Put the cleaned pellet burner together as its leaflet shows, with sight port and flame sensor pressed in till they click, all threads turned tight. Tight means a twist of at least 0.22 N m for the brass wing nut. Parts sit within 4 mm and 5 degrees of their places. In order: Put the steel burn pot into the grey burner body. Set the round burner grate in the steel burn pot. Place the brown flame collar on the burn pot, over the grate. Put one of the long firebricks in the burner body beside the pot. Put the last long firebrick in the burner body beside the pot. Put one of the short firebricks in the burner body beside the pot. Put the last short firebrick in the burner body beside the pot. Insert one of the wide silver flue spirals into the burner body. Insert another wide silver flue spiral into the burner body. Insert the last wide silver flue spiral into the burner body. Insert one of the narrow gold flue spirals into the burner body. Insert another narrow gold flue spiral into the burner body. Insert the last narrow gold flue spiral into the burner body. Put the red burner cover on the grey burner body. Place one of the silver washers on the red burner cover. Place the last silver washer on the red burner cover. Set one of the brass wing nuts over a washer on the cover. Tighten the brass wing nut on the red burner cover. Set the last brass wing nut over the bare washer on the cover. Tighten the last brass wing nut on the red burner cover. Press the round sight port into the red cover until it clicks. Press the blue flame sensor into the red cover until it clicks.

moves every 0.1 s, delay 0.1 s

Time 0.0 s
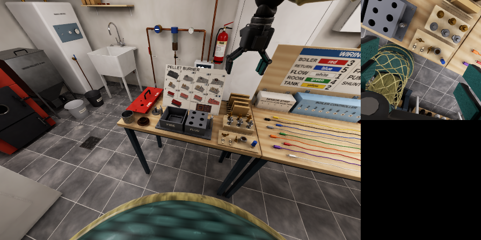C545 R564553374500600500600500491112e637490280 E505544

hold
R499500500 B502500506
B507500521
B513500538
R497501504 B517501551
B518501555
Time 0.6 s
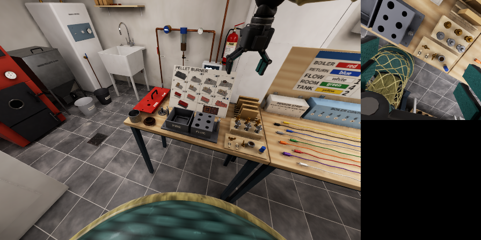C545 R563553374499600500600501491112e637490280 E505544

B516501549
B512501536
B506500518
R501499498
R502499497
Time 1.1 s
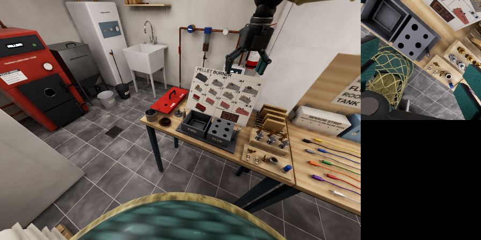C545 R563553374500600500600500491112e637489280 E505544

hold
hold
hold
hold
E499500
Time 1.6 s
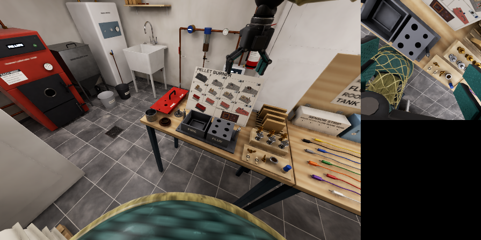C545 R564553374500600500600500491112e637490280 E505544

E485498
E460496
E438494
E434493
E451495
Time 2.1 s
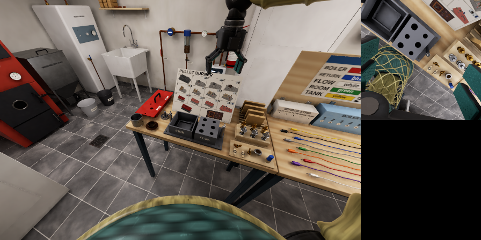C543 R533553384500600500599500512112e624490307 E493543

hold
hold
hold
hold
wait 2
R493501499500498500500
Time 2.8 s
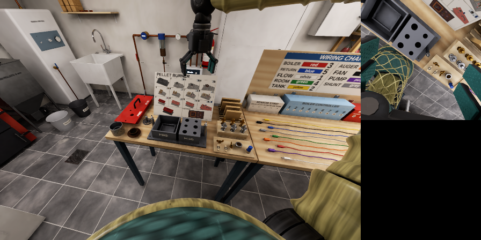C543 R519553386500600500598500521112e617490318 E488542

R485503499500496500500
R473507499500494500497
R463511498500491500495e475497517
R455513498500488500500e469498521
R450515498500487500497e464499523
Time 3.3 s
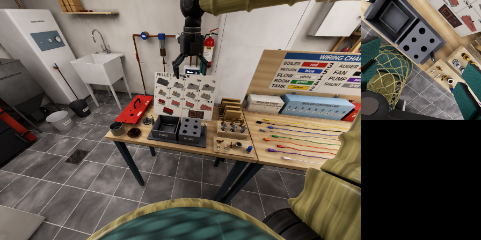C543 R506557386500600500595500532107e605488325 E488542

R448516497500486500500e462500523
R447516497500486501500e461502522
R448516497500486501497e460503521
R448516497500486501495e459505521
R448516497500486501500e459506520
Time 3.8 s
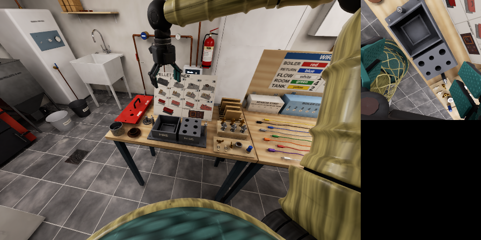C543 R478565384501600499583500556099e583489337 E488542

R448516497500486501500e458507519
R448516497500486501500e457509518
R448516497500486501500e456511517
R448516498501486501500e455512516
R448515498501486501497e455513514
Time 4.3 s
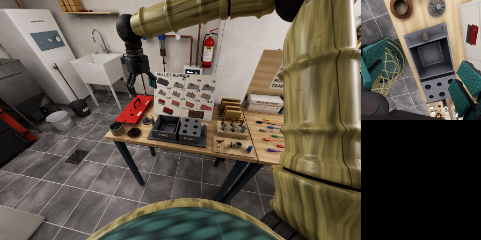C543 R450574383501600499566500575099e558494346 E488542

R448516497500487501500e454515513
R449517497500487501500e454517511
R450520498501486501500e455519510
R451523497501486501500e456521510
R455527498500486501500e458523509
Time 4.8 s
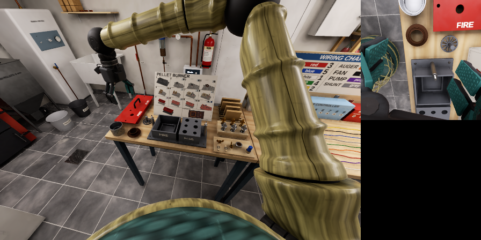C543 R423583381500600499545500590096e533504352 E488542

R459530498500487501500e461524508
R466533498501488501500e467525508
R472536499501488501500e473525508
R480540500501490501500e479524508
R487541500500493500500e485523508
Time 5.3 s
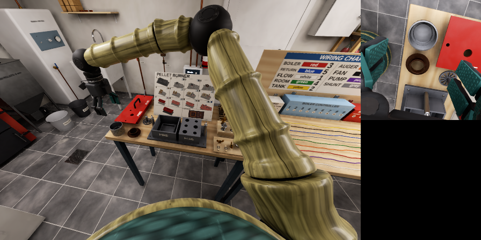C543 R404601380501600499523501597096e516517356 E488542

R494534500e491518507
R498525500501499501500
R500513500
hold
hold
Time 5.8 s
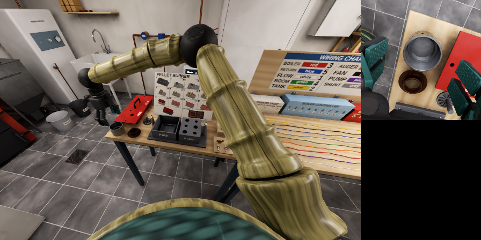C543 R401615380500600500518500598096e513523358 E488542

hold
hold
R501509501
R502519501
R502526502
R502527502e498515506
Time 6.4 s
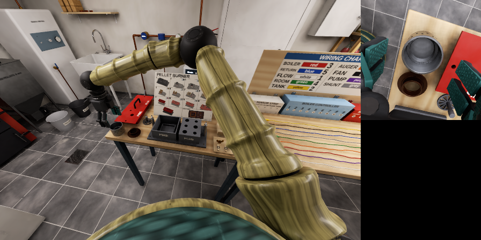C543 R402620380500600500518500598096e512525359 E488542

R501526501e498515506
R501523500e497512505
R500518500
R500513500
hold
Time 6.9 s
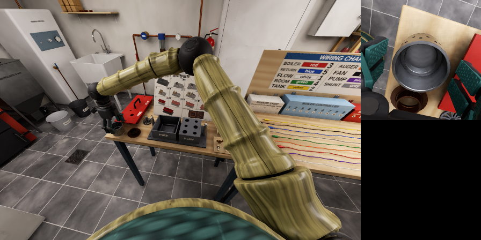C543 R402633381500600500518500598096e511532361 E488542

R500502499
R500500499
R500500499500500500467
hold
hold
hold
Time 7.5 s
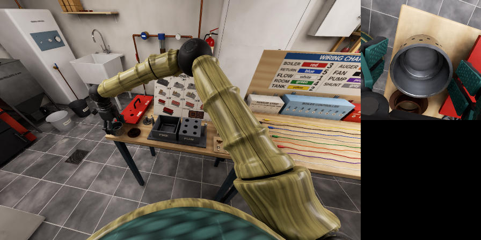C543 R402634381500600500518500598096e511532361 E488542

hold
hold
hold
R500500500
hold
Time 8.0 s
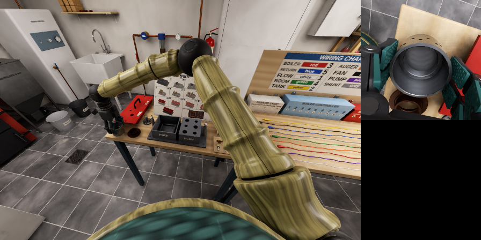C543 R402634381500600500518500598073e511532361 E488542

hold
R501487500
R503473500
R511461500e516481497
R520456499e526478498
R531459501
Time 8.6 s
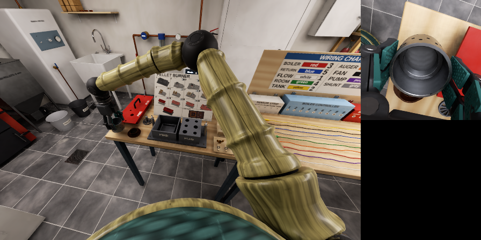C543 R407620381500600500518500598073e518524360 E488542

R539465501
R546471500e546478498
R549474501e549482498
R550476501e549484497
R550477501e549485495
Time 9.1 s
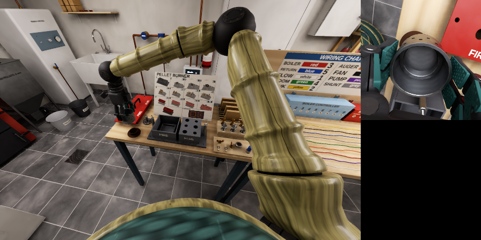C543 R430606381500600500518500598073e542513359 E488542

R550478500e549486493
R551479501e549488491
R552482501e549491491
R551486501e549494490
R548493500e545497491
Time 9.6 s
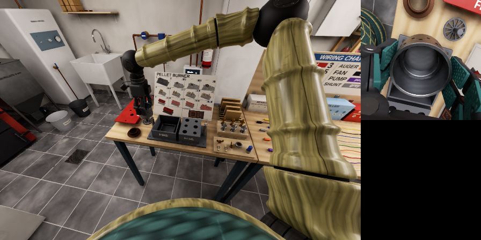C543 R457597382500600500518500598073e569507355 E488542

R544499500e541501492
R538508500e533504495
R531517501e526508498
R523526501e518511502
R517533500e510514505
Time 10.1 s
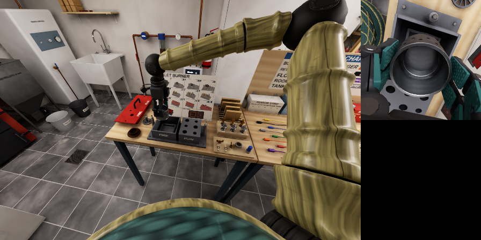C543 R476605382500600499518501598073e586511353 E488542

R510536499e504514507
R504535499e497514509
R501528499e495511508
R500521499e495508506
R500510499e497504503
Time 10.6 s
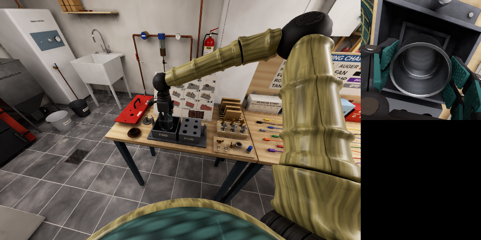C543 R479623382500600499518501598073e586517357 E488542

Re499501501
hold
hold
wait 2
R499497500
hold
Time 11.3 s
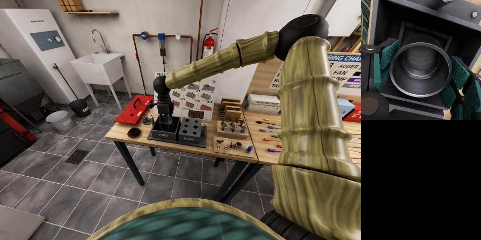C543 R479624382500600499518501598073e585518358 E488542

R499497499
hold
hold
hold
R500501499
R500506499
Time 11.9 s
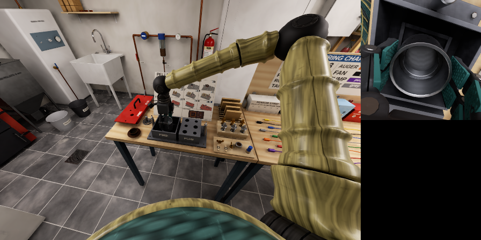C543 R479624382500600499518501598073e585518358 E488542

R500508499
R501507499
R501506499
R500505500
R499504500
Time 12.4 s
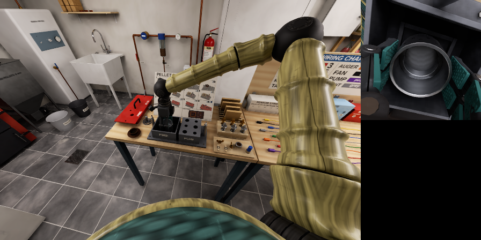C543 R479629381500600499518501598073e584519359 E488542

R500503500e500505502
R500501499
hold
hold
hold
hold
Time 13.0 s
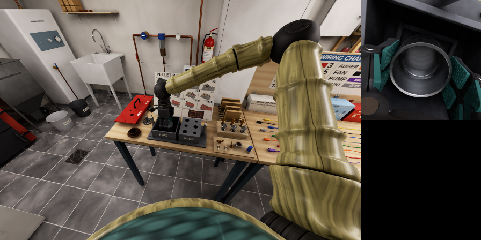C543 R479630381500600499518501598073e584520359 E488542

R500499499
hold
hold
R500498500
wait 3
R499500499500500500513
hold
R500500500
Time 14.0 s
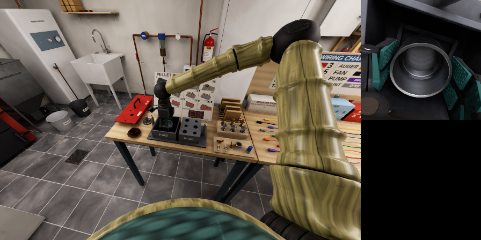C543 R479631381500600499518501598087e584520360 E488542

hold
R500495500
R500485500
R498473500
R495463503e502487492
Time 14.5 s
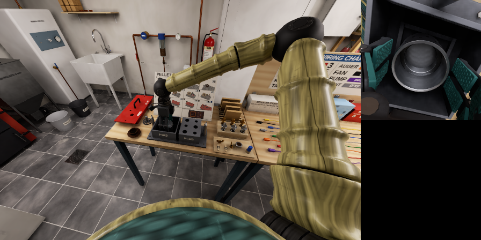C543 R479624382500600499518501598086e585517358 E488542

R488459507500500500484e496488494
R478465513e484490499
R468474519500500499463e472494504
R460485525e461501510
R455494528500500500480e456507512
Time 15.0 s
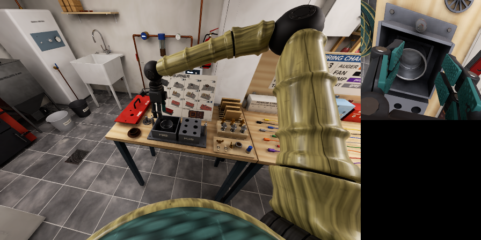C543 R466608390501600499518501598045e574514358 E488542

R456501528e455510512
R460505525e459512511
R466507521e464512510
R472511517e471512508
R479515513e478512506
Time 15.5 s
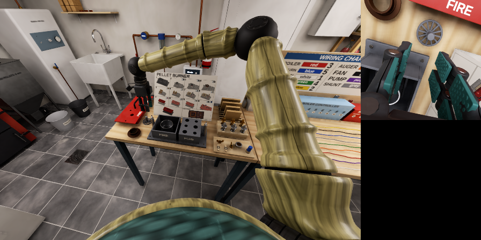C543 R446611402501600499518501598038e553520364 E488542

R485517509e484512505
R492519505
R497517502
R499509500
R500503500
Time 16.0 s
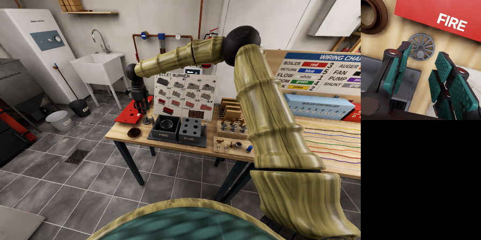C543 R441619405500600499518501598038e548524365 E488542

R500500500
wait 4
R501499500
hold
hold
hold
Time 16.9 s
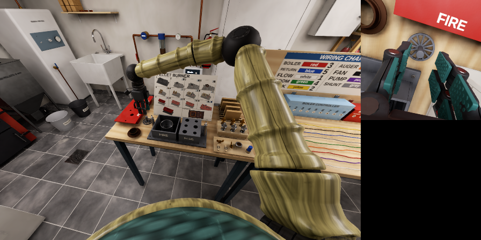C543 R442619405500600499518501598038e548524366 E488542

R501510499
R502521499
R502526499e500513506
R501525499e500514506
R500520499
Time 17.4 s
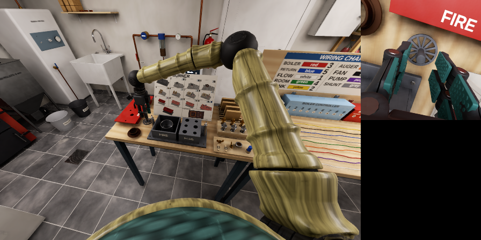C543 R443629405500600499518501598039e548529367 E488542

R500514499
R500506500
hold
hold
R500500500500500500462
hold
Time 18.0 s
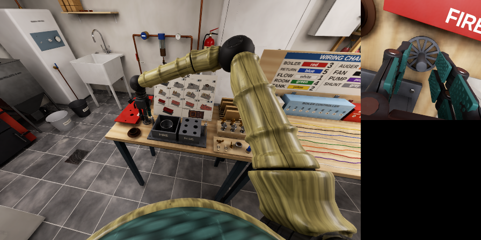C543 R443632405500600499518501598038e547531368 E488542

hold
hold
hold
hold
hold
hold
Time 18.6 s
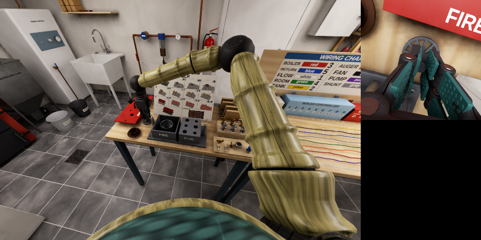C543 R443633405500600499518501598011e547531368 E488542

R500486500
R501472499
R504458497e510481492
R507453494e515479491
R513451491e520476489
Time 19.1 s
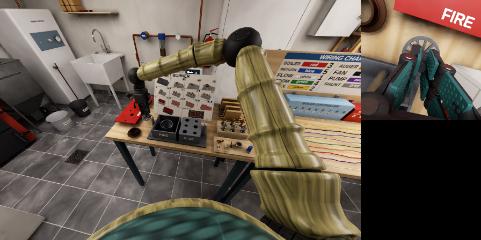C543 R444617404500600500518500598011e551523365 E488542

R520455487e525476487
R527461482e532477486
R534468478e537479485
R538478476e541483485
R540487475e541488485
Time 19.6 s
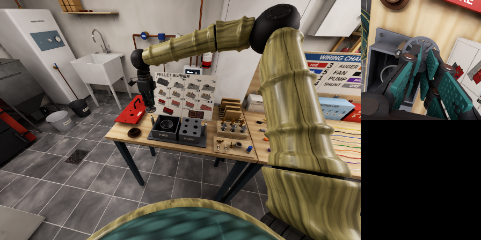C543 R459598394499600500518500598011e569511357 E488542

R537495477e538492487
R533501479e533497490
R527508482
R522516485
R516523489
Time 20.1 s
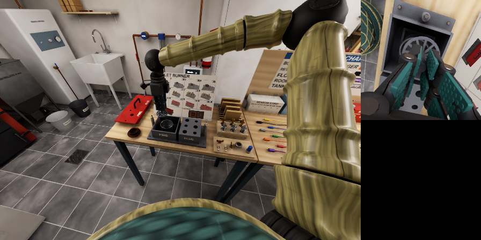C543 R476600384500600500518500598011e586509352 E488542

R511528493e508510504
R506527497e503511506
R502522499e499509506
R500511499e499505503
R500503499
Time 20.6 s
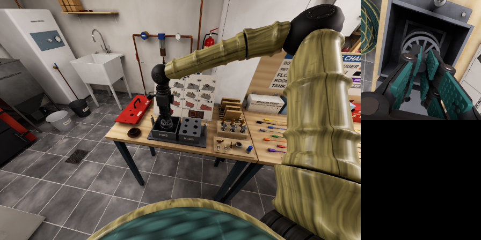C543 R479612382500600499518501598011e588513354 E488542

hold
hold
R499503500
R499507499
R500509499
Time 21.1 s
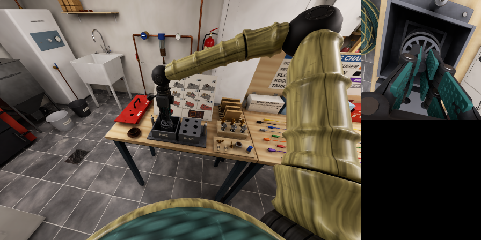C543 R479614382500600499518501598011e587514355 E488542

R500509500
R500511500
R499512500
R499513499e498507505
R500513499
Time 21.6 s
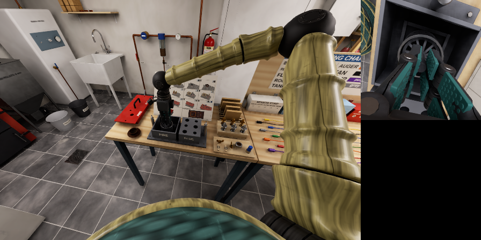C543 R479620382500600499518501598011e586516357 E488542

R500511500
R500508500
hold
hold
hold
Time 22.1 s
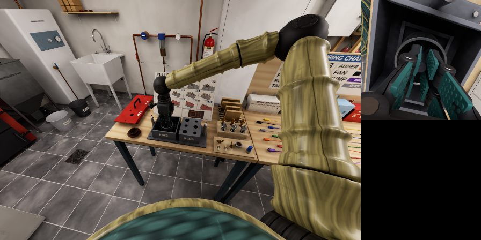C543 R479624382500600499518501598011e585518358 E488542

R500500500
R499500500500500500513
hold
hold
R500500500
R500499500
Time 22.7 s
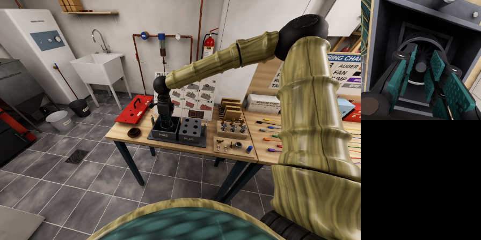C543 R479624382500600499518501598024e585518358 E488542

R500490500
R499478500e503492494
R494470499e500489494
R487469498500500499516e493488495
R475475497e481489499
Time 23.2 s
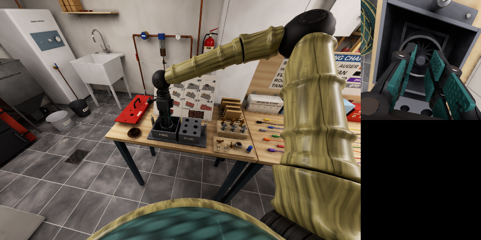C543 R477614382500600499518501598024e585513355 E488542

R465482497500500500534e471492503
R456490496e461494506
R450496495500500500512e454497507
R447499495e451500507
R448499496e452502506
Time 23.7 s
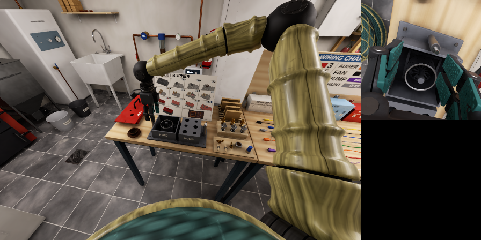C543 R456607379501600499518501598071e563511358 E488542

R453502496e457504505
R458506496
R465511497
R471515497
R479521498500500501500e479513506
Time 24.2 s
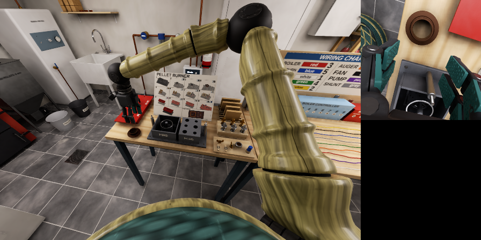C543 R433610378501600499518501598070e542513359 E488542

R485525499e485516507
R492525499e490513506
R497522499e494510505
R500512500
R501504500
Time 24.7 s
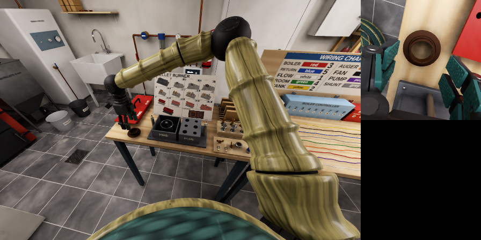C543 R427623377500600499518501598070e537520362 E488542

hold
hold
R500511500
R501522501
R501528501
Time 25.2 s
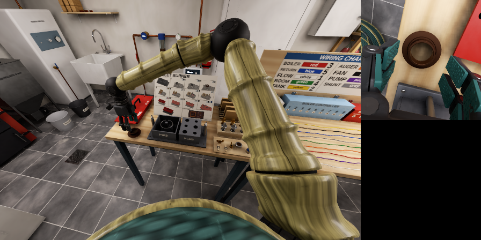C543 R428626377500600499518501598070e536522363 E488542

R500527500e496514506
R500522499e497513505
R500516500e497508503
R500507500e499503501
R500502499
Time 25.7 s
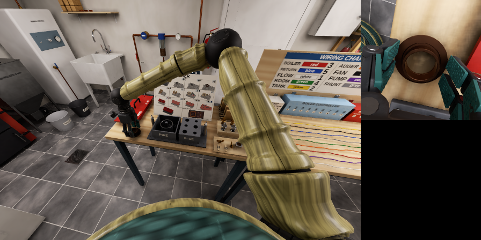C543 R428638377500600499518501598070e534527365 E488542

hold
hold
R500499500500500500467
hold
hold
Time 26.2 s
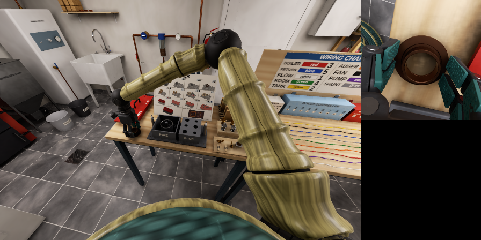C543 R428637377500600499518501598061e534526365 E488542

hold
hold
hold
R500486500
R501469500
R506454500e515479492
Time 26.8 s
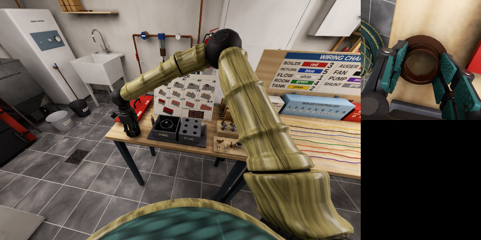C543 R428634377500600499518501598049e535523363 E488542

R512449500e522478492
R520450502e528477491
R528454503e534478490
R538463503e542483491
R547473504e547487491
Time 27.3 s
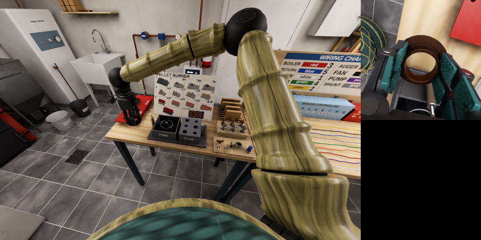C543 R438609378500600500518501598049e552512359 E488542

R552484505e551492492
R554492505e551496492
R551497505e547499492
R546502504e542502493
R539508503e534505495
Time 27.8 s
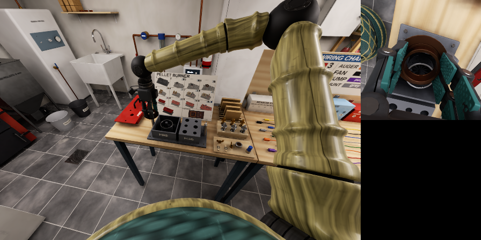C543 R465603381499600499518501598049e578510355 E488542

R532513503e527507497
R524519502e518509500
R517523501e511510502
R509524500e504509504
R503521500e499508505
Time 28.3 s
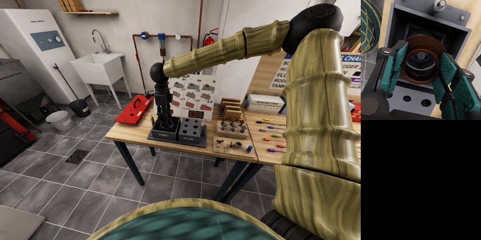C543 R479613382500600499518501598049e587514355 E488542

R500513500
R500504500
hold
hold
R499503499
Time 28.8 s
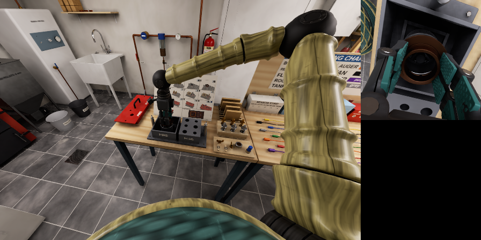C543 R479617382500600499518501598049e587516356 E488542

R499506499
R500507499
R500507500
R500506500
R500505500
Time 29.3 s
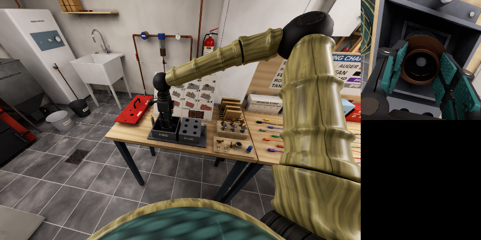C543 R479621382500600499518501598049e586517357 E488542

hold
hold
hold
R499500500500500500511
hold
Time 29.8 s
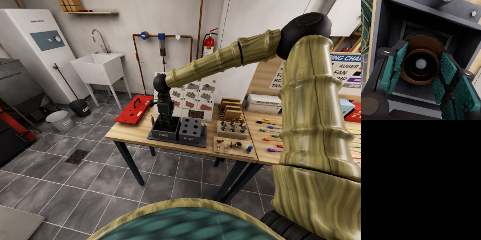C543 R479622382500600499518501598049e586517357 E488542

hold
hold
R500493499
R500481499e506494495
R505471501e511492492
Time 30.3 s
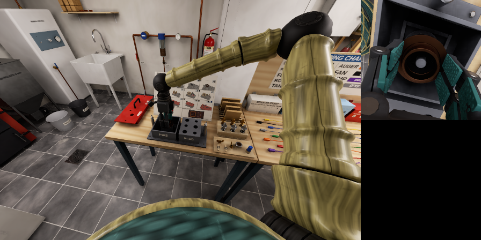C543 R479619381500600499518501598060e587516356 E488542

R512468504e516491489
R522471507500500500496e524493487
R532478510e531498486
R541485513500500500492e537503485
R547492515e541507484
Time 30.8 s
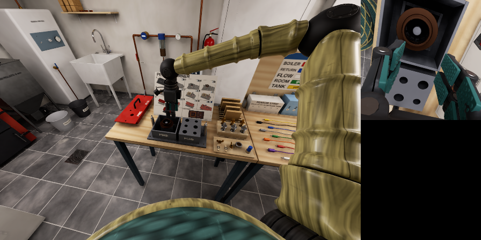C543 R493605386499600499518501598051e602514349 E488542

R550495517500500499496e540509484
R551497517e539511484
R551497517500500499496e538512483
R550497516e536513482
R550497516500500499496e534513482
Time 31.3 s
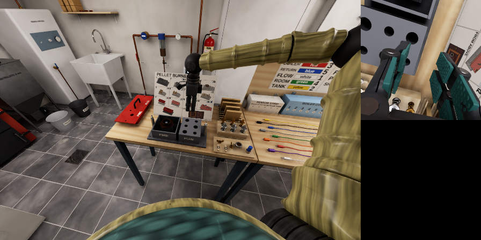C543 R520603395499600499518501598042e623520340 E488542

R550497516e532513482
R551497517e531514481
R551497517e529515481
R550496517e526514482
R550497518e523513484
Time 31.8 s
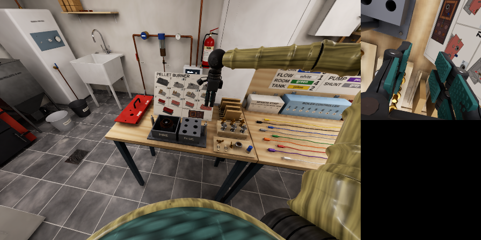C543 R548602404499600499518501598038e640528330 E488542

R549497520e520513486
R548496521e517512487
R547497523e514510489
R547497526501501499500e510509493
R543497527e506507497
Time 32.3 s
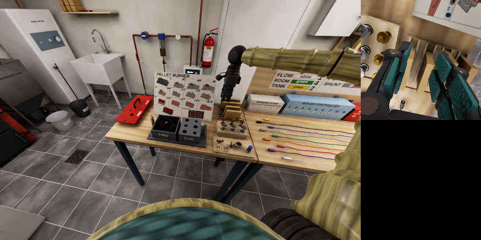C543 R574601416499600499518501598038e649535324 E488542

R538498527e502505500
R532499525e500503502
R527501521e499503503
R521505517e498503504
R516509513e499504503
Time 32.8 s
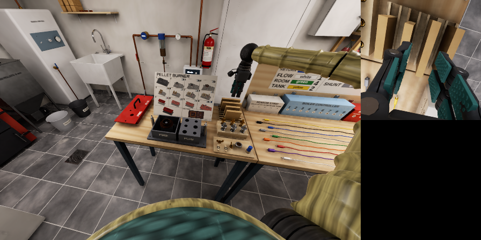C543 R591602428499600499519501598038e649538325 E488542

R510512509e500505503
R505514504
R502512501
R500506500500500500500
hold
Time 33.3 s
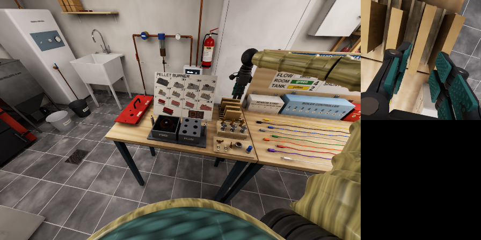C543 R594608431500600499519501598038e649540326 E488542

hold
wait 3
R498499499
hold
R499499500
hold
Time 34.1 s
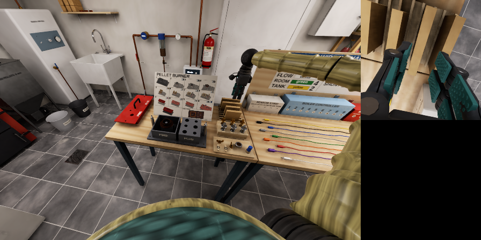C543 R594608431500600499519501598038e649540326 E488542

hold
R499510498
R498521496
R499528496
R499527497500499500500
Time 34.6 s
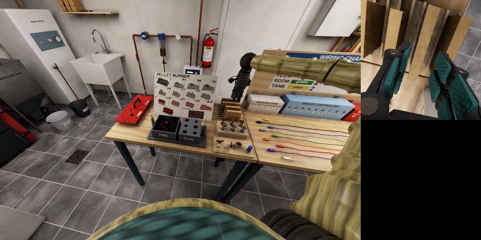C543 R594615430500600499519501598038e650542326 E488542

R499522498
R499515499e502508501
R499507499
hold
R499499500
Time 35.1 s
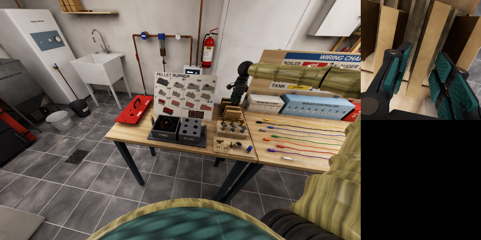C543 R593623429500600499518501598038e650544327 E488542

R499499500500500500470
hold
hold
hold
hold
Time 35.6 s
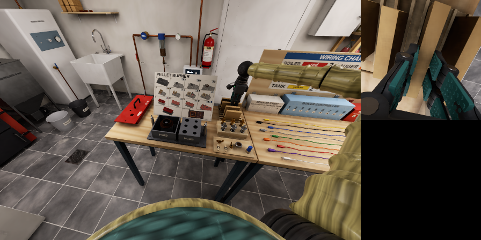C543 R594623429500600499518501598018e650544327 E488542

hold
R499487500
R499473499
R497457496
R495448492e501487492
R489448485e503488490
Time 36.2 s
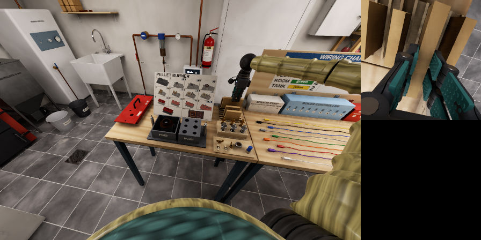C543 R593607428500600499518501598018e650539324 E488542

R484456477500500499500
R477471467
R471483460
R465492460499500499500e504497492
R460497463e499495498
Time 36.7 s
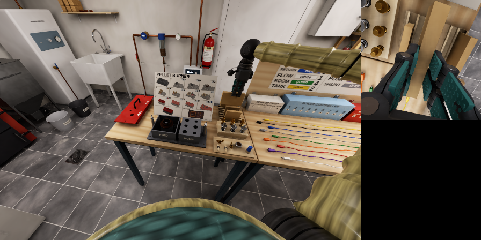C543 R580594411502600500518500598018e653535318 E488542

R455499468499500499500e493491504
R452498471
R449498474499500499500
R448498477e478481516
R447498480e475482518
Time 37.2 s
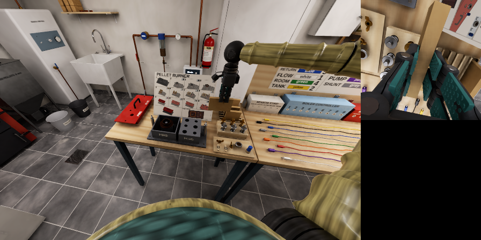C543 R555594396504600499518500598018e646527323 E488542

R447498481499500500500e472481519
R447498481e468479520
R447498481500500499500e467479519
R446498481e465480519
R447499481e463481519
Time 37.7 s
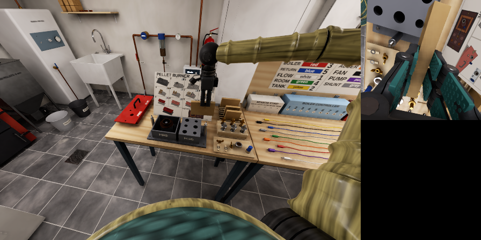C543 R528593386506600498518500598018e629516333 E488542

R447499481499500500500e461481519
R447499480e458482518
R447499481500500499500e456483517
R447498481e455484516
R450499482e457486514
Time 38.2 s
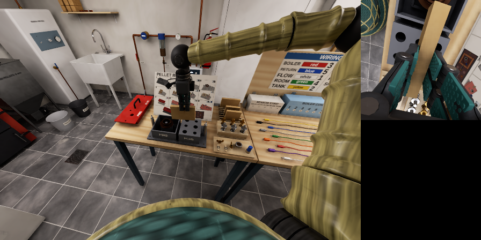C543 R500593376508600498518501598018e606507342 E488542

R455500483499500500500e460489512
R462503486e464493510
R467505488e470495508
R475507491500500500500e476498508
R482509493
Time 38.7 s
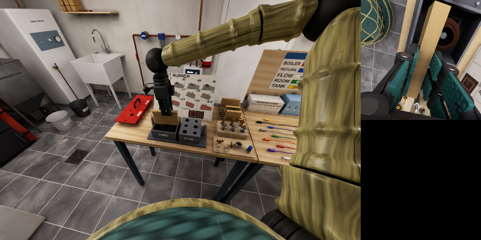C543 R481595369509600497518501598018e588503347 E488542

R489513496
R495515498
R499509499
R499502499
hold
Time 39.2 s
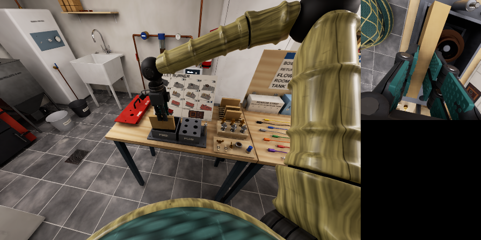C543 R478601368509600497518501598018e583504349 E488542

hold
R500503500
R501506500
R500506499
R499503499
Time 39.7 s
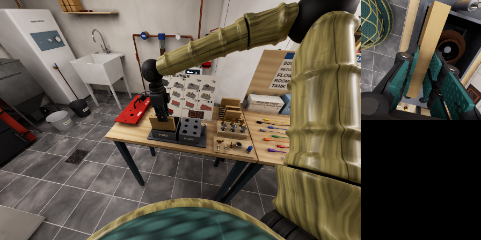C543 R478604368509600497518501598018e583504350 E488542

R499502500501500502500
R501502500501500504500
R503503500501500506500e517508500
R504504499502500507500
R502502499501500505500
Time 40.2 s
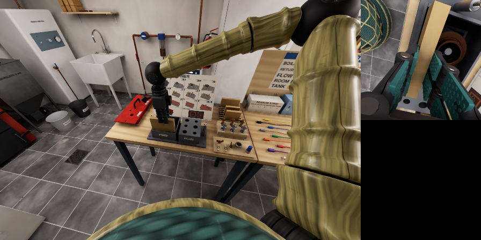C543 R479606368502600499518501598018e589507350 E488542

R500499499
hold
hold
R500505499
R501510498
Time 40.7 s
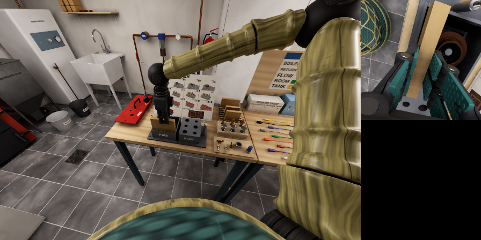C543 R480607368501600499518501598018e589507350 E488542

R500513498
R500513498e499507505
R500514498e498508506
R500514499e498506505
R500513499e497506504
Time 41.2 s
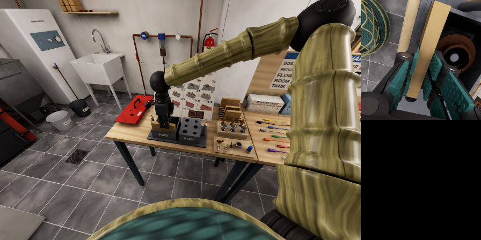C543 R480615367500600499518501598018e588511352 E488542

R500512499
R500510499
R500507499
R499503499
R499500499
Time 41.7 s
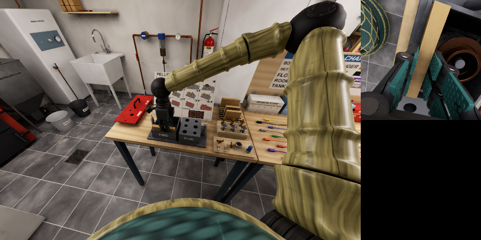C543 R480620367500600499518501598018e587512354 E488542

hold
hold
R500500499500500500510
R500500499500500500508
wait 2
R500494500
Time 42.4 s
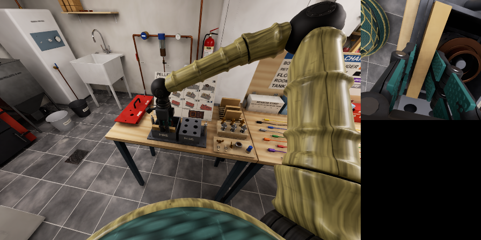C543 R480620367500600499518501598026e587512354 E488542

R500482500
R503471502e510492491
R510468505e517493489
R519472510500500500503e525496488
R529478514e531501487
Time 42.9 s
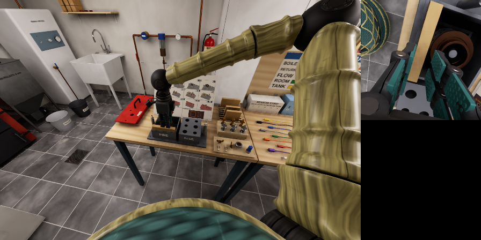C543 R483608369500600500518500598026e595509349 E488542

R538486519e537506487
R545493523e540510486
R548497524e541513486
R549498524e539515485
R549497524500500499504e537514484
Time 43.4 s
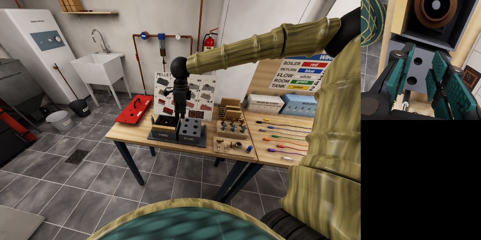C543 R505603380499600499518501598029e616515341 E488542

R549497524e535515484
R549498525e533515484
R549498525e530515484
R549498524500500499503e528515484
R548497524e526515485
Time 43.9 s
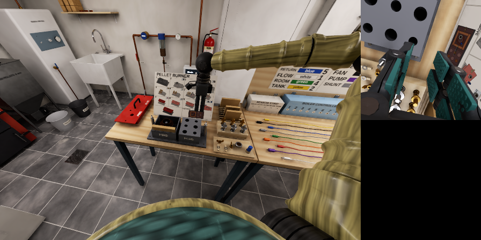C543 R532602393499600499518501598036e634523332 E488542

R548498525e523514486
R548498526e520514487
R547497527e518513488
R546497529e514511491
R545498531e510509494
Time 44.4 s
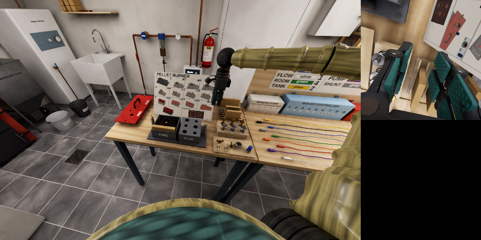C543 R558601407499600499518502598036e645531326 E488542

R543498532e506508497
R541498534e502506501
R539497537501500499500e499504504
R537497538e495503508
R533499536
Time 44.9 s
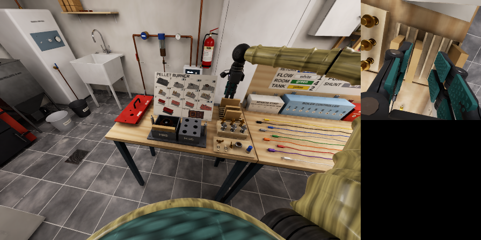C543 R581600426499600498518502598036e646535327 E488542

R529501532
R524502527
R519505521
R513508517
R508512512
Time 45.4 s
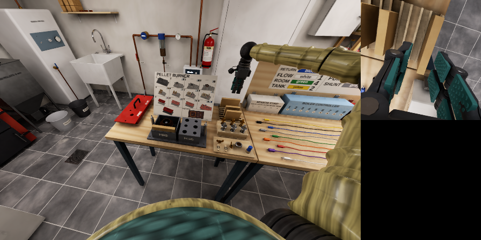C543 R595602440500600498518502598036e642536332 E488542

R504515506
R502512502
R500506500e503507500
Re502504500
hold
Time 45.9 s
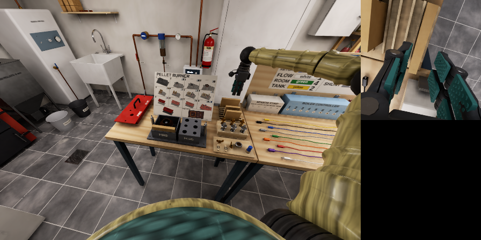C543 R597608443500600499518501598036e642538333 E488542

hold
hold
R498510498
R496521497
R496527497
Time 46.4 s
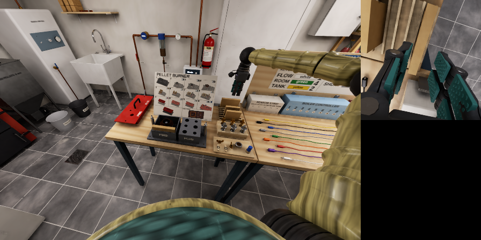C543 R597611442500600499518501598036e642539334 E488542

R497527497
R498522498
R499515499e503509500
R499507499e503508500
R500502499e502502498
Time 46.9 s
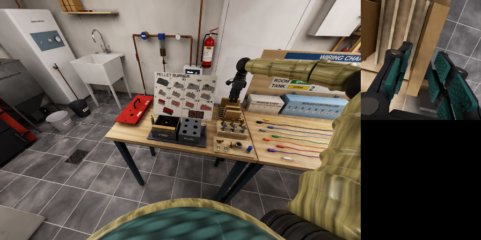C543 R596622441500600499518501598036e643543334 E488542

hold
hold
hold
R499500500500500500472
hold
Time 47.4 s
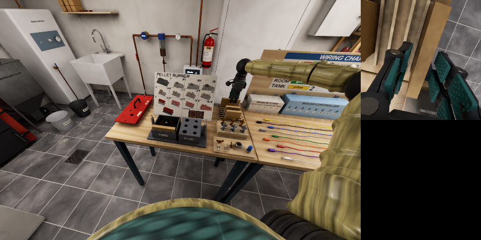C543 R596623441500600499518501598036e643543334 E488542

hold
hold
hold
hold
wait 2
R499486499
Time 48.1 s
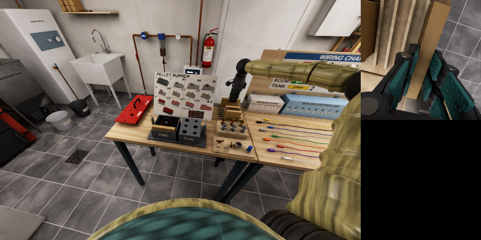C543 R596623441500600499518501598018e643543334 E488542

R499473499
R497458494
R494451487e505486488
R490454477e510490484
R487464467500500499500
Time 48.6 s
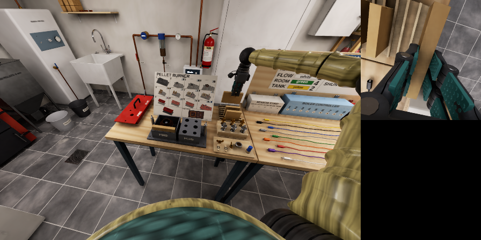C543 R594603436500600500518500598018e645537329 E488542

R483476458
R480484453499500499500
R477491451
R473495452e514504483
R467497456499500499500e507502491
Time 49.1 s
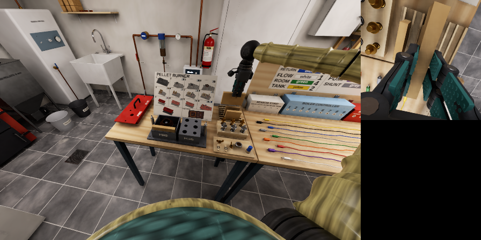C543 R583596412502600500518500598018e654536317 E488542

R461498462
R453497470
R448497478499500500500
R446497486499500499500e474479521
R445498492499500499500e469479525
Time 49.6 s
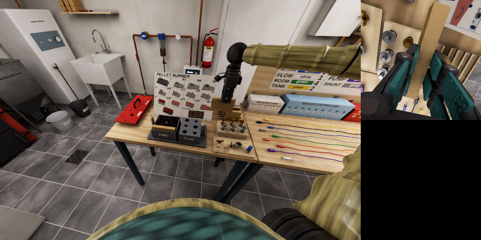C543 R559595398504600499518500598018e647528322 E488542

R444498496e465478526
R444498497499500500500e462478526
R443497498500500500500e459480526
R443497498500500499500e458482526
R444497498
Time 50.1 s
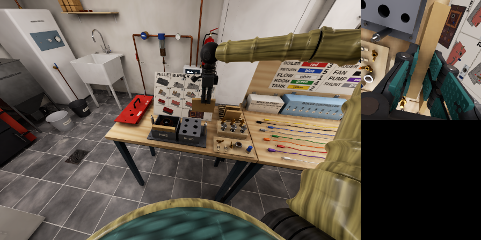C543 R529594396506600498518501598018e626517336 E488542

R444498498500500500500
R444498497500500500500e454487522
R444497497e454490521
R448499498500500500500e455491518
R452500498500500499500e457493516
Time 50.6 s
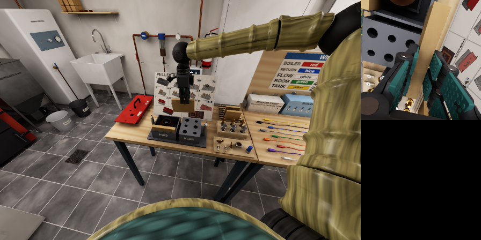C543 R501594395508600497518501598018e601510346 E488542

R459502498
R465504498
R474506499
R481509499
R489513500500500500500e490507508
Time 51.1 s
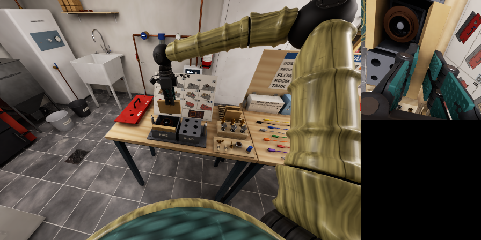C543 R484597395509600497518501598018e586508352 E488542

R494514500
R498509500
hold
hold
hold
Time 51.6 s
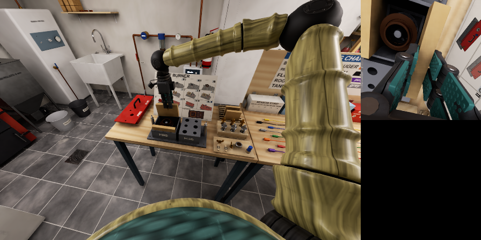C543 R483601395509600497518501598018e584510354 E488542

hold
hold
R500499499
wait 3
R501502500
R501506500499500501500
R500507500
R500504500
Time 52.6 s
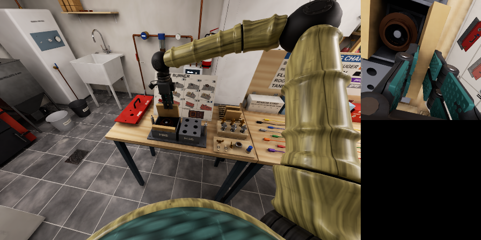C543 R483604395508600496518502598018e584512354 E488542

R499501499501500501500
R500501499501500503500
R503503499501500506500
R505504499501500507500
R503502499501500505500
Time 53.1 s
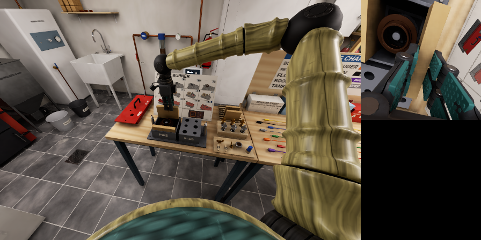C543 R484606395502600498518502598018e590514354 E488542

hold
hold
hold
R501504500
R502510501e502507504
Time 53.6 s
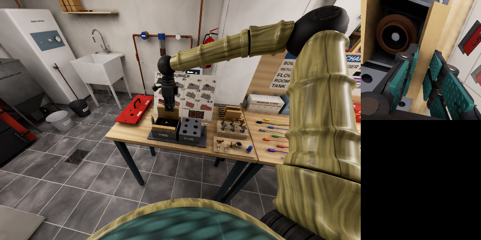C543 R484607394500600498518502598018e591514354 E488542

R501514501e501509505
R500514501e498508505
R500513500
R500512500
R500513499
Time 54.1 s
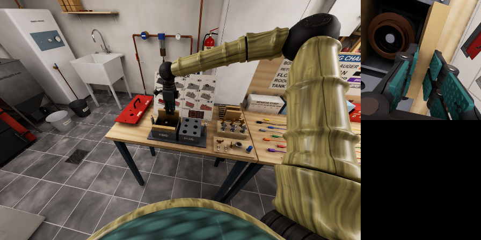C543 R485615395500600498518502598018e591518356 E488542

R500513499
R500510500
R500507500
hold
R500500499
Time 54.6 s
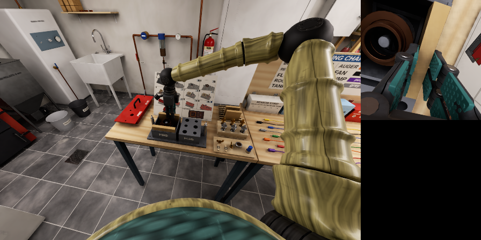C543 R485621395500600498518502598018e589520357 E488542

hold
hold
R500501500500500500510
R500501500500500500508
hold
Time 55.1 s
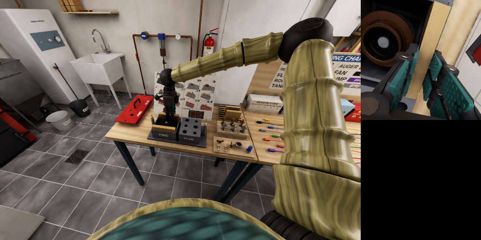C543 R485621395500600499518501598023e589520357 E488542

hold
R499493499e502500499
R499481499e504496496
R504472500e508491492
R510468501e513489489
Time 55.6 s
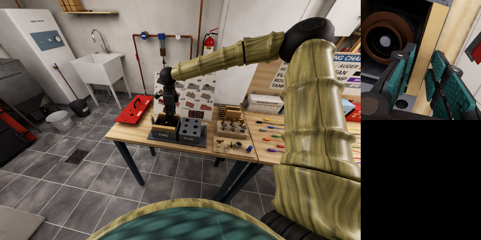C543 R485616395500600499518502598026e591517355 E488542

R520471502500500500503e520491487
R531477503e529495485
R542485504e536501484
R549491505e540505482
R552495506500500499504e542508481
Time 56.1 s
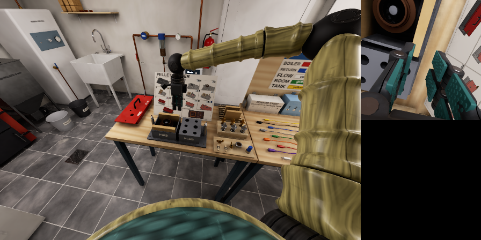C543 R501604397499600499518501598029e608516347 E488542

R552496506e541510480
R553497505e540511479
R553497505e539512478
R553497506500501499503e538513477
R553497506e536515477
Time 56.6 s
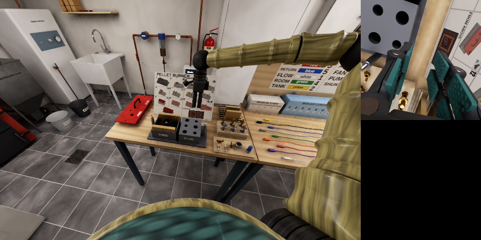C543 R529602400499600499518501598036e630523336 E488542

R553496506
R553497505
R553497505e531517476
R553497506e530519476
R552497506e527519477
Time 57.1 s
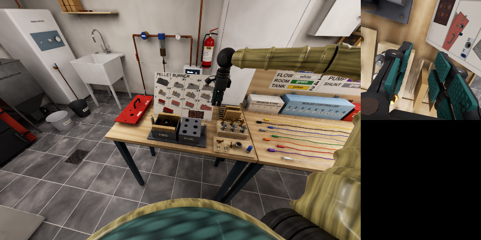C543 R558601403499600499518501598036e648532323 E488542

R548498505
R541500504
R534502504501500499500
R527505503
R521508502
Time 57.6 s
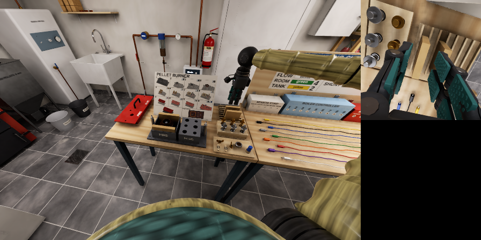C543 R581601405499600500518501598036e658540313 E488542

R514511502
R507515501
R502512500e502508501
R500506500
R499501500
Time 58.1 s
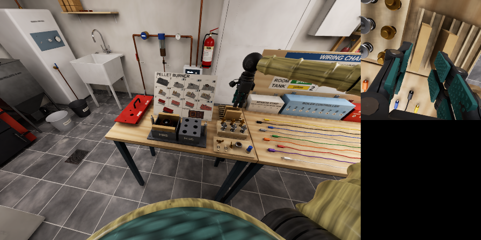C543 R586607406500600499518501598036e660544312 E488542

hold
hold
hold
R499510498
R499521497
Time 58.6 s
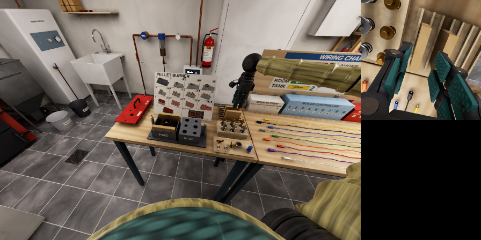C543 R586608406500600500518500598036e660544313 E488542

R499528498
R499527499500499500500
R499522499
R499515499
R499507499
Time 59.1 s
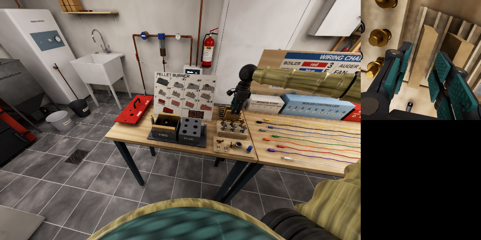C543 R586621405500600499517501598036e660547314 E488542

hold
hold
R499499499500500500472
hold
hold
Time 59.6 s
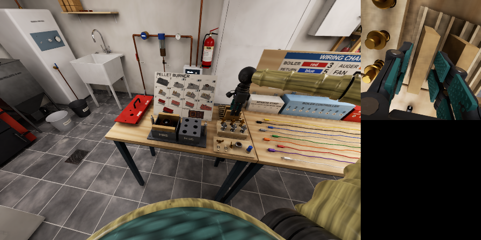C543 R586622405500600499518501598018e661547314 E488542

hold
hold
hold
R500487500
R498474500e500496498
R492462499500498500500e498491499
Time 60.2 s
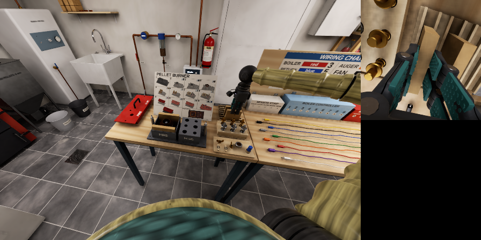C543 R586617405500600499518501598018e660546313 E488542

R485457497500495500500e494485502
R473460495500490500500e489480507
R463468493500485500500e485479512
R455477493500482500500e481478516
R451484492500481500500e478479519
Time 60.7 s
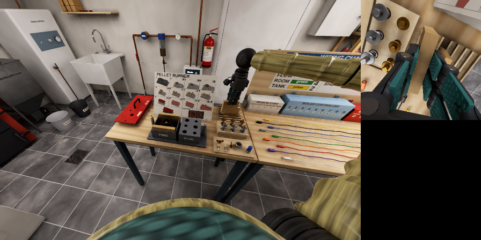C543 R571599403500600500496500600018e654537317 E488542

R449490491500481500500e477481520
R449493491500482500500e476483521
R449494491500482501500
R448495491500481501500
R448494491500481501500
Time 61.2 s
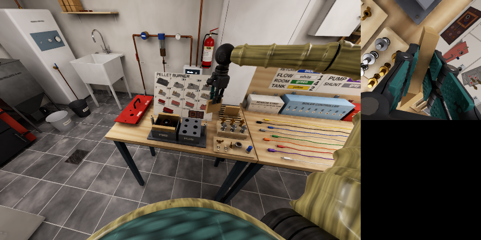C543 R544596398500600500462500593018e640527329 E488542

R448494491500481500500e469487522
R448494491500481500500e468489523
R449495491500481501500e467489522
R449495491500482501500e466489521
R448494491500482501500e464490520
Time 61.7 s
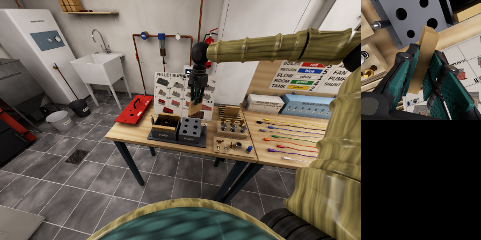C543 R516593393500600500433501574018e622520340 E488542

R448494491500481501500e462491520
R449494491500481501500e462493519
R449495491500481500500e461494518
R449495492500482500500e460495517
R451496492500482501500e461496516
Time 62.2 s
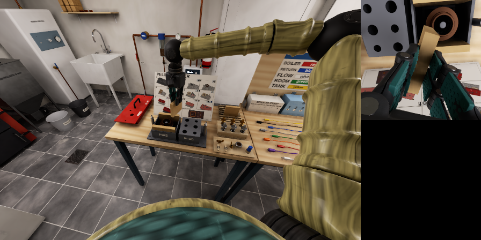C543 R489590388501600499411501546018e600515350 E488542

R454497492500483501500e464497514
R461499493500486501500e468499512
R467502494500488500500e473502510
R475505495500490501500
R481508496500492501500
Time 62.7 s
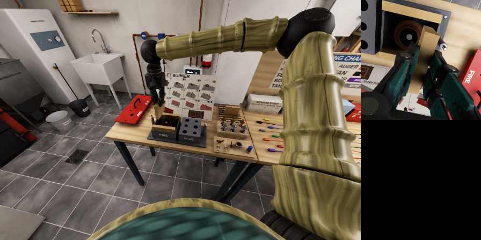C543 R469591385500600499402500522018e583515357 E488542

R489512498
R495514499501499500500
R499509500
R500502500500500500500
R500499499
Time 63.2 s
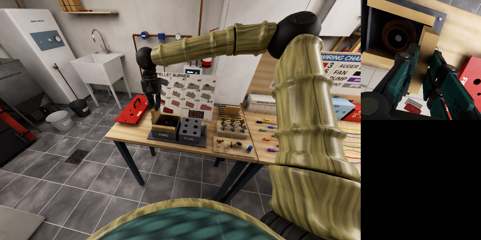C543 R466596384500600500402500518018e580517358 E488542

hold
hold
R500502500
R500506500501500499500
R500508500
R500507499e500506504
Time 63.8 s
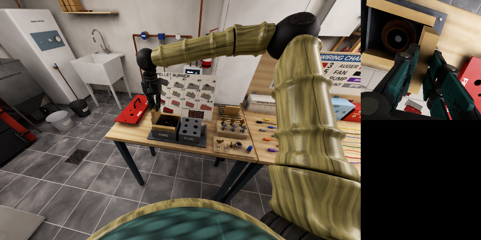C543 R466598384501600500402501518018e579517359 E488542

R500504499e501506503
Re500502501
hold
hold
R500506500
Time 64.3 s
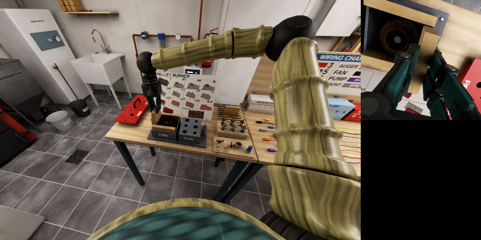C543 R466600384501600500402501518018e580519360 E488542

R500513500
R500517500
R499516500
R499515499
R499515499
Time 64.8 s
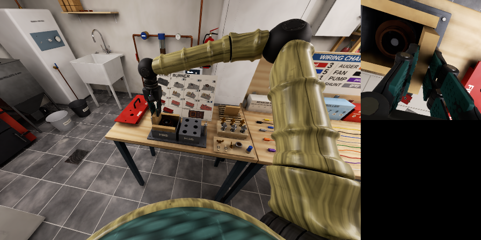C543 R466608384501600500402501518018e578521361 E488542

R499516500e498510505
R499516500
R500516500
R500515499
R500512499
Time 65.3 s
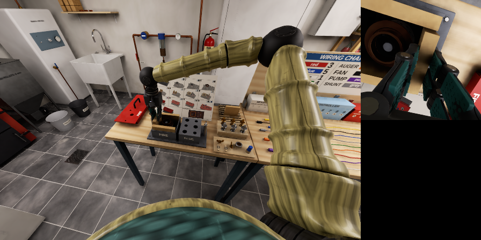C543 R466617384501600500402501518018e577525363 E488542

R500509499
hold
hold
R499500500
hold
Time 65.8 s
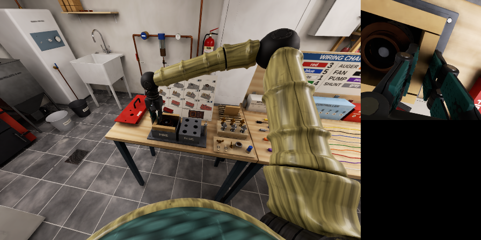C543 R466620384501600500402501518018e577526364 E488542

R500499500
hold
hold
hold
R500500500500500500510
R500500500500500500505
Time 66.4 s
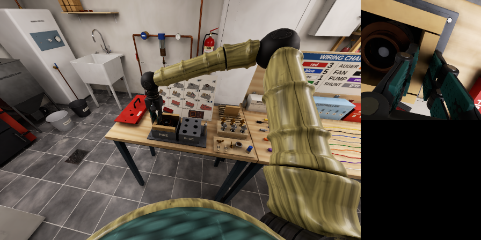C543 R466620384501600500402501518018e577526364 E488542

hold
R498500500
R498499499
R500490500
R500478500
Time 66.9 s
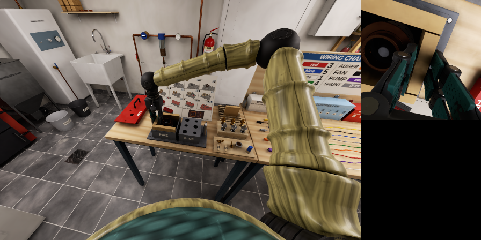C543 R466620384501600500402501518023e577525363 E488542

R505470501500502500500e509489493
R513469503500505500503e516489491
R526474507500509500500e525490488
R535481510500513500500e531492486
R544488512500517500500e537496485
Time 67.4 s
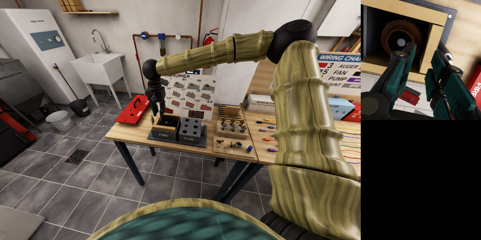C543 R474606386501600501404500528026e588519358 E488542

R549493513499519500504e541499484
R552496514499519500500e541501483
R552498514500519499500e540503483
R551498514500519499500e538504482
R551497514500518499505e537504481
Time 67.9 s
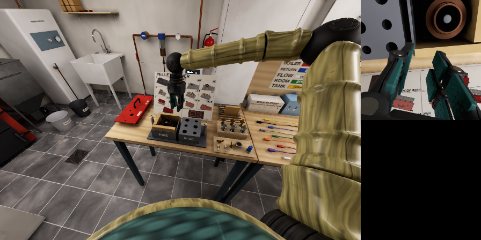C543 R500603394500600500419500559030e610521349 E488542

R552497514500518499500e536505480
R551497514500519500500e534506480
R551498515500519500500e533508480
R551497515501519499500e531508480
R551497514500519499500e529509480
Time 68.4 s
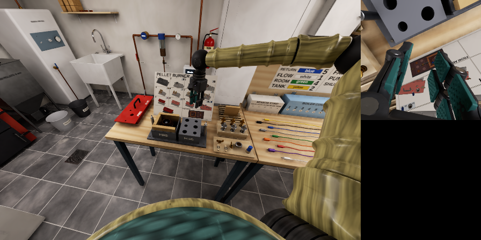C543 R528602402499600499445500583035e630525338 E488542

R551497513500519499500e527509480
R552497514500519499500e526510480
R552497514500519499500e524510481
R551497514500518499500e522510482
R551497514500518499500e520510483
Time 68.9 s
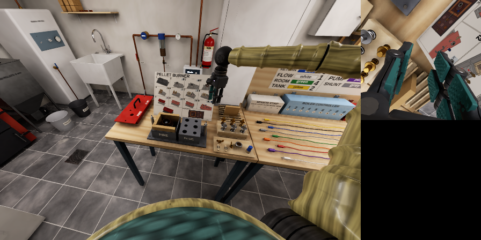C543 R556600409499600499478501597035e644530327 E488542

R548498513500518499500e518510484
R546499512500517499500e515510487
R540501511500515499500e512509489
R533503510501513499500e509507492
R525506507501510499500e507506494
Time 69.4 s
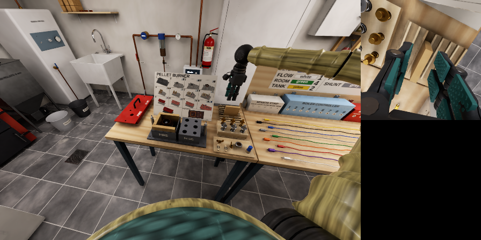C543 R581600416499600499508501600035e652536320 E488542

R519508505500508499500e505506497
R512512503500505499500
R505515502
R501512500
hold
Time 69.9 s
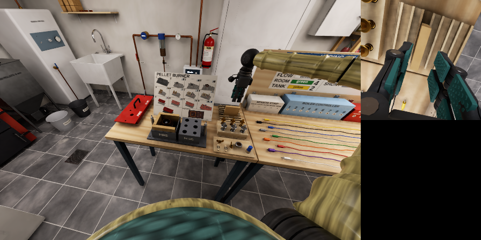C543 R588607418500600499518501598035e654539319 E488542

hold
hold
hold
hold
R499510499
R499521498
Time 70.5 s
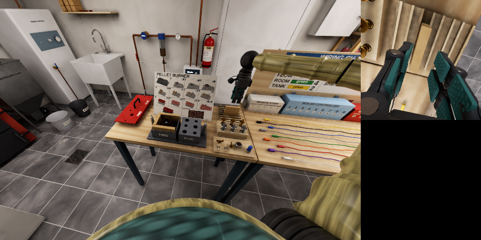C543 R588608418500600500518500598035e654539319 E488542

R499528498
R499528499
R499522498e502510502
R499515499
R499508499
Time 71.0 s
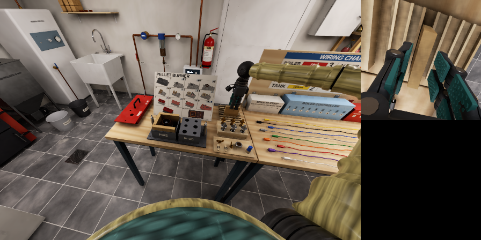C543 R588621417500600499518501598035e654543321 E488542

hold
hold
R500498500500500500473
R500499500
hold
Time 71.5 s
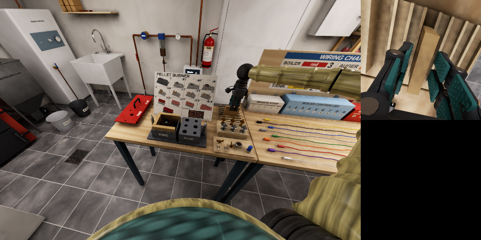C543 R588622418500600499518501598027e654543321 E488542

hold
hold
hold
R499487500
R498474499
R495461497500502500500
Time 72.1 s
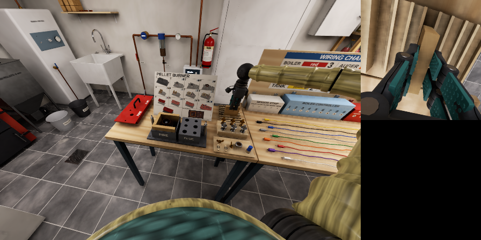C543 R588619418500600499518501598018e654541320 E488542

R491455493500505500500e499488495
R484457488500511500500
R477466483500516500500
R470478479500518500500
R465487476500518500500e495488500
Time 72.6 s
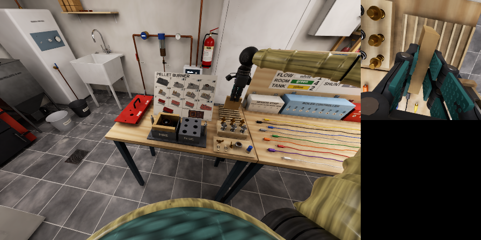C543 R580600412500600500536500593018e653534317 E488542

R463492476499518500500e493488503
R462494478499518500500e489486506
R460494480500518500500e486483507
R458493482500518500500e483480508
R458493483500519500500e481480510
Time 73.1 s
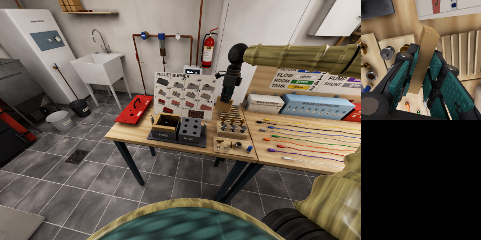C543 R560596400501600500565500576018e647526320 E488542

R457494485500519501500
R457495486500518501500
R457494487500518500500
R457494487500518500500e472478512
R457494488500518501500e472481512
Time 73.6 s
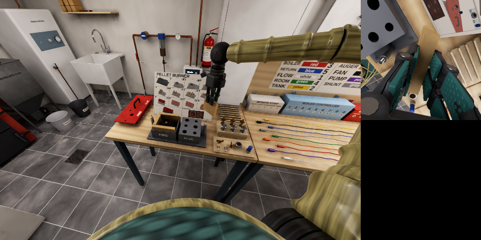C543 R538593392501600500587499549018e633513326 E488542

R458495488500518501500e470480512
R457494488500518501500e467478511
R456494487500518500500e465478510
R456494487500518500500e464478508
R458495488500518501500e464479507
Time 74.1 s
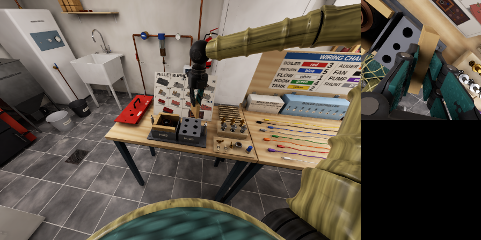C543 R515591386501600499599499517018e615501332 E488542

R460497489500518501500e464481506
R464499490500516500500e467484506
R469502491500513500500
R476505493500510501500
R483508495500508501500
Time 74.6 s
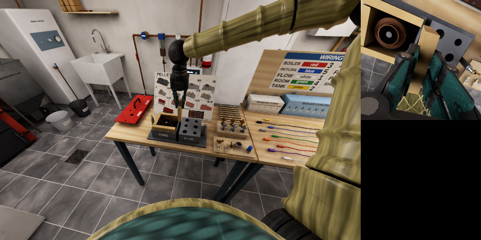C543 R496591380501600499599499488018e598493334 E488542

R490512497500505500500
R495514499500502500500
R498509500
R500502500
hold
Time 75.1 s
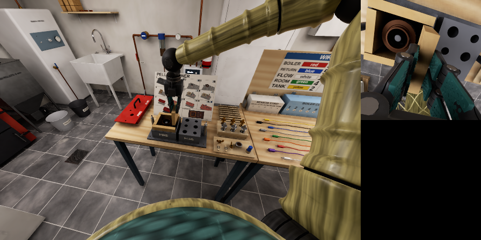C543 R493596379500600499598500482018e594493336 E488542

hold
R499503499e501504503
R499507499
R500508499
R500507500
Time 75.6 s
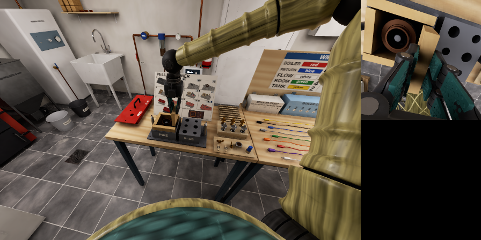C543 R492598379500600499598500482018e594494337 E488542

hold
hold
R500499499
hold
R499500500
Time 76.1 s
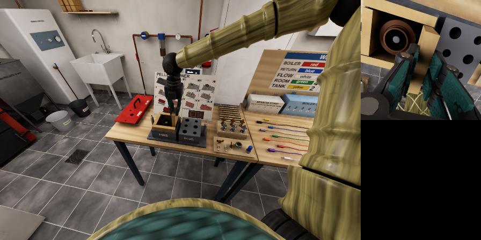C543 R492600379500600499598500482018e593494338 E488542

R499506500
R500513500
R500516499
R500515499e498506506
R501515499e499507507
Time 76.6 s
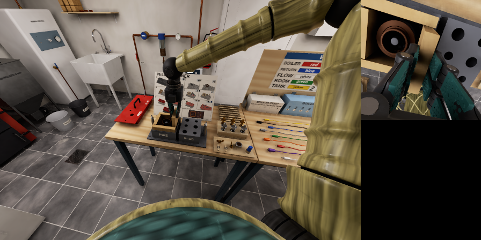C543 R492606379500600499598500482018e592496340 E488542

R502516499e499507506
R501516500
R500515500
R500515499
R500515499
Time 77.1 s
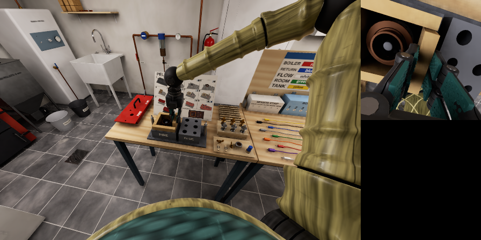C543 R493615379500600499598500482018e590499343 E488542

R500513500e498506506
R499509500
R500504499
hold
hold
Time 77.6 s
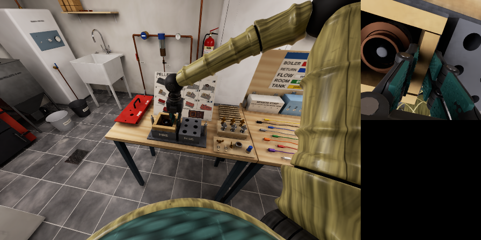C543 R493620379500600499598500482018e589501345 E488542

hold
R499501500500500500510
R499501500500500500505
hold
R500500500
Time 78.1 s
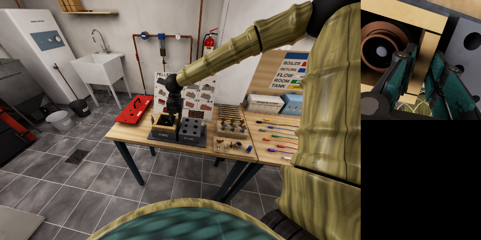C543 R493621379500600499598500482023e589501345 E488542

R500492499
R500480499
R504471500e512492488
R512469500e520493486
R524474500500500500504e528496483
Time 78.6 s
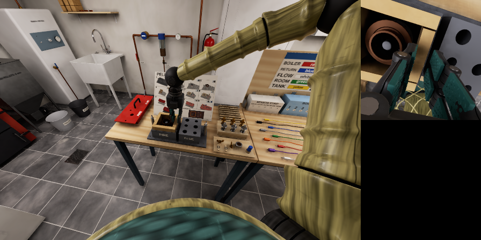C543 R495610379500600499598500482023e595498340 E488542

R536481501e536499480
R545488500500500499505e543505479
R552493501e547509478
R555496501500500499503e549512476
R556497500e549515474
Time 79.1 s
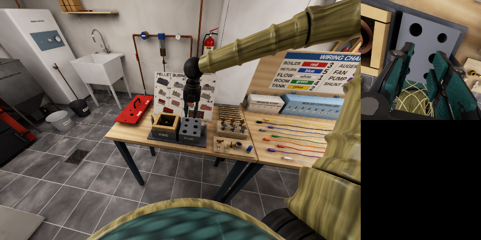C543 R520604379500600500598500482034e618501328 E488542

R556497500e548517472
R556497501e546519471
R555497501e543521471
R552497500e540522472
R546499500e534522476
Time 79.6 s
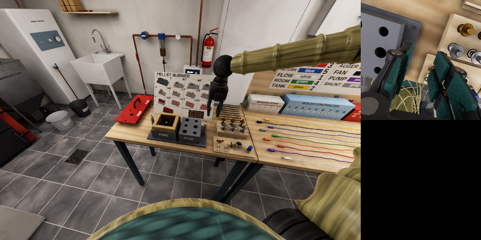C543 R549602379499600500598501482034e643512313 E488542

R539502501
R531506501
R523508500
R515512500
R508515500e506511500
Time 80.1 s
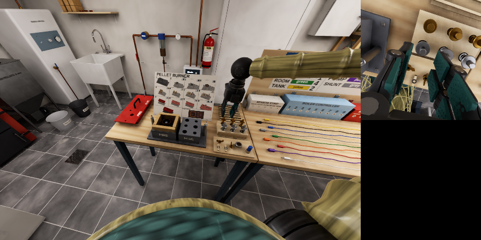C543 R564606380500600500598500482034e654522306 E488542

R503513500
R500507500
R499501500500500500500
hold
hold
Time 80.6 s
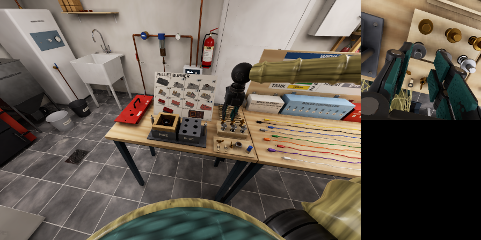C543 R565610380500600499598500482034e655524306 E488542

R498510498
R497520497
R497525497
R497525498e499507508
R498521499
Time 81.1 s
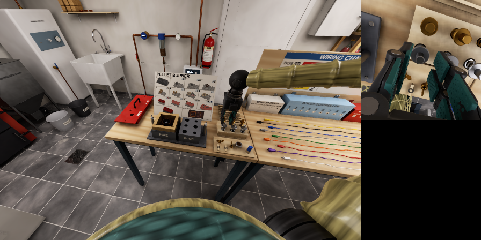C543 R564620379500600499598500482034e654525309 E488542

R499514499
R500507499
hold
hold
R499499500500500500466
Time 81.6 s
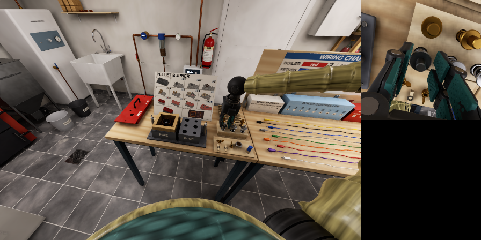C543 R564624378500600499598500482034e654526310 E488542

hold
hold
hold
hold
hold
R499488500
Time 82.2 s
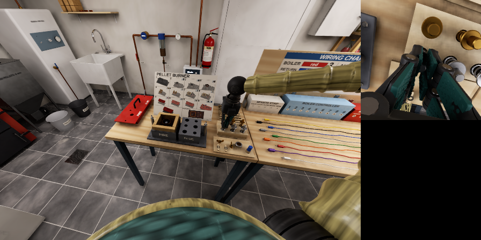C543 R564624378500600499598500482008e654526310 E488542

R499476500
R499466499e502493490
R497462498e501492491
R491460498500497500500e496487494
R484461497500493500500e491482498
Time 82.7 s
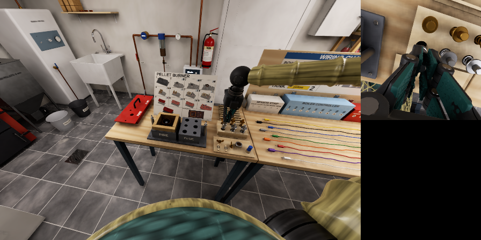C543 R563609378500600500598500483008e654522306 E488542

R477467495499488500500e487481503
R472473493499484500500e484482507
R468480492500483500500e482483511
R465484492500482500500e481483513
R463488491500482500500e479484515
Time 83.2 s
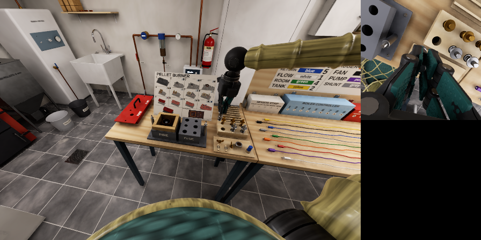C543 R549593375500600500600500508008e645511310 E488542

R462492491500482501500
R462495491500482501500
R462497491500482501500
R462497491500483501500e475490518
R462498491500483500500e475493519
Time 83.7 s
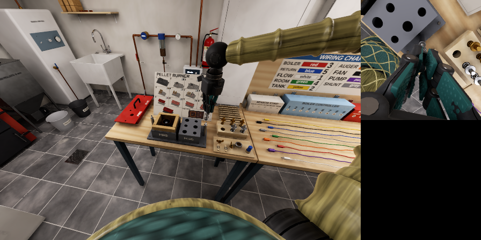C543 R529590370500600500591500541008e631503319 E488542

R463501492500482500500
R464504492499482501500
R467509492499484501500
R473514494500486501500e480501518
R480519496500488501500e485506518
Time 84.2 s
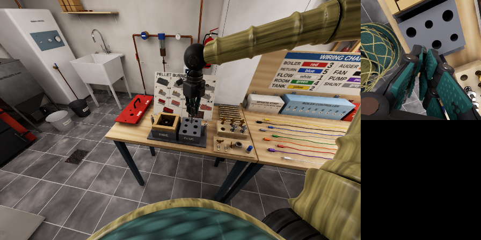C543 R511592366501600499574500567008e617500329 E488542

R487524497500490501500e489509517
R492524498500494501500
R497521499
R499512500
hold
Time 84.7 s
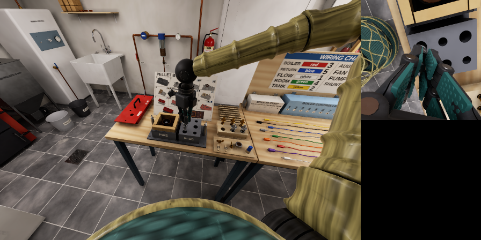C543 R506604364500600499565501576008e613503335 E488542

hold
R500499499
R500500499
R500504500
R500508501
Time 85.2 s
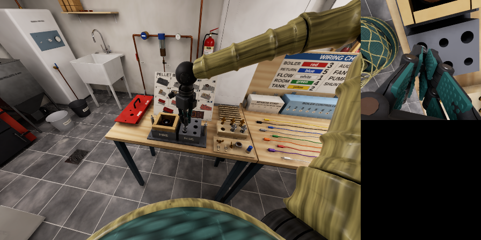C543 R506605364500600499565501576008e613503335 E488542

R500510500
R500510500e499505505
R500512499e498506506
R500515500e497505506
R500516500e496505506
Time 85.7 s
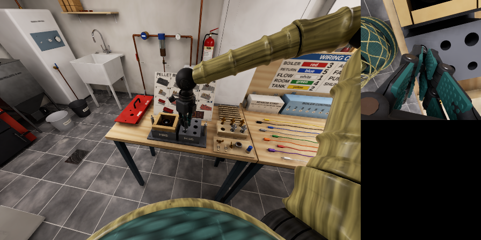C543 R506611365500600499565501576008e612506337 E488542

R499515499e496505506
R500515499e496505506
R500515500e497505506
R500512500e497504505
R500509500e498503503
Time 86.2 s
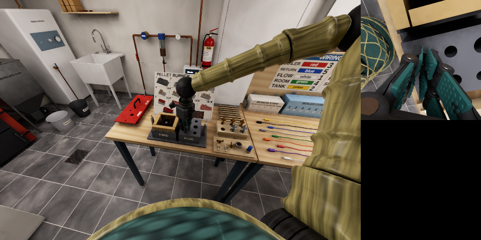C543 R506620364500600499565501576008e610508341 E488542

Re499502502
R499501499
hold
hold
R500500500500500500512
hold
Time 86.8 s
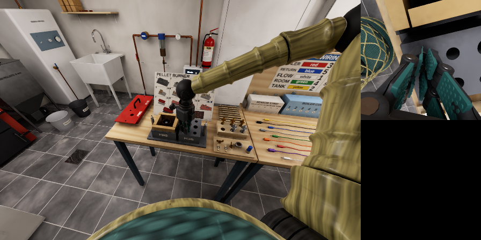C543 R506621364500600499565500576008e610509341 E488542

hold
hold
R499498500
R500487500
R501475500
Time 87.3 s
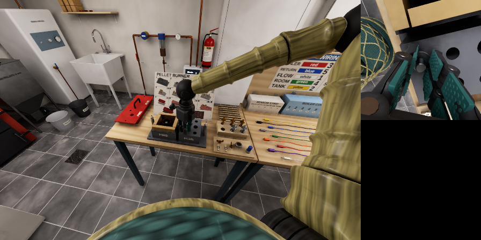C543 R506620364500600499565501576020e610508340 E488542

R508469501500499500500e515494485
R516471503500498500505e523500483
R529478505500497500500e532506480
R540484507500495499505e539512478
R548490509500494499500e545519476
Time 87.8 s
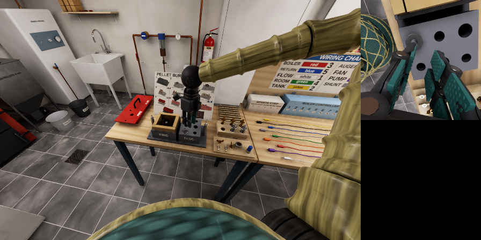C543 R515606366499600500562500578028e625509330 E488542

R553495510500494499504e547524474
R555497510500495500500e546527472
R555498510500495499500e543529472
R554497510500494499500e540531472
R554497510500494499500e536532472
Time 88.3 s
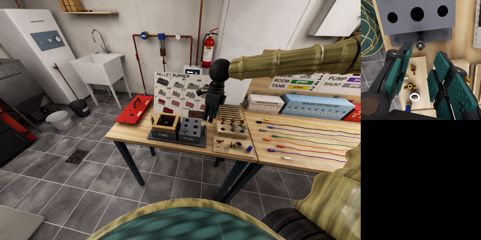C543 R544603372499600500554501584034e650524315 E488542

R552498510500494499500e533532473
R548499509500495499500e528531476
R541501508500496498500e522528481
R534504506500496498500
R526507505500497499500
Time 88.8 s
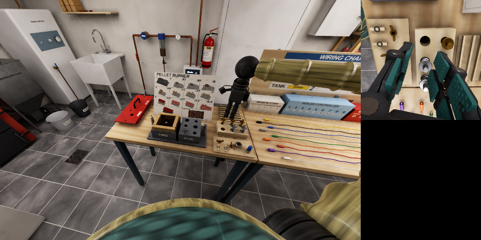C543 R569603377499600500545501589034e664541303 E488542

R519510504500498499500
R512514502
R505515501
R501510500
hold
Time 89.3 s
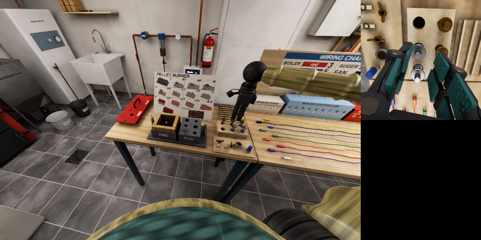C543 R576610378500600499543501590034e667547301 E488542

hold
hold
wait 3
R498499500
hold
R499500500
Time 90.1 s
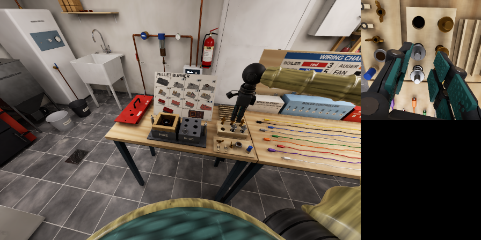C543 R576610378500600499543501590034e667546301 E488542

hold
R500501499
R501509497
R503519495
R504525495
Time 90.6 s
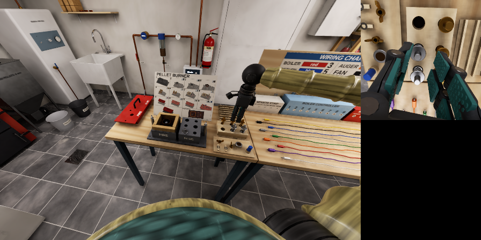C543 R577613377500600499543501590034e668549300 E488542

R503525497
R501520498
R499514499
R499507499
hold
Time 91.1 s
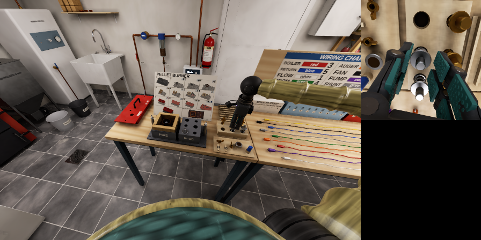C543 R578624376500600499543501590034e669552300 E488542

hold
R499499500500500500466
hold
hold
hold
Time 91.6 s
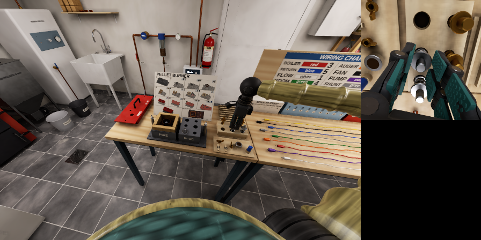C543 R578624376500600499543501590009e669552300 E488542

hold
hold
hold
hold
R500488499
R500476499
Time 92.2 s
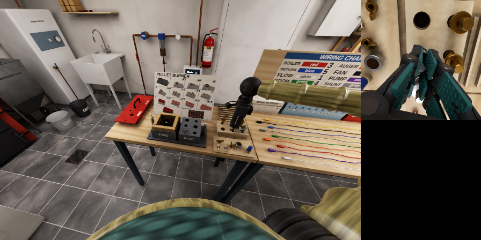C543 R578622376500600499543501590008e669552300 E488542

R498467500e500495498
R494465501
R486467502
R477470504
R466477506
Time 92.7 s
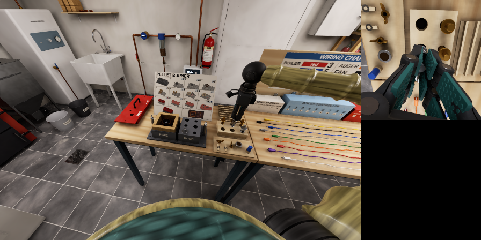C543 R572605377500600499543501590008e665542302 E488542

R457484508
R451490508e467462530
R449493509e464467531
R448495509e462470531
R448495509e460472530
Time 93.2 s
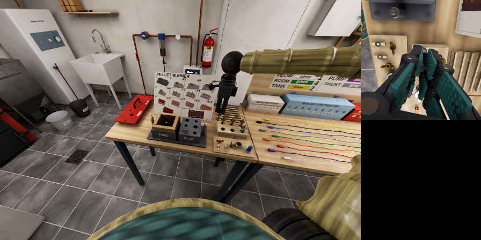C543 R547599382501600499543501590008e646522318 E488542

R448495509e459474529
R449496509e458478528
R452497508e461483525
R457498507e464487522
R463501506e469491518
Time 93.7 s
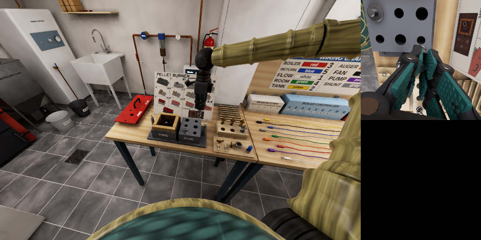C543 R522597386501600499543500590008e624510332 E488542

R470503505
R477507504
R483509504
R490513502
R496515501
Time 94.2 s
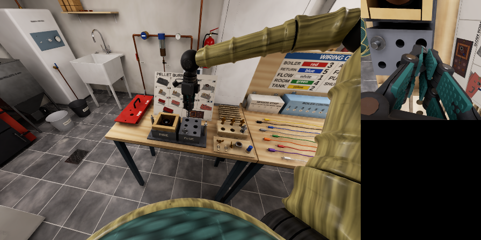C543 R510601388500600499543500590008e613508339 E488542

R499510500
hold
hold
hold
hold
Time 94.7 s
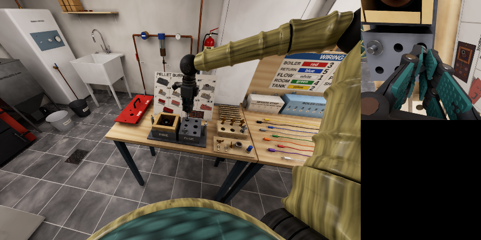C543 R510604388500600499543500590008e612509340 E488542

R500504499
R500508499e501506504
R500510500
R500511500
R500513500
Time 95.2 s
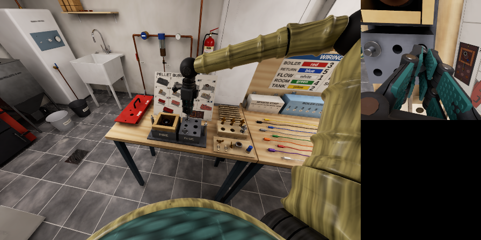C543 R510608388500600499543501590008e612511341 E488542

R499514500
R499515500
R500515499
R500515499e500508506
R500515499
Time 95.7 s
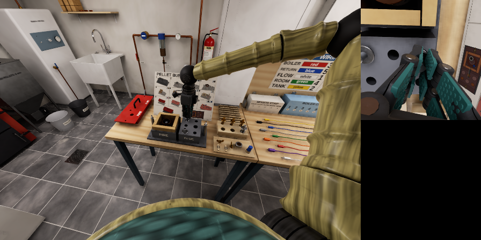C543 R510616388500600499543500590008e611513344 E488542

R500513500
R500509500
R499504499
hold
hold
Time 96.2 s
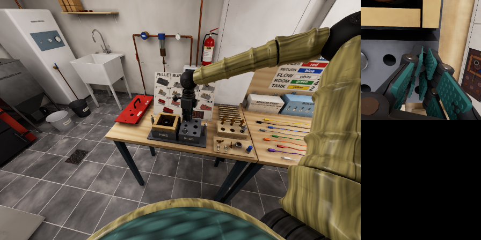C543 R510621388500600500543500590008e610515345 E488542

hold
R500500500
hold
hold
hold
R499500500500500500513
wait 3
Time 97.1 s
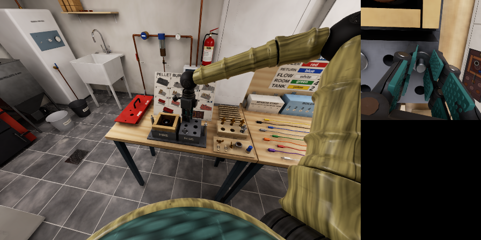C543 R510621388500600499543501590021e610515345 E488542

R500495499
R500484499
R503474499
R509470498e513493487
R519472497500500500504e521497484
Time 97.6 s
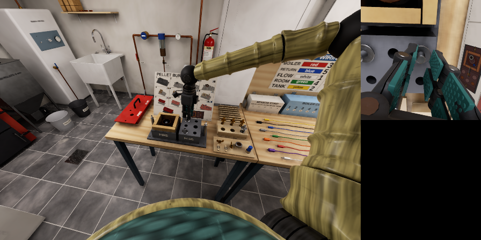C543 R512611388500600500543500590021e614512341 E488542

R531479496e530501479
R541486494500500500507e537507475
R548492492e543513472
R552496491499499499504e545517471
R554497492e545520469
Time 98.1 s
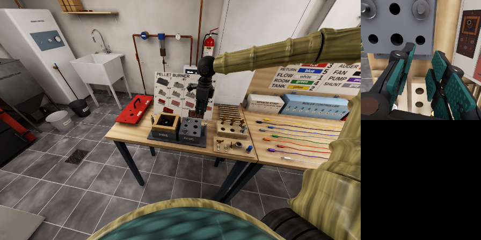C543 R534604384499600500543501590032e635517327 E488542

R554497492500500499500e544523467
R554497491e543527465
R554497491e541531465
R554498491e539535465
R553498492499500499503e535537466
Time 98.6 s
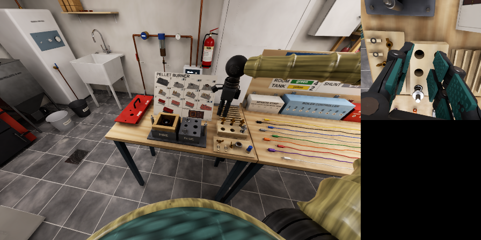C543 R563603380499600500542500591032e658533308 E488542

R550498492e531539468
R545500493
R537502494e521541479
R530505495e516541485
R524508496
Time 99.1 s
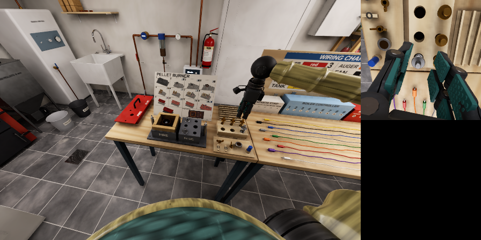C543 R585604376499600500542501591035e672556295 E488542

R517512497
R509514499
R503514499
R500508500
hold
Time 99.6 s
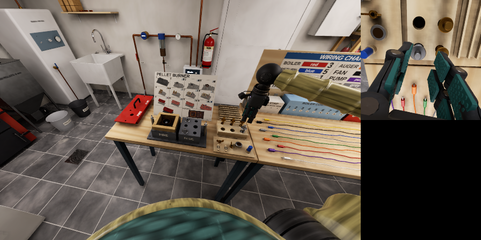C543 R590610376500600499542501591035e674563292 E488542

hold
R501509497
R503519495
R504525495
R502525496
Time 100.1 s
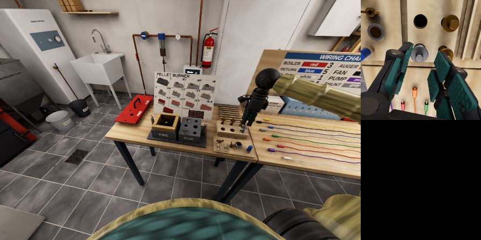C543 R591617374500600499542501591035e675567290 E488542

R500520498
R499514499
R500507500
R500502500
hold
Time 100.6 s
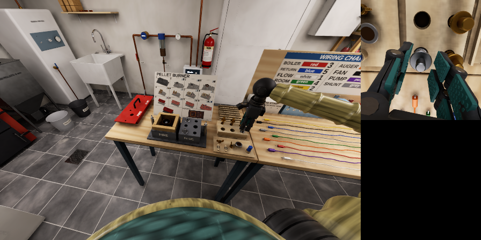C543 R591624374500600499542501591035e676570290 E488542

R499499500501500500465
hold
hold
hold
hold
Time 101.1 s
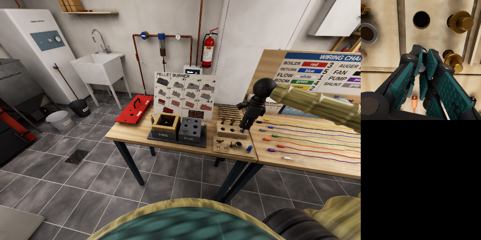C543 R591624374500600500542500591008e676570289 E488542

hold
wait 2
R499488499
R499475499
R497466499
R494463500
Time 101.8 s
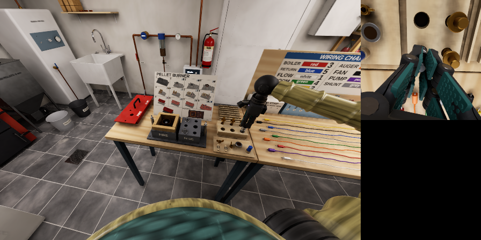C543 R591617374500600500542500591008e676568290 E488542

R485464500
R475468500
R463473500
R454478500
R448484500e475453528
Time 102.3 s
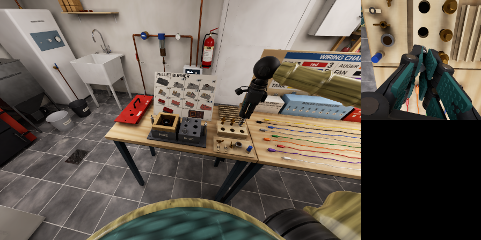C543 R579600374500600500542500591008e668547298 E488542

R447488500
R447489501
R446489500
R445489499e463463528
R447489500e463468527
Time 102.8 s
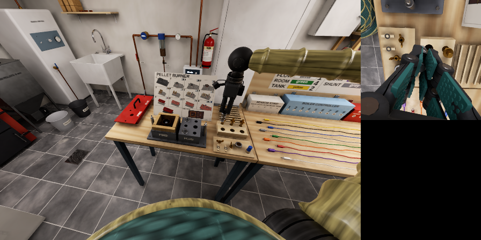C543 R551594374501600500542500591008e650523314 E488542

R451493500e464473525
R456498500e467478522
R463505500e471485520
R469510500e476490518
R477518500e482496516
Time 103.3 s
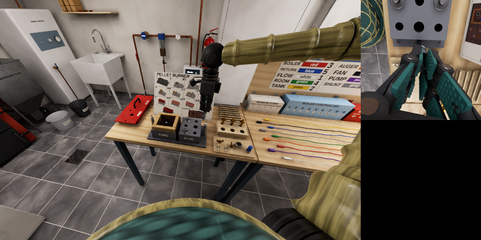C543 R527592374501600500543500591008e632512326 E488542

R484523500e487501514
R492525500e493505511
R497522500e497507508
R500513500
hold
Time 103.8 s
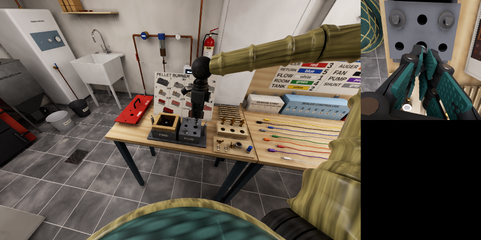C543 R521604374500600500543500591008e628513331 E488542

hold
hold
R499504500
R499509500
R499511500
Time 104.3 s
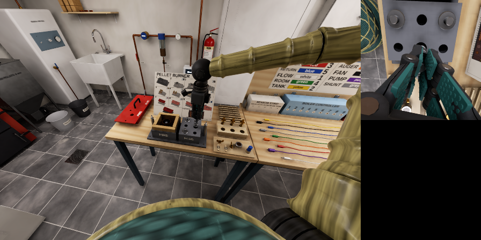C543 R521605374500600500543500590008e628514332 E488542

R500510500
R500512499
R500514499
R499516500
R500516500e499507506
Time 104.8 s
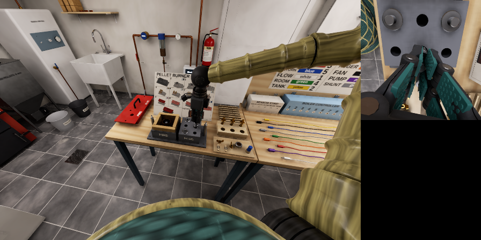C543 R521612374500600500543500590008e627515334 E488542

R500515499e500508506
R500514499
R499512500
R499509500
hold
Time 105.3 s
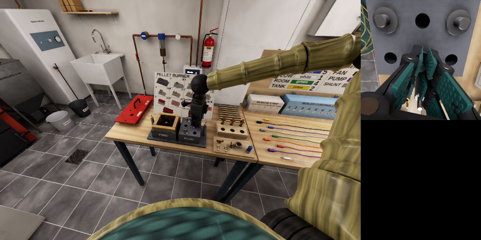C543 R521620374500600500543500591008e626518337 E488542

R500501500
hold
hold
R499500500
hold
hold
R500500500
R500500500500500500513
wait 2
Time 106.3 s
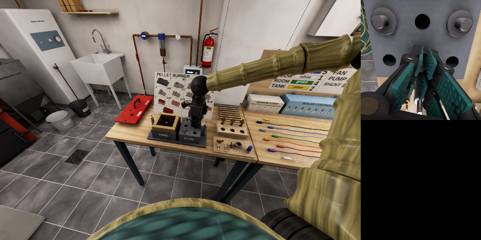C543 R521621374500600500543500590008e626518337 E488542

hold
hold
hold
hold
hold
R500495499
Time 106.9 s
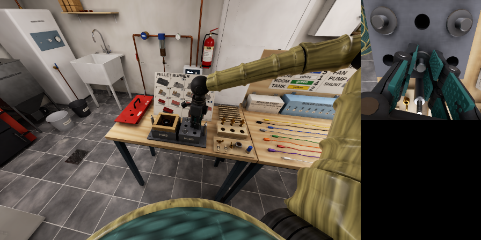C543 R521621374500600500543500591021e626518337 E488542

R500484499
R503474501
R509469504e512496487
R518471508500500500507e518501484
R530478513e524507482
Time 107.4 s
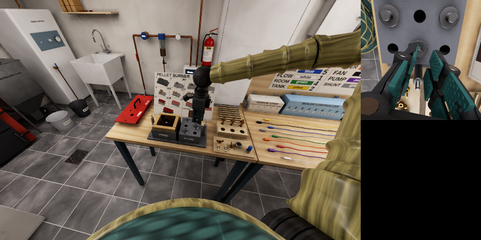C543 R526608376500600500542500591027e631516331 E488542

R539485517499500500507e528513480
R546491520e530517480
R549495521500500499500e529519480
R547497520e526519482
R542498518e522519485
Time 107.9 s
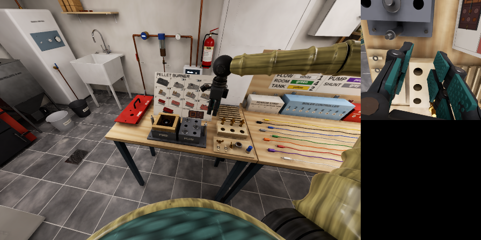C543 R549603386499600499542501591034e647526320 E488542

R536501516
R530504513
R522507510
R515510507
R508515504
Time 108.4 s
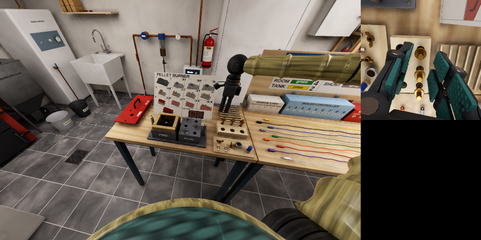C543 R564606393500600499542501591034e654532315 E488542

R503514502
R500508500
hold
hold
hold
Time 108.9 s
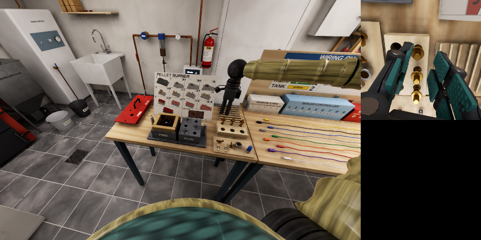C543 R565610393500600500542500591034e654533316 E488542

R502510497
R503520495e506512499
R503525494
R502524496
R500520498
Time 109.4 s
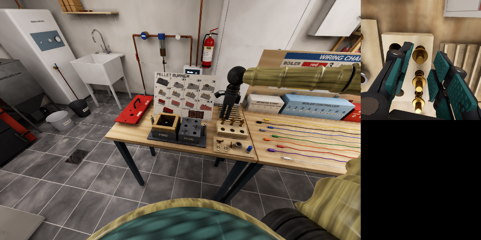C543 R566620391500600499542501591034e656538316 E488542

R499514499
R500507499
hold
hold
R499499500500500500467
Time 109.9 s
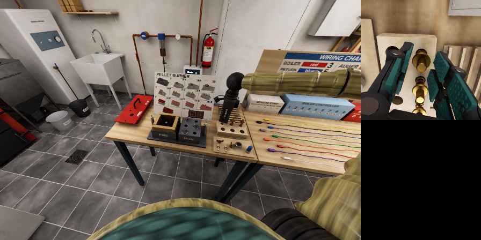C543 R566624391500600499542500591034e656539316 E488542

hold
hold
hold
hold
hold
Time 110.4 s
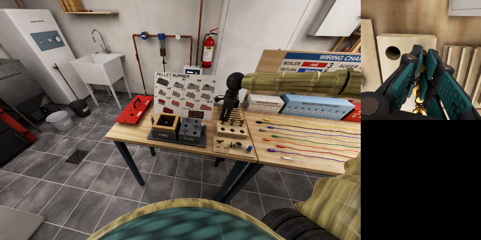C543 R566624391500600499542501591008e656538316 E488542

R499488500
R499475500
R497466499e501493495
R494464498
R486466496
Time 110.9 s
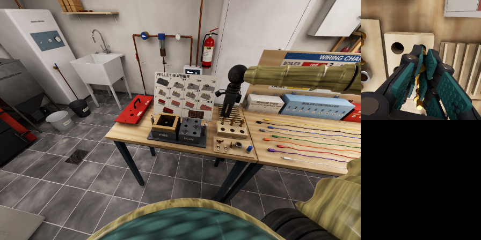C543 R565611391500600500542500591008e656535315 E488542

R476471494
R464477491
R455483490e475476517
R450489488e472477520
R449493488e469477521
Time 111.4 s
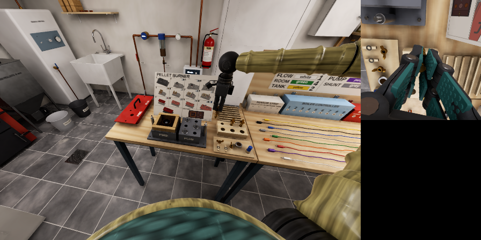C543 R546600386501600500542500591008e644522321 E488542

R448495487e466477521
R448495487e464478520
R450495488e465480518
R455497489e467483517
R462501490e471488515
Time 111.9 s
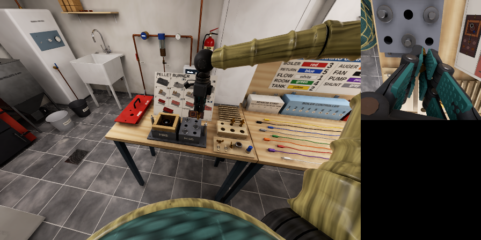C543 R520597379501600500543500591008e625510332 E488542

R469503492e476491513
R476506494e481495511
R482509496e485498509
R490513498e491503508
R495514499
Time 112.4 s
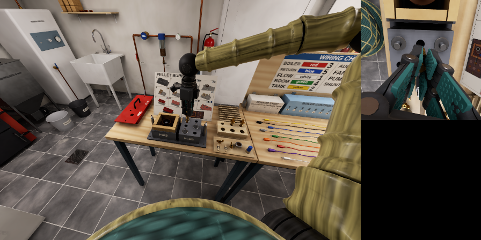C543 R508601376501600499542500591008e615508337 E488542

R499510499
hold
hold
hold
R499504500
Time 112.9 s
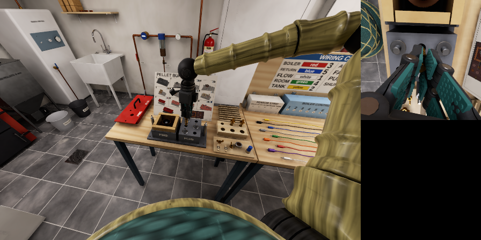C543 R508604376500600500543500591008e614508338 E488542

R499508500
R500510500
R500511500
R500513500
R500515500
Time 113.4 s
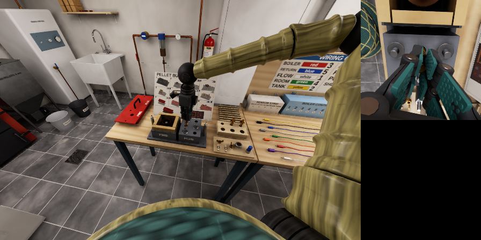C543 R508610376500600499543500591008e613510340 E488542

R500515500e499507506
R499515499e499508506
R499515499e498506506
R500515499e498505505
R500512500e498504504
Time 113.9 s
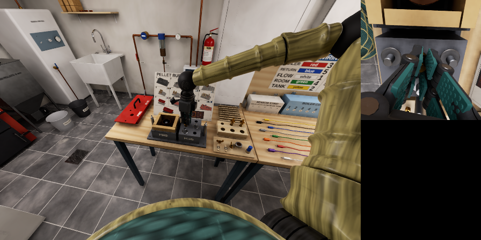C543 R508619376500600499543500591008e612513343 E488542

R500509500e498504503
R499504500
hold
hold
hold
hold
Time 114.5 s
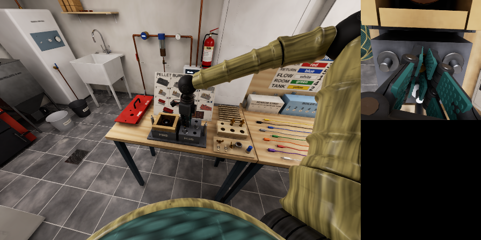C543 R508621376500600500543500591008e612514344 E488542

R500500500500500500513
hold
hold
hold
R500498500
R500487500
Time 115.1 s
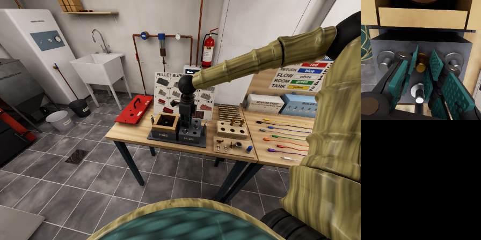C543 R508621376500600499542500591021e612514344 E488542

R501475500
R507469500e512493487
R516471502500500500505e520497484
R529477506e528503481
R540485508500500500508e535509479
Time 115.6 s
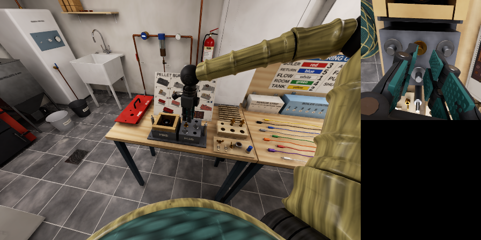C543 R513608377500600500542500591026e621512336 E488542

R548491509e540515477
R553495510500500499504e541518475
R555497510e540521474
R555497511e538523474
R555497511e536524474
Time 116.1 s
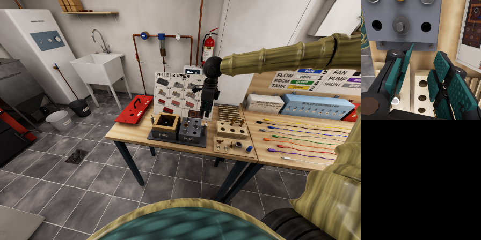C543 R540604383499600500542500591034e643522322 E488542

R554497511e533523474
R552498510e530525476
R548498509
R542501508
R534503507
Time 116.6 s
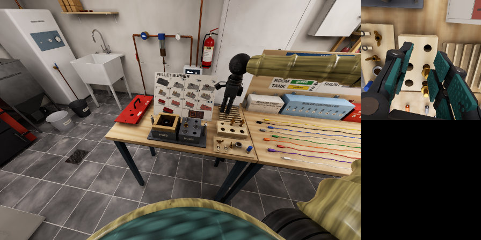C543 R567603388499600500542501591034e659535310 E488542

R526507505
R519510504
R511514502
R505516501
R501510500
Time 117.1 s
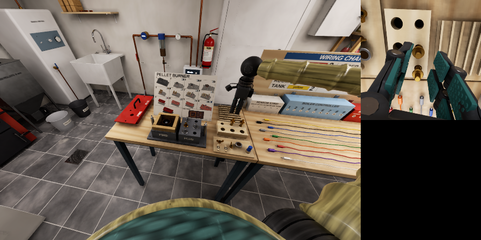C543 R578609390500600500542501591034e663541306 E488542

R500503500500500500500
hold
hold
R501509497e503508499
R502519495e505512498
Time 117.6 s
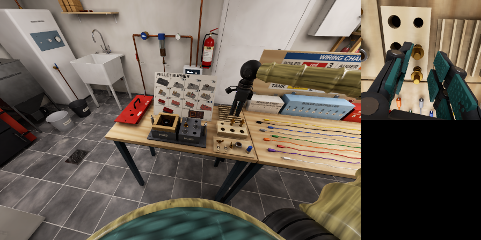C543 R579611391500600500542501591034e663543306 E488542

R503525495e505513498
R502525496
R501521497
R500514499
R499507500
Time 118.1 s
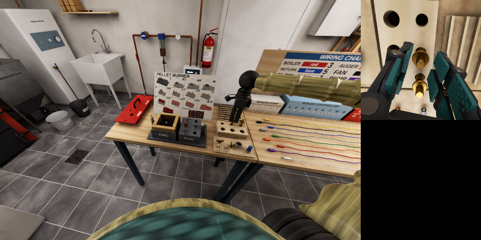C543 R580623388500600499542501591034e665547306 E488542

hold
hold
R500499499500500500466
hold
R499499500
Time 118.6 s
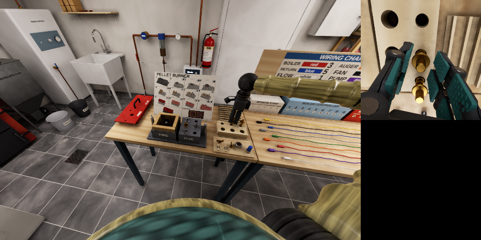C543 R580624388500600499542501591029e665547306 E488542

R499499500
hold
hold
hold
hold
R499488500
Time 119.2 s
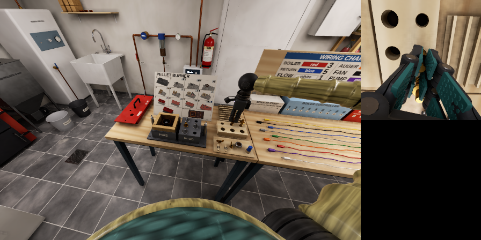C543 R580624388500600499542501591008e665547306 E488542

R499476500
R498466499
R495463497e498491498
R487464494e496488501
R478468491
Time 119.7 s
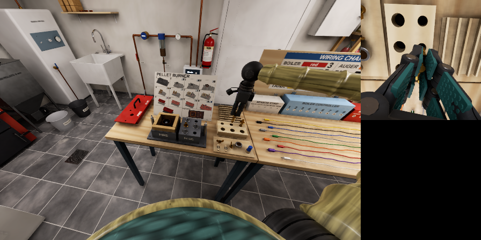C543 R578607387499600500542500591008e664543305 E488542

R468473487
R460477483
R455481481
R453485480e479473515
R452487480e478475516
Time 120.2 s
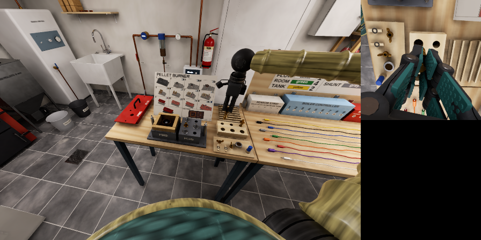C543 R557596379500600500542500591008e655528311 E488542

R453488480e475473515
R453488479e473472514
R453489479e471473515
R456494481e472476515
R461500484e473480514
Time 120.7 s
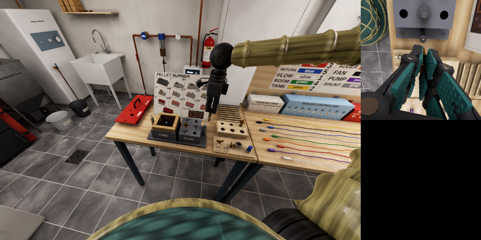C543 R533590368501600500542500591008e640513319 E488542

R468507487e477486513
R474512489e481492513
R481520492e485497514
R486525495e488501514
R492526497e492504511
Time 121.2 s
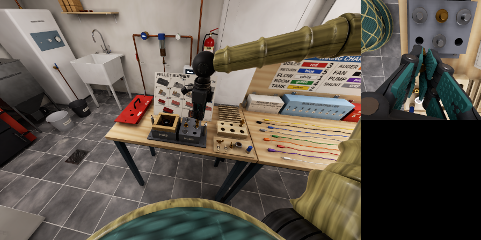C543 R520598362500600500542500591008e629508326 E488542

R497522498e497506508
R500512499
hold
hold
hold
R499504501
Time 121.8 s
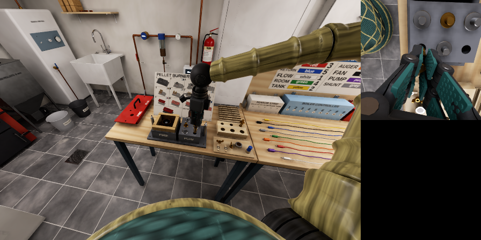C543 R519604362500600499542501591007e628510328 E488542

R500508501
R500510500
R500511499
R500513499
R499515500
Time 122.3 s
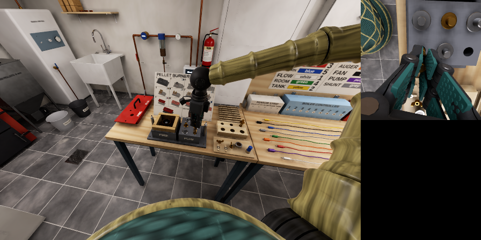C543 R519609362500600499543501590007e627511330 E488542

R499515500e498507507
R500515499
R500515499
R500515500
R499512500
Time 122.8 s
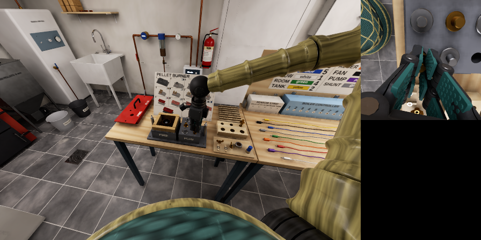C543 R519618362500600499542501591007e625514334 E488542

R499509500
hold
R500501499
hold
R500500500
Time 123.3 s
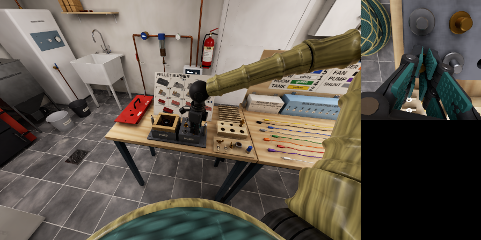C543 R519621362500600500543500591007e625514334 E488542

R500500500500500500513
hold
hold
hold
R499498500
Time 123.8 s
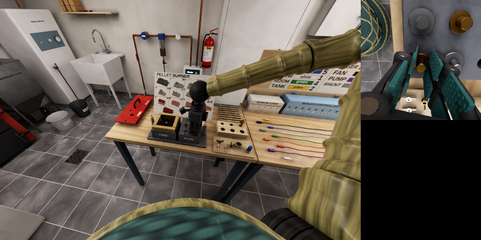C543 R519621362500600500543500591021e625514334 E488542

R499488500
R501477500e506496491
R506470502e512497486
R514471504500500500503e517499483
R524477508e524505481
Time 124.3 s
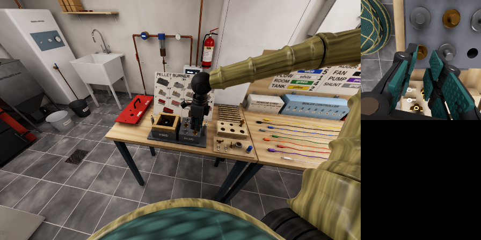C543 R522610363499600500542500591022e630513329 E488542

R533484511499500500507e529512479
R542490515e534519477
R548494517500500499503e536524476
R550497518e535526476
R550498518e532528477
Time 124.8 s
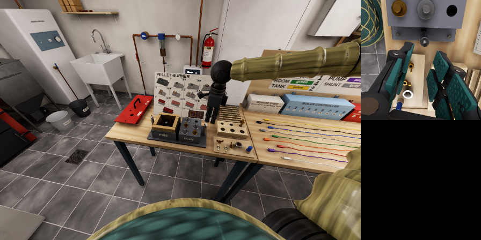C543 R545604371499600499542501591032e649524316 E488542

R550497518e529528477
R550497517e527527477
R550497517e524528479
R549498517500501499503
R546499516
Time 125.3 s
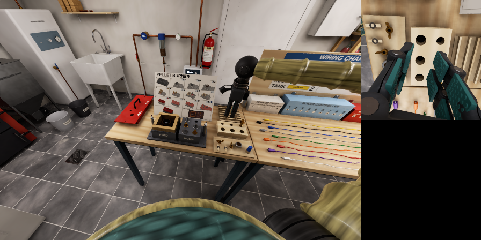C543 R571603381498600499543502590035e663540304 E488542

R542500515
R535501513
R529504511
R522507508
R516510506
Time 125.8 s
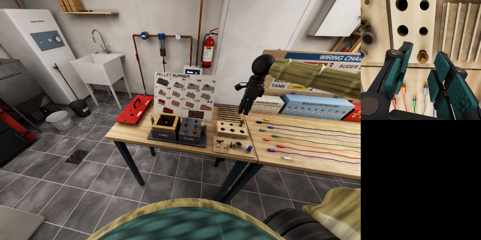C543 R589605387499600499543502590035e669549298 E488542

R510513503
R504515501
R501510500
hold
R499499500
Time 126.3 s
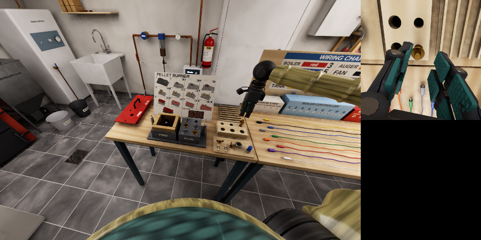C543 R592610388499600499543501590035e670552297 E488542

hold
R499501499
R501509497e503510498
R503519495
R503525495
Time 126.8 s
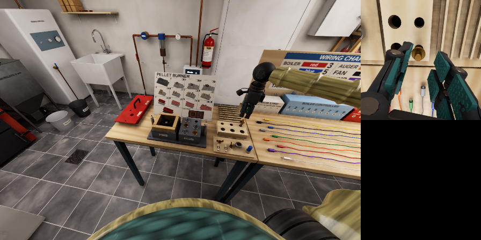C543 R593614387499600499543501590035e671555297 E488542

R502525497
R500520498
R499514499
R499507499
hold
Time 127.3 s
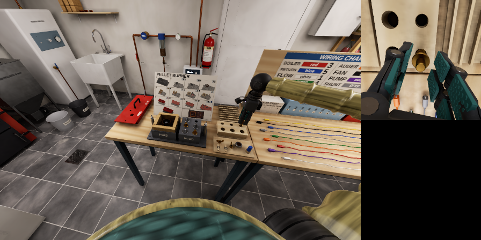C543 R593624386500600499543501590035e672558296 E488542

hold
R499499500501500500465
hold
hold
hold
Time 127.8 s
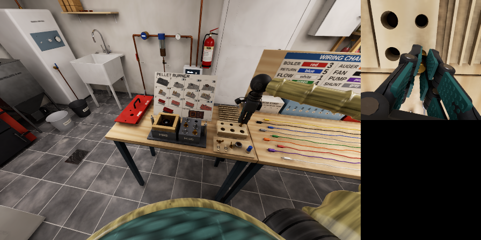C543 R593624386499600500543500590008e672559296 E488542

hold
hold
R500487499
R500475499
R497467500
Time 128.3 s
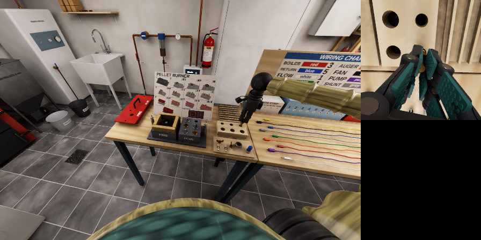C543 R594619386499600500543500590008e672558295 E488542

R494465500499499499500
R486466500499498499500
R476470500500497500500e490476511
R464477500500496500500
R456485500500495500500
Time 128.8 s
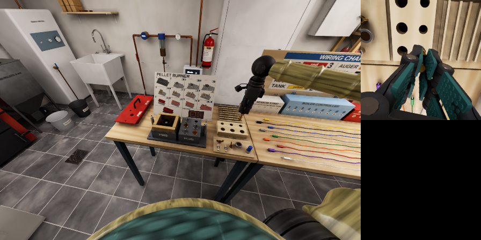C543 R584603386500600500539500592008e667545301 E488542

R450490500500495500500
R447493499500495501500e473467526
R446495499500494501500e471470527
R446496500500494501500e469472528
R447495500500495501500
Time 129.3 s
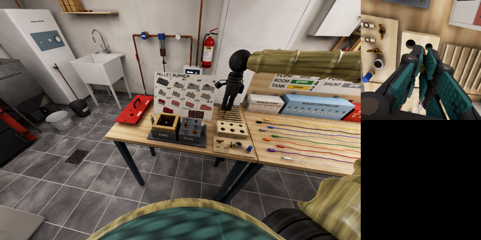C543 R556599386501600499529500596008e651526315 E488542

R448495500500495501500
R451496499501495501500
R455498499501495501500e470485522
R462501500500496501500
R469504501500497501500
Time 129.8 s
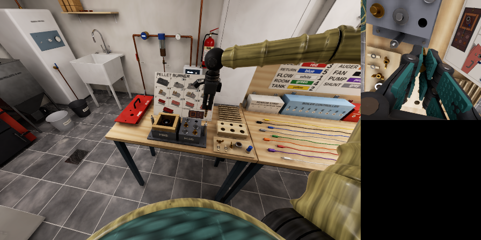C543 R532598386501600500521500598008e633515328 E488542

R476506500500498501500
R482509499500498501500
R490513499
R495515500
R499510500
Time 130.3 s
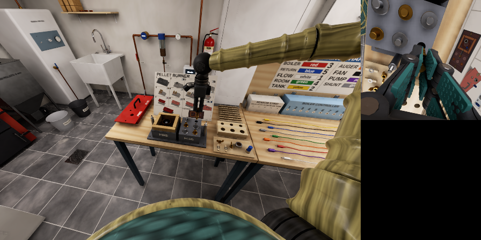C543 R524604386500600499518501598008e626513333 E488542

hold
hold
hold
R499504500e501504503
R499508500
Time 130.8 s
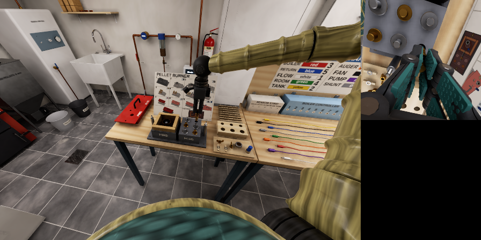C543 R524605386500600500518500598007e626514334 E488542

R499511500
R499511500
R500512499
R500514500
R500515500
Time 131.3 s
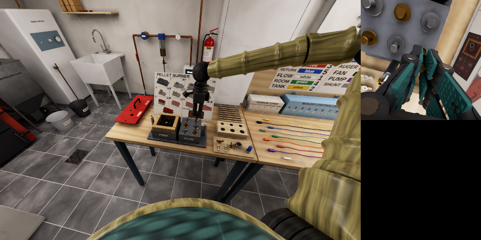C543 R524612386500600500518501598007e625516336 E488542

R500516500e500508505
R500516499
R500515500
R499511500
R499508499
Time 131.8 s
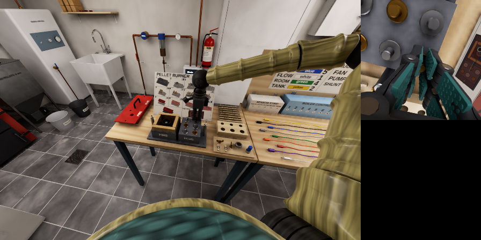C543 R524620386500600499518501598007e624519338 E488542

R499505499
hold
hold
R500500500
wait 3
R499500500500500500513
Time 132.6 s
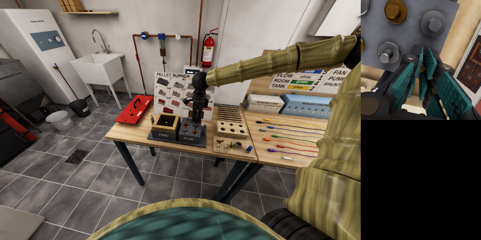C543 R524621386500600500518500598007e624519338 E488542

hold
hold
hold
R500495499
R500484499
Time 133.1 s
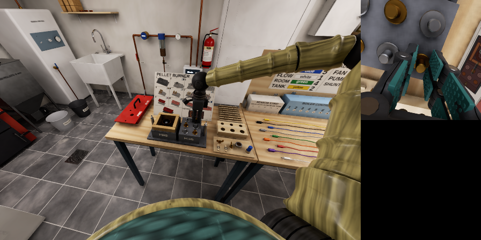C543 R523621386500600500518501598021e624519338 E488542

R497474501500499500500
R490469504500496500500e495490497
R482472509500492500503e487492504
R472479515500488500500e476493513
R463486519500485500506e466495521
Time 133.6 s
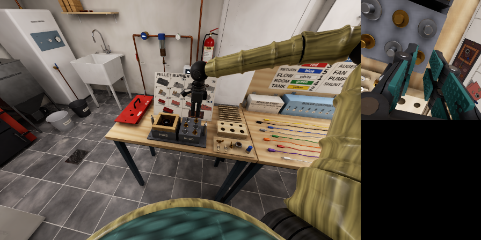C543 R518607389499600500510500600024e619514339 E488542

R456493522500483499500e460498525
R453497523500482500504
R453498523500481501500
R454498523501481501503
R453499523501481500500e457508523
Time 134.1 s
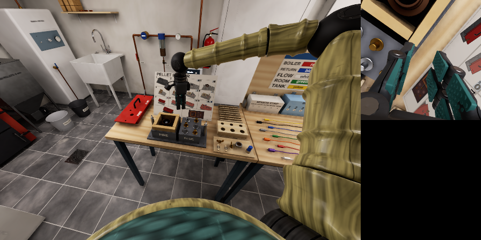C543 R495604400500600499477501597034e595514352 E488542

R453499524501481500504e457511523
R453499524500481501500e457512520
R454498524501482501500e456512518
R454498524501482500500e455513516
R453498524501481500500e454515515
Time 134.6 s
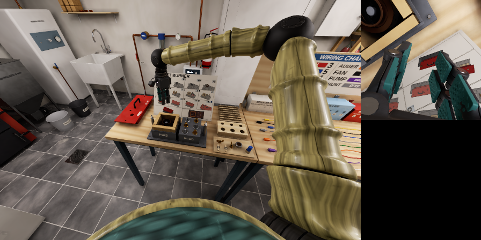C543 R470603413501600499445501583039e571521362 E488542

R453499525501481501500
R454498525501481501500
R455498525501481501500
R454498526501481501500
R455499527501482500500e447523505
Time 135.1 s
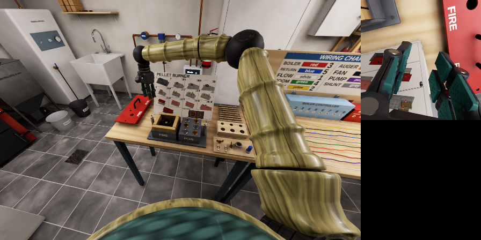C543 R445602427500600499419501559039e543530368 E488542

R456499527501482500500
R459500526502482500500
R462500524502484501500
R468502521501486501500
R474506518501488500500
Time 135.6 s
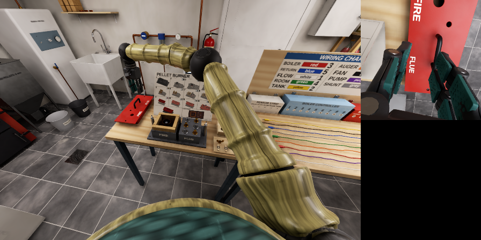C543 R422602440500600498405501530039e513543366 E488542

R481509514502491500500
R487511510502494500500
R494514506502497500500
R497514503501499500500
R499509501
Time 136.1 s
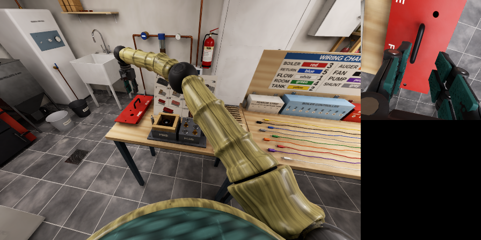C543 R415608445500600499402501518039e501551364 E488542

hold
hold
hold
hold
hold
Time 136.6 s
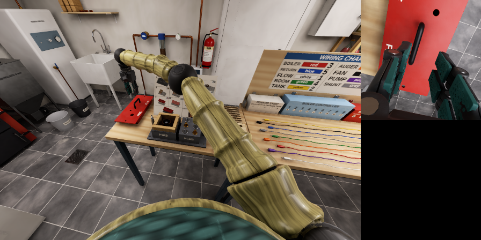C543 R414609446500600500402500518039e501551364 E488542

R501500500
hold
hold
hold
R502508497
R504517494e516504507
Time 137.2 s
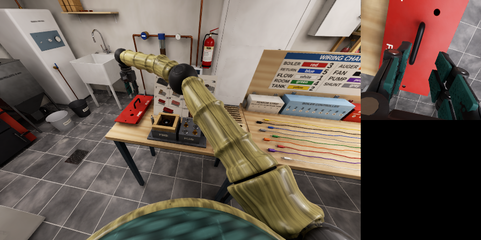C543 R415610446500600500402500518039e503551364 E488542

R506523493500501500500
R506524493
R503523494
R501521497
R500518499
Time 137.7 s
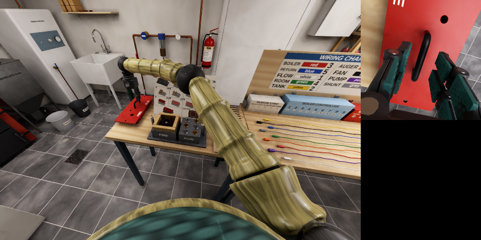C543 R417622442500600500402500518039e509554368 E488542

R500514500
hold
R500501499
R500499500500500500462
hold
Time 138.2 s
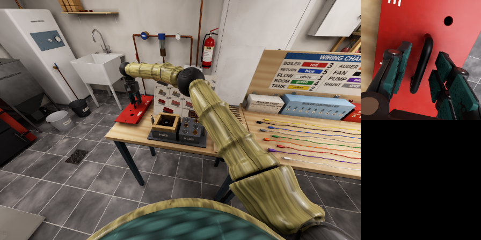C543 R417627442500600500402500518039e509556368 E488542

hold
hold
hold
hold
hold
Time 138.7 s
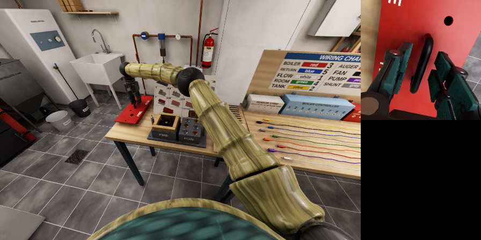C543 R417627442500600500402501518017e509556368 E488542

hold
hold
hold
R500486499
R500471498e502488498
R499452496500501500500e501480495
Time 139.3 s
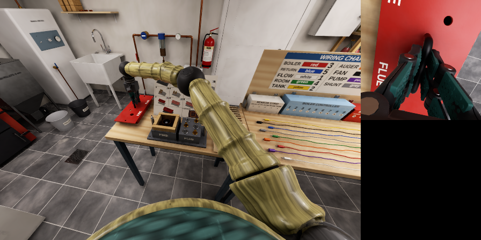C543 R417622442501600500402501518011e510553367 E488542

R498441491500503501500e501474495
R495441484500508501500e502467493
R492448475500514500500e502467492
R488460465500516500500e506469492
R486470456499516500500
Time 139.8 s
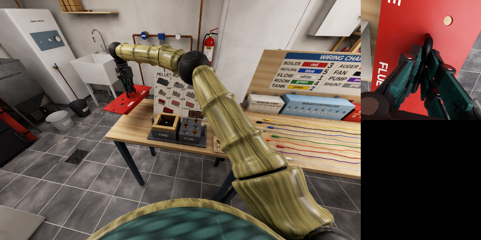C543 R413596432500600501407500537011e512538364 E488542

R489481450499516500500
R494488448499517500500
R508492449499517500500e529473496
R524492454499516500500
R539491464499516501500
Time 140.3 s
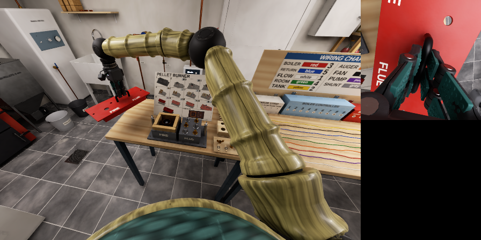C543 R415592405501600501424500565011e525521360 E488542

R547491472498517501500
R551492479498517500500e553481496
R553493484499517499500
R554493486499517500500
R553492485499517501500e552484490
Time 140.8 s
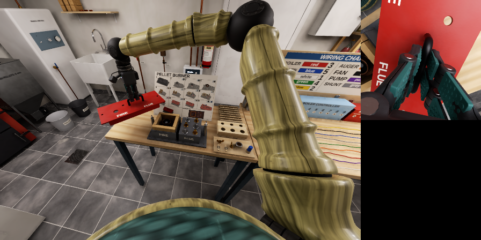C543 R441590394500600500450500587011e552509357 E488542

R554493484499517500500
R553493485499517500500
R553493485499516500500e550489483
R553492485499516500500e550491482
R553493486499517500500e549492480
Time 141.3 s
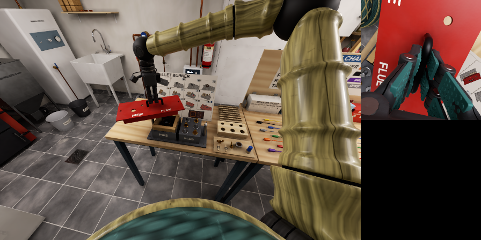C543 R470588386500600500480500598011e579502349 E488542

R552494486500517500500e548492478
R548496486500515500500
R543498488500514500500
R536502491499512500500
R529506492499510500500e527505489
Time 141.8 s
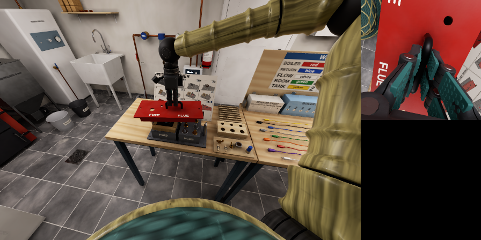C543 R494589380500600499509501600011e601499338 E488542

R521511494500508501500
R515515496500506501500
R508517497500503500500
R503517498500501500500
R500509499
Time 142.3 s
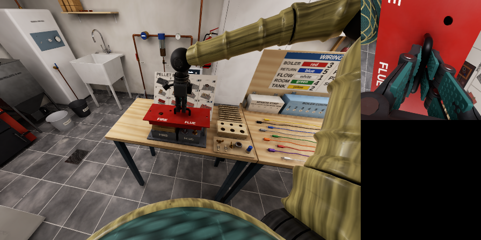C543 R501598378500600499518500598011e607502337 E488542

R500500499
hold
R499496499
hold
hold
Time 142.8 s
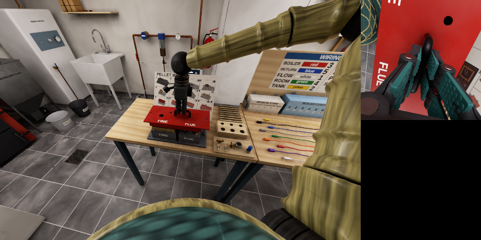C543 R501599378500600499518501598011e606502337 E488542

hold
R499496499
hold
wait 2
R499500499
R499504499
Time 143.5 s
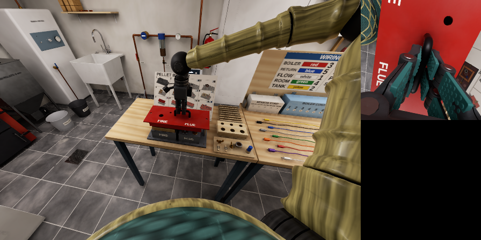C543 R501599378500600499518501598011e606502338 E488542

R500506499
R500506500e501505504
R500505499e501507505
R500504499e500504503
R500501499
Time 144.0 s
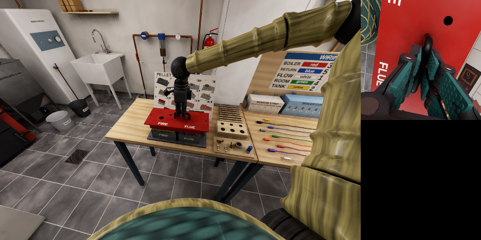C543 R501604377500600499518501598011e606504340 E488542

hold
hold
hold
R499499500
R499502499
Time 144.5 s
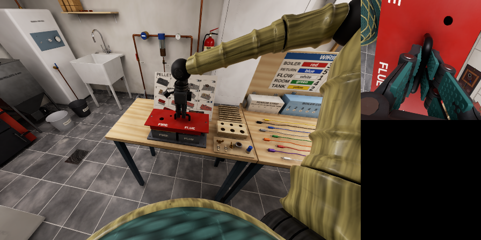C543 R501605378500600499518501598011e606504340 E488542

R499504499
R500502500
R500499500
R499498499
hold
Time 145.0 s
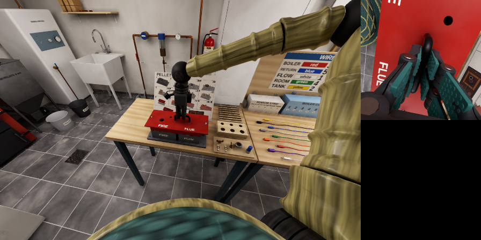C543 R501608378499600499518501598011e605505341 E488542

hold
R499496499500500501500
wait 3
R499499500500500500515
hold
hold
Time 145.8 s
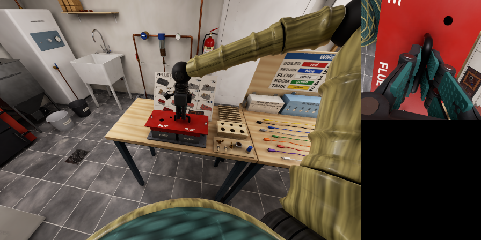C543 R501608378499600499518501598023e605505341 E488542

hold
R501497499
R500485499
R501475498500501499500
R505473495500504499500e508491488
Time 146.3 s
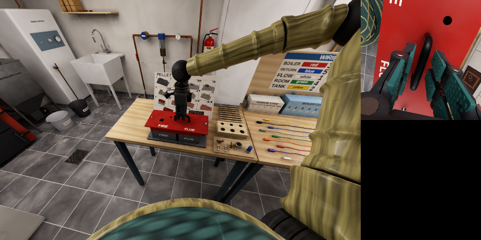C543 R501603378499600499518501598027e606503338 E488542

R511477492500508500500
R518487489500513500500
R522496486500517500500
R522502485499518500500
R522505486499518499500e518499485
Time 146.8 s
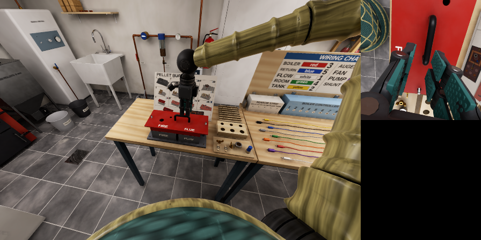C543 R509596372499600500539501592027e616499329 E488542

R522507486500518499500e518500485
R522508486500519499503e518500484
R522507485500519500500
R522508486500518500500
R522508486500518499500
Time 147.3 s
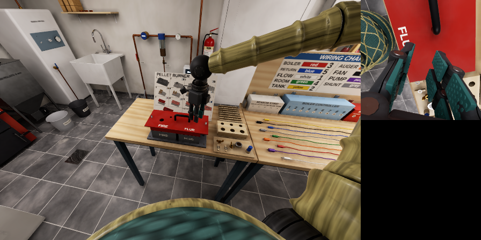C543 R521600364499600500568501573030e626499320 E488542

R522508486499519499500
R522507486499519499500e518503484
R522508486500518500500
R522508486500518500500
R522508486500518499500
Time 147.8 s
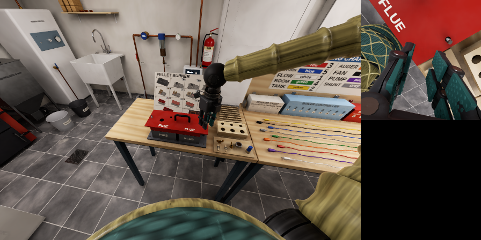C543 R533605357499600499589501545030e636501311 E488542

R521509486500518499500e516504483
R520510486500519499500e519510485
R521512487500519499500e524520489
R520515488500518500500e527529492
R517518489499518500500e527533496
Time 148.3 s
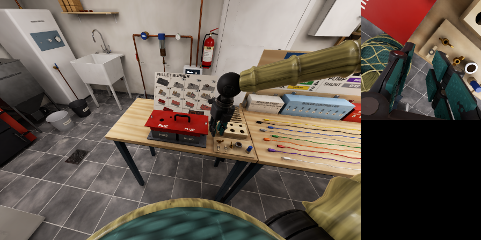C543 R545611350499600500599501512030e648510303 E488542

R514520490499518499500e523535501
R511523492500517499500e520535503
R508524495500514499500e515530505
R505524496
R501519499500502500500
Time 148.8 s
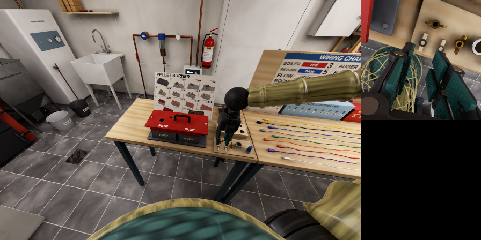C543 R551623346500600499598500483030e657526305 E488542

R499510500
hold
hold
hold
R498508499
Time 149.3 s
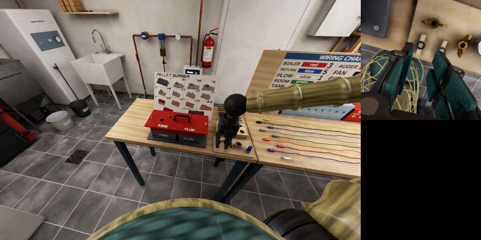C543 R552627346499600499598500482030e657526306 E488542

R496516499
R496520500e494503513
R498520500
R499516499
R499511499
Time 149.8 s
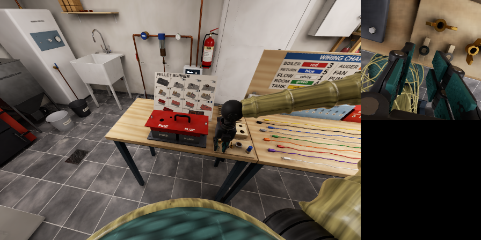C543 R551636345500600499598500482030e654527312 E488542

hold
R500501500
hold
R500500500500500500482
hold
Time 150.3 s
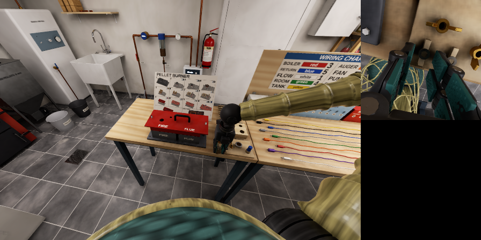C543 R551638345499600499598500482029e653527312 E488542

hold
hold
hold
hold
R499485500
R497469500e504492487
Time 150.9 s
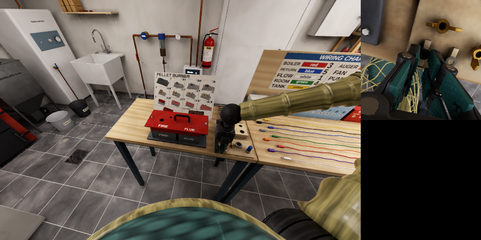C543 R551635345499600499598500482015e654527311 E488542

R492457502e499484488
R485453505e491477494
R475454510e479469504
R468458513e470464511
R461466515500500500500e461463519
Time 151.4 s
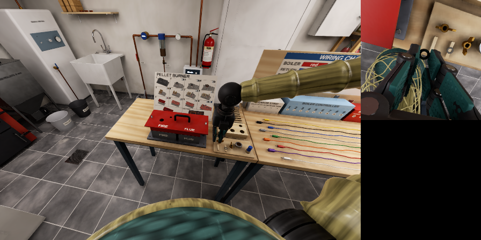C543 R541612349500600499598500482015e646513310 E488542

R455472517e457467523
R452479519e453471526
R450484519e452475527
R449489519e450480528
R448492520e450484527
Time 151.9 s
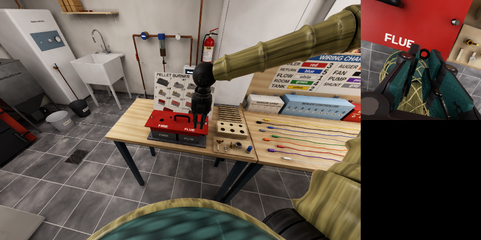C543 R516601359501600499598499482015e620497323 E488542

R448495520e450488526
R448497520e450491526
R448498520e450495525
R448498520e451497523
R449498520e451500521
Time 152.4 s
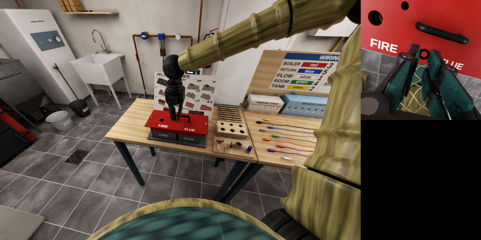C543 R489599369501600499598499482015e593493336 E488542

R449498520e452501519
R452500519e455504517
R456502517500500501500e459505515
R463505514e465507514
R469509511e471508513
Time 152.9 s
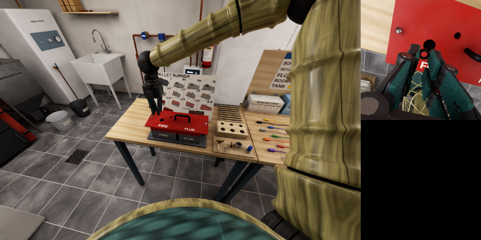C543 R465599379501600499598499482015e569494345 E488542

R477514509
R483519507
R491521504
R496520502
R499512500e498506505
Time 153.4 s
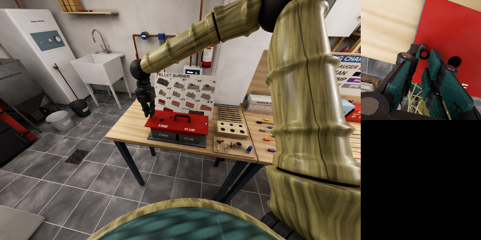C543 R457608382500600499598500482015e560499350 E488542

hold
hold
hold
R499501500
R499503500
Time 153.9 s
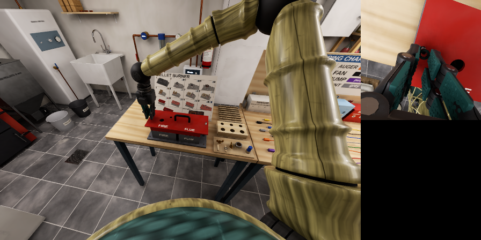C543 R457610382500600499598500482015e560500350 E488542

R499505499
R500505499
R500504500
R500504500
R500505500
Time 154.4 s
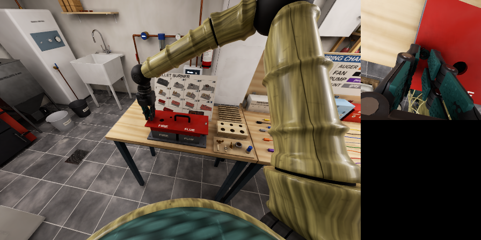C543 R457612382500600499598500482015e559500351 E488542

R500505500
R500504499
R500504499
R500504500
R500500500
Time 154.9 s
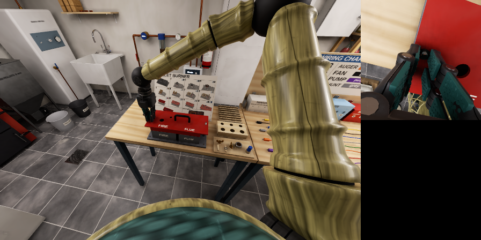C543 R457614382500600500598500482015e558501351 E488542

hold
hold
hold
hold
hold
R500500500500500500510
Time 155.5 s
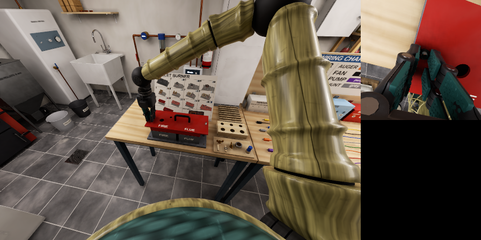C543 R457614382500600499598500482015e558501351 E488542

R500500500500500500507
hold
hold
R499499500
R500490500
R501477499
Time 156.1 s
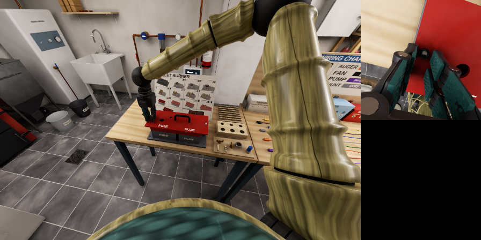C543 R457613382500600499598500482022e559500351 E488542

R506467497e513488490
R513465494e520487488
R523471491e528487485
R533480488500500500503e535489484
R542490485e542493484
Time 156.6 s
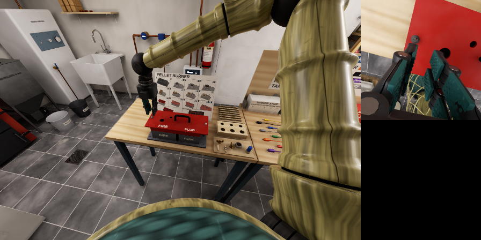C543 R465598379500600500598500482022e572493343 E488542

R547498483500500499503e545496484
R549505482e546499484
R549508482e546501484
R549510482e546504484
R550511482499500500503
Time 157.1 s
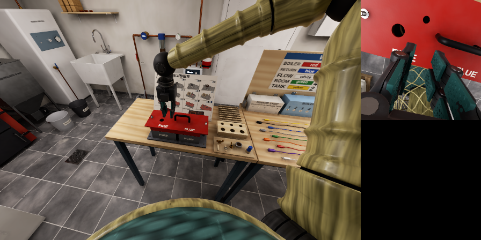C543 R490599370500600500598500482027e597493335 E488542

R549510482
R549510482e546510479
R549510482e547514478
R550511482e547516476
R550511482e548519474
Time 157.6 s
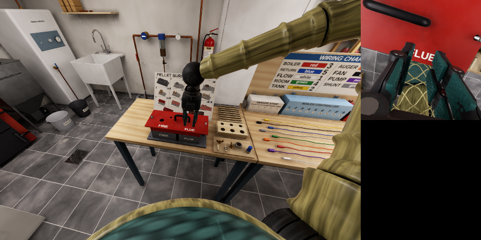C543 R517605360499600499598501482030e623499323 E488542

R549510482e548523472
R549510482500500498500e549527469
R549510482e549532468
R546511483
R542512485
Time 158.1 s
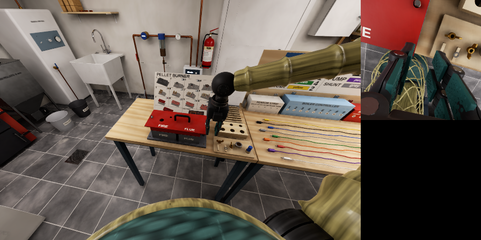C543 R543610350499600500598501482030e651516306 E488542

R536514487e541552476
R530517489e540567484
R524521492e531565490
R517523494e521553494
R509523496e511538499
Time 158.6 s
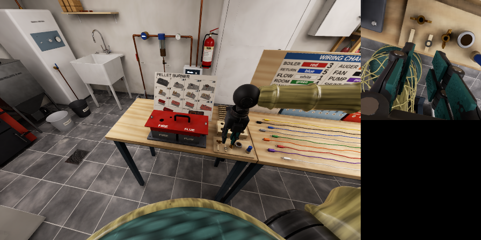C543 R559619344499600499598501483030e669548297 E488542

R503521498
R501514499
hold
hold
R499499500
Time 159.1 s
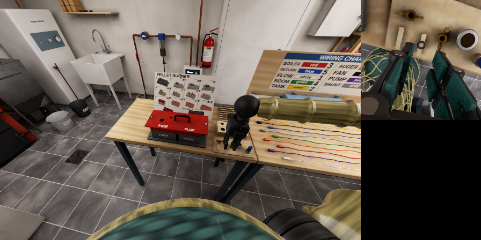C543 R561627344500600499598500482030e670553297 E488542

hold
hold
R498508500500500500493
R497517500
R497521500
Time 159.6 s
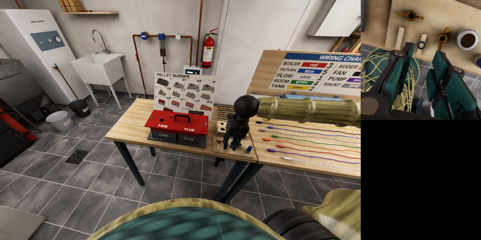C543 R561629344500600499598500482023e669552299 E488542

R498520499
R499516500
R499511500
R499505500
hold
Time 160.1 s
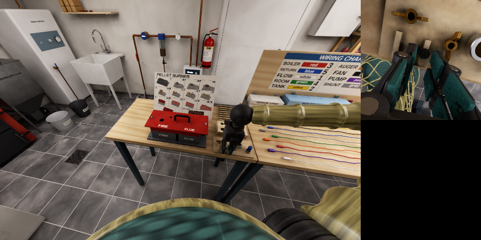C543 R560638344500600499598500482023e668552301 E488542

hold
R500500500500500500489
hold
hold
hold
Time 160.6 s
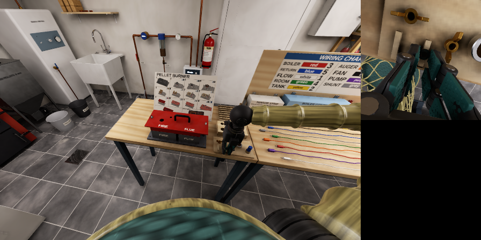C543 R560638344500600499598500482015e669552301 E488542

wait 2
R499485500
R498471501e503498494
R496465502500496500500
R495467505500492500500
R492471508500487500500
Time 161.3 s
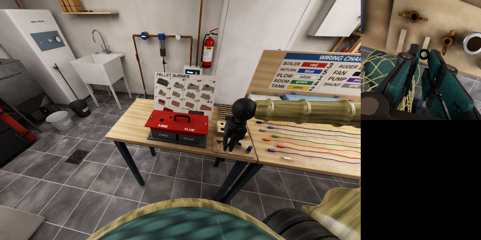C543 R559627345500600500599500486015e668549299 E488542

R491475509500483500500
R490477511500481500500
R488479512500481500500
R486482514500481500500
R485484516500481500500
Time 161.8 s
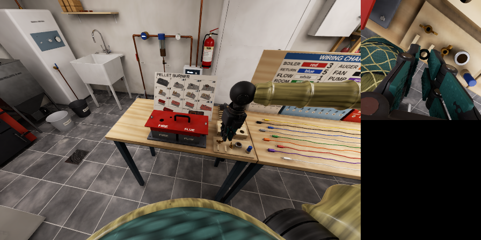C543 R554614350500600500598500519015e662536304 E488542

R484486517500481500500e483482517
R483488517500481500500
R483490518500481500500
R482491518500481500500
R482492519500480500500
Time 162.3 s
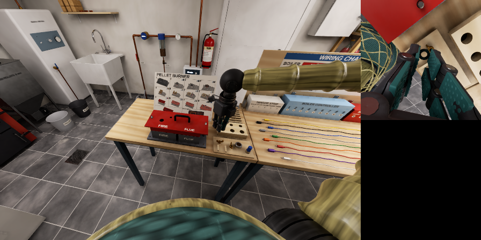C543 R546607360501600499585500552015e652526314 E488542

R482495519500481501500
R484499516500483501500e486496516
R488504513501486500500e489500514
R492510509501492500500
R496514504
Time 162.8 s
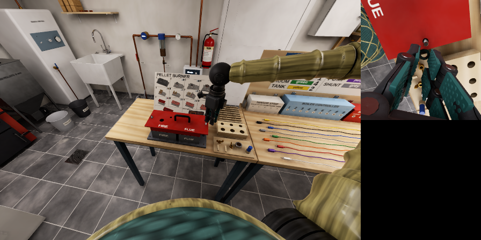C543 R538607368501600500565500576015e644523322 E488542

R499510501
hold
hold
hold
R499500499
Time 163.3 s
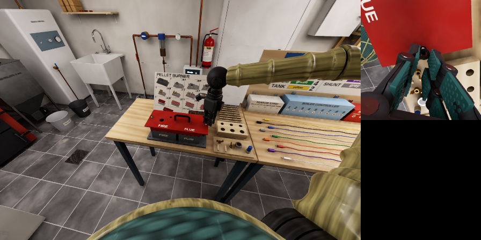C543 R537610369500600500565500576015e643523323 E488542

R499502499
R500504499
R500505500
R499506500
R499506500
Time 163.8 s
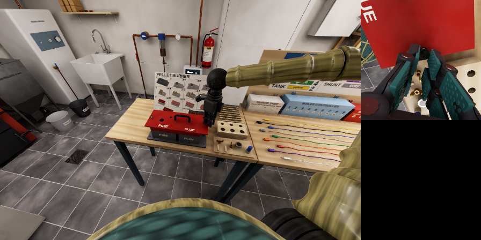C543 R537612369501600500565500576015e643524323 E488542

R499505499
R499505499
R499505500
R499503500
R499500500
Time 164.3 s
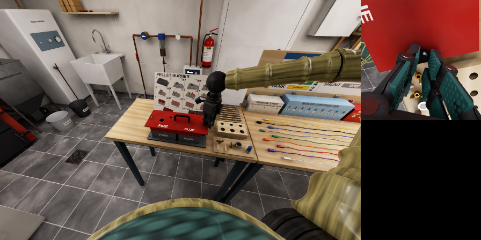C543 R537614369500600500565500576015e643524324 E488542

hold
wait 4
R499500500500499500510
R499500500500499500507
R499500500500500500500
R500500500
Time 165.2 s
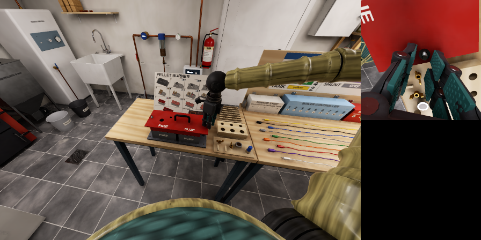C543 R537614369500600500565500576022e643524324 E488542

R500498500
R500488499
R502480498500499500500
R507481495500495500500
R514488492500490500503
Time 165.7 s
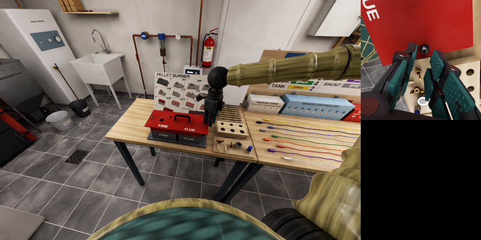C543 R539608368500600500562500578022e645523321 E488542

R519497490500486500500
R521503489500483500504e522522485
R521508489499482500500e522525486
R520512490499482500500e520525486
R518515491500482500500e518524487
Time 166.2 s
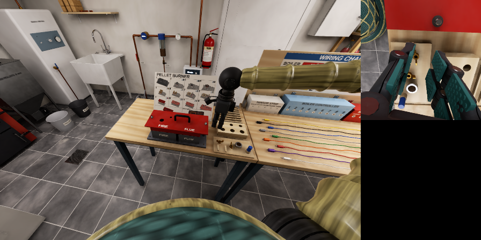C543 R550610363499600500536501593028e657534312 E488542

R516517491500482499500e515522490
R512520493500483499500
R508523495500485500500
R504522497500491500500
R502519499
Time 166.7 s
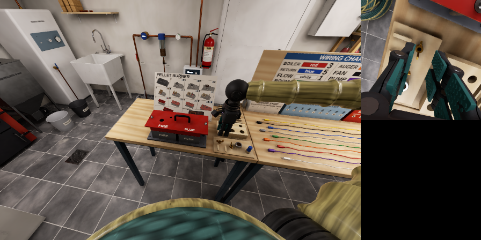C543 R556621359499600500508500600028e662544309 E488542

R500511500
hold
hold
R499499499
hold
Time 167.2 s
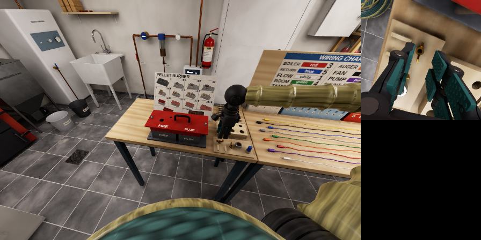C543 R556624359500600500508500600028e662545309 E488542

R499505499
R500514499
R500521498
R500523499
R500520499e500508504
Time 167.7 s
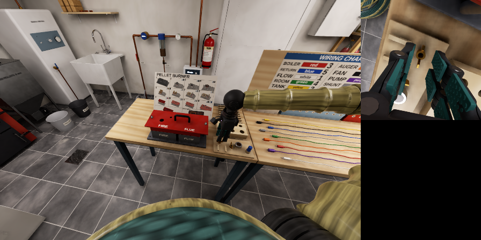C543 R556632359500600499509501600028e662546311 E488542

R500515499
R499509499
hold
hold
R500499499500500500472
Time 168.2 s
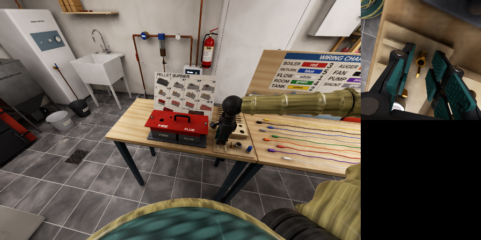C543 R556636359500600500508500600028e662548312 E488542

hold
R500500500
hold
hold
hold
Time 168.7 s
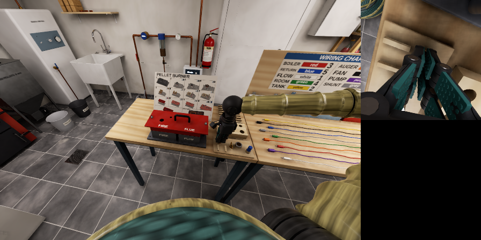C543 R556636359500600500508501600003e662548312 E488542

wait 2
R499485500
R497469501
R490456502500498500500
R482451504500496499500e488473506
R473453507500491499500e479468515
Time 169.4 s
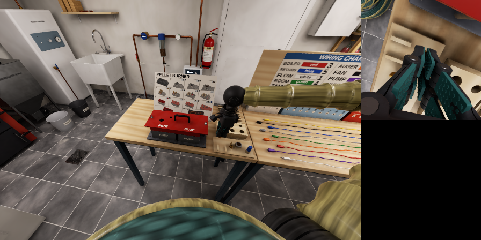C543 R552619360500600500506500600003e660540311 E488542

R465458509499485500500
R458465511499482500500
R454470513500482501500
R450476514500482501500e458471530
R449481514500482501500e456476531
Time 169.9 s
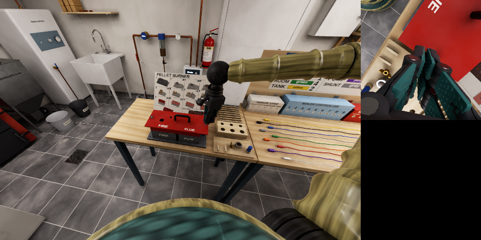C543 R530601366500600499475501597003e640521325 E488542

R448486514500482501500e454480531
R446488514500482501500e453483530
R446490514501483501500e452486529
R446491514501483501500e452489527
R447492515500482501500e452493526
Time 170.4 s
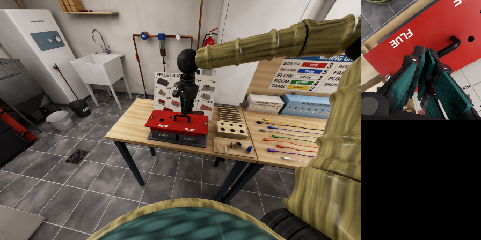C543 R502595373501600499445501584003e613511341 E488542

R446492515500482501500e452496525
R446492515500482501500e452498523
R447493514501483501500e453500521
R451496513501484501500e456503519
R456501513500485501500e459506517
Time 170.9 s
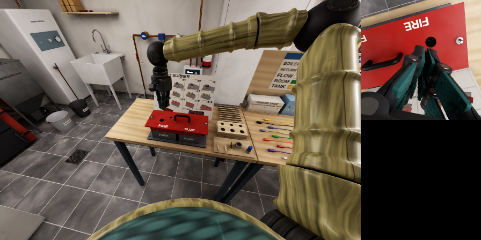C543 R474591381501600499421501561003e587510353 E488542

R462508511500487501500e465509515
R469514509501489501500e471511514
R477522507501490501500e478513513
R484527505501492501500e484515512
R492529504501495500500
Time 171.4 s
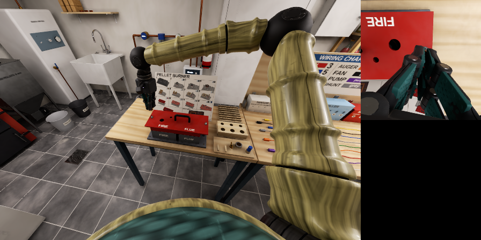C543 R458599385500600499410501544003e572516360 E488542

R498525502
R500514500
hold
hold
hold
hold
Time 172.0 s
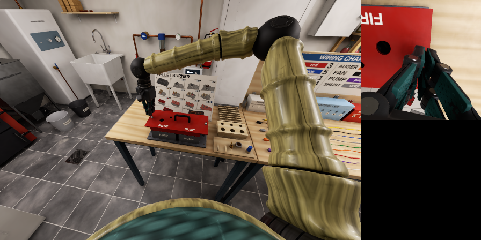C543 R458606385500600500410500543003e570518361 E488542

hold
R501500500
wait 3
R499501500
R499502500
R500504500
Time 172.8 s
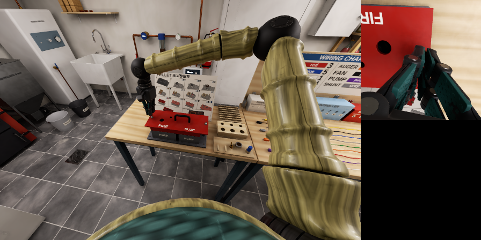C543 R458606386500600500410500543003e570519362 E488542

R500505500
R500505500
R500504500
R499506499
R499505499
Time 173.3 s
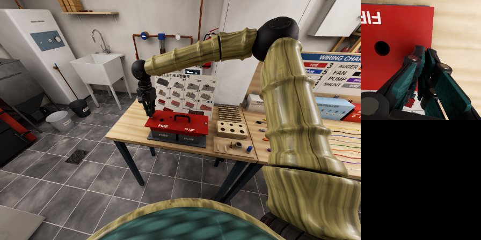C543 R458609386500600500410500543003e570519362 E488542

R499503499
R499500499
hold
hold
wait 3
R499500499500506500500
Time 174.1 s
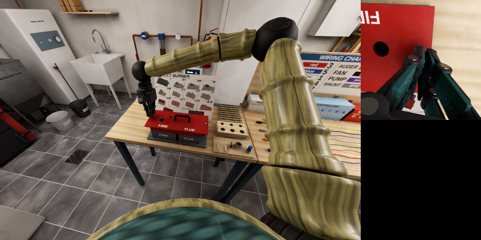C543 R458609386500600500410500543003e570519362 E488542

R499500499500514500500
R499501499500529500500e496490495
R499501499500543500500
R499501499500550500500e491481490
R499501499500551500500
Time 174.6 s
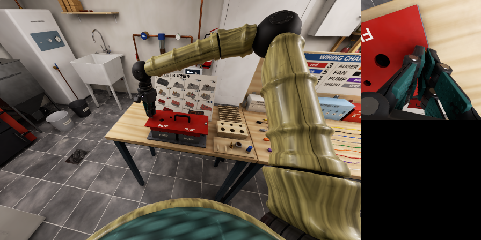C543 R458609386500600500441500581003e567513358 E488542

R499501499500551500500e488480489
R499501499500551500500
R499501499500551500500e485478487
R499501499500551500500
R499501500500551500500e482478484
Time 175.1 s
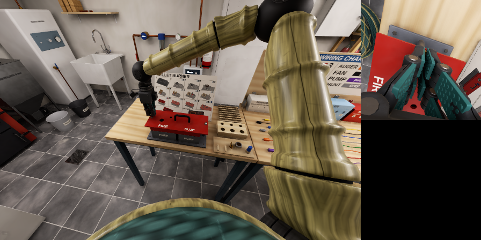C543 R458610386500600500532500595003e560501351 E488542

R499501500500547499500
R499501500500529500500
R499501500500511500500
hold
hold
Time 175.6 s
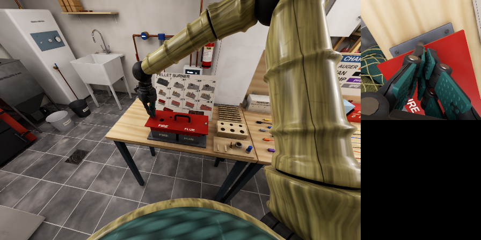C543 R458609386500600500577500563003e555494346 E488542

R499500500500500500500
hold
hold
hold
R500500500500500500500
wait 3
R499500500500500500510
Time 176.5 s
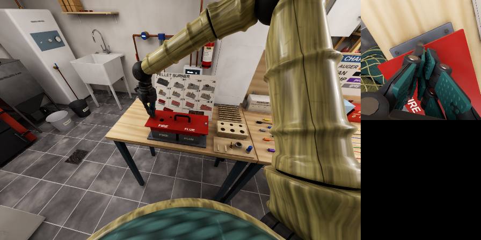C543 R458609386500600500578500563003e555494346 E488542

R499500500500500500508
hold
R500495500496498497500
R499489501490498492500
R498488504486499488500
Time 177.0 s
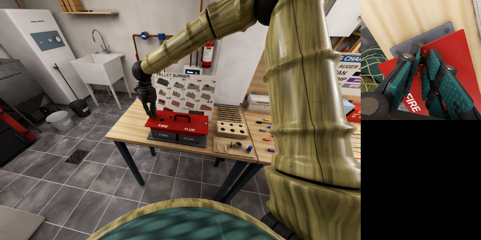C543 R458608386503600495577501564014e553496348 E488542

R498493507485500487486
R503497509485500487500
R509500510484500488500e479525517
R515504507484500488500e484525516
R519508499485500487500e486522513
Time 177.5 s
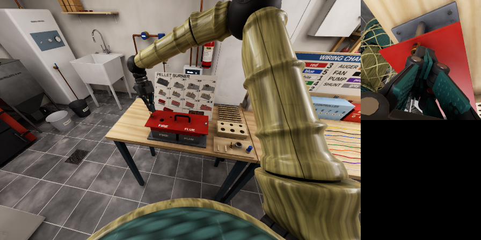C543 R460605390525592468577501564000e541507355 E488542

R517508488485500487500e486518510
R512505478485500487500e485514507
R501502473489496490500e482508503
R488502472495490495500e479501498
R477501480499486498500e473500495
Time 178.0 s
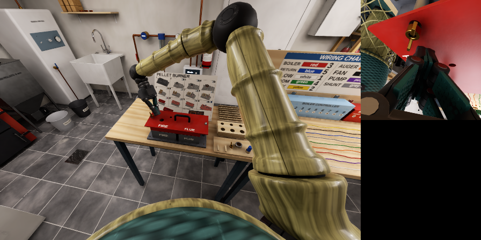C543 R466608381544575451575500566000e533512357 E488542

R470500490500485499500e467505496
R471501506500485500500
R476501520499485500500
R488502528499485500500e473509497
R502501531500486500500e480499493
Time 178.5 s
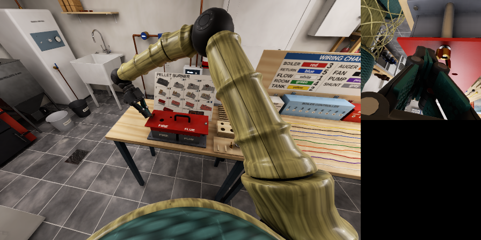C543 R452608383556574463554501584000e517516356 E488542

R516500527501486500500e496492494
R527500518501485500500e512489497
R531501504501485500500e522484497
R530500491501485500500
R521499478500485500500
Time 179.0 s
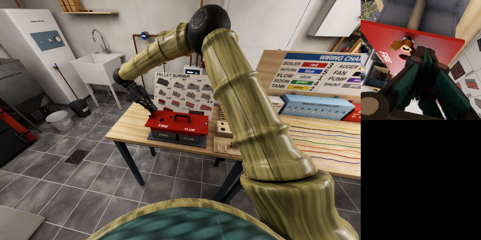C543 R463609391564575480529500596000e522510353 E488542

R508499470500485500500
R492500471500486500500e498487490
R479500476500486500500e487495492
R472501489500486500500e479501494
R468501502499485500500e476505496
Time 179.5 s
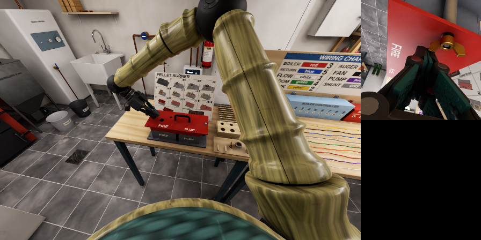C543 R462608379566575499502500600000e519504348 E488542

R473501516499485500500e480508499
R483501527500486500500e489508502
R498500531500486501500e501504504
R511500530500485501500e514499504
R523500520501485500500e524492502
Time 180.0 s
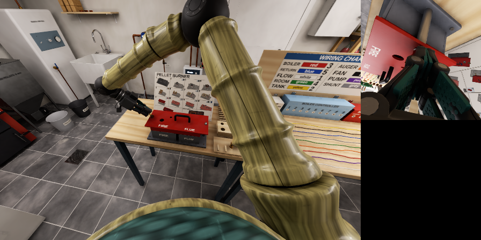C543 R453609390564575515476501597000e517507349 E488542

R531499508501485500500e531486499
R530499494501485500500e532481495
R524500480500486500500e528481492
R511500472500486500500e518482490
R498500469500486500500e506486490
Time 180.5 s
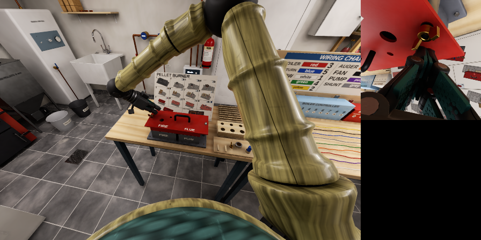C543 R466608388558575533450500587000e530498346 E488542

R484500474500486500500e494492492
R472501484499486500500e486498495
R468501498499485500500e484503498
R470500512500485500500e488506502
R481500524500486500500e498506505
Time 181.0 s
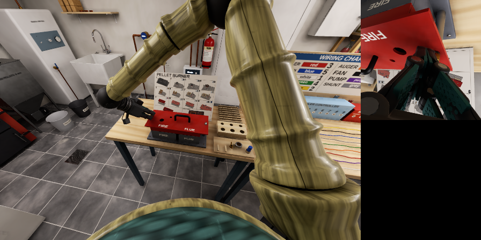C543 R455609381546575547428501570000e525497344 E488542

R493501531500486500500e510505507
R507501530500485501500e523502507
R520500524500485501500e535497505
R529499512500485501500e541493501
R532500498501485500500e543490498
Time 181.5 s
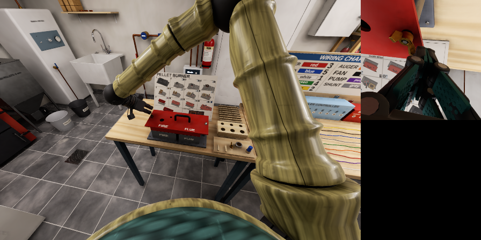C543 R457609394532575557412501548000e538497347 E488542

R526500484501485500500e537489494
R517500474500486500500e528489492
R502500470499486500500e515491493
R487501471499486500500e502494495
R475502480500485499500e493499499
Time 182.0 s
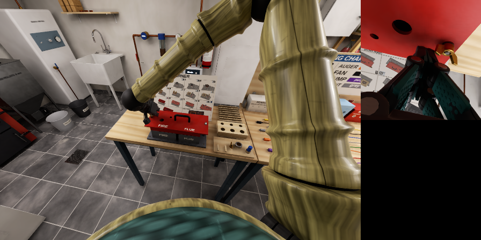C543 R464609384515575564403500523000e549492344 E488542

R469501493500485499500e490503502
R470500508499486500500e496507506
R476500520499486501500e504510509
R489500528500485501500e517511510
R503500532500485501500e530510509
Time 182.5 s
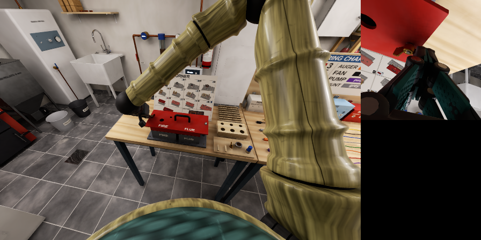C543 R451609386498575566400501496000e549495347 E488542

R510496525495489500500e533507505
R509487514488495499500e529503501
R506486502483499498500e524504501
R505493493481500497534e519509505
R506501489480500497500e515514509
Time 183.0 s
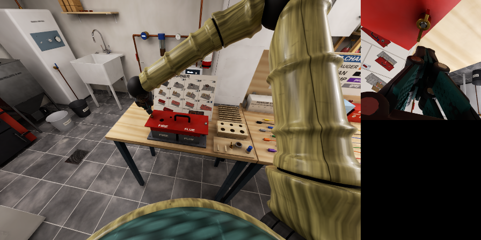C543 R454605393492586550401500483000e563498349 E488542

R507503488480500497500e513516511
R506503487480500497500e511519513
R506503487481500497500e509520513
R505504490480500497500e505522514
R504505494480501496500e501523515
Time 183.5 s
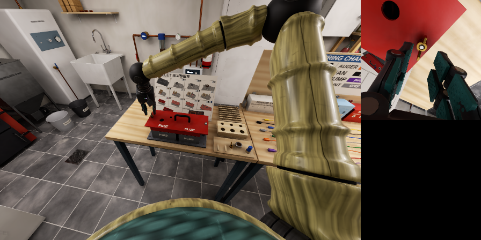C543 R457606387497599517402500483034e568508355 E488542

R502503498485501497500e499519512
R500502499
hold
hold
hold
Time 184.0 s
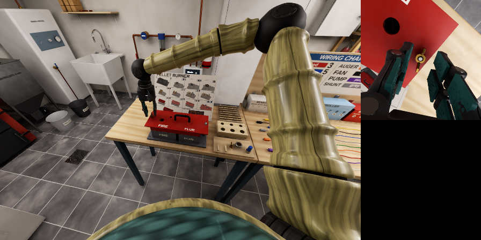C543 R458607386500600500401500483034e568512358 E488542

hold
R500505500
R500509500
R500509500
R500505500
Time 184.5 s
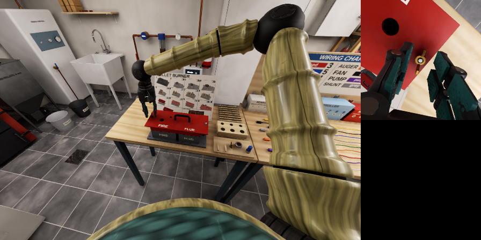C543 R458610386500600500401500483034e567513359 E488542

R500502499
hold
R500500500500500500466
hold
hold
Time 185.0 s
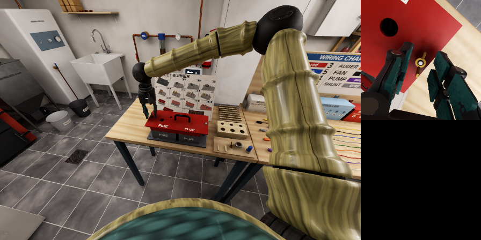C543 R458611386500600500401500483022e567514359 E488542

hold
hold
hold
R499500499500510500500
R499500499500529500500e494489495
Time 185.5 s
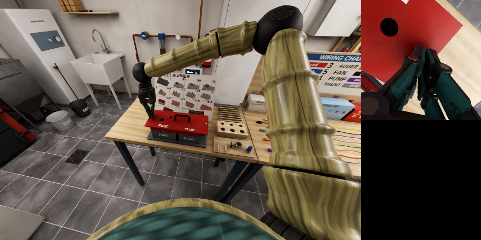C543 R458611386500600500401500489003e567513359 E488542

R499500499500540500500
R499500500500540500500
R499500500500536500500e490485491
R499500500500532500500
R499500500500527500500
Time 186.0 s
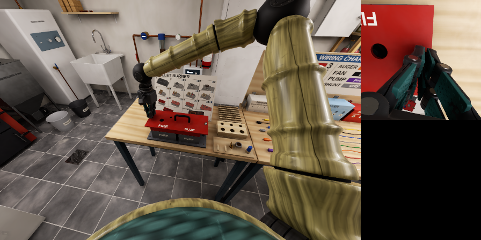C543 R458611386500600500416500554003e562505354 E488542

R499500500500522499500
R499500500500516500500e495495496
R499500500500508500500
hold
hold
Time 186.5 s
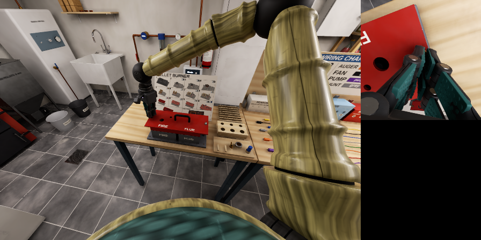C543 R458611386500600500431500572003e560502352 E488542

R499500500500501500510
hold
hold
hold
R500492499
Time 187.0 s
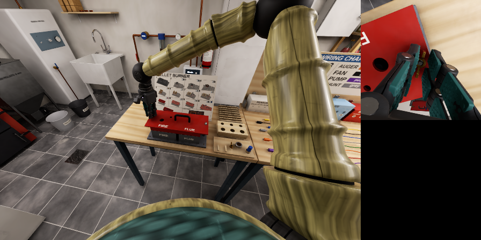C543 R458611386500600500431500573016e560502352 E488542

R501479499
R506470498500499500500
R514469495500498500500
R525475492500496500503e531491489
R536482489500494500500e540495489
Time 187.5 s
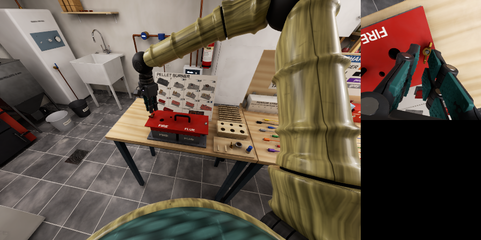C543 R464598384500600500429500570017e569497347 E488542

R545491487500493500503e547498487
R549498485500493500500e550501486
R551503484499492499503e551504486
R552504484499492499500e552507484
R553505484500492499500e553509482
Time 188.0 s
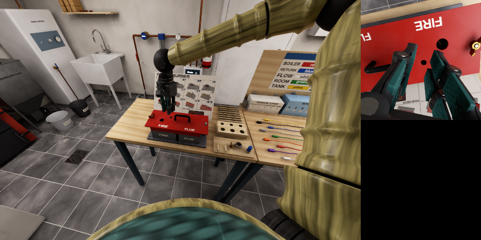C543 R490597376500600500420500560023e596497339 E488542

R553504484500492499500e553511480
R553505484499492499505e552514479
R552505484499492499500e553517477
R552505484500492499500e553520475
R552504484500492499500
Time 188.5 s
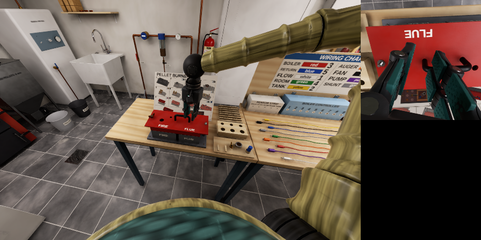C543 R518599367499600500412499547028e626506327 E488542

R553505484499493499500
R553505484499492499500
R552505484500492499500e551539467
R552506484500492499500
R550508485499493499500
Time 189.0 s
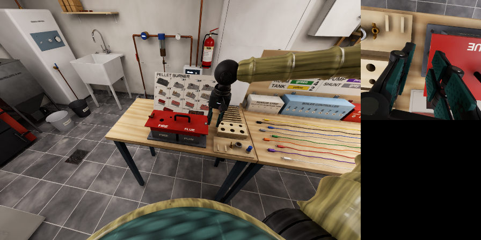C543 R546602359499600500406499533028e654525309 E488542

R546512486499493499500
R539517488500493499500e533556474
R532521490500494498500e527558481
R526526492499495498500e519549485
R519531495499496499500e513537487
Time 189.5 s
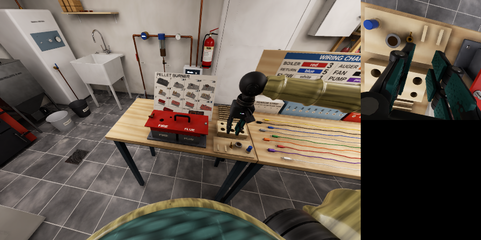C543 R566612353499600500402499522028e671555295 E488542

R511531496500497499500e508527492
R505527498
R501519499
R500509500
hold
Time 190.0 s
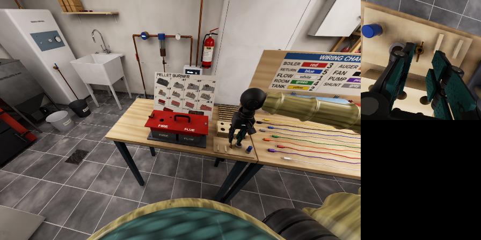C543 R569624352500600499402500519028e674563293 E488542

hold
R499499500
hold
hold
R498499500
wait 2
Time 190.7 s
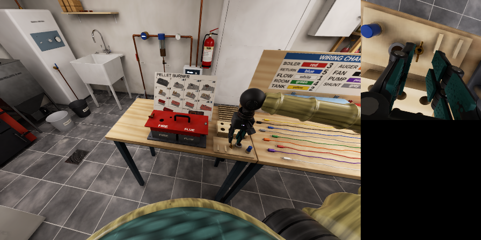C543 R569624352500600500402500519028e674563294 E488542

hold
R500509500500500500488
R499518500500501500500
R499523500
R499522500
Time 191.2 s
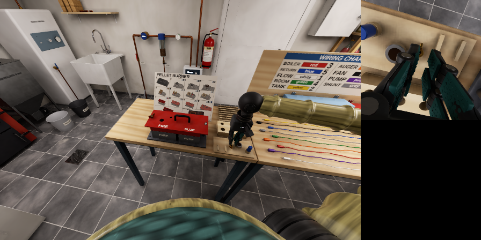C543 R569631352500600500402500520016e673563295 E488542

R500517499
R500513499
hold
R499501500
hold
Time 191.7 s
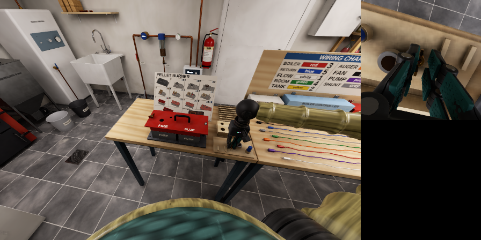C543 R569636352500600500402500520016e673564295 E488542

R499500500500500500484
hold
hold
hold
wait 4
R499486500
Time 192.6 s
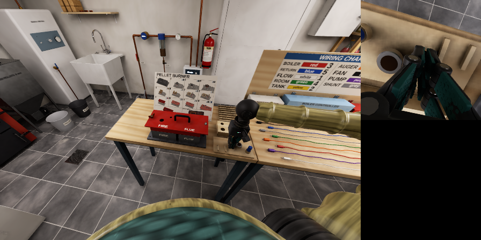C543 R569637352500600500402500520003e673564295 E488542

R498472500
R494460503
R488455506
R479455511
R471459516500499500500
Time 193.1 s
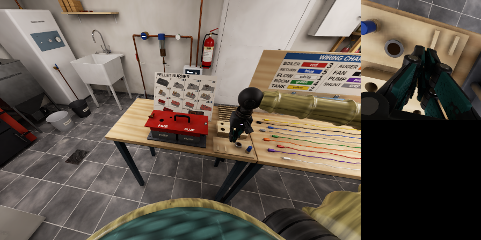C543 R565619354500600500402500520003e669552299 E488542

R465467519
R461474521500499500500e465452532
R461481522
R463485521500499501500
R468490518
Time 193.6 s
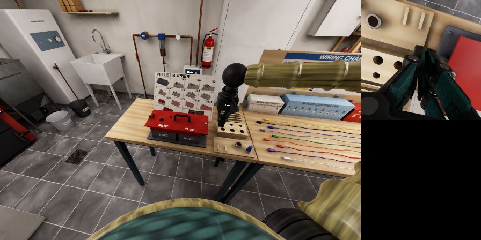C543 R546603364501600499402501519003e651525315 E488542

R473495515
R480500512
R486505509
R492511505
R496514502500499500500
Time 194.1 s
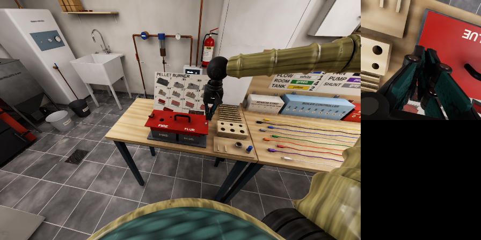C543 R535603371500600499402500518003e640519323 E488542

R499510500
hold
hold
hold
hold
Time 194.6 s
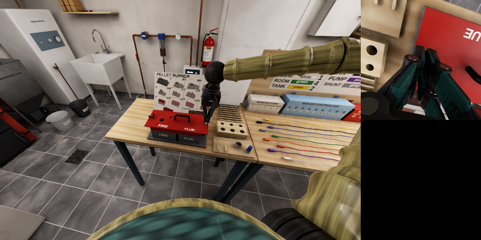C543 R534606371500600499402500518003e640520324 E488542

hold
hold
R500500500
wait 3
R500501499
R499503499
R499504500
R499504500
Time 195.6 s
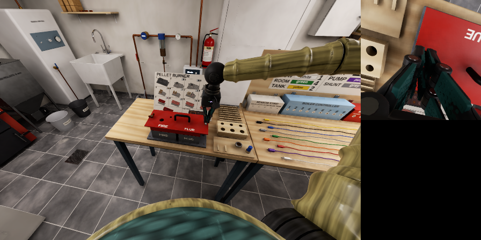C543 R534607371500600499402500518003e640520324 E488542

R500504500e502505502
R500500500
Re499498499
R499498499
hold
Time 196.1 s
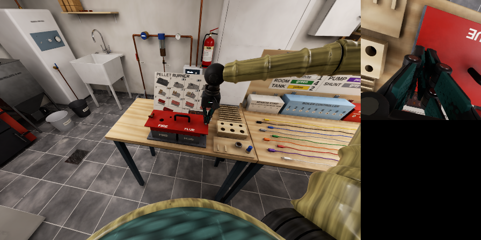C543 R535608371500600499402500518003e640520324 E488542

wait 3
R499501500
hold
R500502500
hold
hold
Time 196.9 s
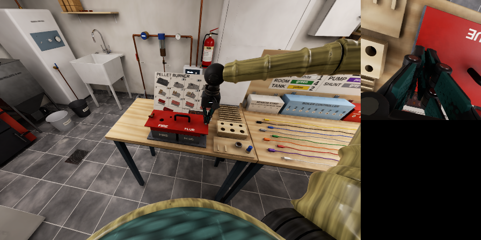C543 R535608371500600499402500518003e640520324 E488542

R499500499
R499501499
R499502500
R499502500
R499502499
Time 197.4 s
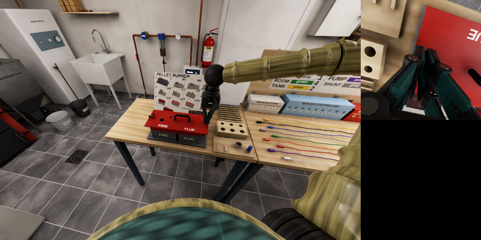C543 R535609372500600499402500518003e640520325 E488542

R499502499
R499502499
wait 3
R500501499
hold
R500502500
hold
hold
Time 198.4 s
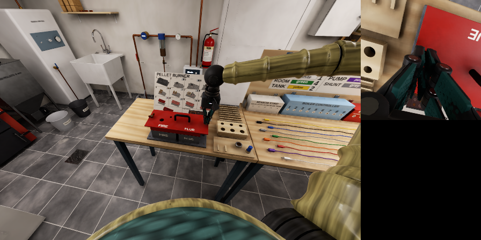C543 R535609372500600499402500518003e640520325 E488542

R500502499
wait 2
R499502499
R498502500
R499502500
hold
R500502501
hold
R501502501
hold
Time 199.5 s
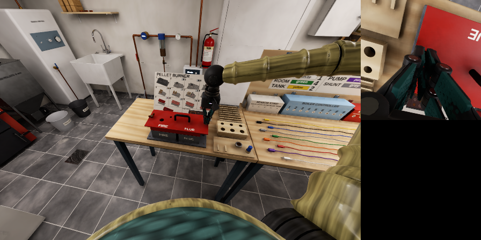C543 R535609372500600499402500518003e640520325 E488542

R501502500
R502502500
R502502499
R501502499
R501502498
hold
R500502497
R499502497
R499502498
R499502499
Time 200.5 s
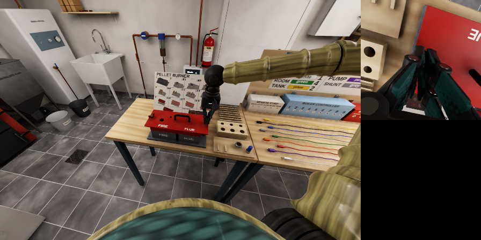C543 R535609372500600499402500518003e640520324 E488542

R499502500
R499502501
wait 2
R500502501
hold
R499502501
R499502502
R499502503
R499502504
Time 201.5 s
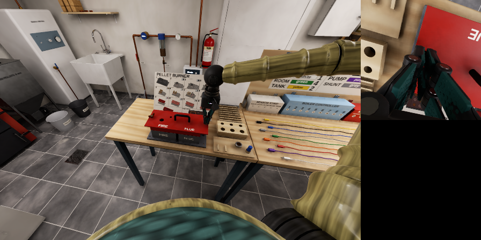C543 R535609372500600499402500518003e639520325 E488542

R499500501
hold
hold
hold
hold
R499501501500506500500
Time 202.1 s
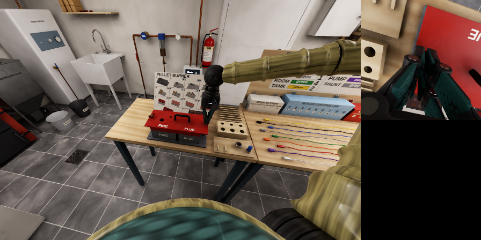C543 R535609372500600499402500518003e639520325 E488542

R499501501500514500500
R499501501500529500500
R499501501500543500500e495489497
R499501501500550499500
R499501501500552499500e491484496
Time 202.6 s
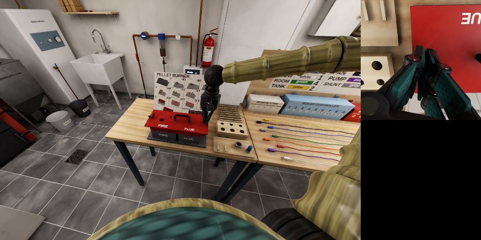C543 R535609372500600499422501562003e637514323 E488542

R499501501501552499500
R499501501501552499500e490482495
R499501501501551499500
R499501501501551499500e485478494
R499501502501552499500
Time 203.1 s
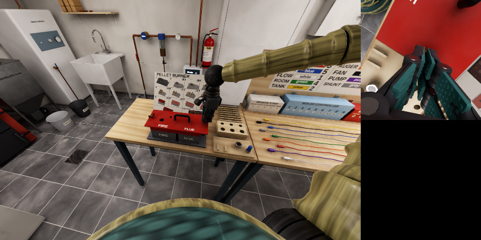C543 R535609372499600499505501600003e632505320 E488542

R499501502500548499500e482477495
R499501502500531498500
hold
hold
hold
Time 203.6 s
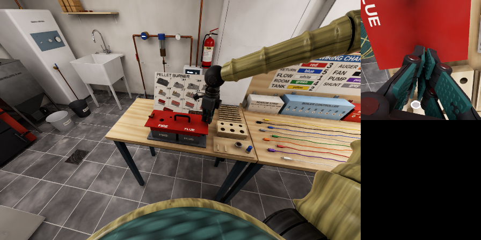C543 R535610371500600499557501582003e627499318 E488542

R500500500500500500500
hold
hold
hold
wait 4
R500500500500500500510
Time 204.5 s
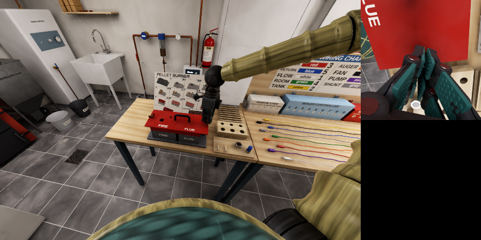C543 R535610371500600499557501582003e628499318 E488542

R500500500500500500508
hold
hold
R499498499501500501500
R500492499505501507500
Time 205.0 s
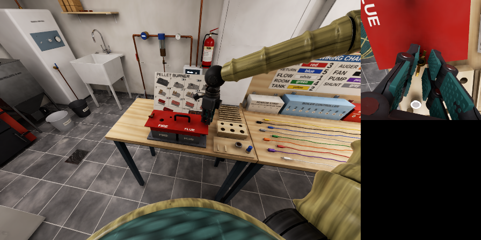C543 R535610371499600499557501582014e628499317 E488542

R501487499510501513500
R503488495512500515500
R501493492511500516486e546532471
R495499489511500516500e543536474
R491502487511500516500e537538479
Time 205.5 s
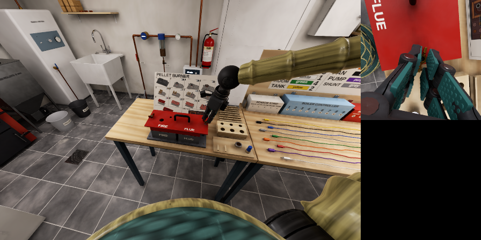C543 R535605369475595516558501582000e650512303 E488542

R484505492511500515500e532546493
R479507501511500516500e528556504
R480507513511500516500e523554507
R487504522511500515500e515541504
R499502528507500509500e508522502
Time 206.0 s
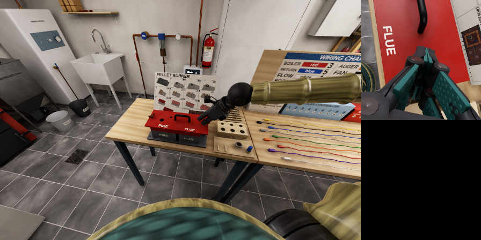C543 R526608369450579535558501582000e662536303 E488542

R510500528e505513499
R522500522e512521490
R530501509e523544480
R531501493e528563474
R525501480e524565472
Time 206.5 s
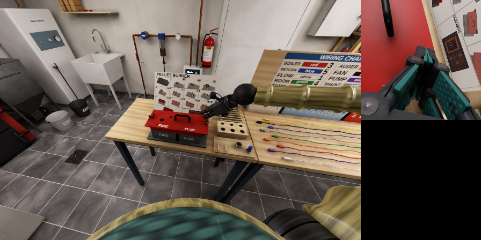C543 R535608379445575538557501582000e671555296 E488542

R511502472e516548477
R496500469e507525488
R481500474
R471500484
R467501498
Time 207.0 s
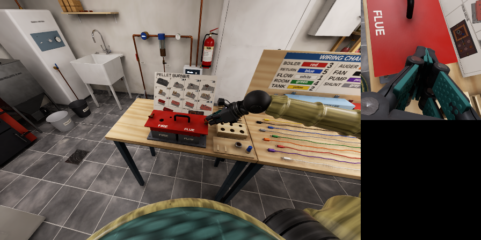C543 R535608366445575538558500582000e673562293 E488542

R470501512
R481501524
R494501531
R510500529
R522499523
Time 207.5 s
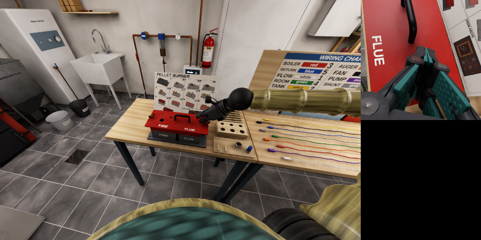C543 R527609375446575538558501582000e666546304 E488542

R530500509
R531500495
R524501480
R513501472
R497500470
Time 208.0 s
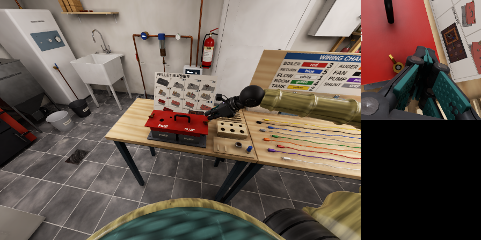C543 R540609374445575538558501582000e675566291 E488542

R482500473
R471500483
R467501496
R470501512e478452532
R479502524
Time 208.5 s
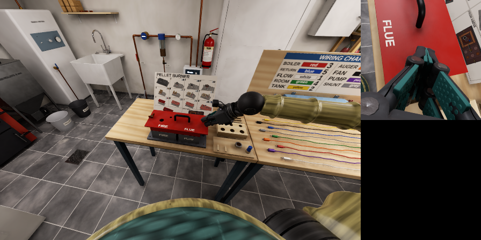C543 R529609366446575538558500582000e669550300 E488542

R494501531
R509499530
R523499522
R530500511
R530500495
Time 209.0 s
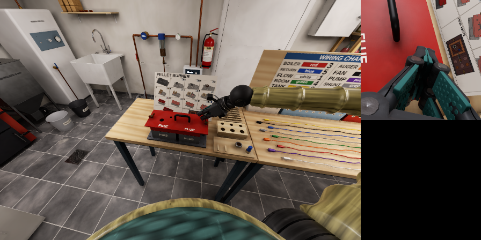C543 R532609379446575537558501582000e669551300 E488542

R525500481
R513501472
R499500469
R482500473
R472500482
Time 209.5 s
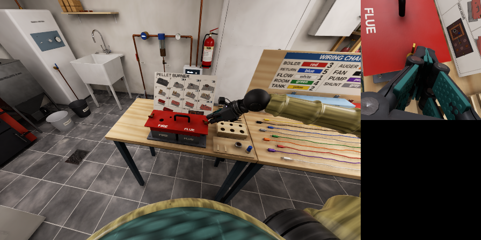C543 R539609368445575538558501582000e675566290 E488542

R467500497e481452529
R468501512
R479502524
R493501531
R509500529
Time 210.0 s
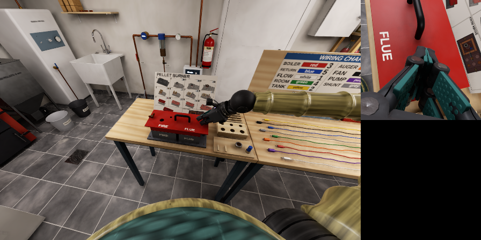C543 R526609372446575538558500582000e665545304 E488542

R521499523
R530499510
R531500496
R525501481
R515500475499500498500
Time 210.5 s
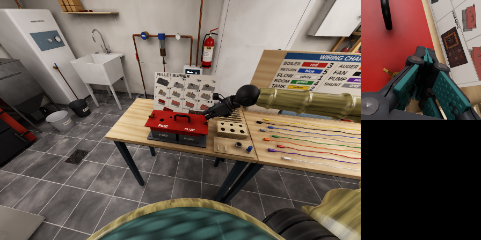C543 R538609378445575538558501582000e673561293 E488542

R502491483495500492500e499497503
R492485493491500487500e483455525
R488491499488500484500e473438535
R488497499488500483534
R490501498488500483500
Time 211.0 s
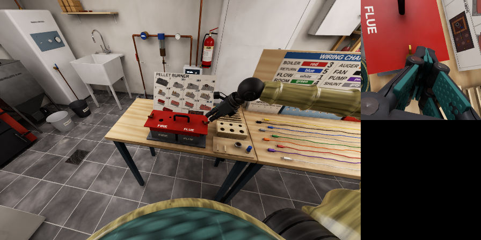C543 R538606372461588527558501582000e664543303 E488542

R493502499489500484500
R495503500489500485500
R495504499488500484500
R493503499488499484500
R494502500490499486500
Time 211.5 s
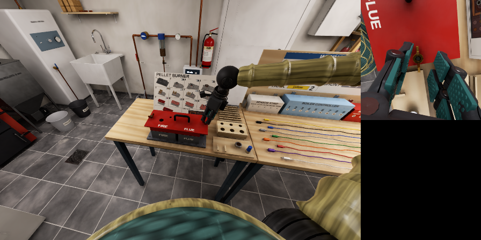C543 R535607371489599507558501582034e644519319 E488542

R497502500494500491500
hold
hold
hold
R500500500500480500500e505510502
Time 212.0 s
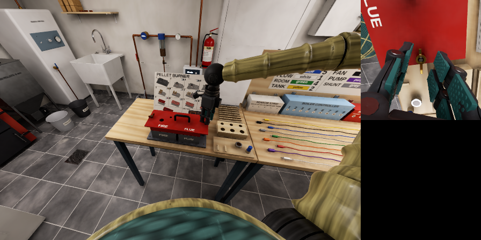C543 R534608371500600499558501582034e637515323 E488542

R500500500500463500500
R500505500500472501500
R499508500500489500500
R499508499500498500500
R499505500
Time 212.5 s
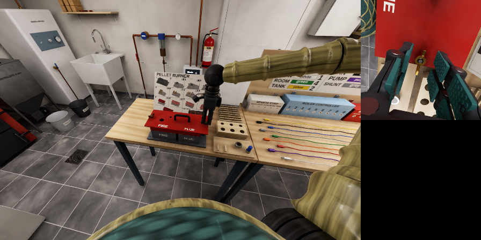C543 R534610372500600499524501597034e639519325 E488542

hold
R500501500
R499500500500500500466
hold
hold
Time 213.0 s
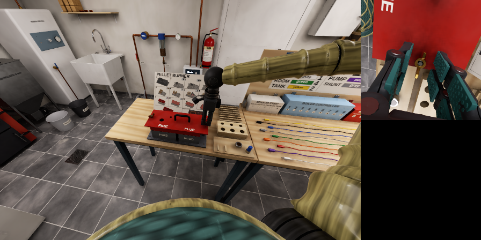C543 R534611372500600499524501597028e639519325 E488542

hold
R500500500
hold
R500500500500504500500
R500500500500522500500e498496499
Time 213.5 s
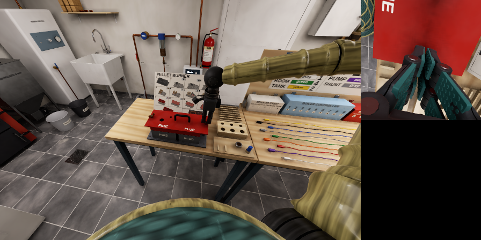C543 R534611372500600499526501597003e639519325 E488542

R500500500500542499500e496491498
R500500500500551499500
R500500500500552499500e491483496
R500500500500552499500
R500500499500552499500e489481495
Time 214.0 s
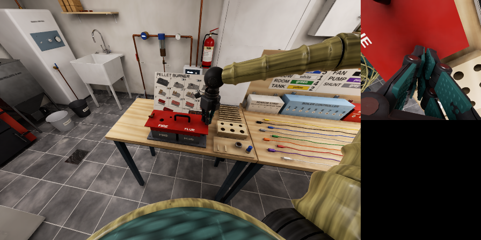C543 R534611372499600499591501541003e635511322 E488542

R500500499500548499500
R499500499500542500500
R499500499500536500500e490486496
R499500499500531500500
R499500499500526500500
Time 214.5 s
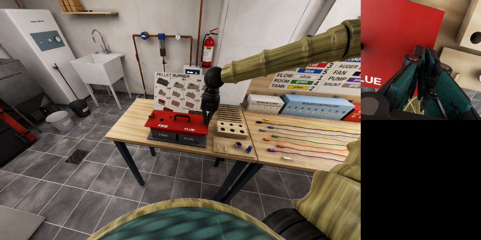C543 R535611372500600500595500468003e630503319 E488542

R499500499500521500500e493491498
R499500499500514500500
hold
hold
R499500500500500500500
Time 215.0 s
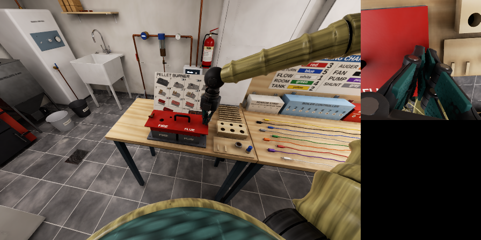C543 R535611372500600500586500449003e628500319 E488542

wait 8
R499500500500500500510
hold
hold
hold
R500495499
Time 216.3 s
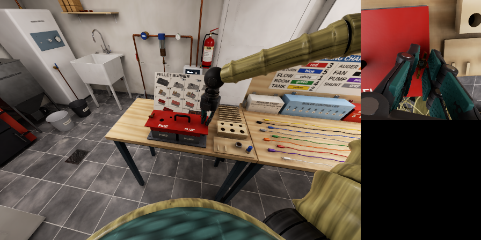C543 R535611372500600500586500449016e628500319 E488542

R500486499500501500500
R504480497500500500505
R512482494500495500500e517504485
R521490491500489500512e527514483
R530498488500485500500e535522480
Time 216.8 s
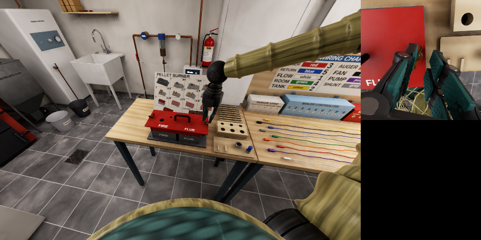C543 R538604370499600500589500454025e636502312 E488542

R535503486500482499511e539528478
R535505484500481499500
R535507484499481500509
R535508485499481499500
R536508486500481499500e536544475
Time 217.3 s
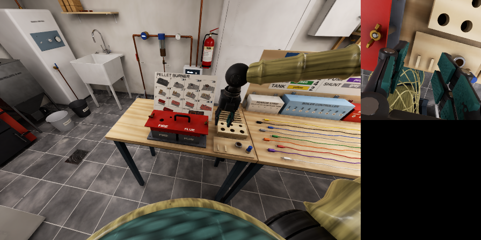C543 R557606362499600499599501486052e657520299 E488542

R535509485500481499500e537553474
R533511485500482499500e535563477
R528513488500484499500e529571484
R523514490499486499500e523575489
R519517492499487499500e516572492
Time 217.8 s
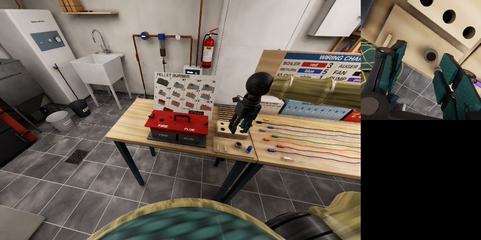C543 R573612355498600500598502519052e675557288 E488542

R516521493500487499500e510562491
R511523494500490498500e506543493
R505523497
R501516499
hold
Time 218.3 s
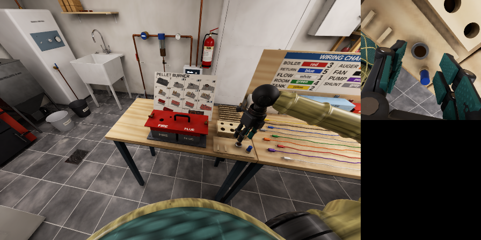C543 R579623353499600499594501534052e678578285 E488542

R499500500500500500500
hold
hold
R499506499
R499515499
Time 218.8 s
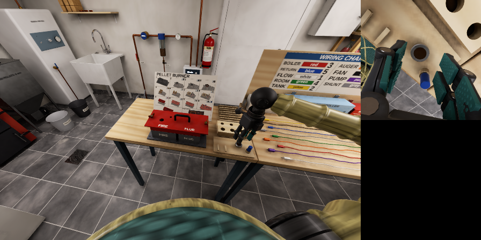C543 R579624353500600500594501534052e678578285 E488542

R498522499
R498523499e500504499
R498519499e500503499
R499514499e500504499
R499508500e501504499
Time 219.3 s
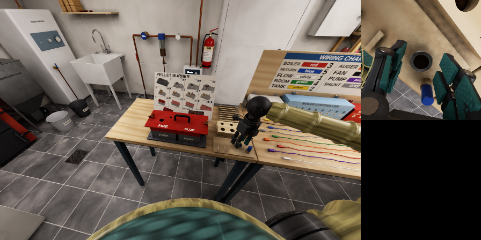C543 R579635352500600499594501534052e678580285 E488542

R500503500
Re501501499
hold
hold
R499500500500500500470
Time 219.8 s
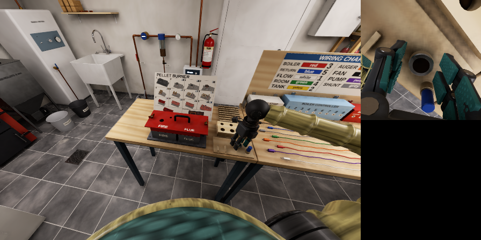C543 R579637352499600500594501534052e678581284 E488542

hold
hold
hold
hold
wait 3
R500499499
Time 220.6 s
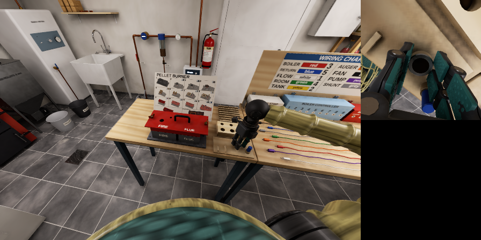C543 R579637352499600500594501534033e678581284 E488542

hold
R500499500
hold
hold
R498486500
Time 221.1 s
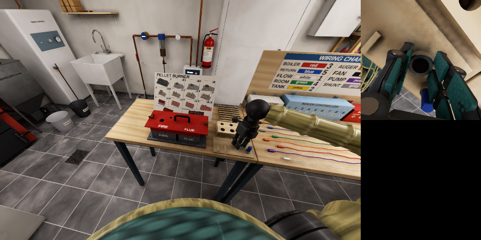C543 R579637352499600500594501534033e678582284 E488542

R496470501
R488459503e495465514
R478455506500498500500e490451522
R465453510500497500500e482436534
R456458513500496500500e475430539
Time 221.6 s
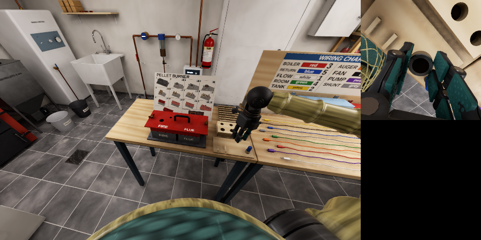C543 R571617355500600500593500536033e673561293 E488542

R452469513500496501500e469434538
R451476513500497501500e464439537
R451481515500497501500e460445537
R450485516500497501500e458453536
R449486516500497501500e456459535
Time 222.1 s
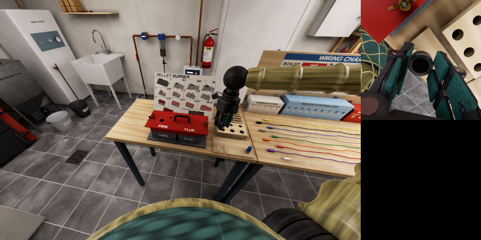C543 R546605362500600499591500542033e653528314 E488542

R448486515500497501500e455464533
R448486515501496501500e454468531
R449487515501496501500e454472529
R449487515500497501500e454476527
R449486516500497501500e451473522
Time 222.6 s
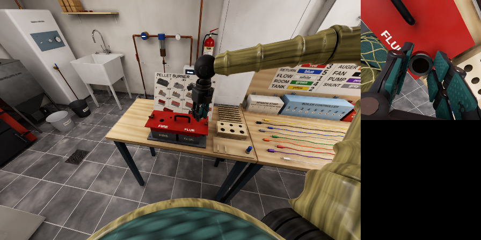C543 R518598370500600499588500547033e627512331 E488542

R450486516501497501500
R449486515501497501500
R449488515500497500500e452487520
R450490516500497500500e453492520
R454495515501497501500e458496518
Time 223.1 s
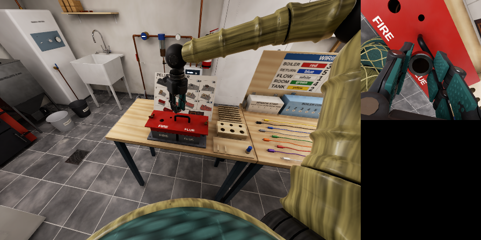C543 R491591378501600498585500553033e600502341 E488542

R459500513501497501500e462498516
R466507511501498501500e467501514
R472513510501498501500e472504513
R479521508e478508513
R486527505500499500500e483510512
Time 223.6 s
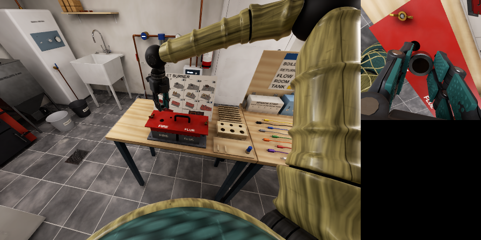C543 R474597383500600499583501556033e582503349 E488542

R493528503500499500500e489510510
R498523502e495508507
R500512500e499504504
R500504500
hold
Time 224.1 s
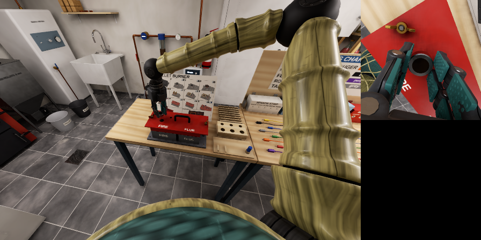C543 R471607384500600499582501557033e579507353 E488542

hold
R502503496
R503507491
R503509490
R502509492
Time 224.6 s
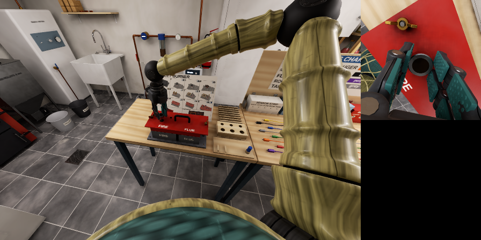C543 R472609381500600499582500557033e579507353 E488542

R501509495
R500509498
R500509499e500506503
R500509500
R499510500
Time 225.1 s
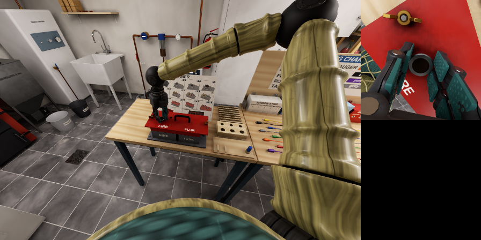C543 R473613380500600499582500557033e579508354 E488542

R499513500
hold
R499513501
hold
R499512501
R499511501
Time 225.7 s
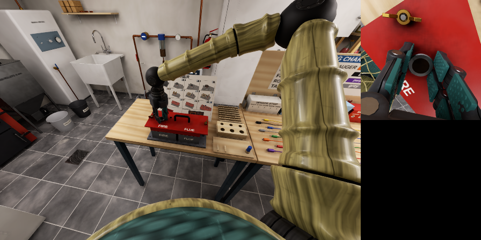C543 R473613380500600499582500557032e578508354 E488542

R499508501
R499504501
R499501501
R499498501
R499497501
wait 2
R500500500
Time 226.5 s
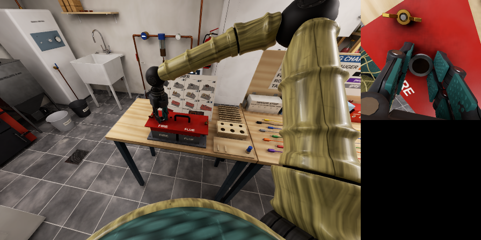C543 R473613380500600499582500557032e579508353 E488542

hold
hold
hold
R500500500500500500514
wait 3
R499495500
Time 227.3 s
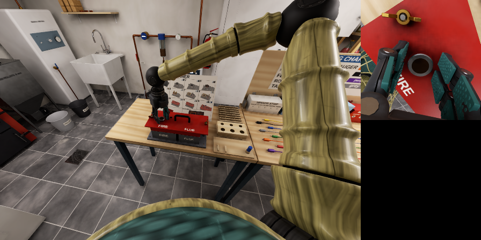C543 R473613380500600499582500557047e579507353 E488542

R499482500
R502471499e509491491
R509467496e517490488
R519471494500500500497e524491485
R529478491500500500497e532493483
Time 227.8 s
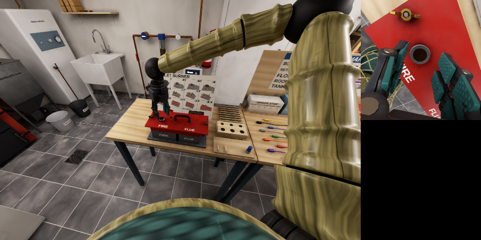C543 R476601379500600499582501557047e586503348 E488542

R538487489500500500497e539497483
R545496486e545501482
R549502485e548506480
R550505484e548509479
R550505485500500499497e548511478
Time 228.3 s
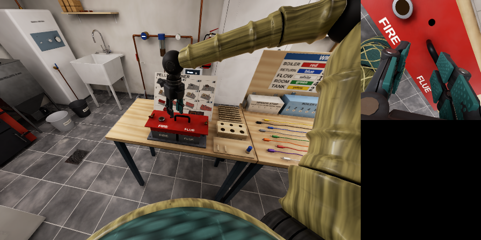C543 R498597372499600500582501557043e610504337 E488542

R550505485e548514476
R550506485e548517474
R550506484e548520473
R550506484500500499497e548523471
R550506485e547527469
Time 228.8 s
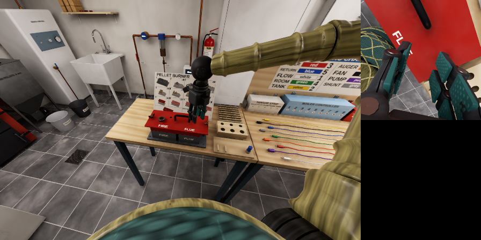C543 R525600364499600500582501557037e637515323 E488542

R550506485e547532467
R550506484e546537465
R550506484e544543464
R550505485e542550463
R549505485
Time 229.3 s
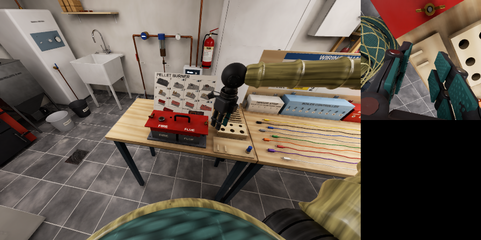C543 R552604356499600500582501557037e663537303 E488542

R547506485
R544506486
R541506487
R539508488
R534511489
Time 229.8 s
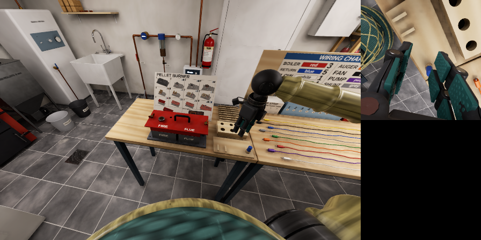C543 R576607349498600500582501557037e678575285 E488542

R529513491e506545477
R522515493e504526478
R519518494
R514521495
R507519498
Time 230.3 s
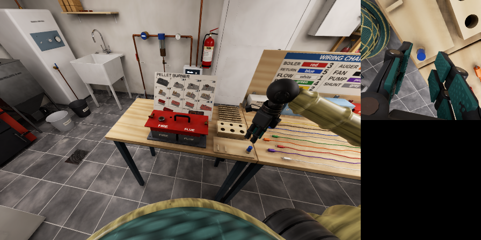C543 R589615345499600500582501557037e680592274 E488542

R501511500
hold
hold
R499500500
R500502500
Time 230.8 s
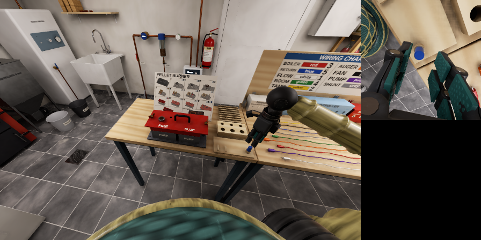C543 R589619345500600500582500557037e680594274 E488542

R500510498
R500519496
R500524496
R500524498
R500520499
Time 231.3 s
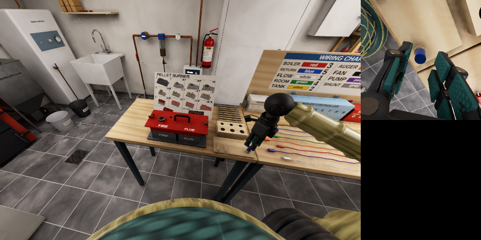C543 R589627343500600500582500557037e680598270 E488542

R499514499
R499507499
hold
hold
R499500500500500500471
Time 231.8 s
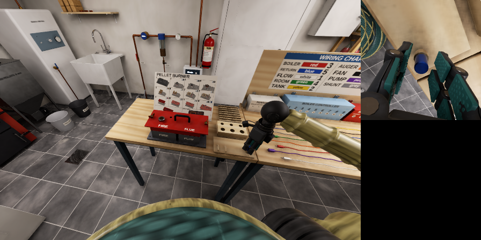C543 R589632343500600500582500557037e680599269 E488542

hold
hold
R500499500
hold
hold
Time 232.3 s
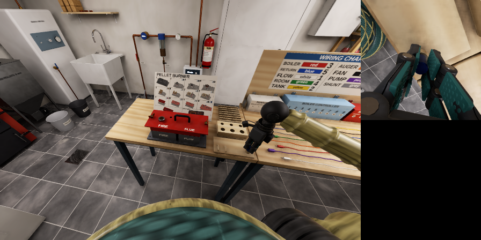C543 R589632343500600500582500557014e680599269 E488542

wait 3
R498500500
hold
hold
R499487500
R498473500
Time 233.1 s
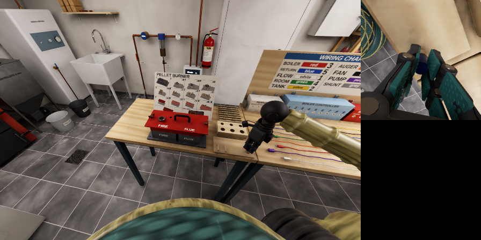C543 R589631343500600500582500557014e680598269 E488542

R493461502
R486456506
R475458511
R466464514
R459473517
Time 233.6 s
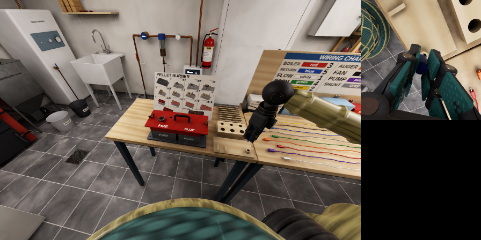C543 R579610347500600500582500557014e678577284 E488542

R455479518
R452484520
R450488521
R449490521
R449490521
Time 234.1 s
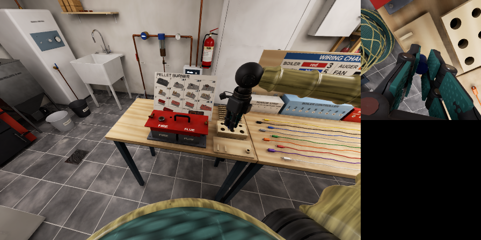C543 R554601358501600499582500557014e662542308 E488542

R449489521
R449489521
R449490521e456467535
R449490521e455473534
R449490521e454476532
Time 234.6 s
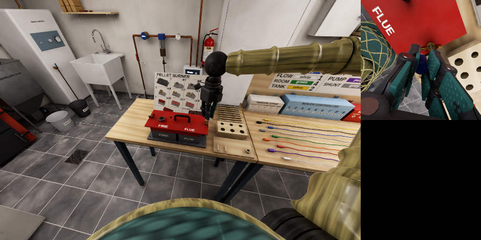C543 R527595369501600499582500557014e637520327 E488542

R449491521e453479529
R449491521e453481527
R450491521e453484525
R454493520e456488522
R457498518e459493520
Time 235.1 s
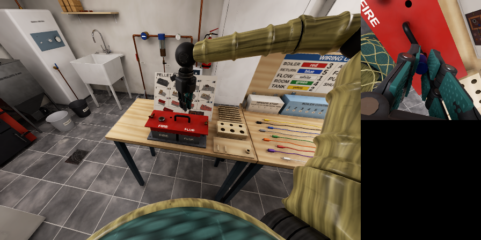C543 R501591380501600499582500557014e611510341 E488542

R464505516e465497518
R470511513e471501516
R478518510e478505514
R485525507e484509513
R491527504
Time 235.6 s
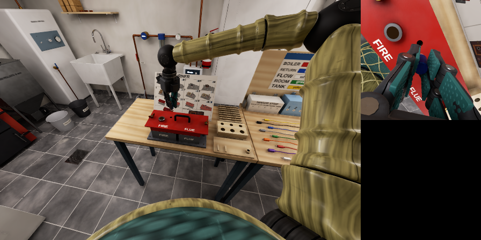C543 R486597386501600500582500557014e596511350 E488542

R497524502
R499514500
hold
hold
R500500500
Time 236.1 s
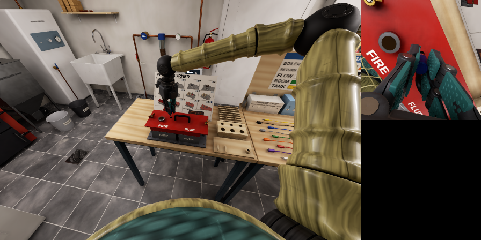C543 R485604386500600500582500557014e595513352 E488542

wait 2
R500503500
R500507499
R500509499
R500509500
R500508500e501506504
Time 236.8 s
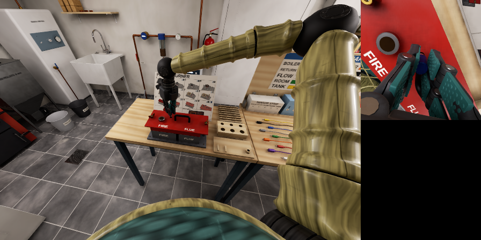C543 R486607386500600500582500557014e594514352 E488542

R500507500
R500505500
R499502500
hold
hold
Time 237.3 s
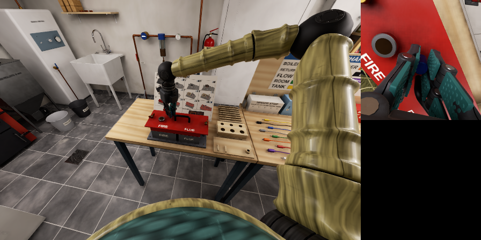C543 R486610386500600500582500557014e594516353 E488542

R499503500
R499506500
R499508500
R499508500
R499511500
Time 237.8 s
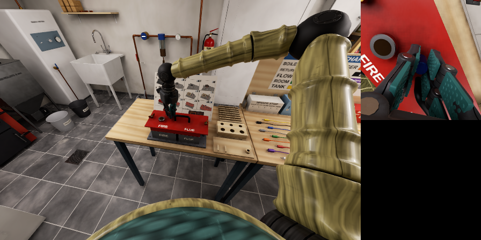C543 R485611387500600500582500557014e594516354 E488542

R499514500
R499514501
hold
hold
R499510501
R499506500
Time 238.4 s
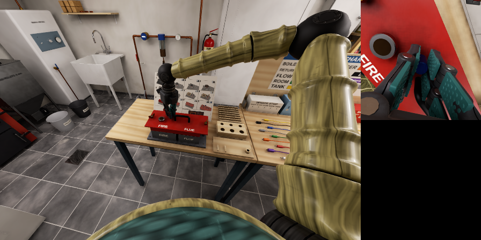C543 R486612387500600500582500557014e593516354 E488542

R499502500e502504501
R499499500
R499498501
hold
hold
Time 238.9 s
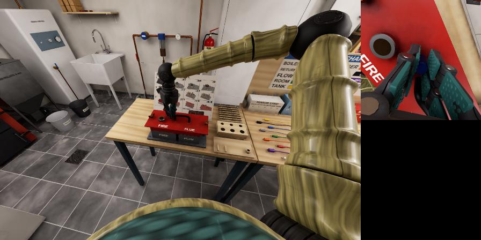C543 R486611386500600500582500557014e594516354 E488542

R499500500
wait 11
R500500500500500500514
hold
hold
hold
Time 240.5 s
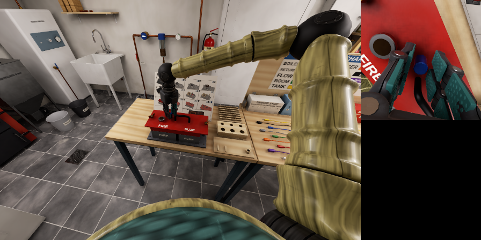C543 R486611386500600500582500557028e594516354 E488542

R499498500
R499488500
R499476500500500500540
R500467498500500500540e504489491
R500463495500500500539e506489490
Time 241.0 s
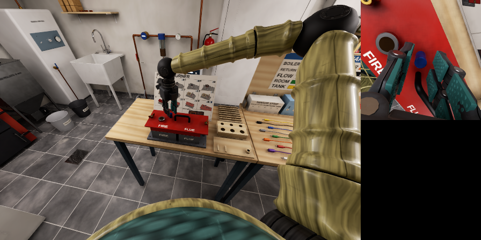C543 R486602386500600500582500557052e595512351 E488542

R502462489e508487488
R504461481e509484485
R504464477
R504468477
R503476482
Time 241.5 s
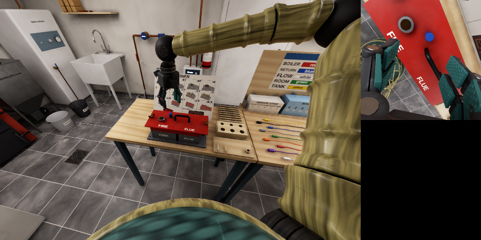C543 R488583377500600500582500557071e600504343 E488542

R502484487
R501492493
R500497498
Re501503502
hold
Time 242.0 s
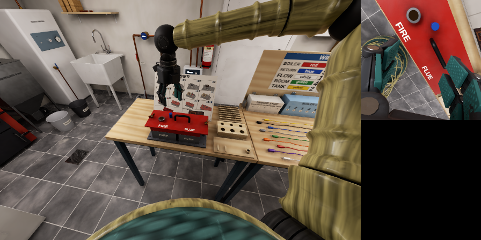C543 R488578373500600500582500557070e602502341 E488542

R500500500
hold
hold
hold
hold
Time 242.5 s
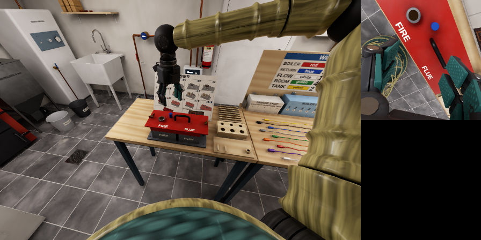C543 R488578373500600500582500557071e602503341 E488542

hold
hold
hold
hold
hold
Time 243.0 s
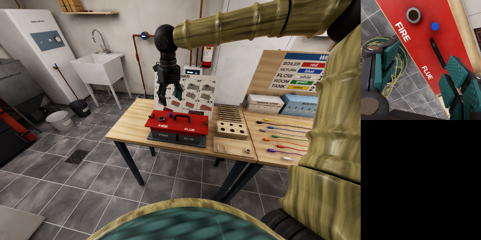C543 R488578373500600500582500557071e602503341 E488542

done
